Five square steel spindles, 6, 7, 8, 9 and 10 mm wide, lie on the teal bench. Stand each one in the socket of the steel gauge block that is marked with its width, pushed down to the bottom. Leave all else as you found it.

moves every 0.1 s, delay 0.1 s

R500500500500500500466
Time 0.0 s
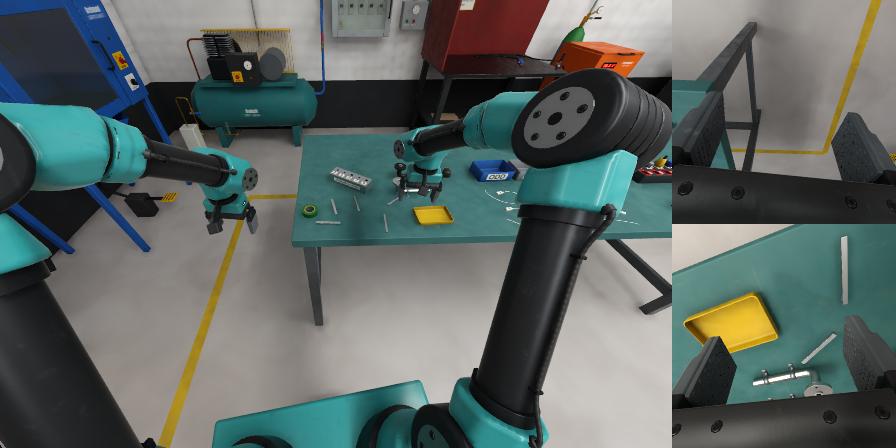C546 R565629406500600499400500510094 L428625370500600501401500510094

R499501502501503500500
R497502504503508499500
R493505508504513498500
R489508514505517497500
R483514521506520497500
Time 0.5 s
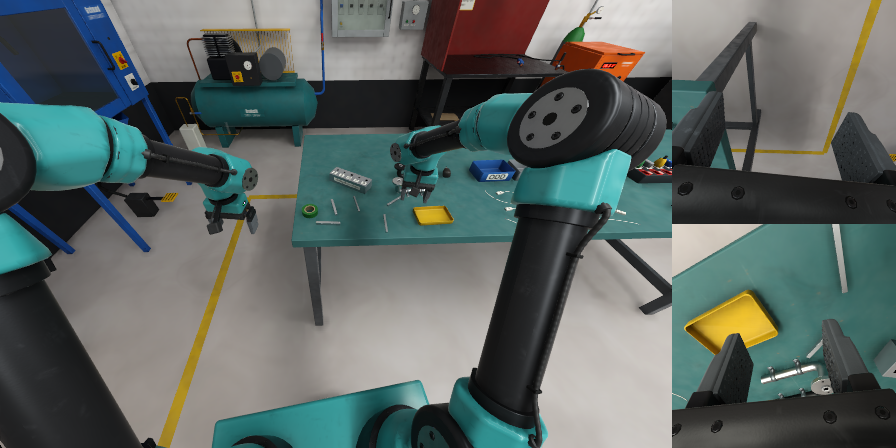C546 R562631409502600504403502525060 L428625370500600501401500510094

R477518527507523496500
R476520528507523496500
R477520527508522497500
R482519522507519497500
R486517517506517497500
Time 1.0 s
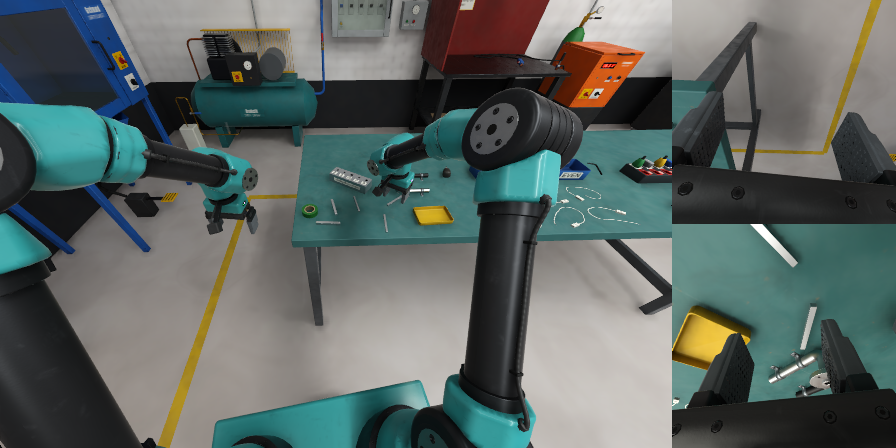C546 R551641423513598513422502562060 L428625370500600501401500510094

R492514511505514498500
R495512506504511498500
R498508503502507499500
R499504501501503500500
hold
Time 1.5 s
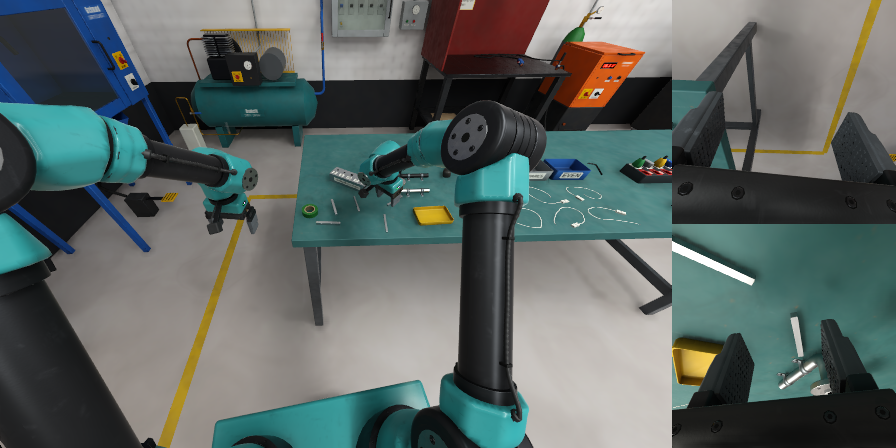C546 R547647427520597516436500577060 L428625370500600501401500510094

hold
R500500500
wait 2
R505503507500500499461
R510507513
R512513516
R512517516
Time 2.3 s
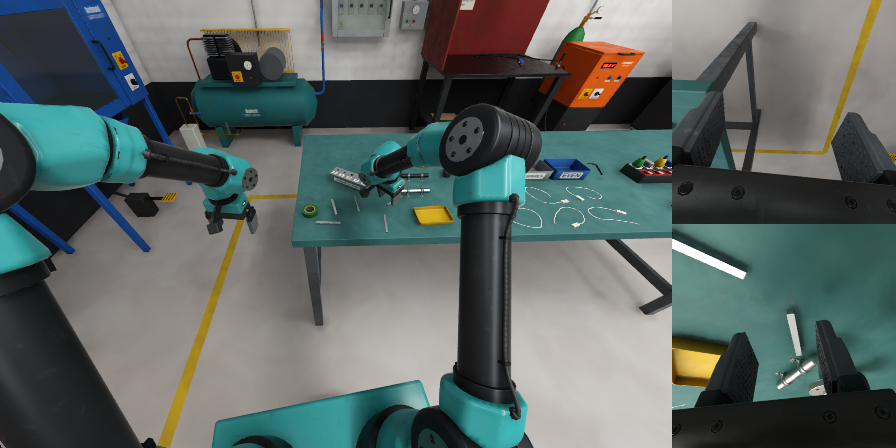C546 R549649430520597516436500577047 L428625370500600501401500510094

R509519512
R506518507
R502516503
R500512501
R500506500
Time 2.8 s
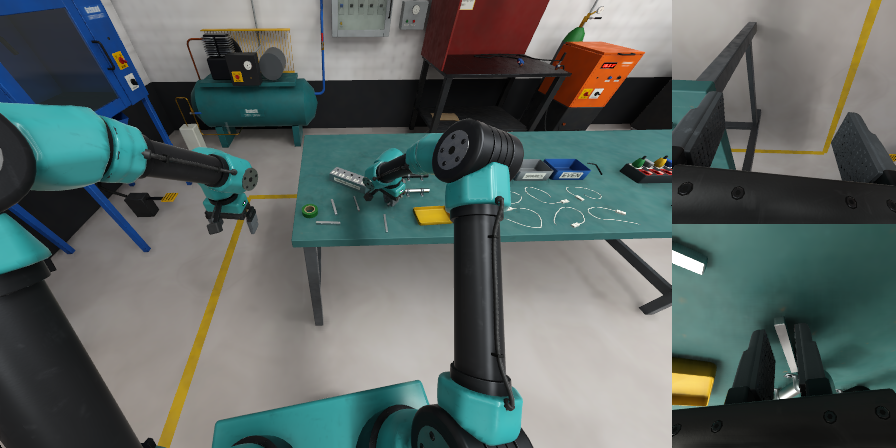C546 R553659435520597516437501577021 L428625370500600501401500510094

hold
hold
R501503500500500500479
hold
hold
hold
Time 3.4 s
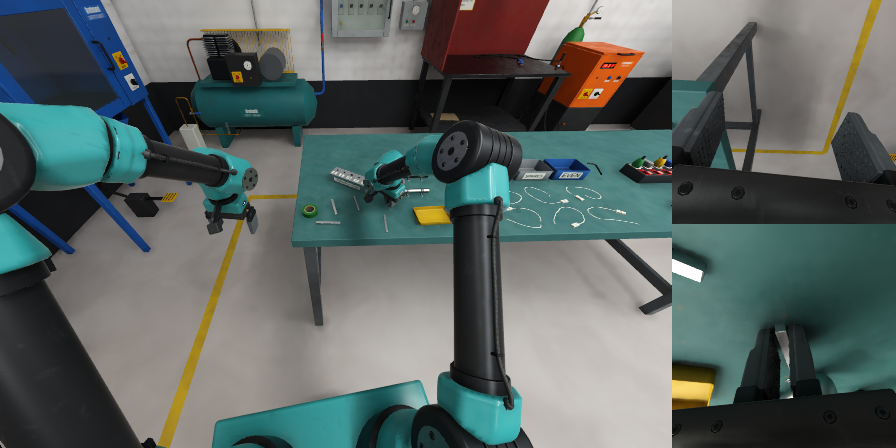C546 R554660435520597516436501577007 L428625370500600501401500510094

L500500500
hold
R499499501
R498493501
R497486501501501501500
R495484502503502504500
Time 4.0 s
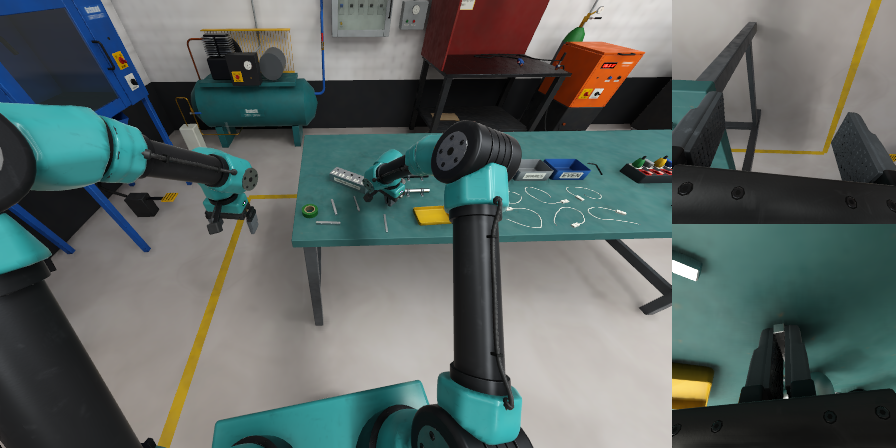C546 R553658436520597516436500577006 L428625370500600501401500510094

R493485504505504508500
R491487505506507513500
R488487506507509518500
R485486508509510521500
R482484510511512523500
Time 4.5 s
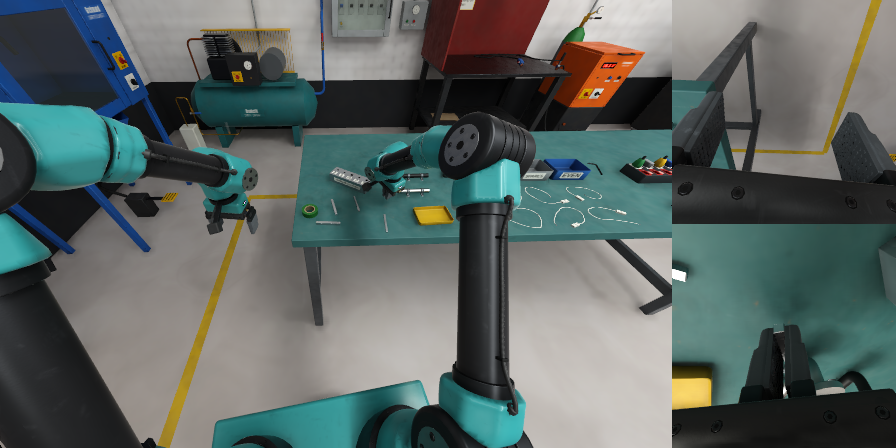C546 R549651438504597524447482583006 L428625370500600501401500510094

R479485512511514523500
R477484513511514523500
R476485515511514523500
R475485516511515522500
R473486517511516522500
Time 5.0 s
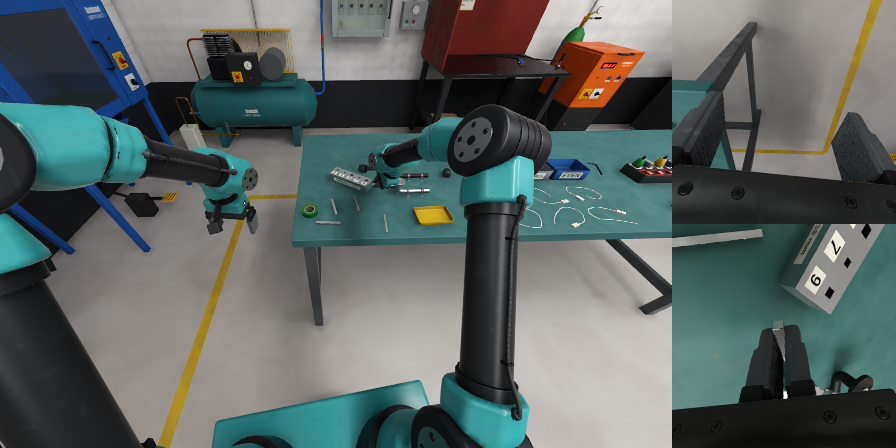C546 R537642445473584546485448584006 L428625370500600501401500510094

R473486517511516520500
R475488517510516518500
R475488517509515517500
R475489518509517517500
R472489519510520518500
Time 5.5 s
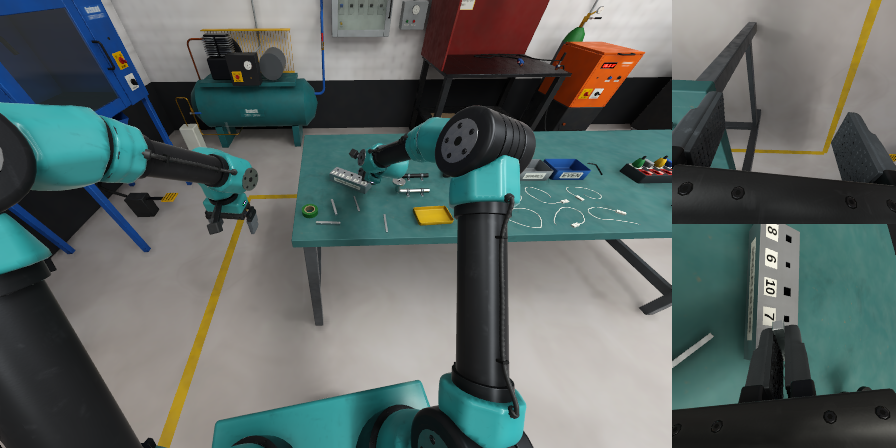C546 R523635454464561571531436571006 L428625370500600501401500510094

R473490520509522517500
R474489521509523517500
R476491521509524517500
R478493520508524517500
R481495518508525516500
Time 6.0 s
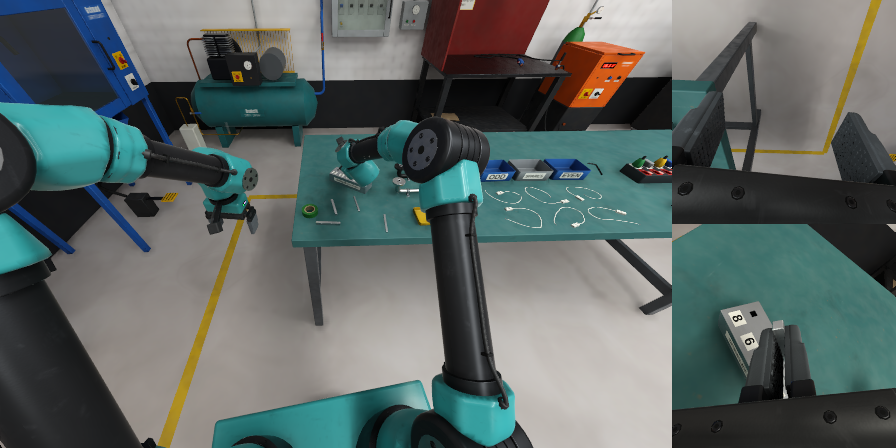C546 R509630466482537591574444537006 L428625370500600501401500510094

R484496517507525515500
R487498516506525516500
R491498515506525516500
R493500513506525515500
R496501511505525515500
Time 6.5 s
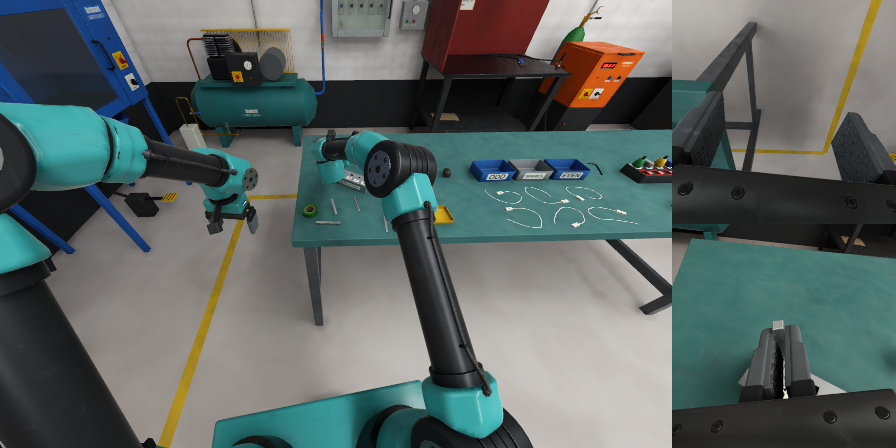C546 R501628475519525595594469489006 L428625370500600501401500510094

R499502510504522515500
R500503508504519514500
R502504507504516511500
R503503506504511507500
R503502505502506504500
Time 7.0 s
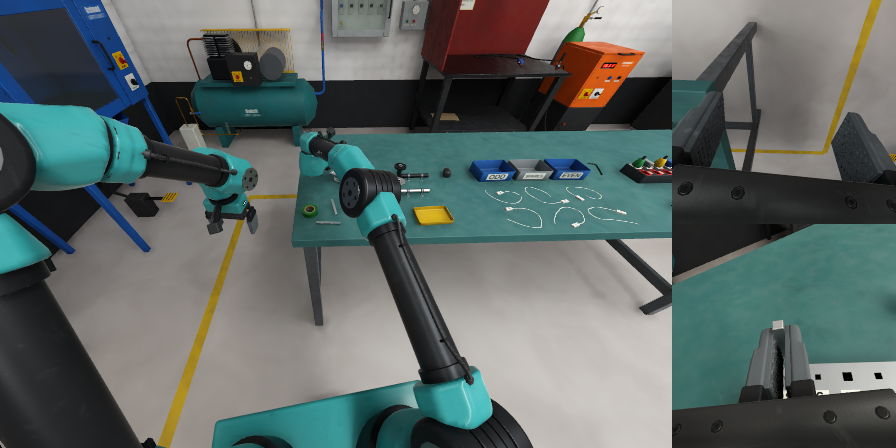C546 R500629480549527583587495451006 L428625370500600501401500510094

R502501503501502502500
hold
hold
hold
R499501500
R499503499
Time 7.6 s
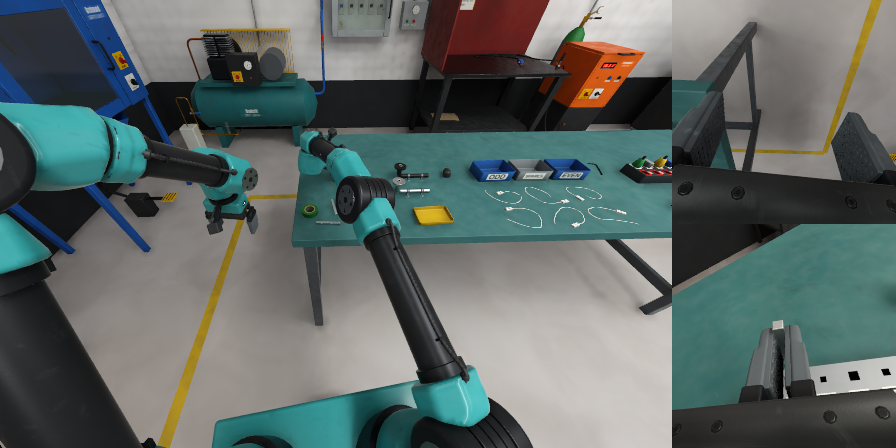C546 R501630482552527581584500446006 L428625370500600501401500510094

R498505499
R498505500
R498505500
R499505500
R499505499500500499500
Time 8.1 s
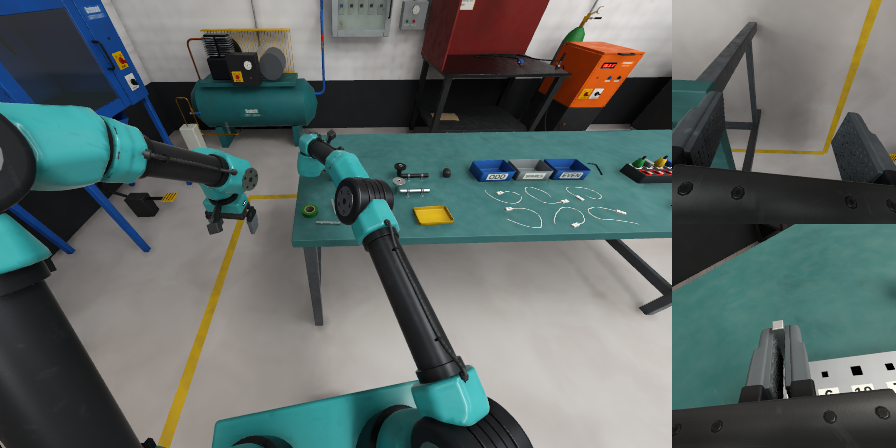C546 R500632481552527581584500446006 L428625370500600501401500510094

R499505500
R499505500
R500506500
R500506500
R500507500
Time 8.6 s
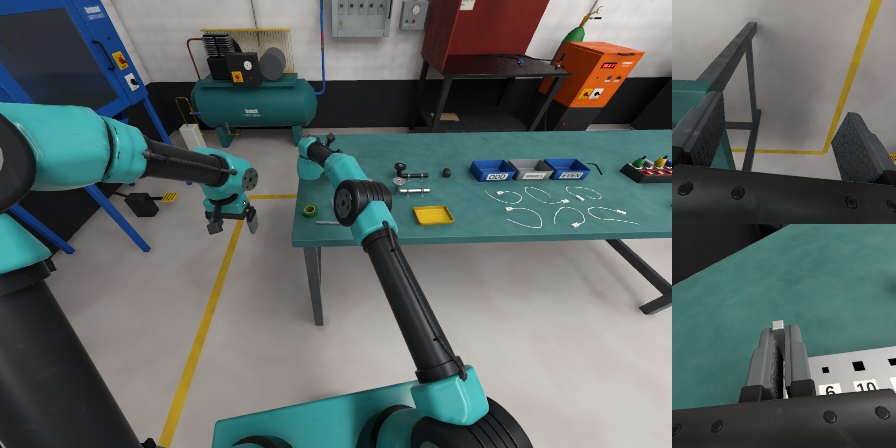C546 R500635481552527581584499446006 L428625370500600501401500510094

R500506500
R500505500
R500505500
R500505500
R500505500
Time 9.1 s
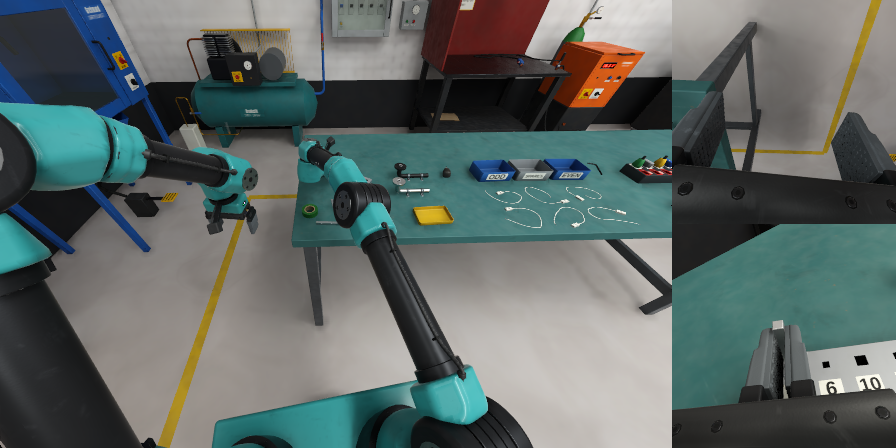C546 R500639481552527581584499446006 L428625370500600501401500510094

R500506500
R500506500
R500506500
R500505500
R500504500
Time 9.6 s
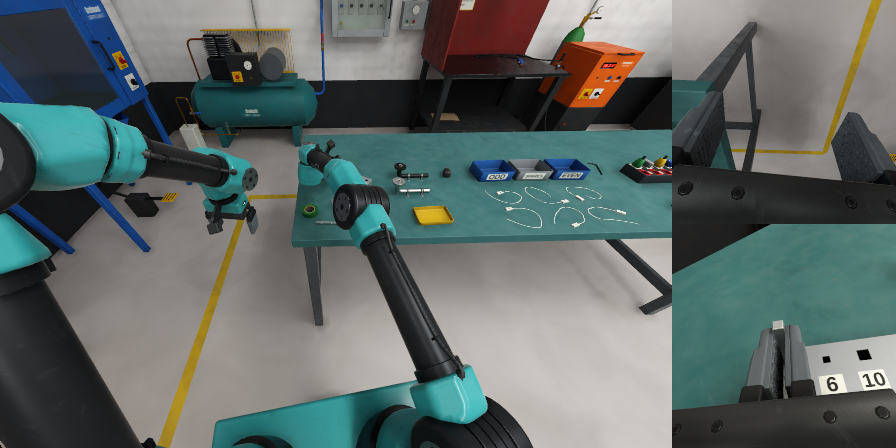C546 R500642481552527581584499446006 L428625370500600501401500510094

R500503500
R500504500
hold
hold
R500500500500500500500
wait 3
R500500500500500500521
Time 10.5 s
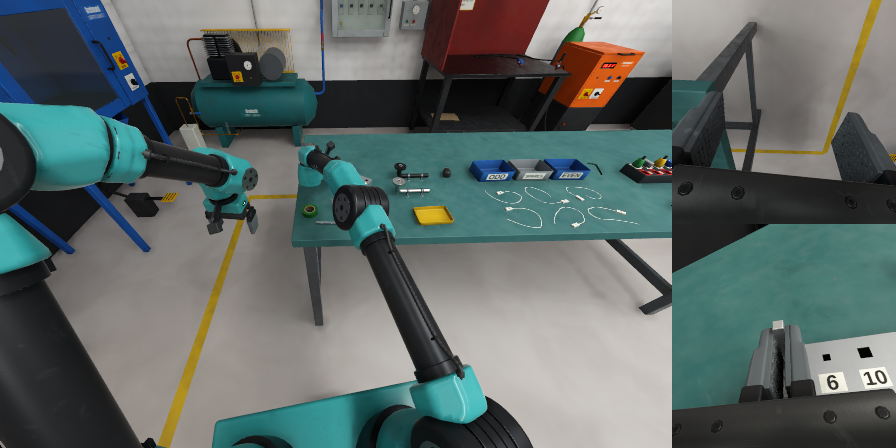C546 R500642481552526581584499446006 L428625370500600501401500510094

hold
hold
hold
hold
hold
R499499499
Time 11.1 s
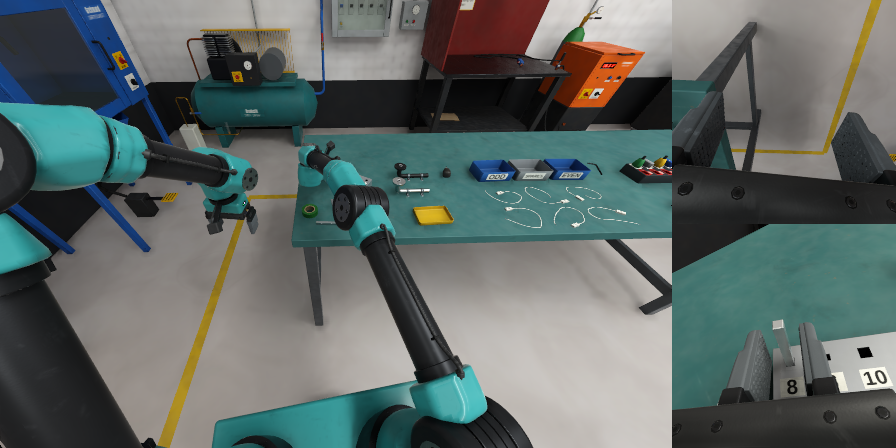C546 R500642481552526581584499446027 L428625370500600501401500510094

R497497494
R495495489499500500500
R495495486495499501500
R496497484491497502500
R498499483486494503500
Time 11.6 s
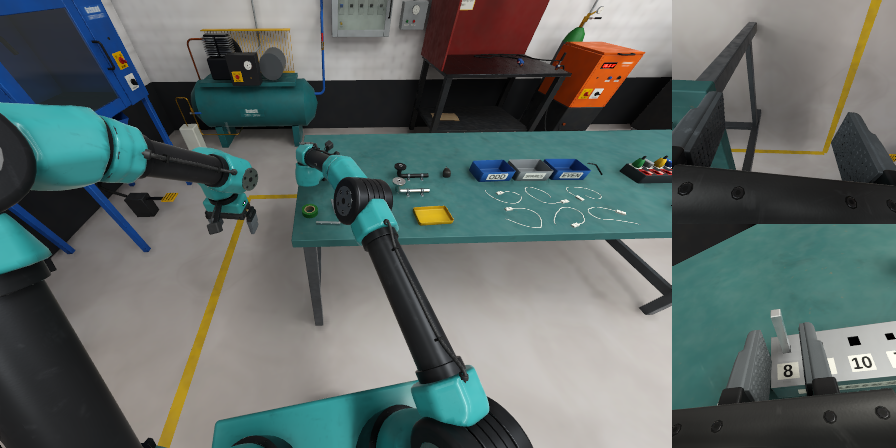C546 R498641476551531580585497447027 L428625370500600501401500510094

R501501482480493504500
R507502480475491505500
R510504477473490506500
R514506477472490507500
R516508477471489507500
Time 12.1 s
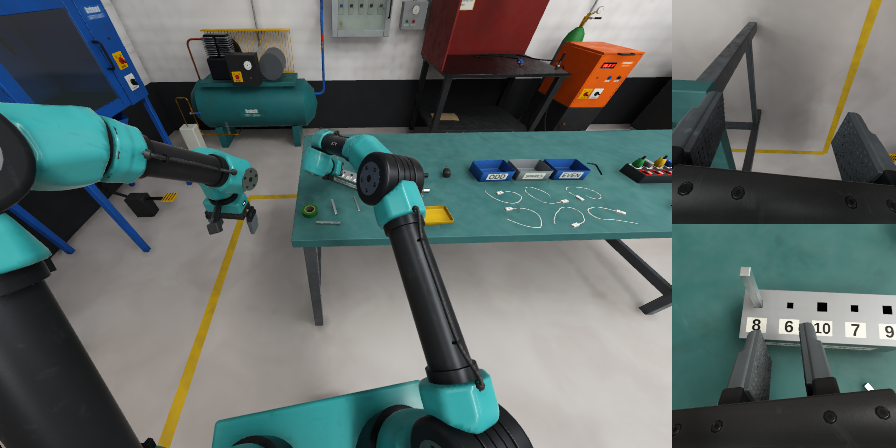C546 R500642464536566567592486464027 L428625370500600501401500510094

R520509478471489506500
R520510479471489506500
R520511480471489507500
R520511481471489507500
R519512482470489507500
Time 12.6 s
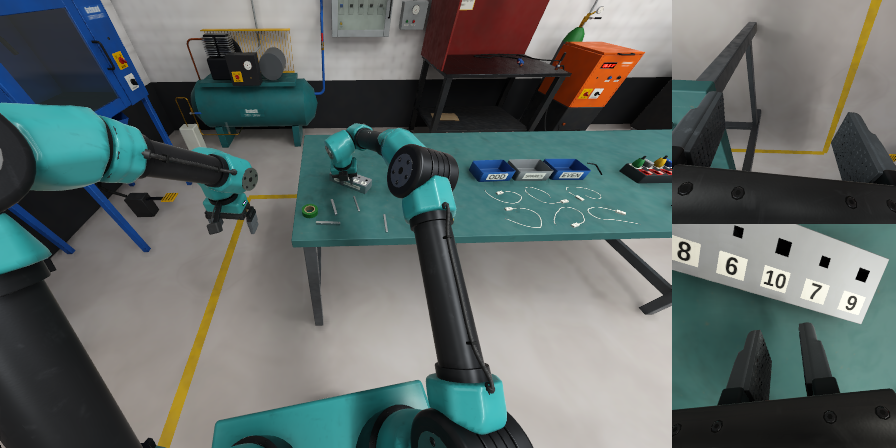C546 R511647452517595527599485492027 L428625370500600501401500510094

R516512484471490506500
R512511488475491505500
R508510491478492505500
R505509493483494504500
R502508496488495503500
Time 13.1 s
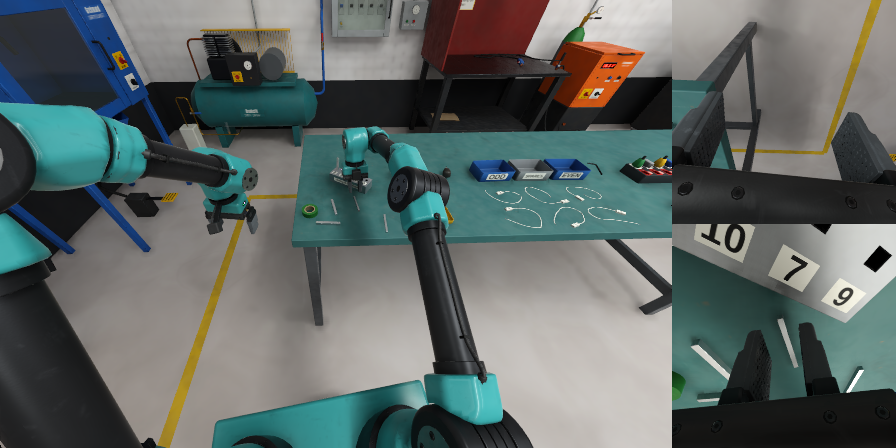C546 R517652445506598483599497514027 L428625370500600501401500510094

R502505498493497501500
R501504499
hold
hold
hold
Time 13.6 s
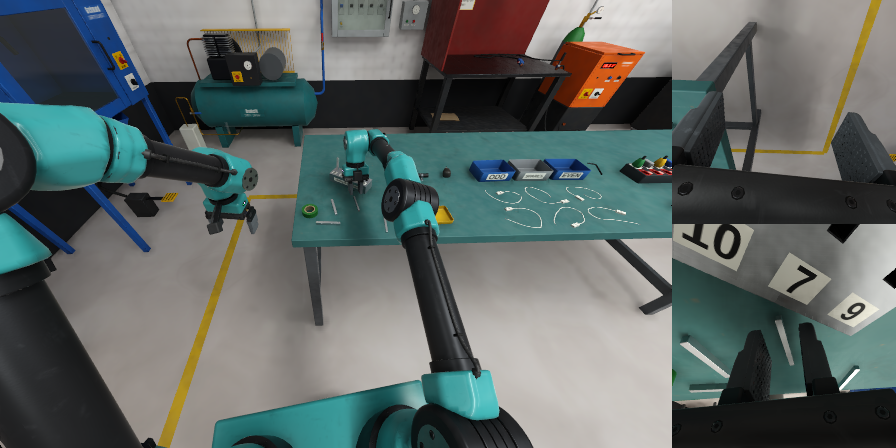C546 R518654444505597475598500517027 L428625370500600501401500510094

R500505495500500500493
R500511490
R500513491
R500512496
R500508498
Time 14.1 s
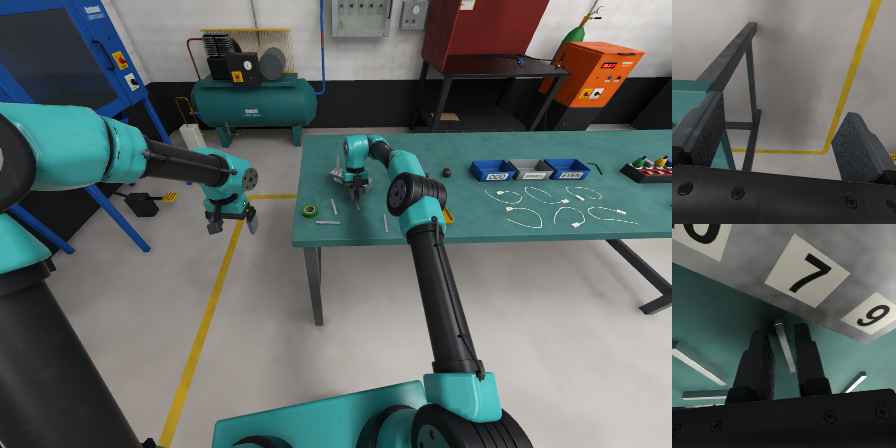C546 R518658441505597475598500518020 L428625370500600501401500510094

hold
hold
hold
R499501500499500500479
hold
hold
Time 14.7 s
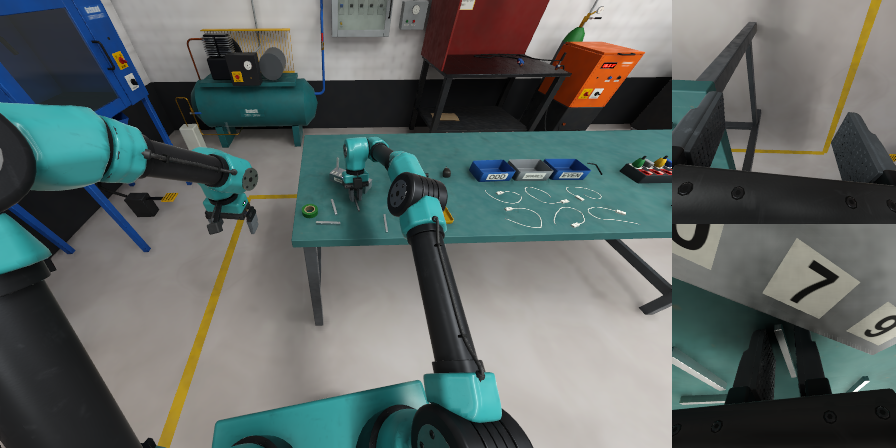C546 R518660441505597474598500517017 L428625370500600501401500510094

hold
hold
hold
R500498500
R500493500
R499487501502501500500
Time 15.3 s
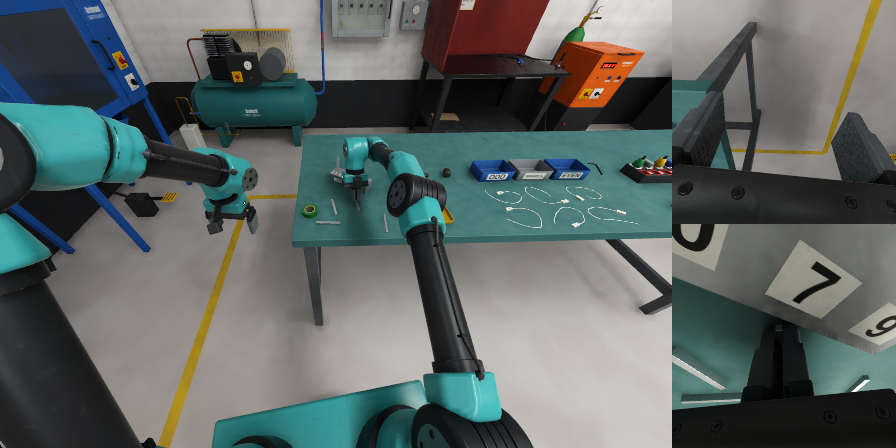C546 R518659441505596474598500517004 L428625370500600501401500510094

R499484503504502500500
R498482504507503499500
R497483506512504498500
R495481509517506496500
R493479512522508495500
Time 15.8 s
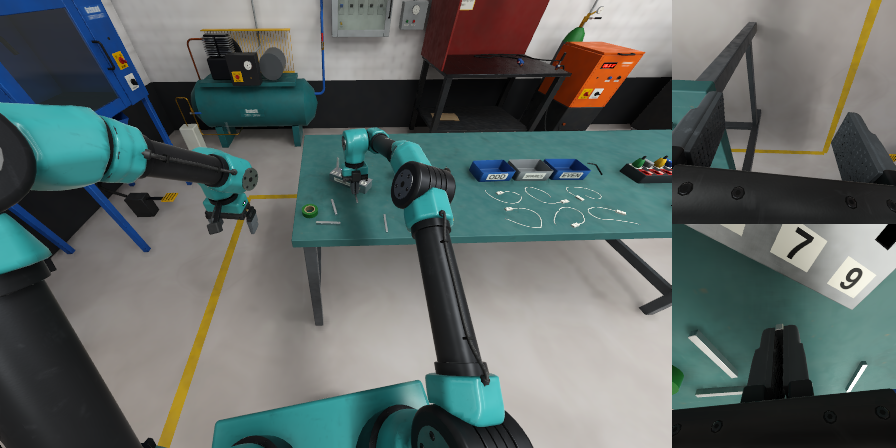C546 R516650443506599488599495511004 L428625370500600501401500510094

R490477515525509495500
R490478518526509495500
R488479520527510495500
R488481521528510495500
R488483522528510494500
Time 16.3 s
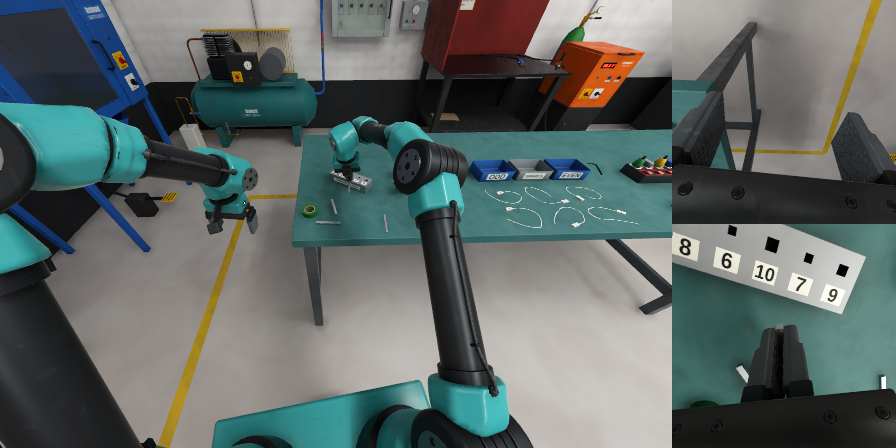C546 R511639453518592534598485488004 L428625370500600501401500510094

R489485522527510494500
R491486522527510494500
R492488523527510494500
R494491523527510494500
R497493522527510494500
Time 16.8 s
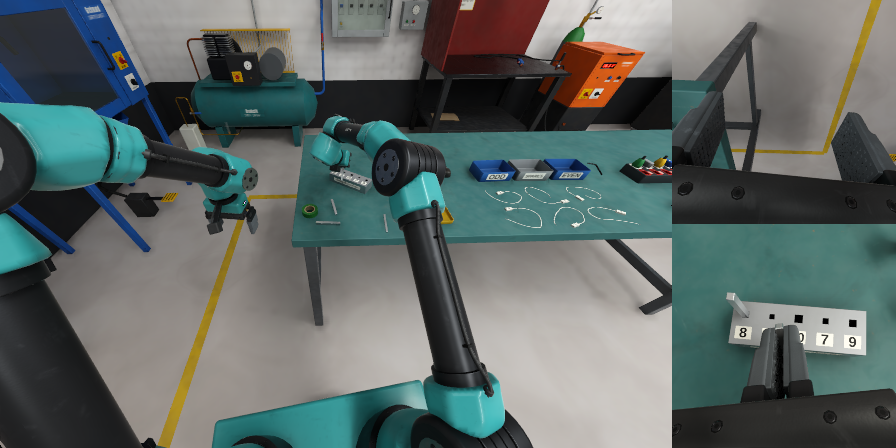C546 R506631465536563569592488463004 L428625370500600501401500510094

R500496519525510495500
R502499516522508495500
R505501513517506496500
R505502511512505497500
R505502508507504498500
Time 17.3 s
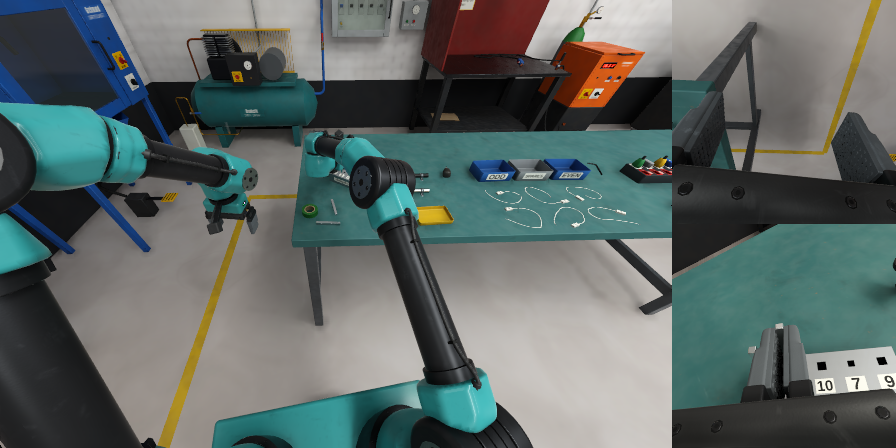C546 R506630474550529582586499448004 L428625370500600501401500510094

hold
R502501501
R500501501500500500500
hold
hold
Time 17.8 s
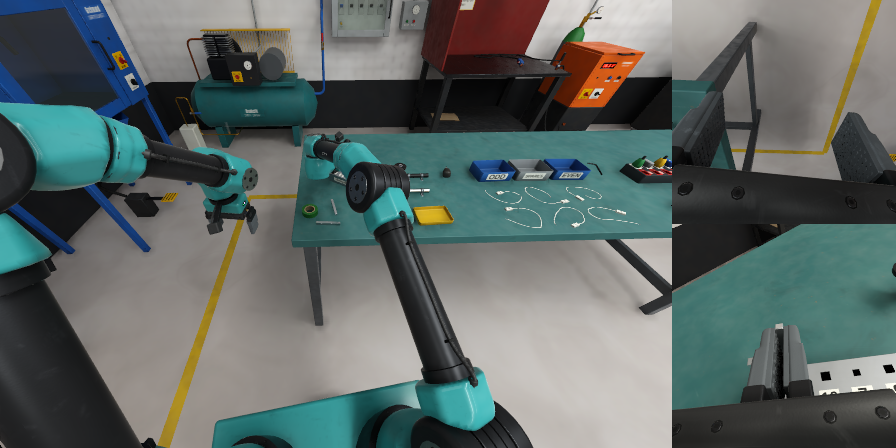C546 R507631476552525582584500446004 L428625370500600501401500510094

hold
R501502500
R501504500
R500506500
R500505500
R500504500
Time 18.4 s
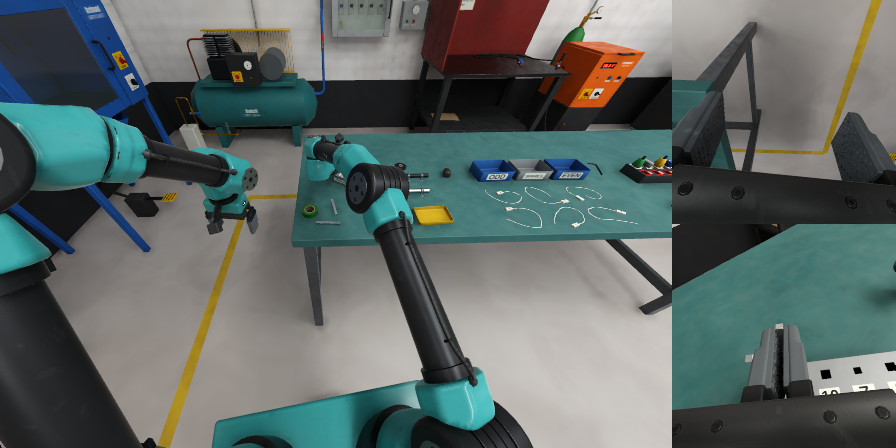C546 R507633476552525582584500446004 L428625370500600501401500510094

R500504500
R500504500
R500504500
R500505500
R500508500
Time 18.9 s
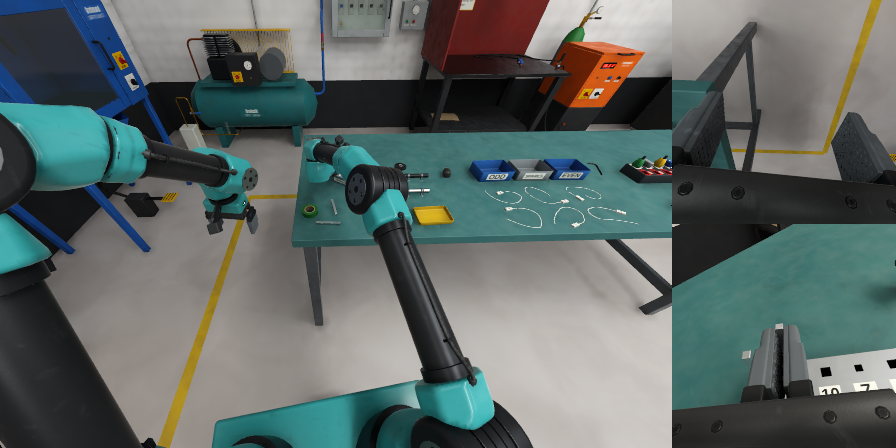C546 R507634476552525582584500446004 L428625370500600501401500510094

R500500500
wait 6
R500501500
hold
R500502500
R500503500
hold
R500504500
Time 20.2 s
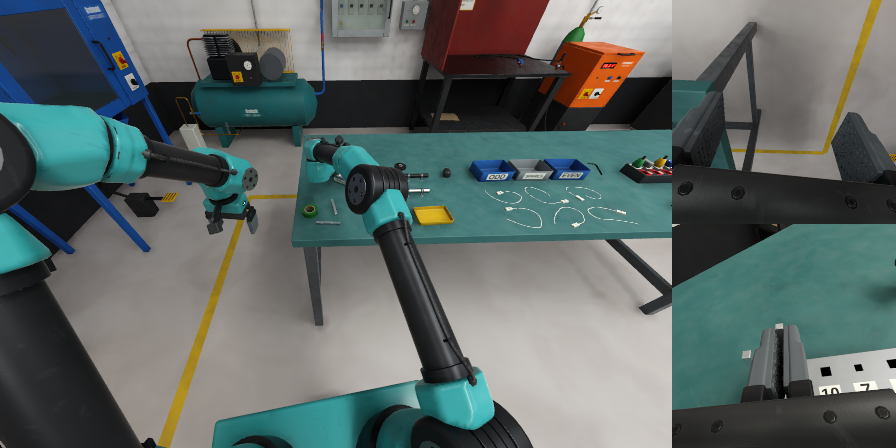C546 R507634476552525582584500446004 L428625370500600501401500510094

R500505500499500500500
R500506501
R500509500
R500500500500500500500
hold
hold
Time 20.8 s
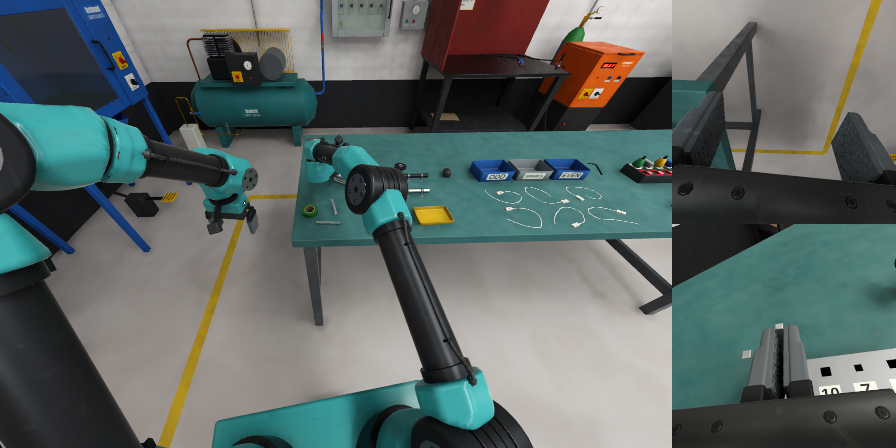C546 R507634476552525582584500446004 L428625370500600501401500510094

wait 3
R500497500501500499500
R500494500503500498500
R500494499505500497500
R500497499506500496500
R500499499506500496500
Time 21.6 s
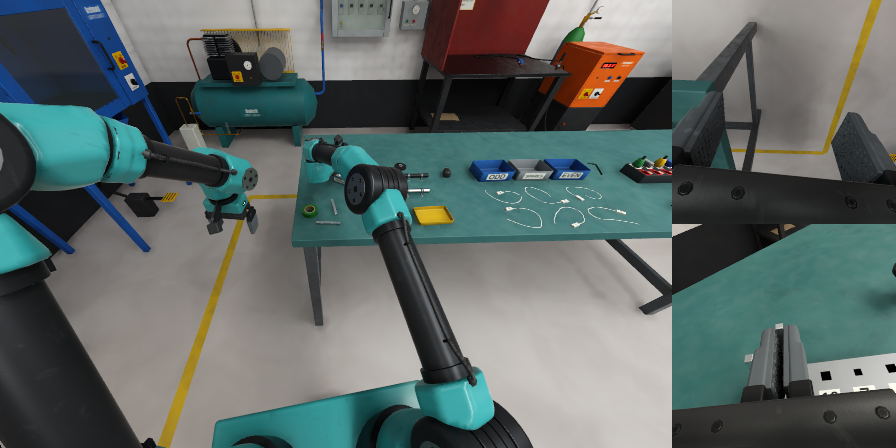C546 R507632476553520582584500446004 L428625370500600501401500510094

R500500499506500496500
R499501500507500496500
R499501500506500496500
R499501500504500498500
R500500499502500499500
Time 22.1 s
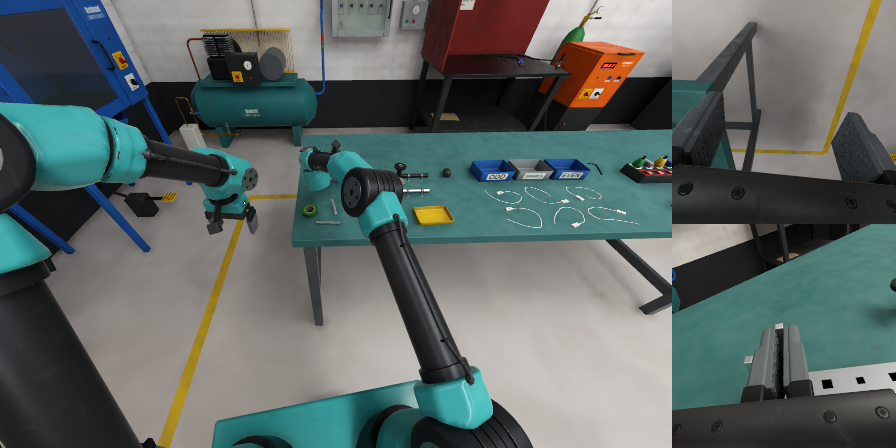C546 R507632476553507584584500446004 L428625370500600501401500510094

hold
R500500500
hold
hold
hold
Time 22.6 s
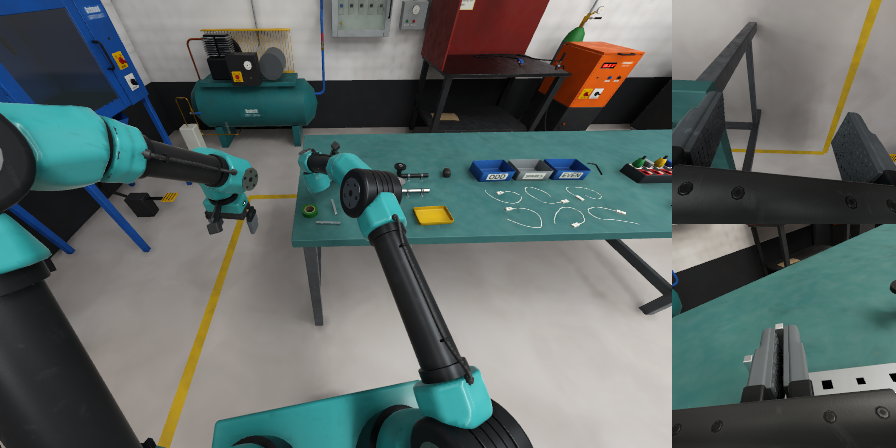C546 R507632476554505584584500446004 L428625370500600501401500510094

R500500501
R501500503
R502501504
R501502502
hold
R500502500
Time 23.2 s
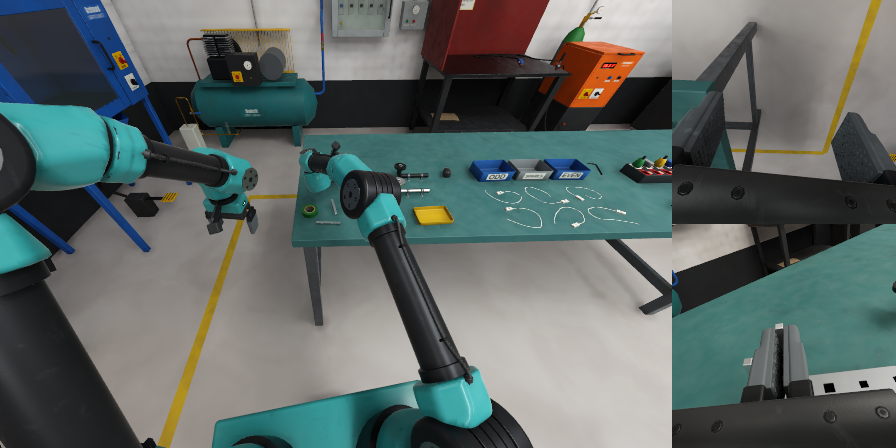C546 R508633477554505584584500446004 L428625370500600501401500510094

R500502500499501500500
R500502500
R500502500500500500500
R500502500
R500503500
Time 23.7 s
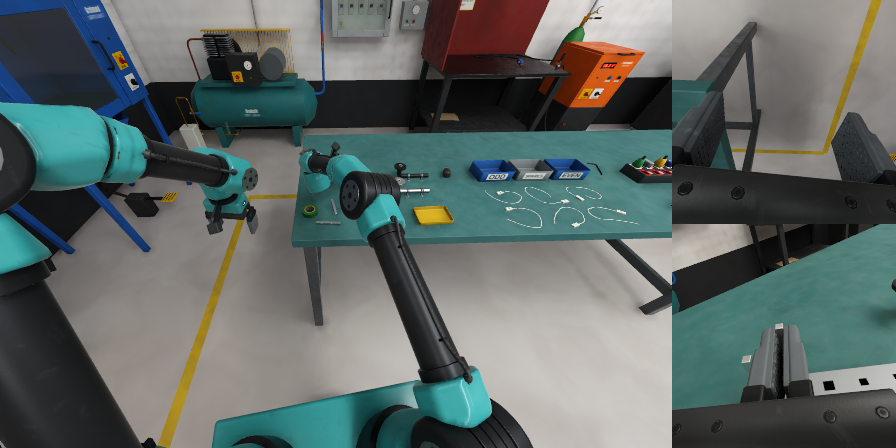C546 R508634477554505584584499446004 L428625370500600501401500510094

R500505500
R500508500
R500500500500500500500
hold
hold
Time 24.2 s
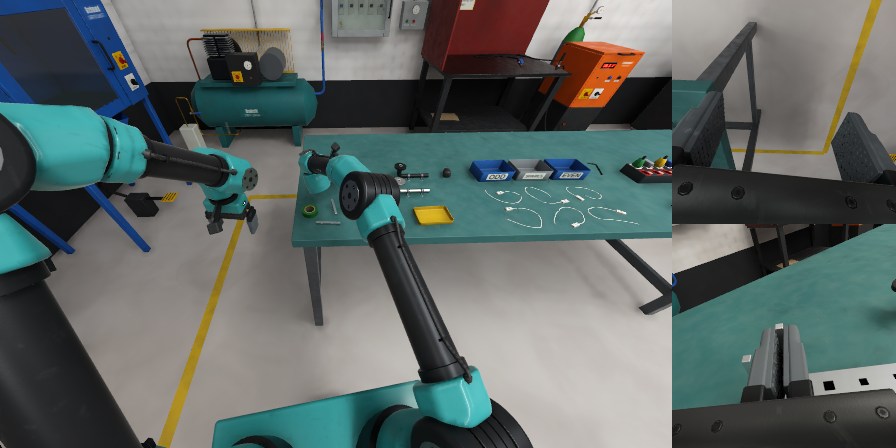C546 R508634477554504584584500446004 L428625370500600501401500510094

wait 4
R500501500499500500500
hold
R500502500
hold
R500503500
R500504500
hold
R500506500
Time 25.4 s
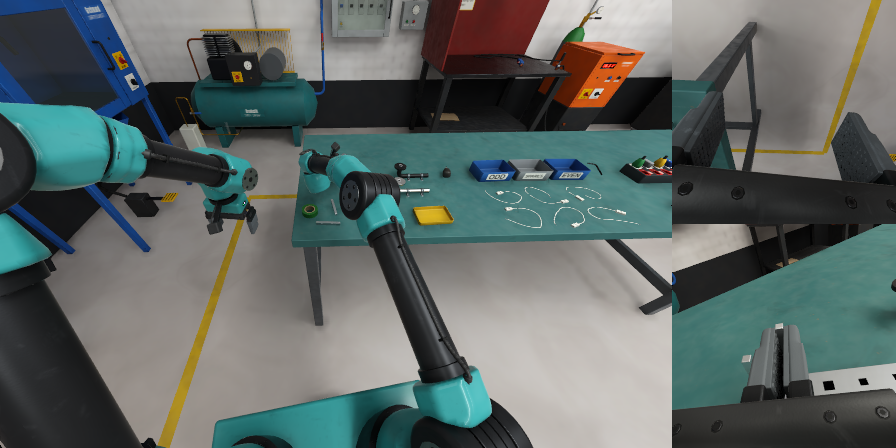C546 R508634477554505584584499446004 L428625370500600501401500510094

R500508500
R500500500500500500500
hold
hold
hold
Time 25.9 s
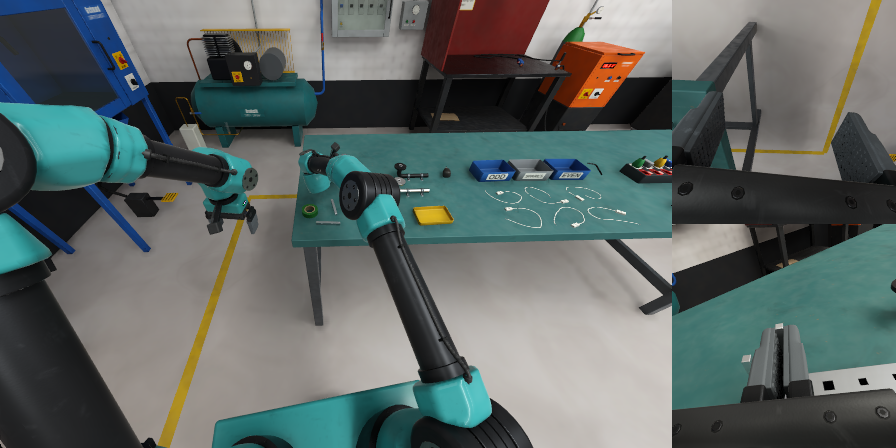C546 R508634477554504584584499446004 L428625370500600501401500510094

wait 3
R500498500499500501500
R500497500
hold
R499501500
hold
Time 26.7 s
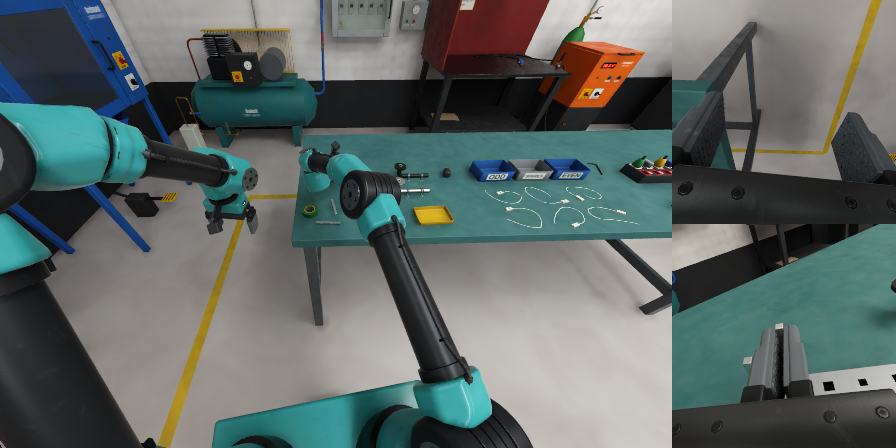C546 R507633477554506584584499446004 L428625370500600501401500510094

R500502500
hold
R500502500
R500502499
R500502500
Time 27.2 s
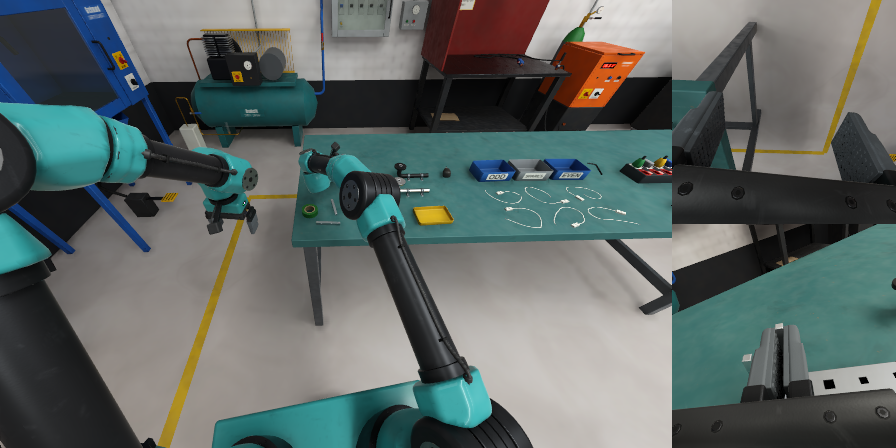C546 R507634477554505584584499446004 L428625370500600501401500510094

R500504500
R500505500
R500506500
R500505500
R500505500
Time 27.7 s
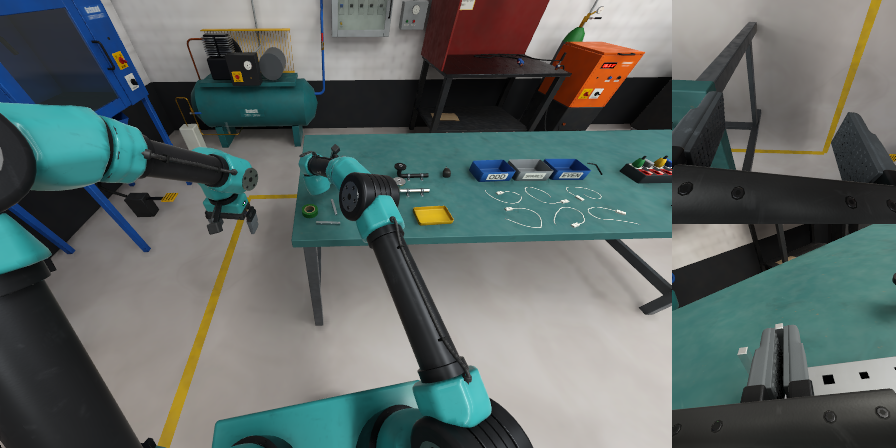C546 R507636476554506584584499446004 L428625370500600501401500510094

R500505500
R500506500
R500506500
R500505500
R500505500
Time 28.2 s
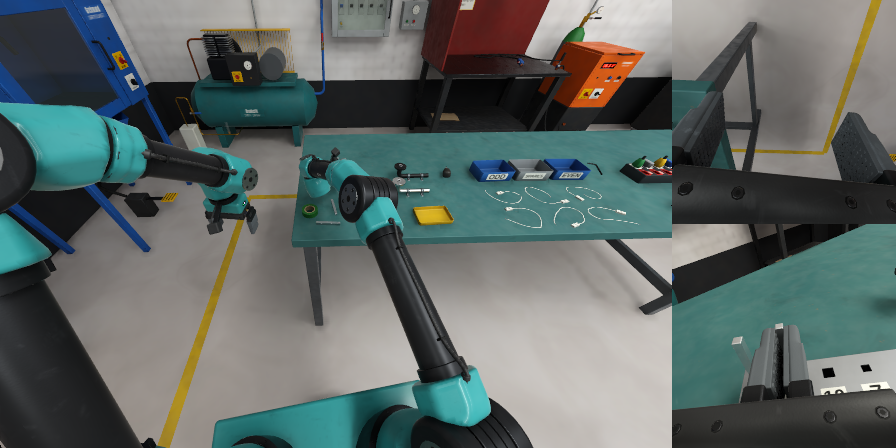C546 R507639476554506584584499446004 L428625370500600501401500510094

R500505500
R500505500
R500504500
R500504500
hold
hold
R500500500
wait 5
R500500500500500500523
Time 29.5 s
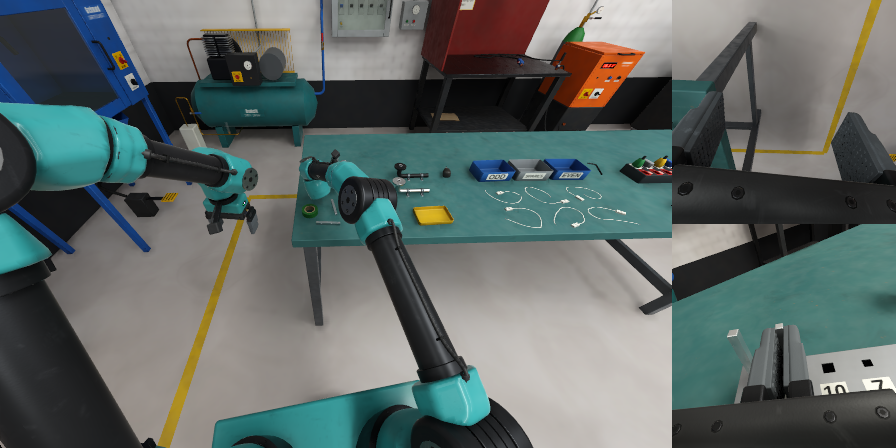C546 R508641476554505584584499446004 L428625370500600501401500510094

hold
hold
hold
hold
hold
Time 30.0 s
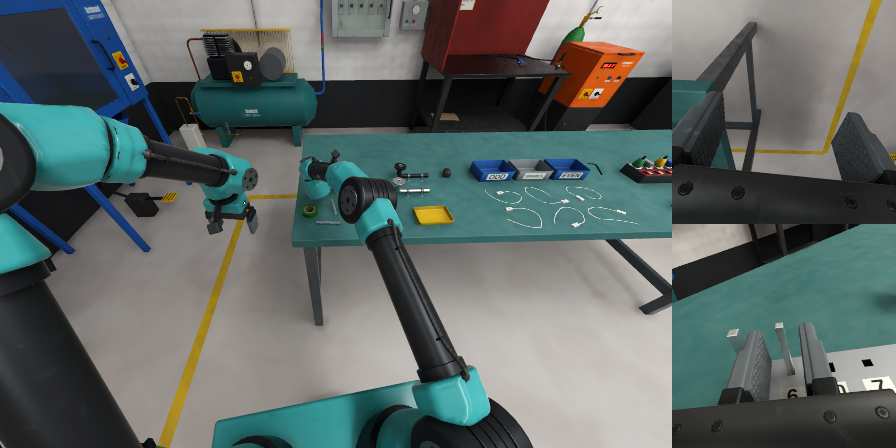C546 R507641476554505584584499446027 L428625370500600501401500510094

R499499498
R497497493
R496496488498499500500
R497497484495499501500
R499497482491498503500
R502499481486497505500
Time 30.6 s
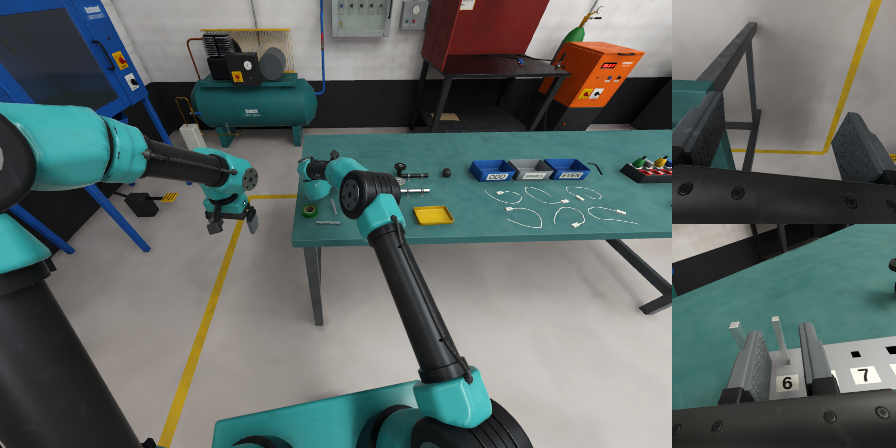C546 R506640472553509584585498447027 L428625370500600501401500510094

R507500478481496506500
R513502473476495508500
R518504468473494509500
R523506465472494509500
R527507464472494509500
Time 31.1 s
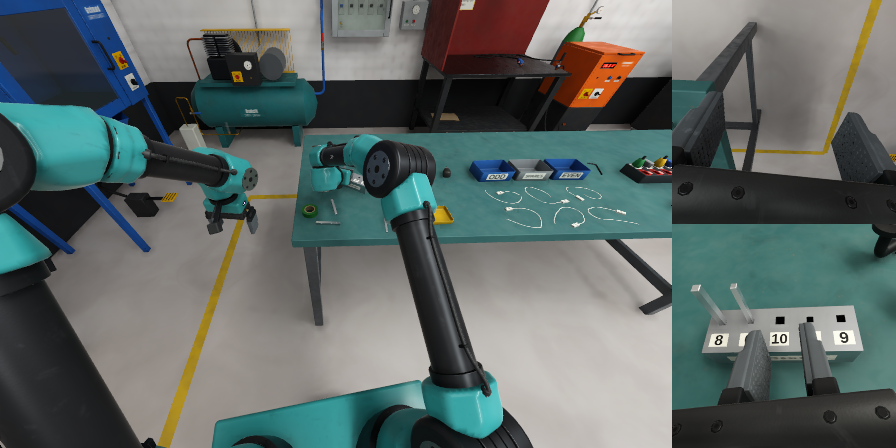C546 R511640457543546578589490456027 L428625370500600501401500510094

R531508463471493509500
R532509463471493510500
R532509464472494510500
R531510466472494509500
R530510467471493510500
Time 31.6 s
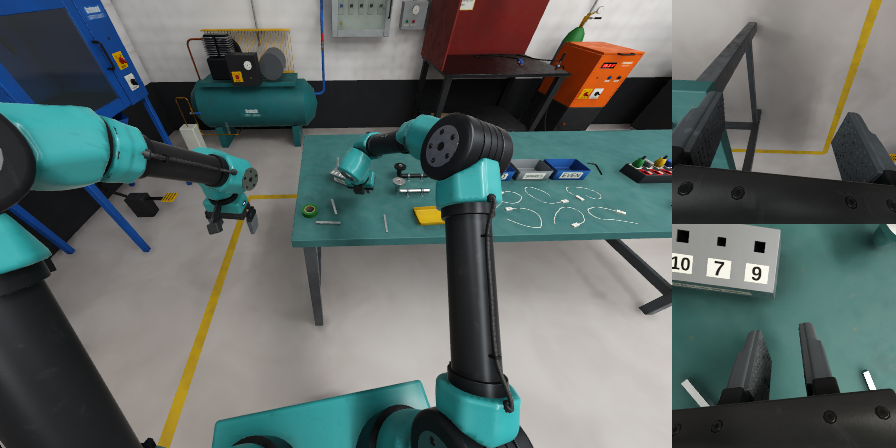C546 R527645437525585547595486473027 L428625370500600501401500510094

R528510470471493510500
R524511473472494509500
R520511477474495509500
R515510483476495508500
R510509488480495507500
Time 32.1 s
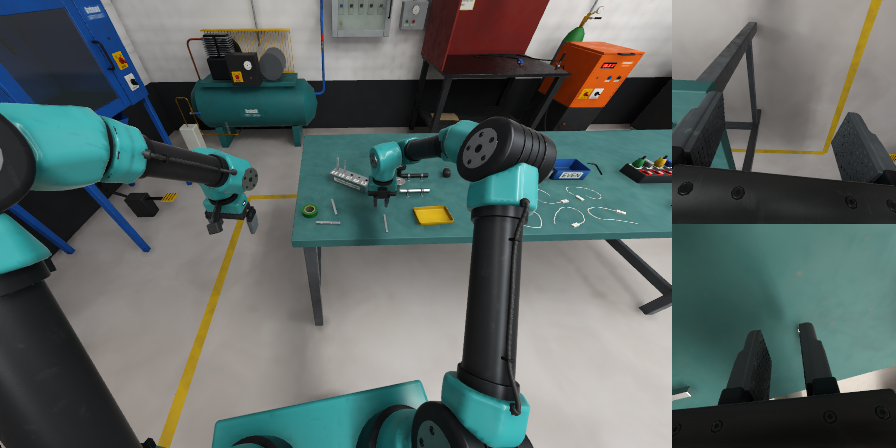C546 R541650421507600499599493490027 L428625370500600501401500510094

R506507492485496505500
R504506495489498503500
R501504498
R500502499498500500500
hold
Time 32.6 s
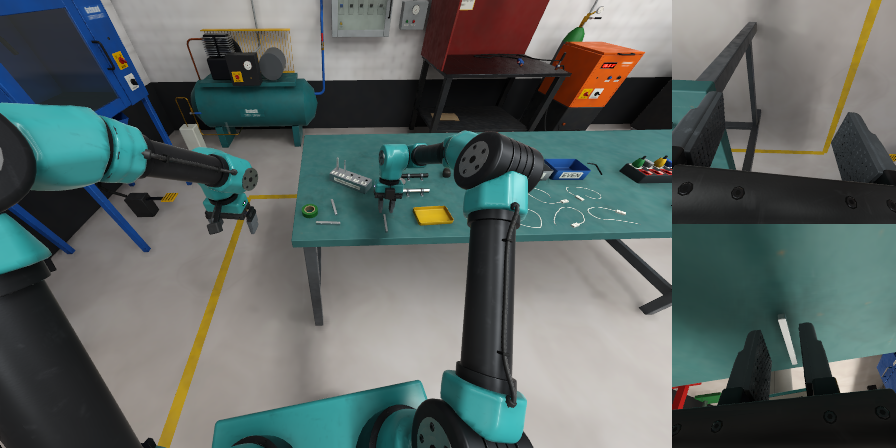C546 R544653417499597475600500496027 L428625370500600501401500510094

hold
hold
R500504496500499500493
R500508491
R500510491
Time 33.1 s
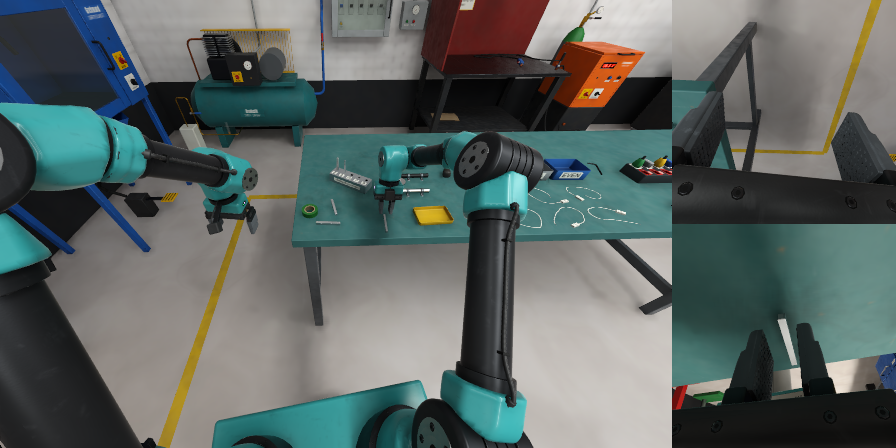C546 R544655415500596474600500497021 L428625370500600501401500510094

R500511494
R500511497
R500509499
hold
R501502500
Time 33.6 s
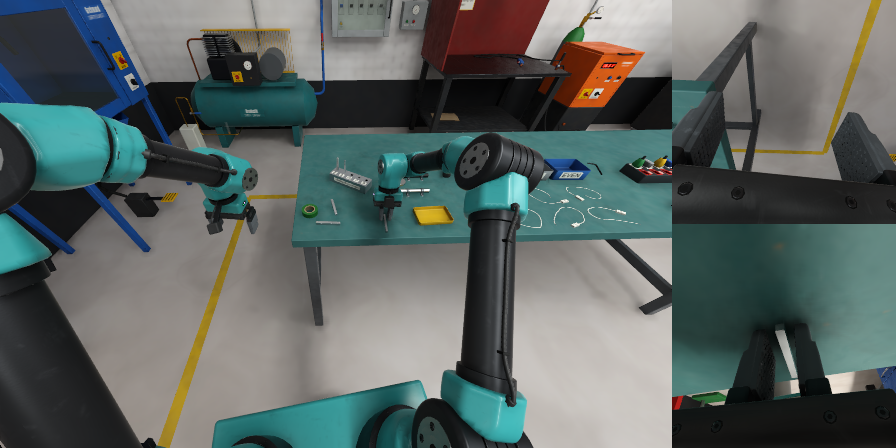C546 R544659413500597474600500497020 L428625370500600501401500510094

hold
hold
R500502500500500500479
hold
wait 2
R501502500
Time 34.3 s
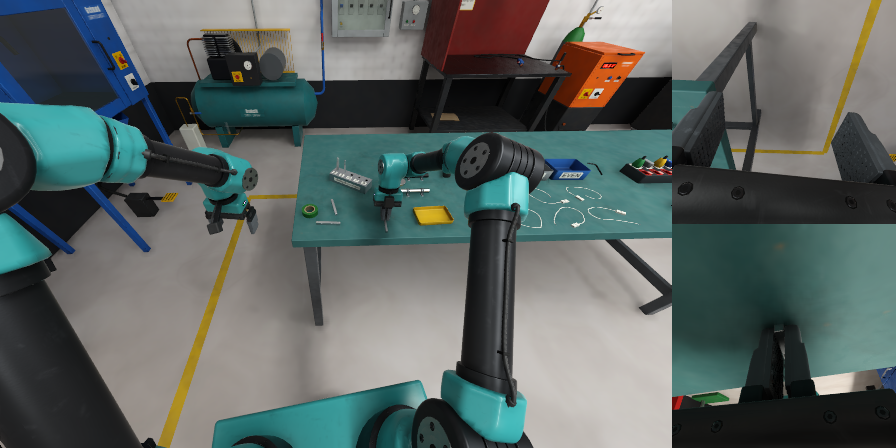C546 R544659413499597474600500497006 L428625370500600501401500510094

hold
R501499500
R500493500
R499486502502501500500
R497483505505501499500
R495481508509502497500
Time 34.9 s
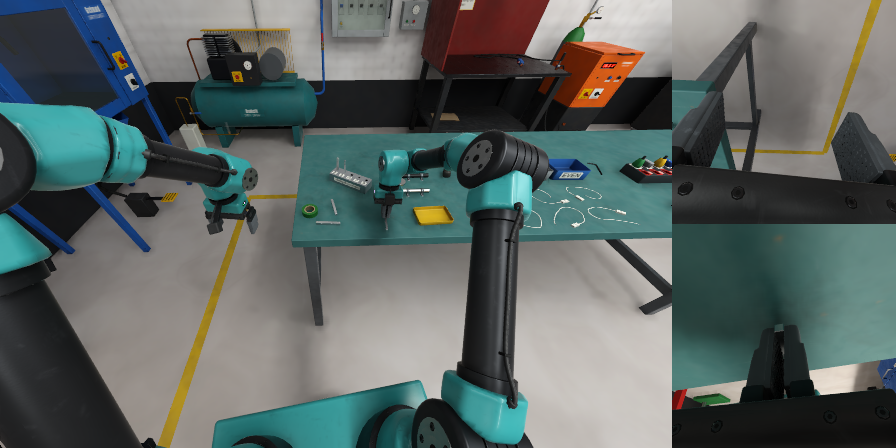C546 R544655414499597476600500496005 L428625370500600501401500510094

R493480512515504495500
R490478518521506494500
R485476525525507493500
R481475532528508491500
R479477536529508491500
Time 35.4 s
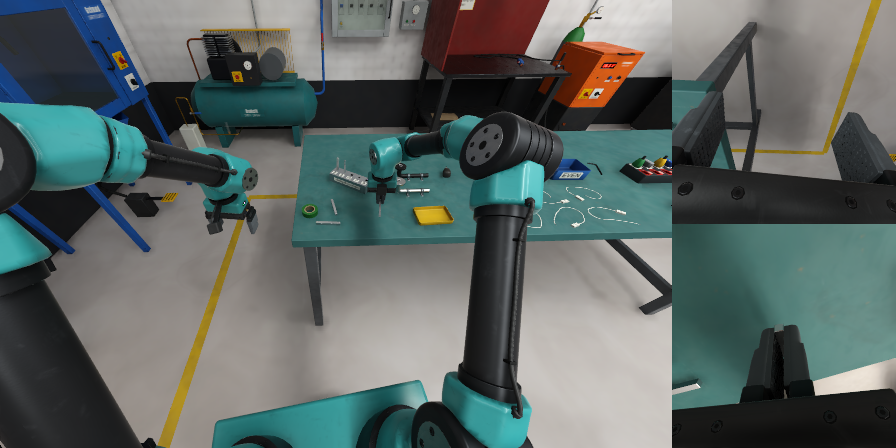C546 R538644424510599512599492485005 L428625370500600501401500510094

R477479538529508491500
R477481540529508490500
R478484541530508490500
R480485541530508491500
R483488539529509491500
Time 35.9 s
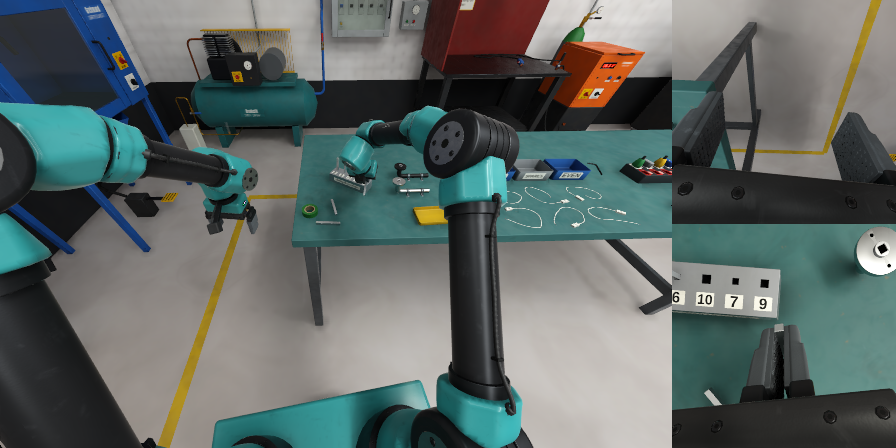C546 R526634446531575558593489465005 L428625370500600501401500510094

R487491537529509490500
R492494533528508491500
R497496526525507492500
R501499519519505493500
R503502514513504495500
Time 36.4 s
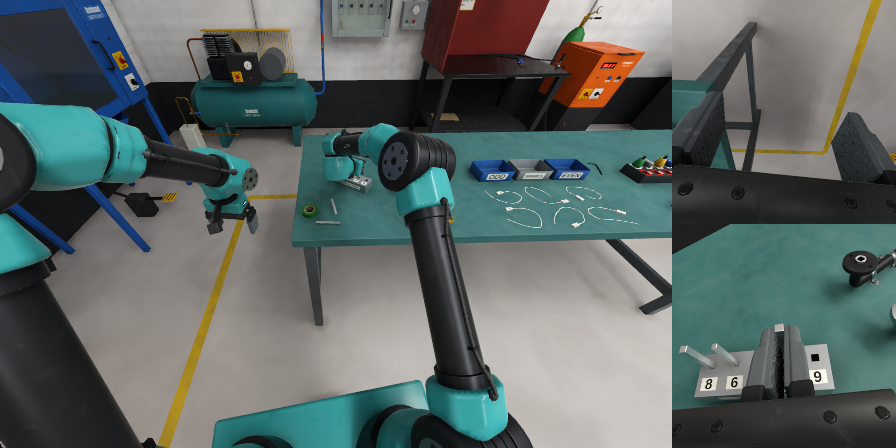C546 R521630463549535580586498449005 L428625370500600501401500510094

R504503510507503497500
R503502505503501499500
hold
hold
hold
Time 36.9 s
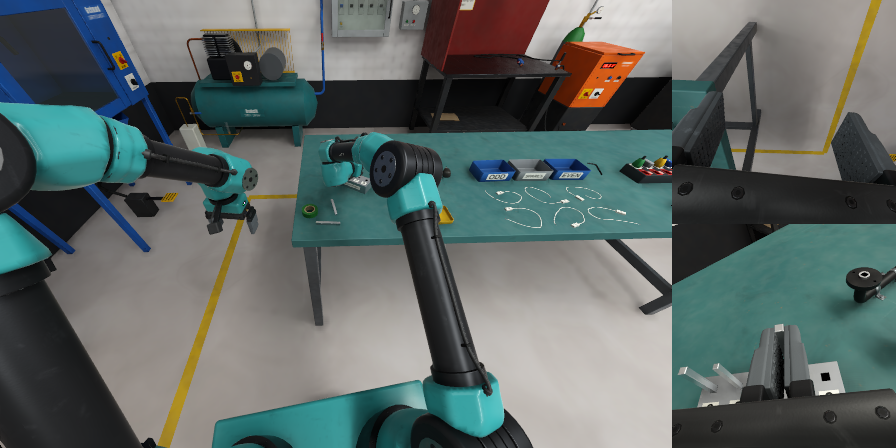C546 R523631467552525582584500446005 L428625370500600501401500510094

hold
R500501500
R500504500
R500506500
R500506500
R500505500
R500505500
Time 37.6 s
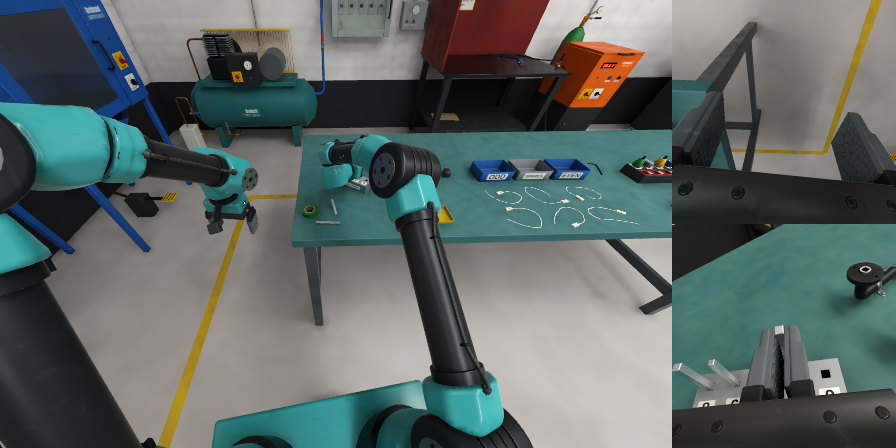C546 R523633467552525582584500446005 L428625370500600501401500510094

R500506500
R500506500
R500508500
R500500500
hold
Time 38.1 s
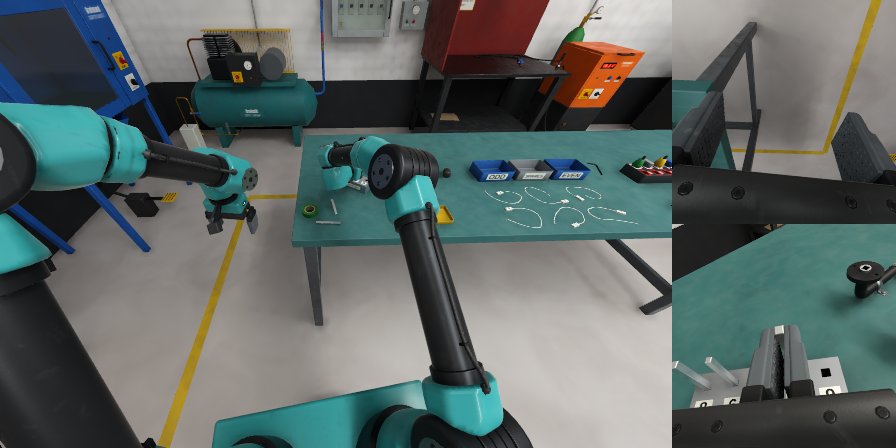C546 R523634467552524582584500446005 L428625370500600501401500510094

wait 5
R500501500
R500502500
hold
R500503500
hold
R500504500
R500505500
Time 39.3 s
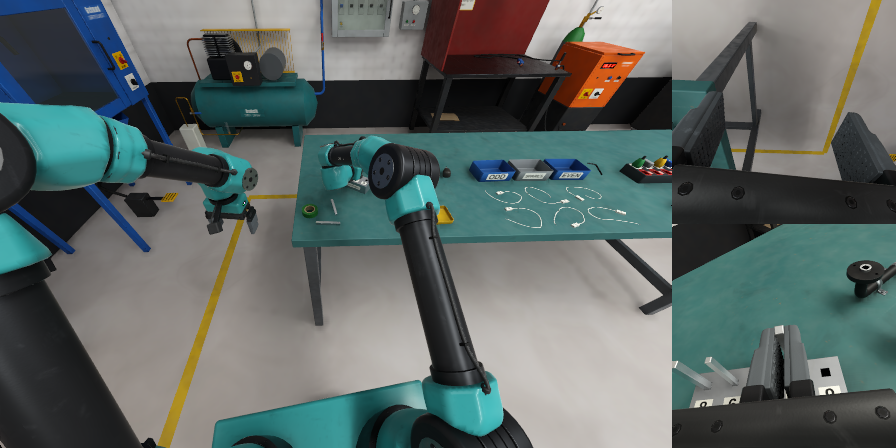C546 R523634467552525582584500446005 L428625370500600501401500510094

R500506500499500500500
R500500500500500500500
hold
hold
R500500501499500500500
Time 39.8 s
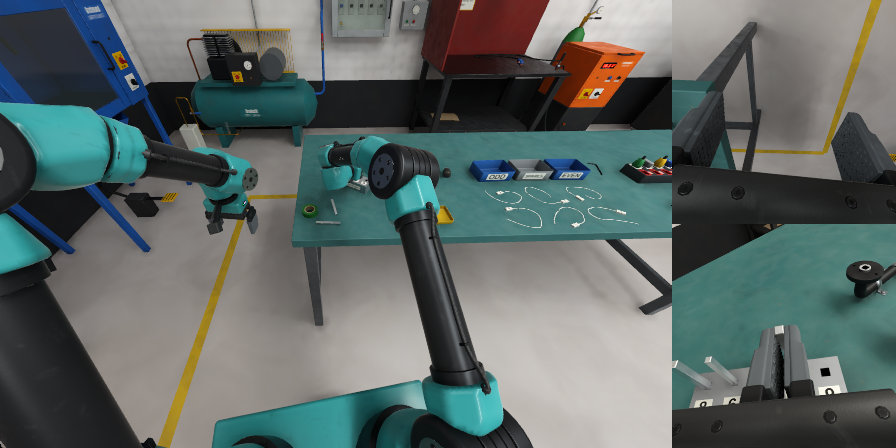C546 R523634466552524582584500446005 L428625370500600501401500510094

hold
hold
R500497499498500501500
R499494499497500502500
R500493500496500503500
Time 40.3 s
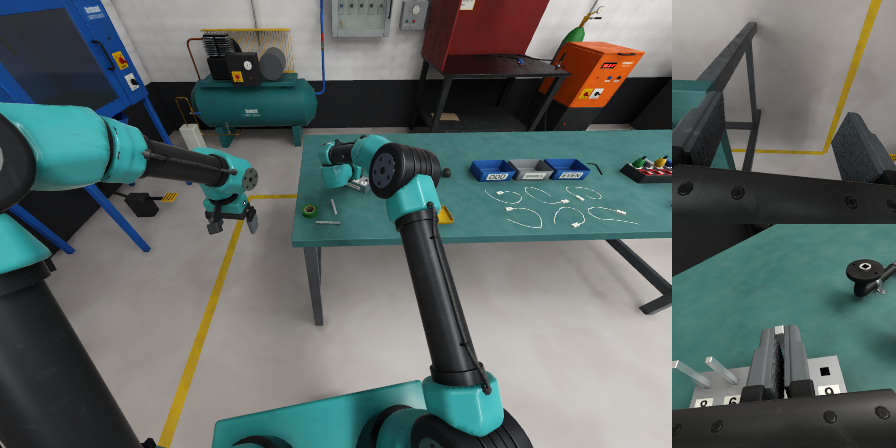C546 R523633466552527581584499446005 L428625370500600501401500510094

R500496500494500504500
R500498500494500504500
R500500499494500504500
R500501499494499504500
R500501500495499503500
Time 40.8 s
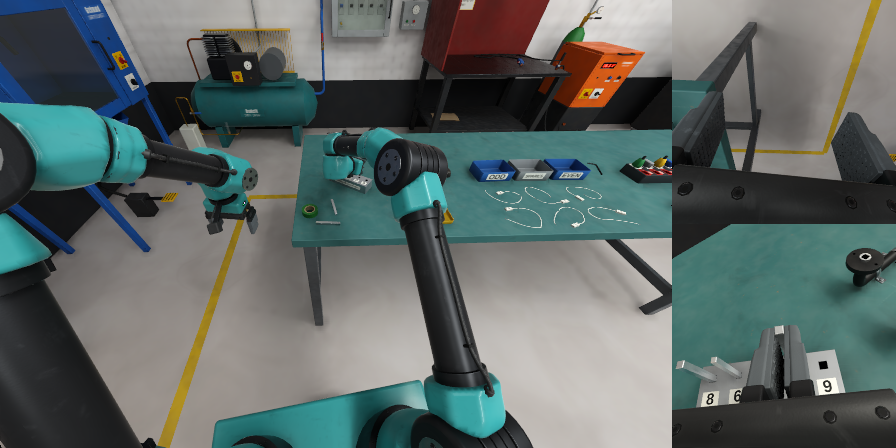C546 R522632466550539577584499446005 L428625370500600501401500510094

R500501500497500502500
R500501500498500501500
R500500500499500501500
hold
hold
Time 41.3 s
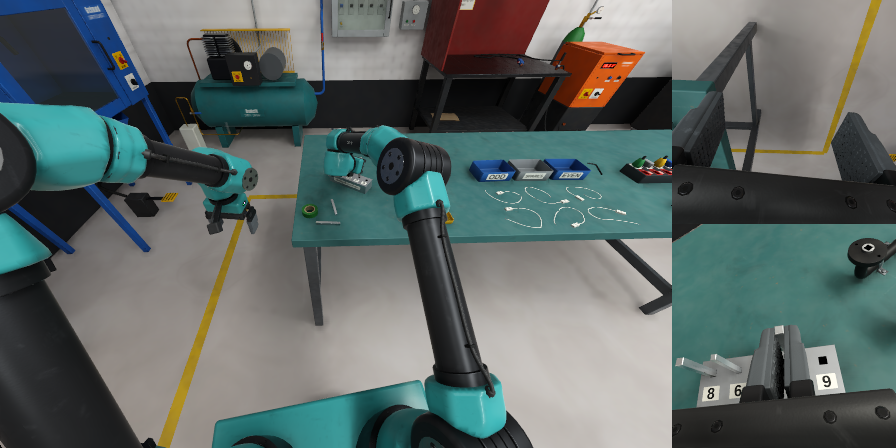C546 R522632466548544576584500446005 L428625370500600501401500510094

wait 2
R500501499500500499500
R500502499
hold
R500502500
hold
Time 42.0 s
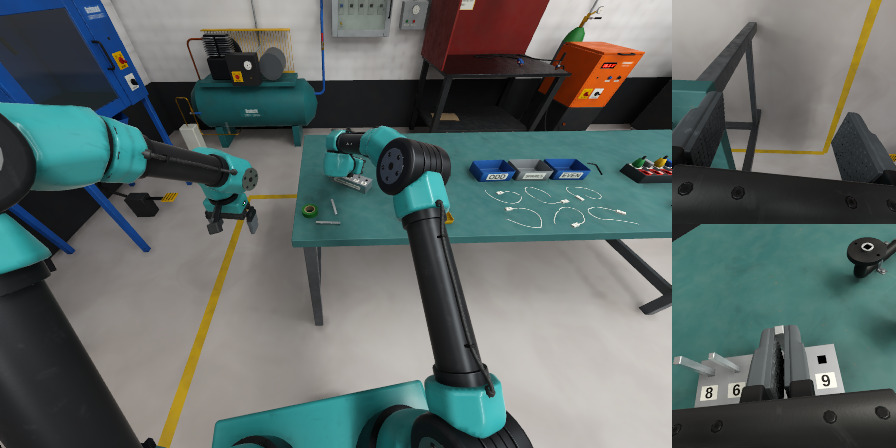C546 R522633466549544576584499446005 L428625370500600501401500510094

R500502500
hold
R500502500
hold
R500503500
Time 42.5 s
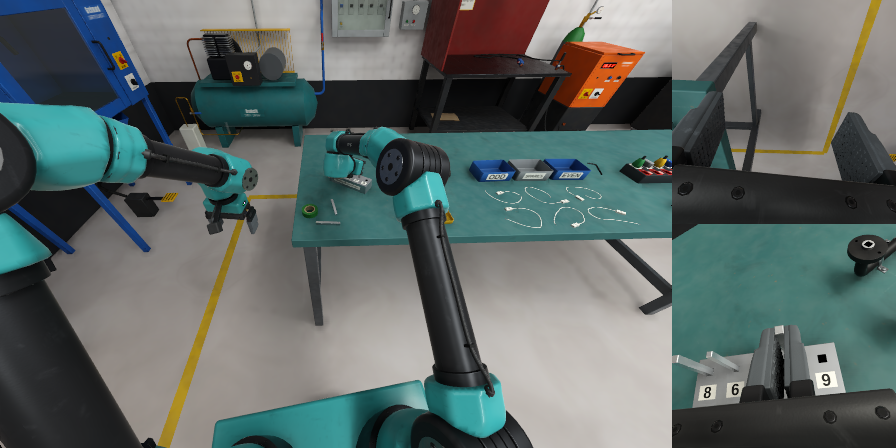C546 R522634466548544576584499446005 L428625370500600501401500510094

R500504500
R500506500
R500506500
R500506500
R500505500
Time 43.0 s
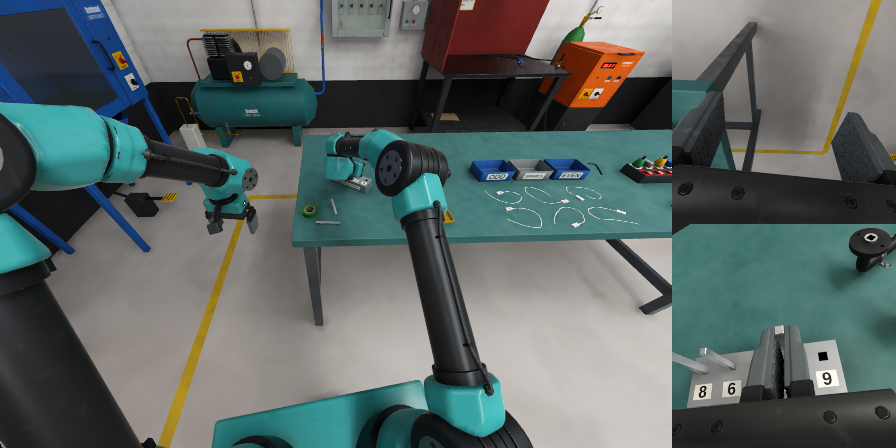C546 R522636466548544576584499447005 L428625370500600501401500510094

R500506500
R500506500
R500506500
R500505500
R500505500
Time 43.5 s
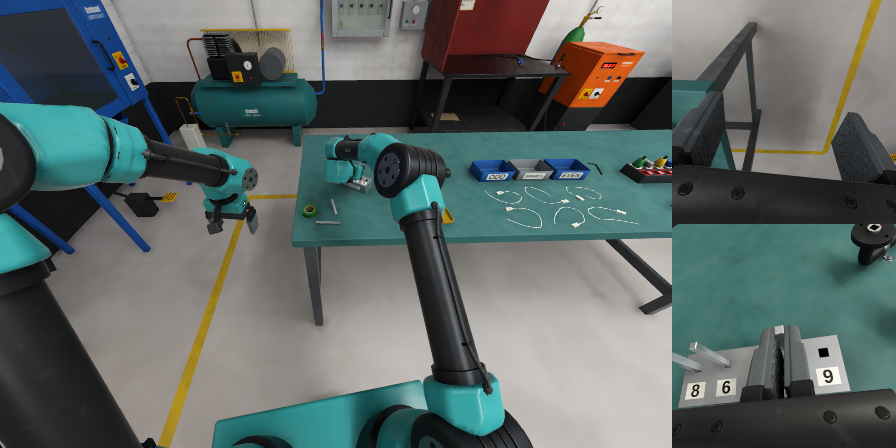C546 R522640466548544576584499446005 L428625370500600501401500510094

R500504500
R500503500
R500503500
R500504500
hold
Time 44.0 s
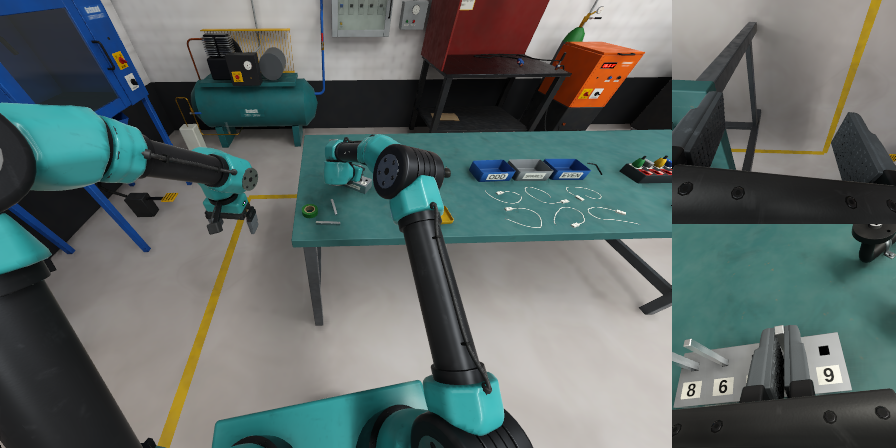C546 R522641466549544576584499446005 L428625370500600501401500510094

hold
R500500500500500500500
hold
hold
hold
R500500500500500500522
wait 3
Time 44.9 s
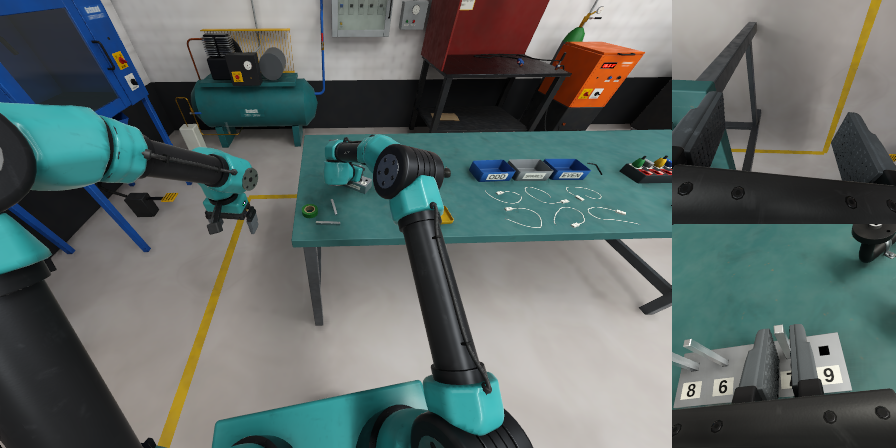C546 R522641466549543576584499446018 L428625370500600501401500510094

hold
R497498496
R494497491
R491496488498499500500
R490497486494497501500
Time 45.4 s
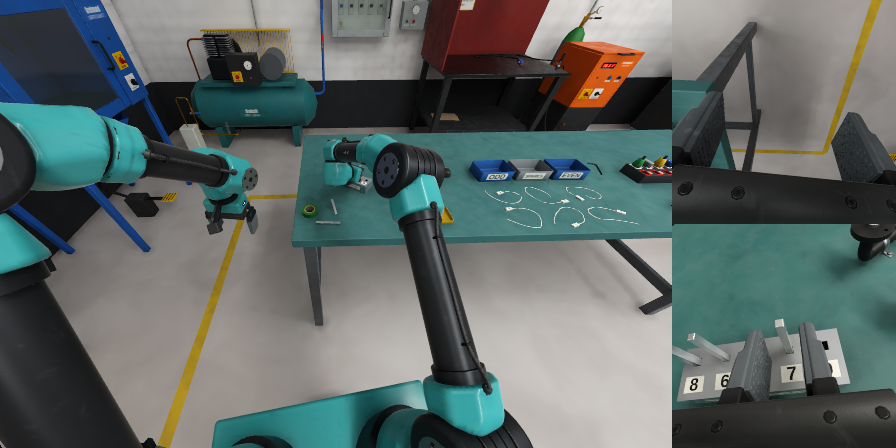C546 R521640464549543576584499446027 L428625370500600501401500510094

R488498486489495502500
R487499486485494503500
R484501485481491504500
R481503483477489504500
R480505483475488505500
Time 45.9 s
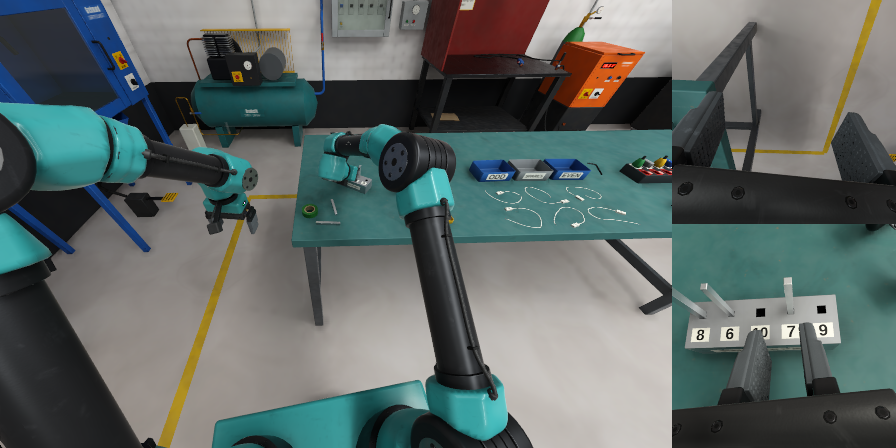C546 R514640456539562568590491456027 L428625370500600501401500510094

R480508483474488505500
R481509485474488505500
R481510486474488506500
R483512487473488506500
R484512487473487506500
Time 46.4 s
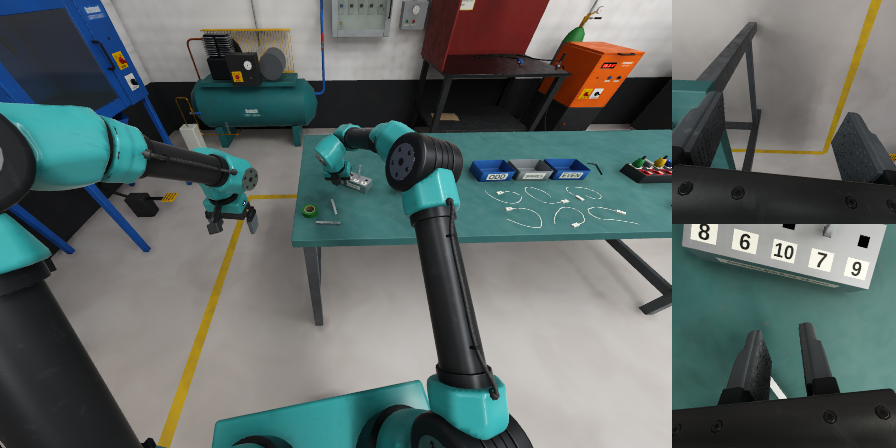C546 R503643447520590537597485483027 L428625370500600501401500510094

R485513488474487506500
R487513490474488505500
R490513491476489504500
R494511493479491504500
R497509495484493503500
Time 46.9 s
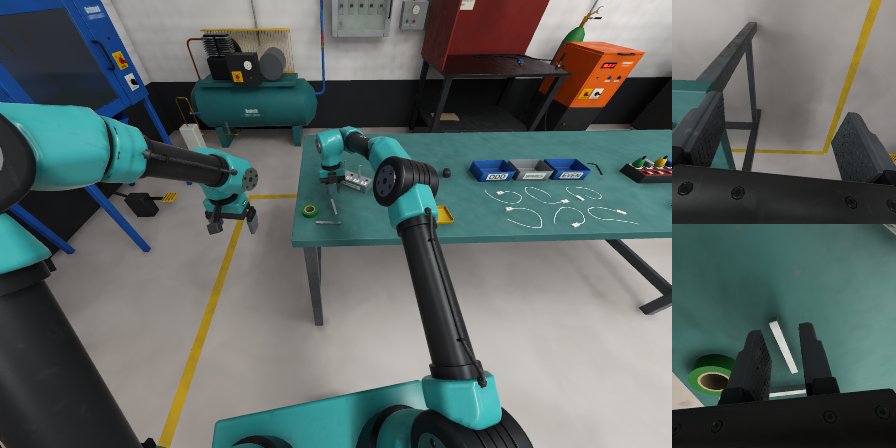C546 R495650440508599493599493512027 L428625370500600501401500510094

R498509496488494502500
R498505498493497501500
R499504500497499501500
hold
hold
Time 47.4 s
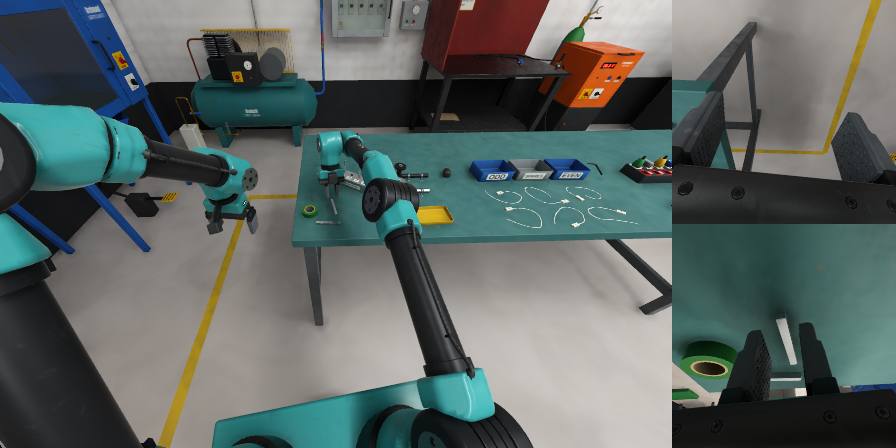C546 R494653439505597475598500521027 L428625370500600501401500510094

hold
R501504495500500499493
R502508490
R502510491499500500500
R501511494
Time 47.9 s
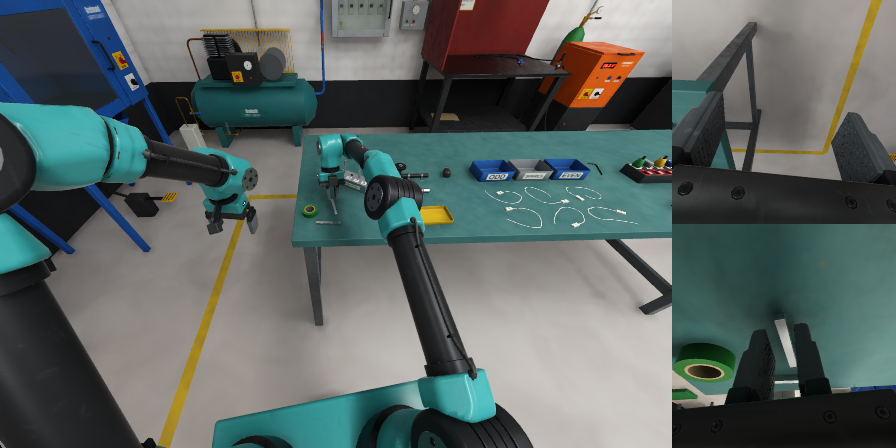C546 R495655437506597475598499521020 L428625370500600501401500510094

R500512497
R500509499
hold
R500502500
hold
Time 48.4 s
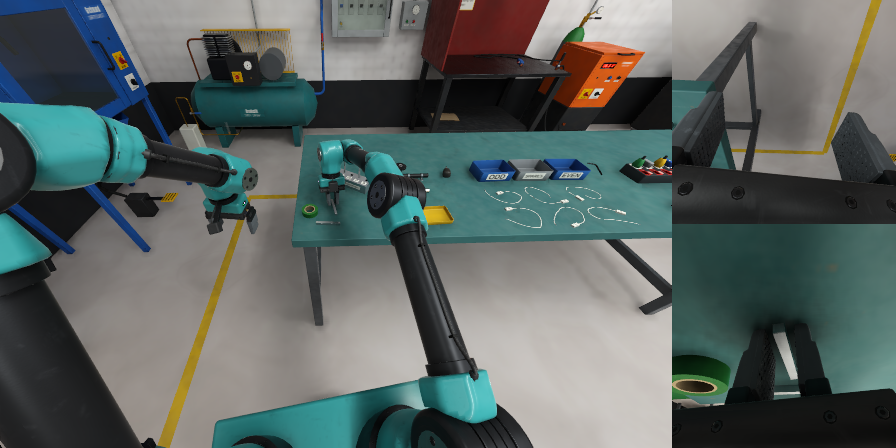C546 R495660435506596474598500521020 L428625370500600501401500510094

hold
R500502500500500500479
hold
hold
hold
hold
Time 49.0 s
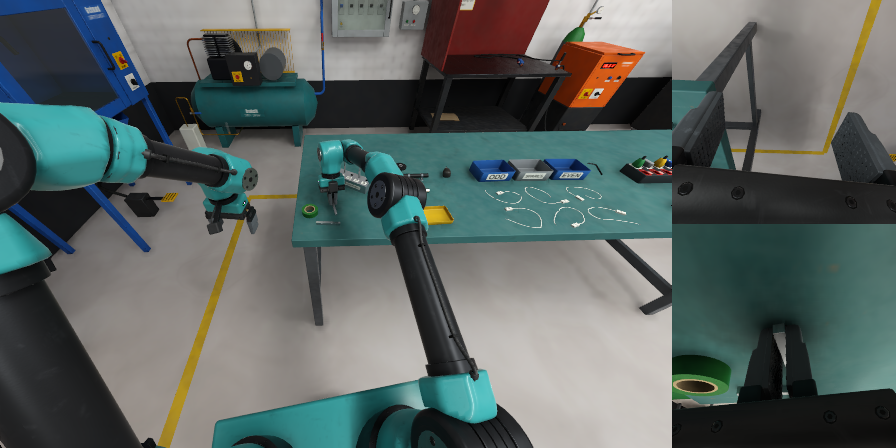C546 R495660435505597475598500521008 L428625370500600501401500510094

hold
R501499500
R501494500
R502488501501501499500
R502483502504502499500
R504482503508503499500
R505482504512504498500
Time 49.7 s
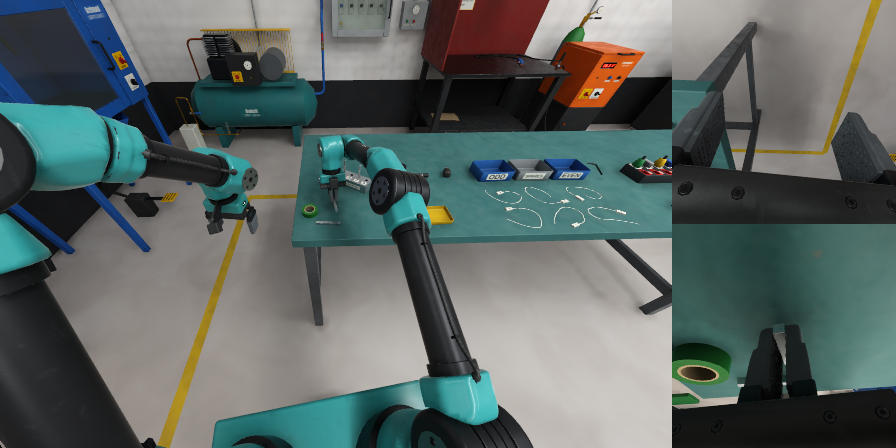C546 R496654436506597478598498519008 L428625370500600501401500510094

R508481506518507497500
R512479509523509496500
R516477511525510495500
R519477513526510495500
R522479514527510495500
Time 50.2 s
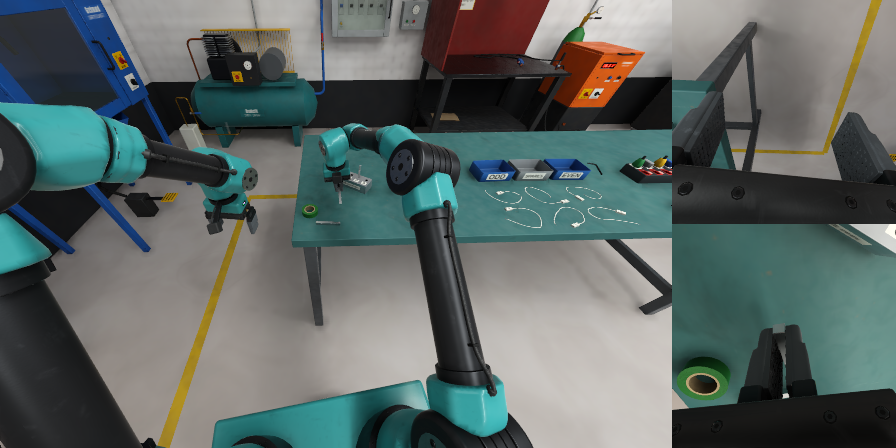C546 R502643440513598516599487501007 L428625370500600501401500510094

R523481514528510495500
R523483515527510495500
R525484516527511495500
R524487516526511495500
R524489515526511494500
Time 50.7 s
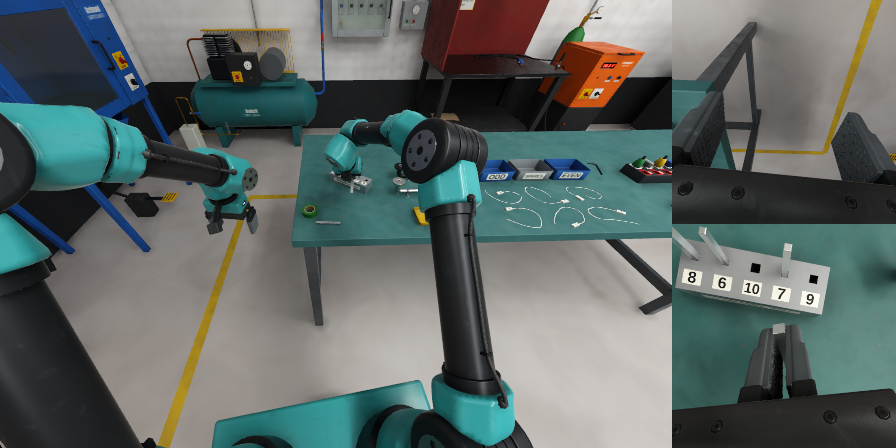C546 R515634449528576558595485474007 L428625370500600501401500510094

R523492516526511494500
R521494517526511495500
R519497516524510495500
R515498514521508495500
R512500512517507496500
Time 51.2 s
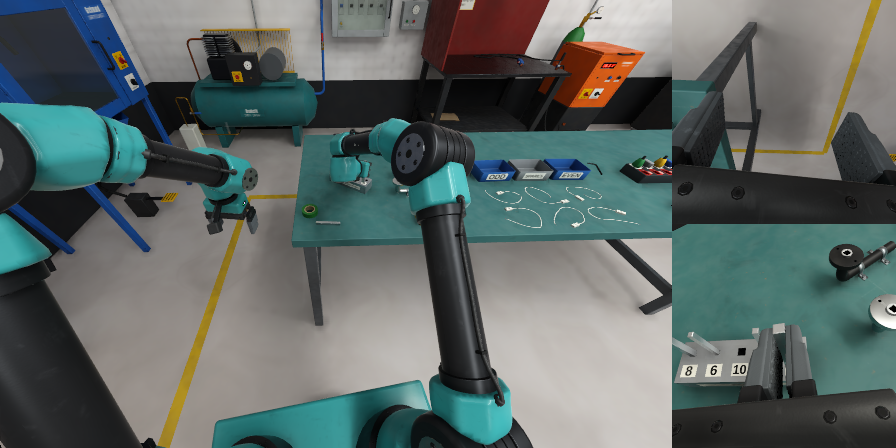C546 R527630458546540579587495452007 L428625370500600501401500510094

R509502510512505497500
R506503507507503498500
R503502503
R502501501
R501500501500501500500
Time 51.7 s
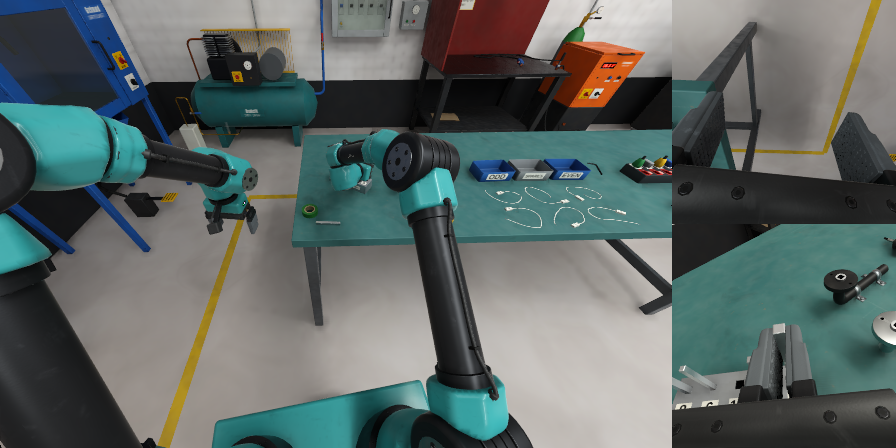C546 R530631461552526582584500446007 L428625370500600501401500510094

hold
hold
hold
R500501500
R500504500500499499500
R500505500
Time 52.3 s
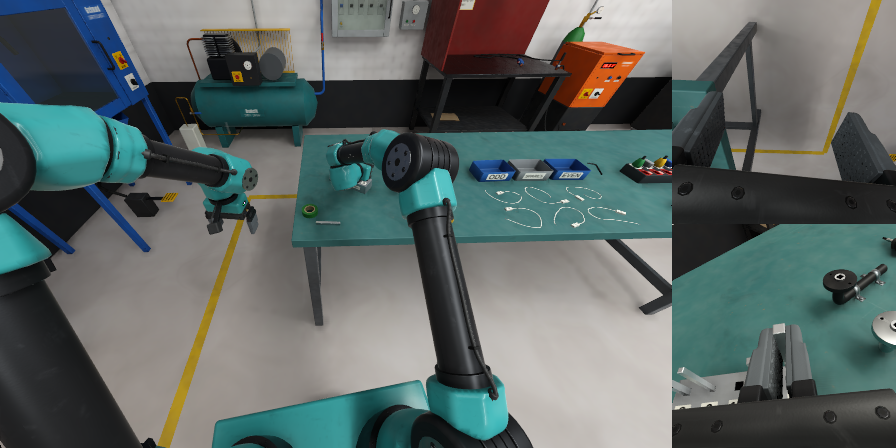C546 R530632462552526581584500446008 L428625370500600501401500510094

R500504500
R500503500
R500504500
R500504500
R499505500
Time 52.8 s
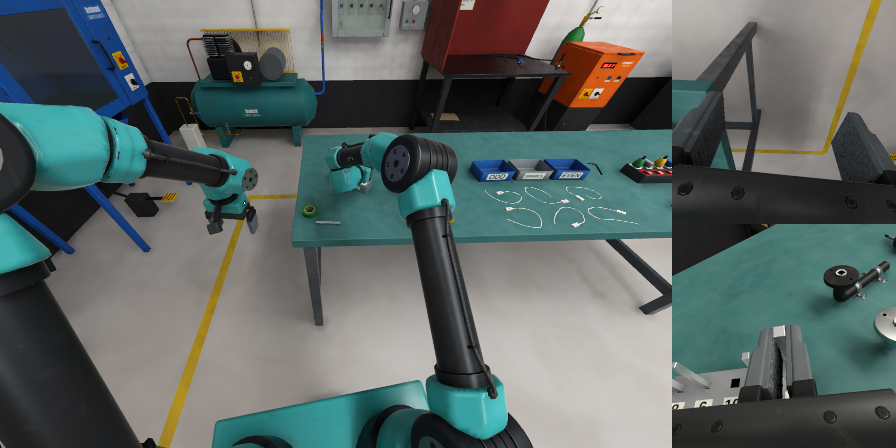C546 R530634462552525582584499446008 L428625370500600501401500510094

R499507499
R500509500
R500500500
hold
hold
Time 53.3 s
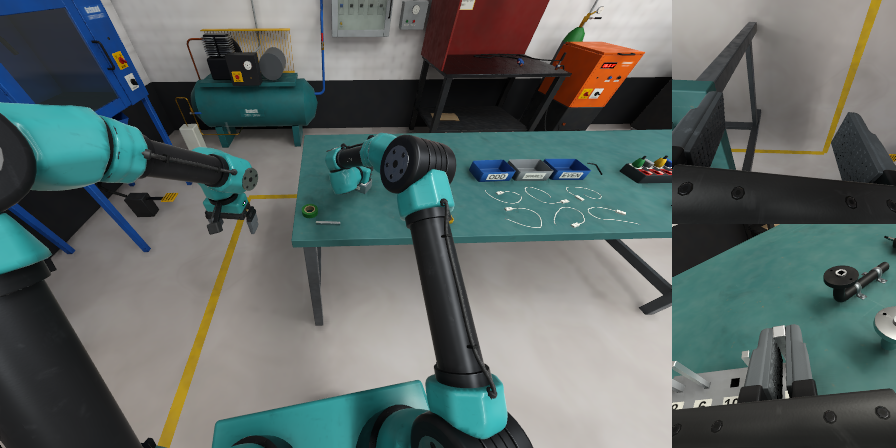C546 R530634462552525582584499446008 L428625370500600501401500510094

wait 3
R500501500
R500504500
R500506500
R500509500
R500500500
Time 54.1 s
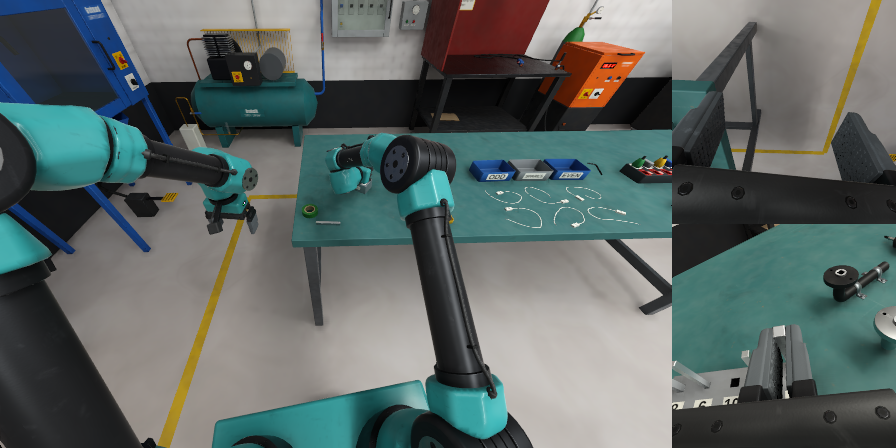C546 R530634462552524582584500446008 L428625371500600501401500510094

hold
hold
hold
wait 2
R500496500498500501500
R500493500495500503500
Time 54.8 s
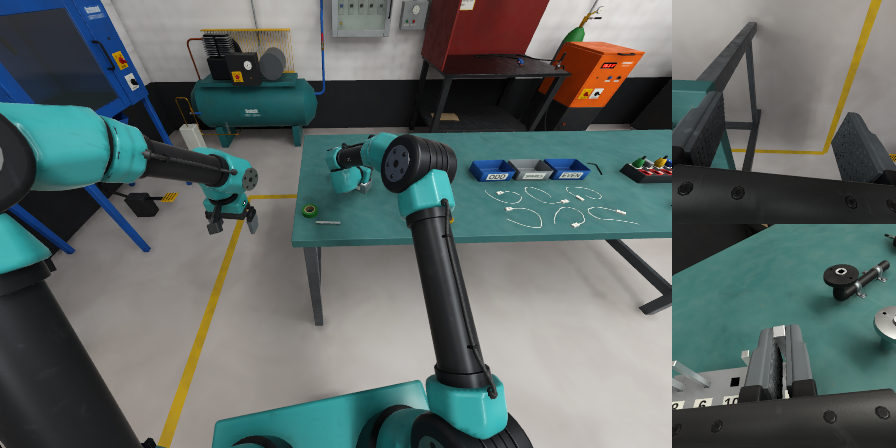C546 R530634461552525582584499446008 L428625370500600501401500510094

R500493500493500504500
R500497500493500505500
R500500500493500505500
R500501500493500505500
R499501500495500503500
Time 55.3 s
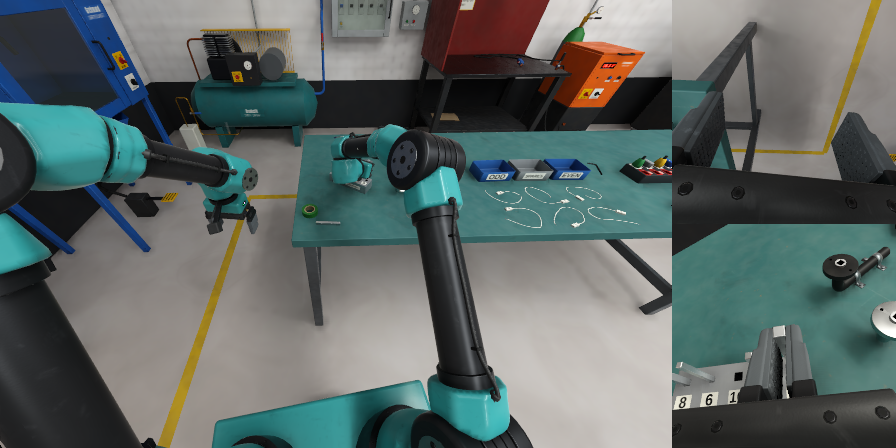C546 R530632461550539578584499446008 L428625370500600501401500510094

R500501500
hold
hold
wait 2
R500500500500500501500
R499501500
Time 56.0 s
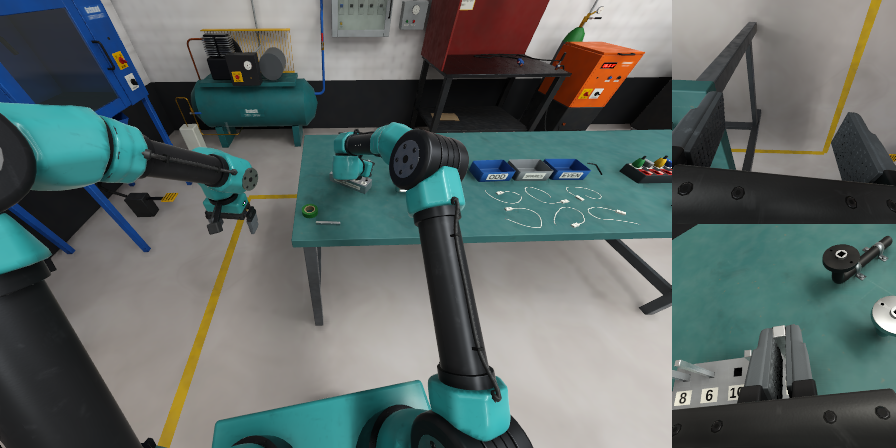C546 R530633461549543576584499446008 L428625370500600501401500510094

R500502500
R500502500
R500501500
R500501500
R500502500
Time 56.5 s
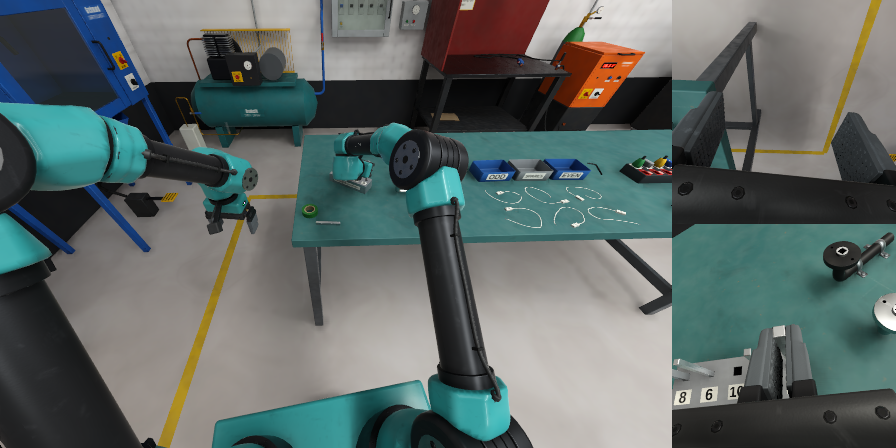C546 R530633461548544576584500446008 L428625370500600501401500510094

R500502500
R500502500
R500502500
R500504500
R500506500
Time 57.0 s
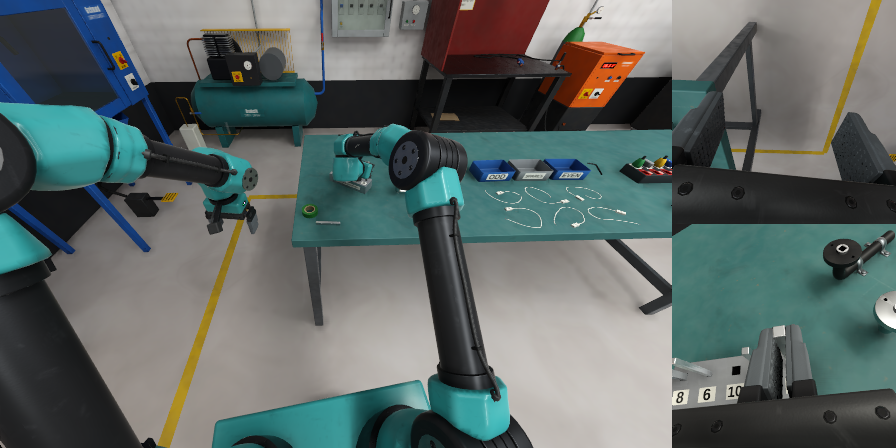C546 R530635461548544576584500446008 L428625370500600501401500510094

R500506500
R500506500
R500506500
R500506500
R500505500
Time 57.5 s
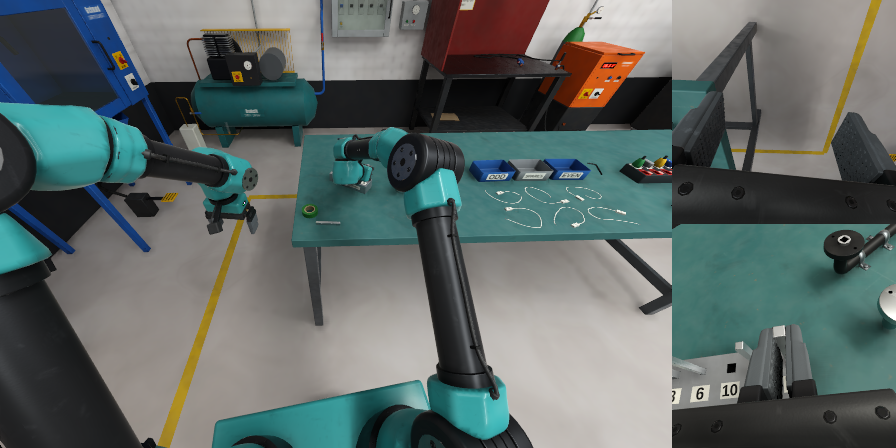C546 R530638461548544576584500446008 L428625370500600501401500510094

R500505500
R500505500
R500505500
R500504500
R500504500
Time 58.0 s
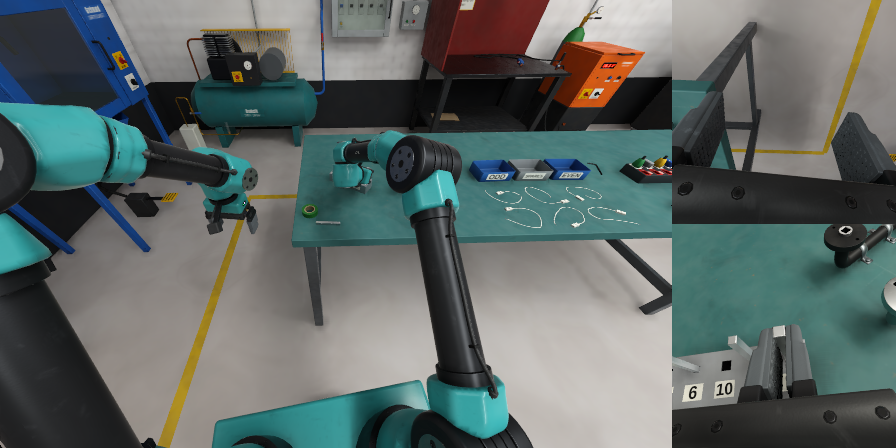C546 R530641461548544576584500446008 L428625370500600501401500510094

R500503500
R499504500
hold
hold
R500500500
hold
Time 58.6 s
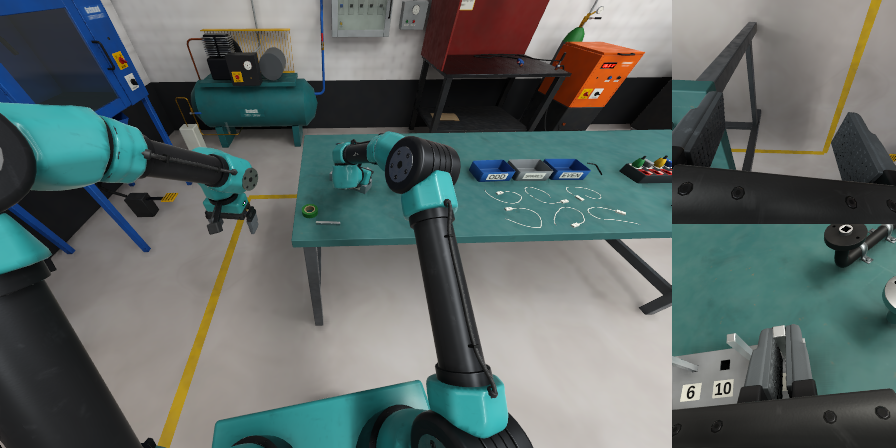C546 R530641461549543576584500446008 L428625370500600501401500510094

hold
hold
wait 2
R500500500500500500520
hold
hold
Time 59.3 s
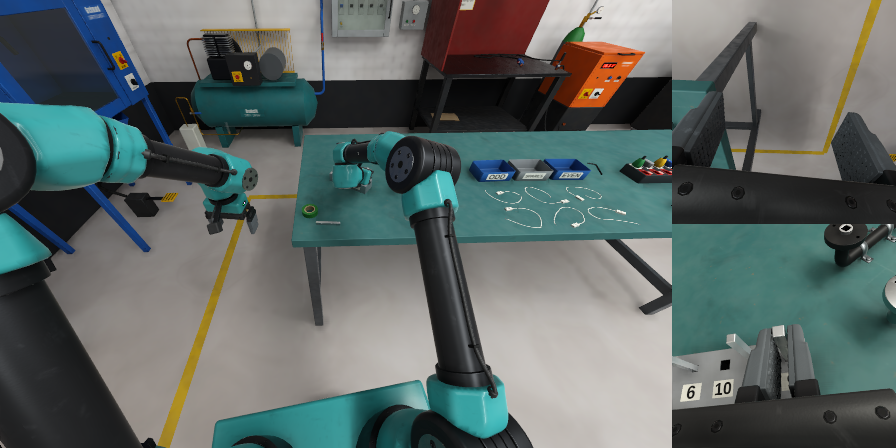C546 R530641461548544576584500446015 L428625370500600501401500510094

hold
hold
hold
R498499498
R495497493
R493496488499501501500
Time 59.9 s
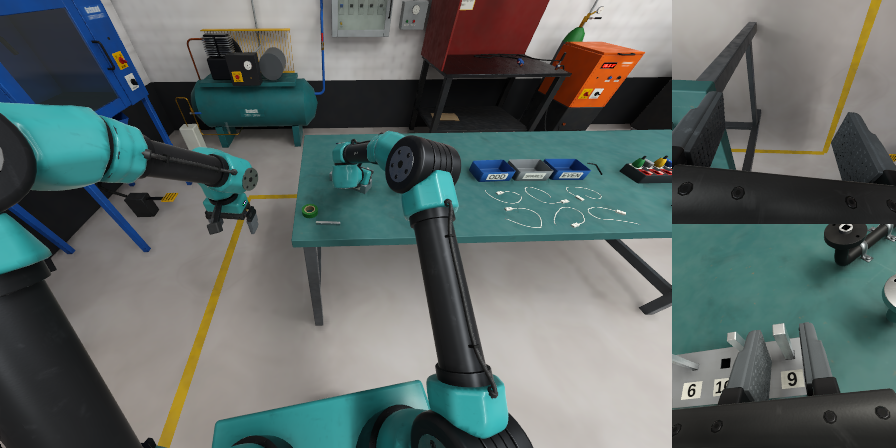C546 R529641461548544576584500446028 L428625370500600501401500510094

R491496484498502503500
R489497482497505506500
R488498479495508510500
R486500475493511513500
R484502469491514517500
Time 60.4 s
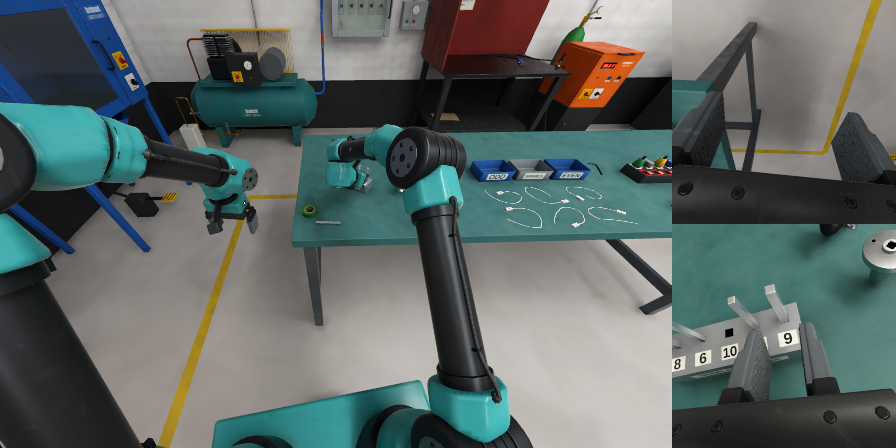C546 R524639450550554568579506438028 L428625370500600501401500510094

R480505463490516520500
R479507460489517521500
R477509460488517522500
R478511461488518522500
R479512462489518521500
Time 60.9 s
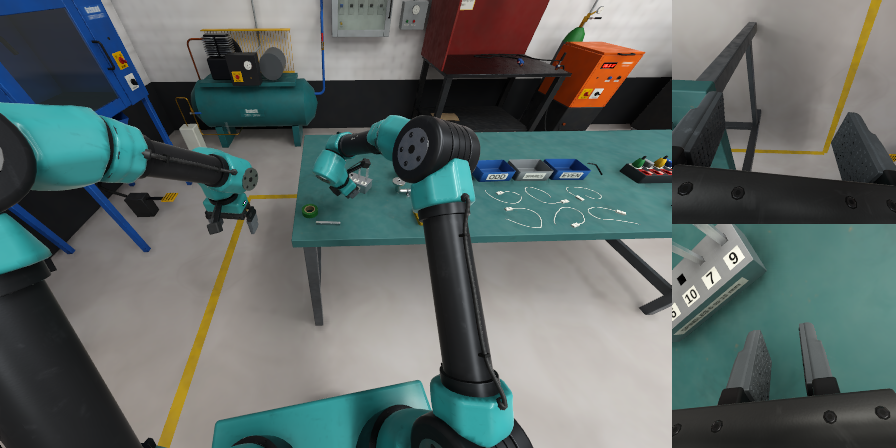C546 R513643430541582541551516416028 L428625370500600501401500510094

R479513463489517522500
R481512467489517522500
R483514471488517522500
R485513477489516520500
R489511484491515518500
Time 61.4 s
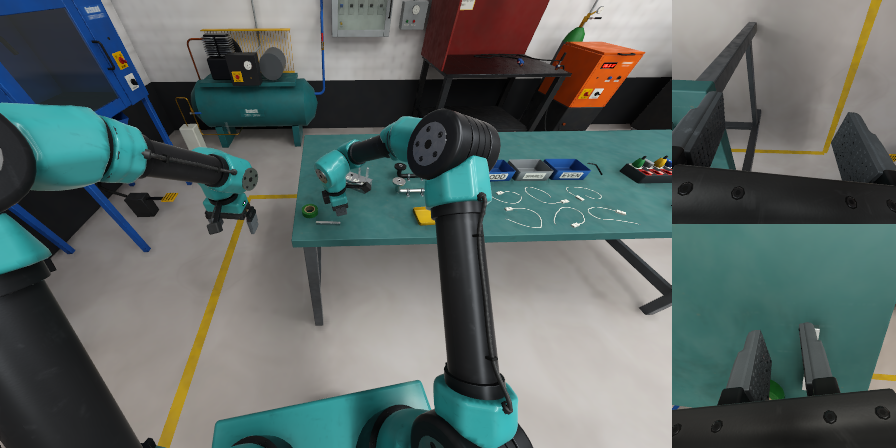C546 R502650411513598512515510402028 L428625370500600501401500510094

R492510489493512515500
R496510493494509512500
R498507497496506508500
R500504499
R499501500
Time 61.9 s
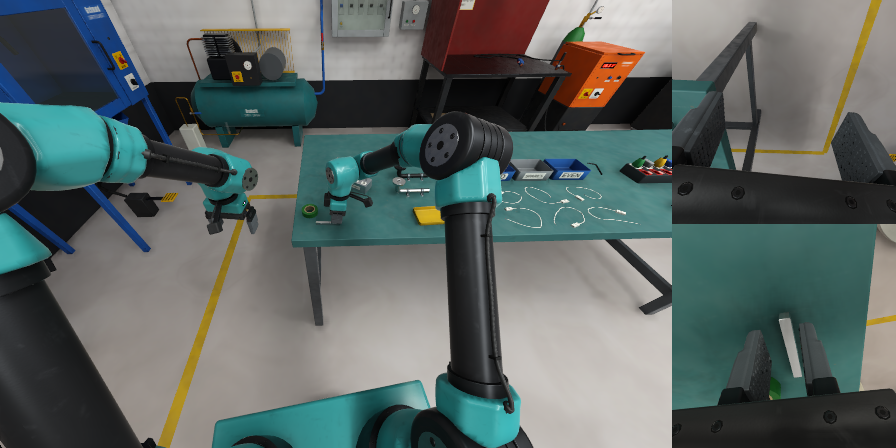C546 R499654407493600501496501400028 L428625370500600501401500510094

hold
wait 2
R496508499499499501493
R493515498
R495517499
R498513499
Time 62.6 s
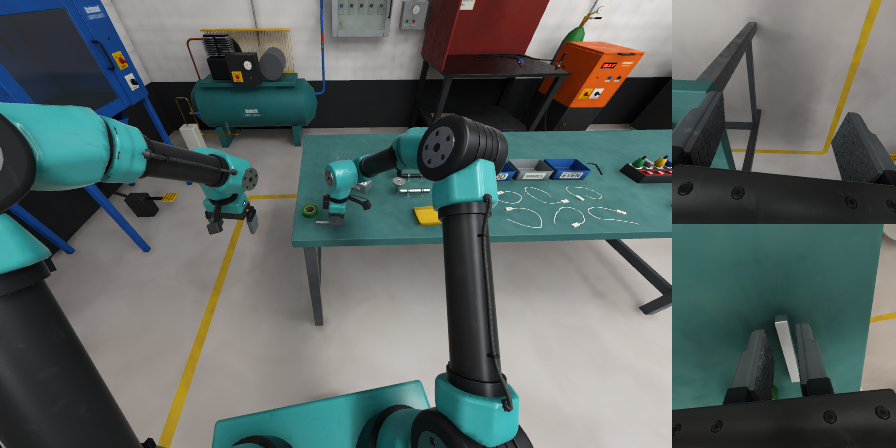C546 R497657406492600500497500400021 L428625370500600501401500510094

R500508500
hold
hold
R500504500500499500479
hold
hold
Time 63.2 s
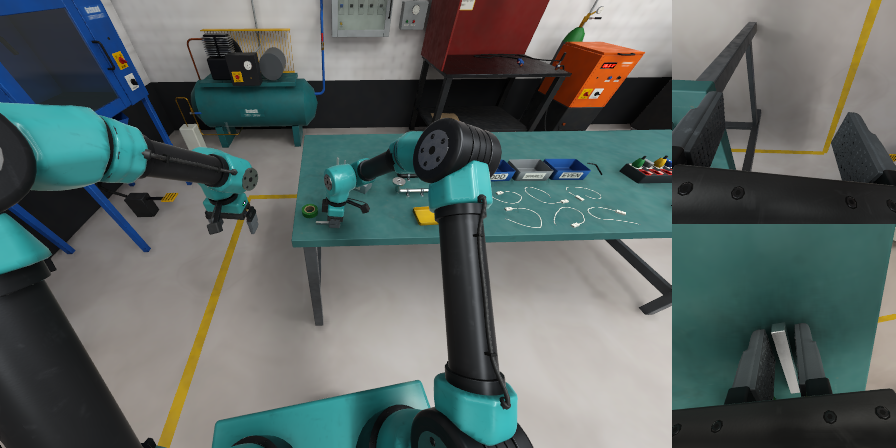C546 R497660406493600499497499400020 L428625370500600501401500510094

hold
hold
hold
R500500501
R500493501500501501500
R501486502501500500500
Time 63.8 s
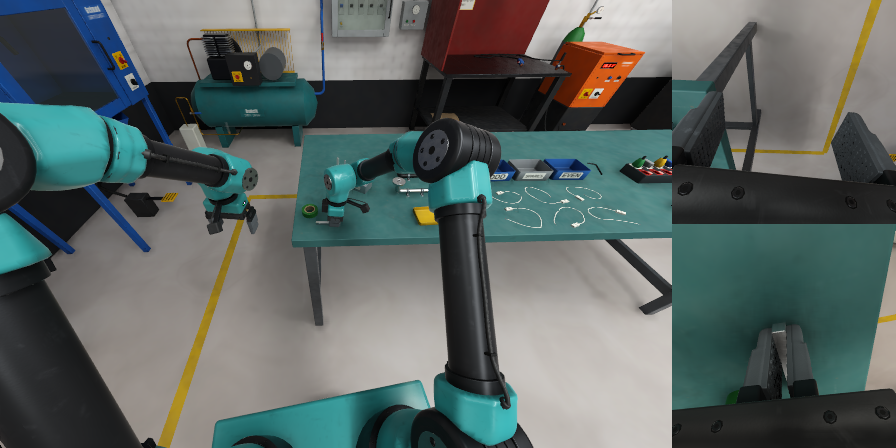C546 R497660406493600499497499400009 L428625370500600501401500510094

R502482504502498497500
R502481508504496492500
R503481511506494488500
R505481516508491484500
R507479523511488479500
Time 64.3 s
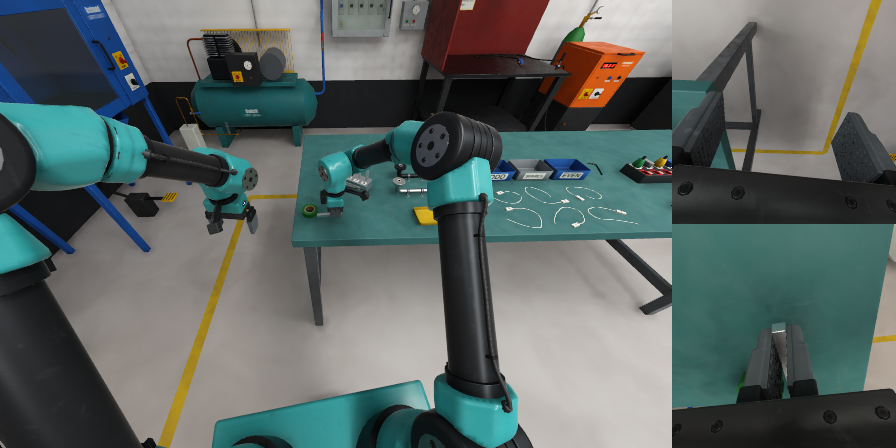C546 R498650411506600507505506400009 L428625370500600501401500510094

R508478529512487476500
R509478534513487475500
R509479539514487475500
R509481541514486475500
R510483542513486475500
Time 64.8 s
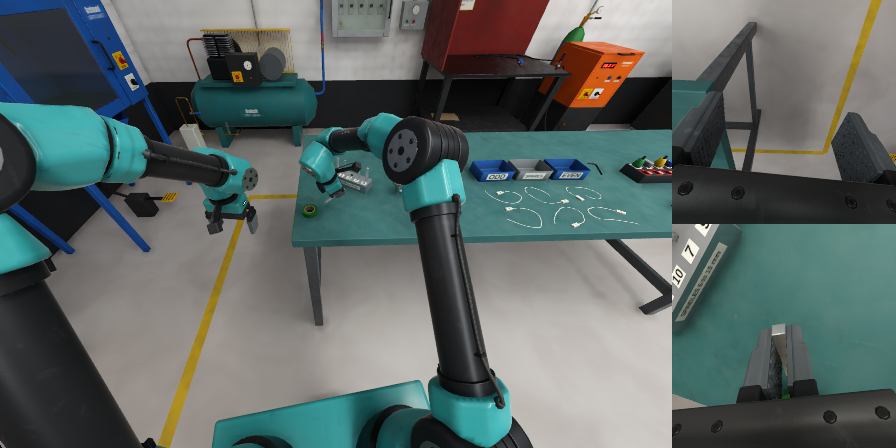C546 R503639429542584535536520409009 L428625370500600501401500510094

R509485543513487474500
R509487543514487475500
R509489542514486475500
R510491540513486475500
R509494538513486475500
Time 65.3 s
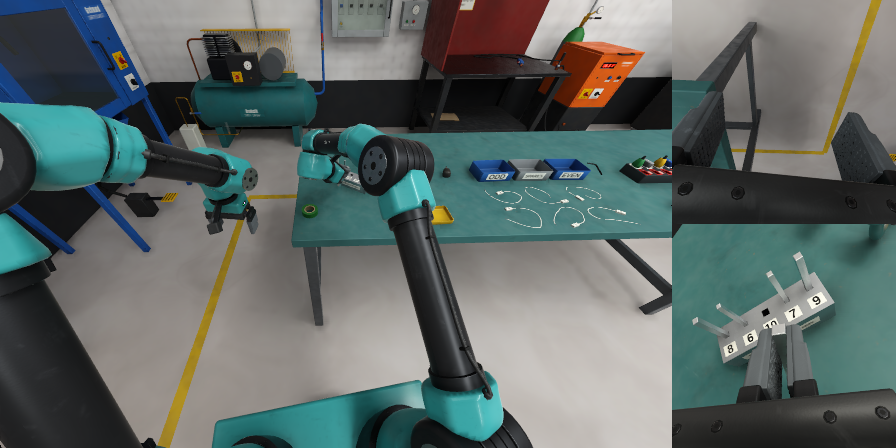C546 R508632452560547565566516427009 L428625370500600501401500510094

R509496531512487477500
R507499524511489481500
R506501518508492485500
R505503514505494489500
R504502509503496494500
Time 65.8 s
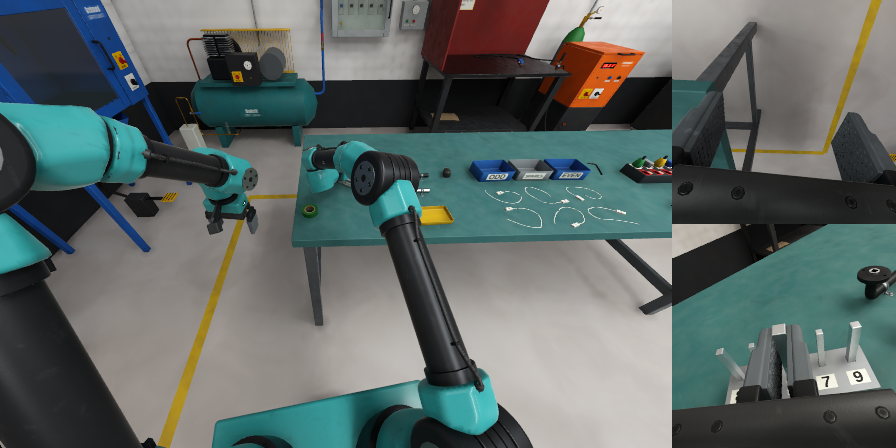C546 R512631466556512582583502444009 L428625370500600501401500510094

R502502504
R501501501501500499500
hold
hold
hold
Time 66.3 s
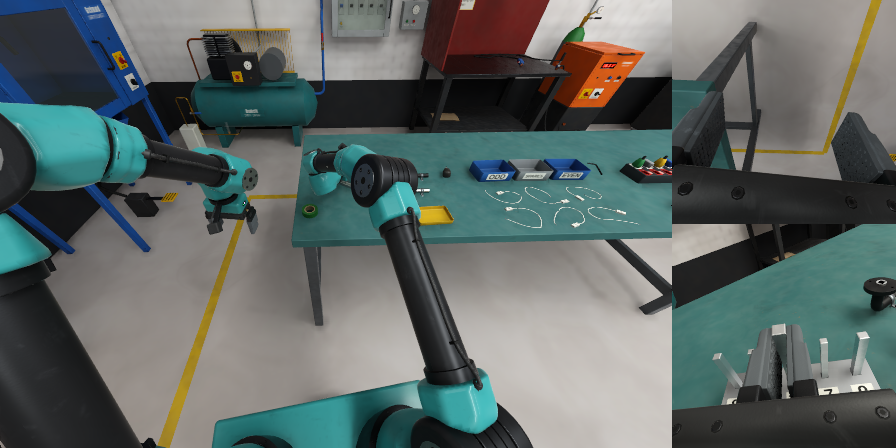C546 R513631468554508584584500446009 L428625370500600501401500510094

R503501505497500502500
R506502510495500503500
R506502510494499503500
R503503506495499503500
R502502503
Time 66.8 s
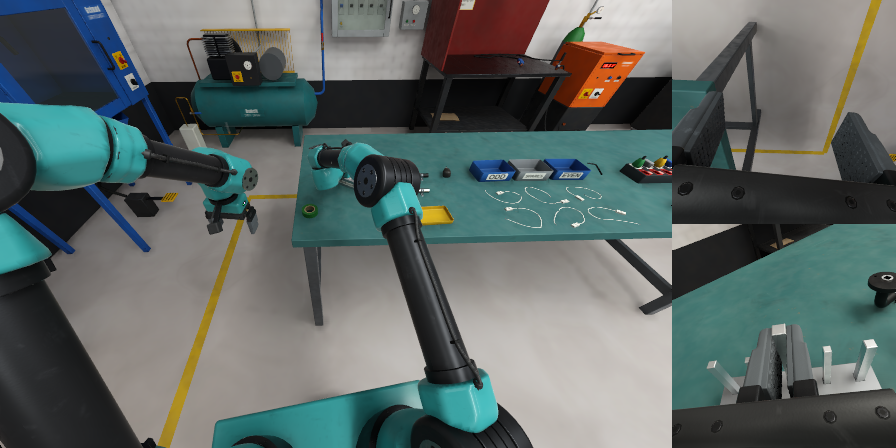C546 R515632472553516583584499446009 L428625370500600501401500510094

R501502502499500501500
hold
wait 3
R499500499
hold
R500501500
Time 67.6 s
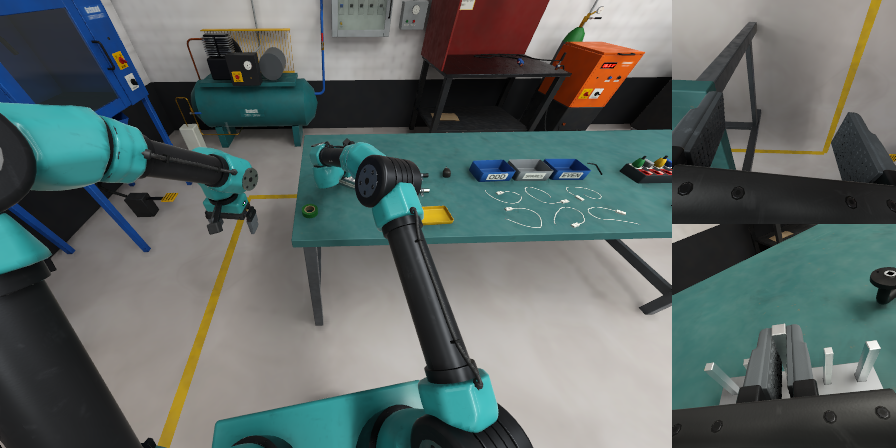C546 R516633472553519583584500446009 L428625370500600501401500510094

R500502500
R500502500
R500501500
R500501500
R500502500
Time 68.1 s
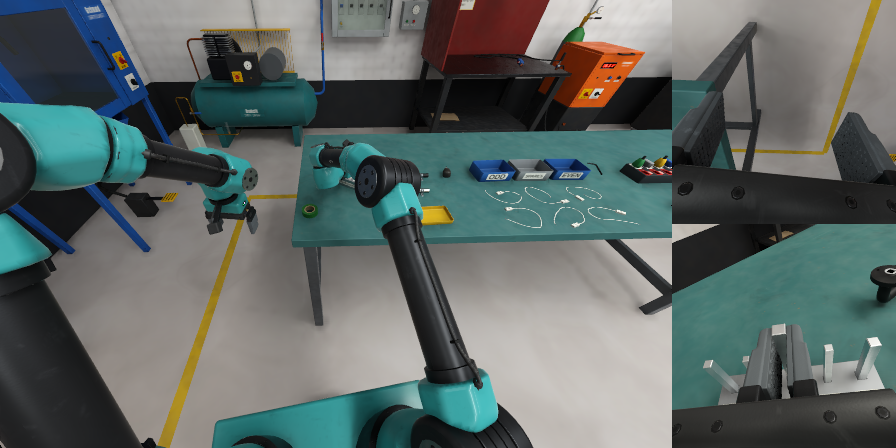C546 R515634472553519583584499446009 L428625370500600501401500510094

R500502500
R500502500
R500504500
R500506500
R500506500
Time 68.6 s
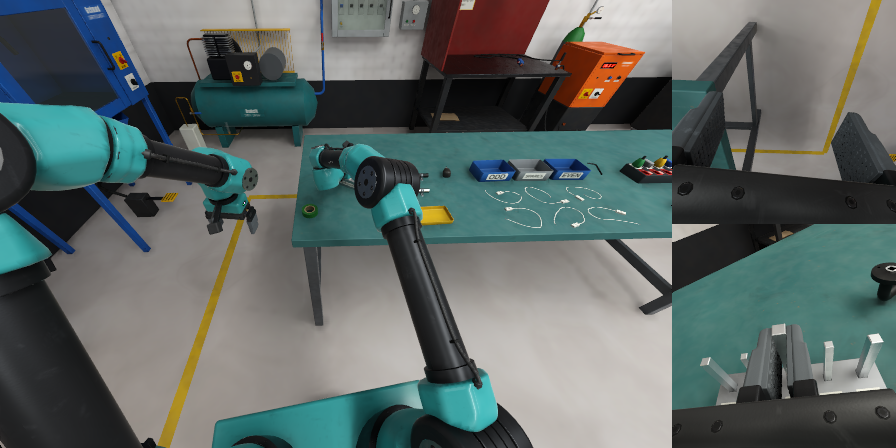C546 R515635472553519583584499446009 L428625370500600501401500510094

R500506500
R500506500
R500505500
R500505500
R500505500
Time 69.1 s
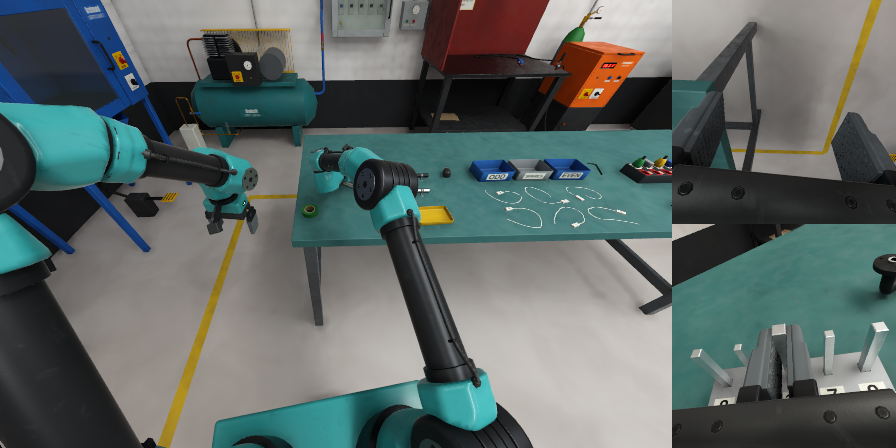C546 R515638472553519583584500446009 L428625370500600501401500510094

R500506500
R500505500
R500505500
R500504500
R500503500
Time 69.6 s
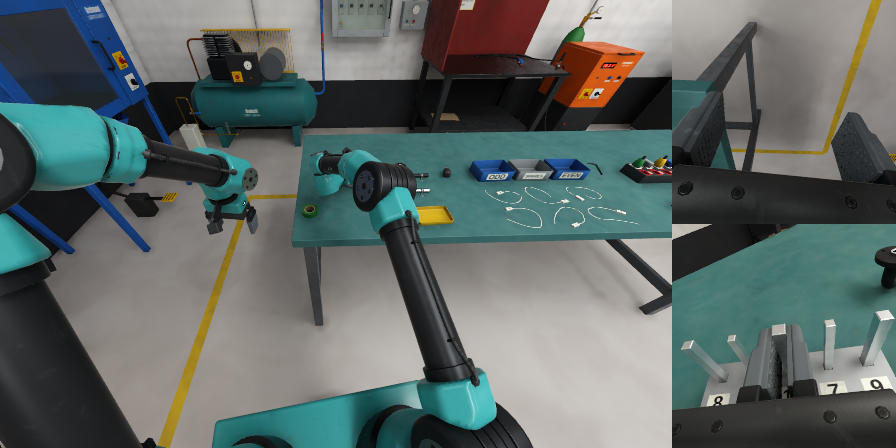C546 R516641472553518583584499446009 L428625370500600501401500510094

R500503500
R500504500
hold
hold
R500500500
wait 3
R500500500500500500523
hold
hold
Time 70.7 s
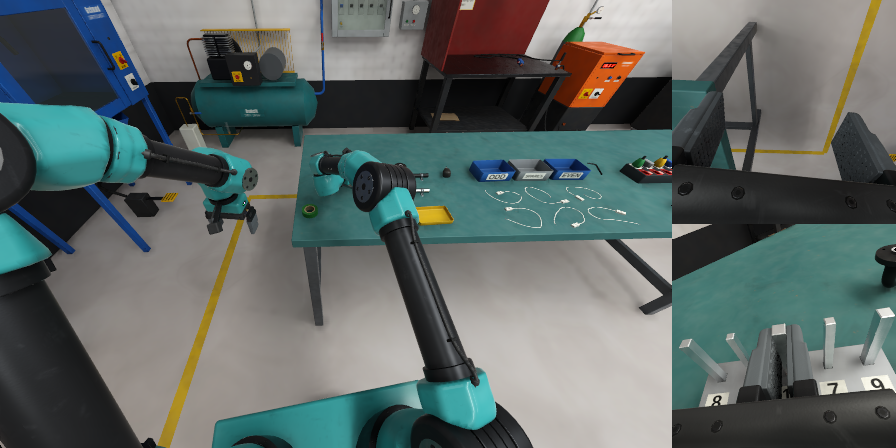C546 R516642472553518583584499446009 L428625370500600501401500510094

hold
hold
hold
R499500499
R496499494
R492497487
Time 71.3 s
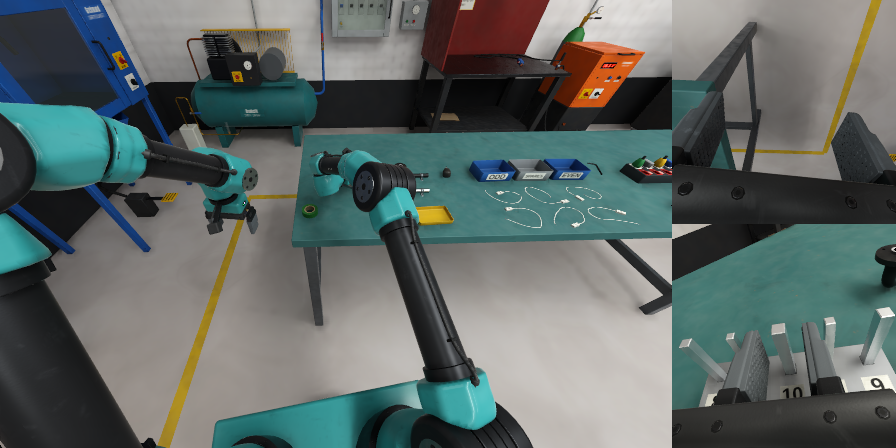C546 R515642472553518583584499446032 L428625370500600501401500510094

R489495481
R489492476
R500486473
R516481474
R532482483
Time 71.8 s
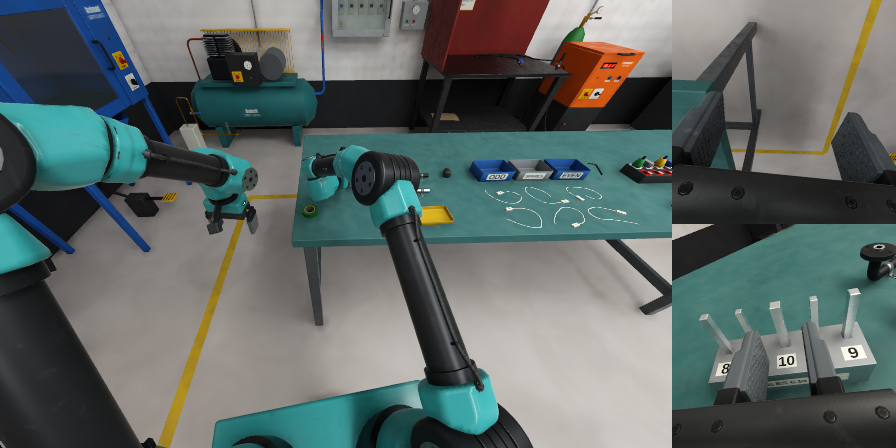C546 R512638461553518583584499446032 L428625370500600501401500510094

R544487495
R551491502
R551492504
R551494505
R549496505
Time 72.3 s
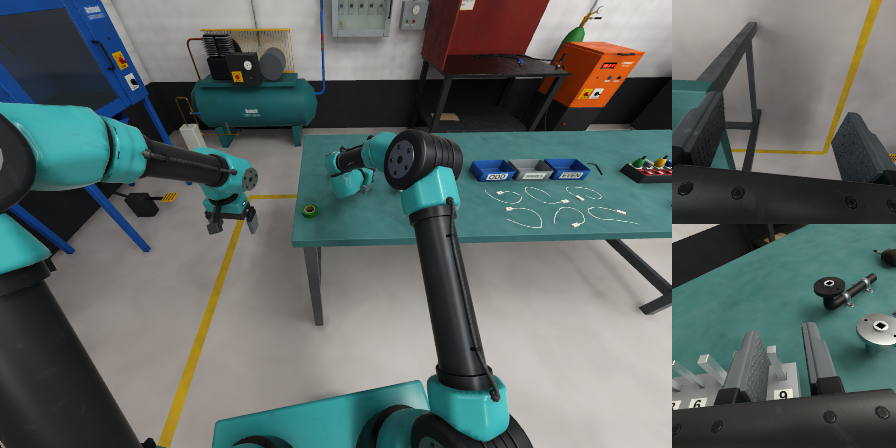C546 R535631458553518583584500446032 L428625370500600501401500510094

R545497505
R536497504
R522499503
hold
hold
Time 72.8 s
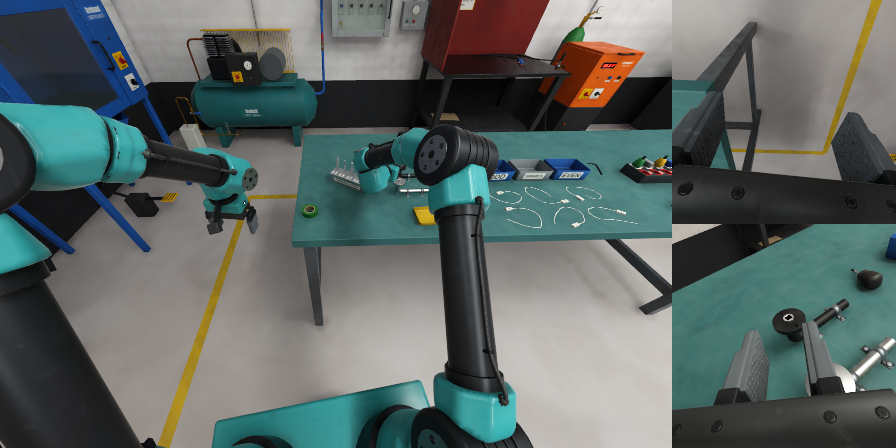C546 R556629460553519583584500446032 L428625370500600501401500510094

hold
hold
hold
hold
hold
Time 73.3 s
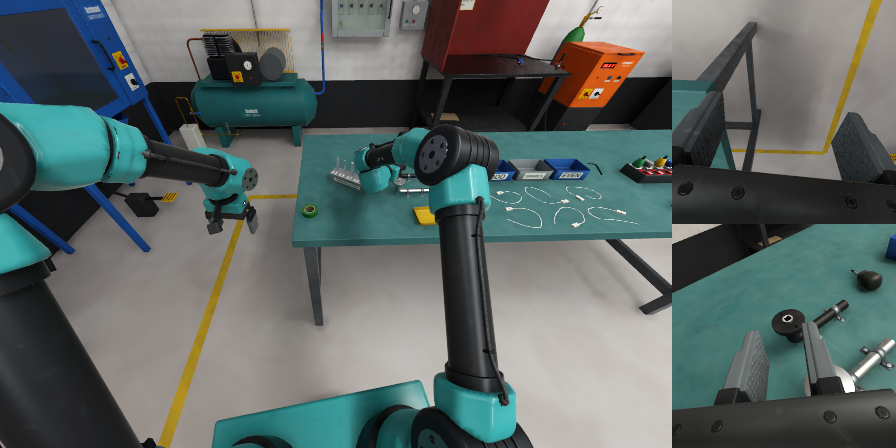C546 R556629460553519583584500446032 L428625370500600501401500510094

hold
hold
hold
hold
hold
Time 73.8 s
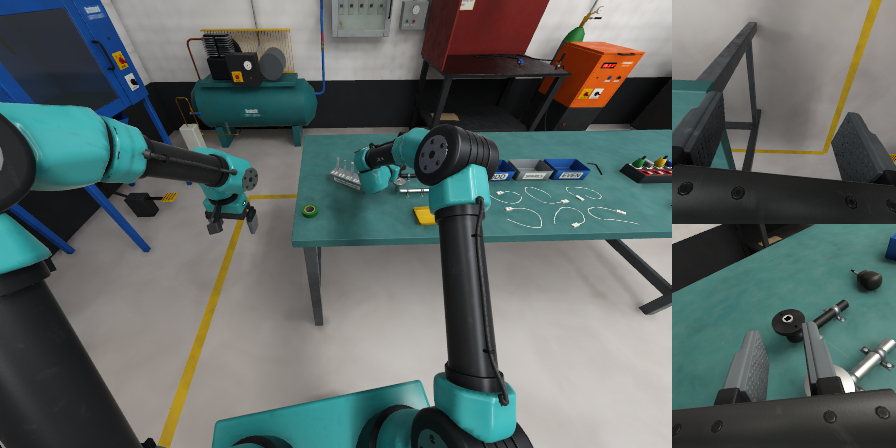C546 R556629460553519583584500446032 L428625370500600501401500510094

done
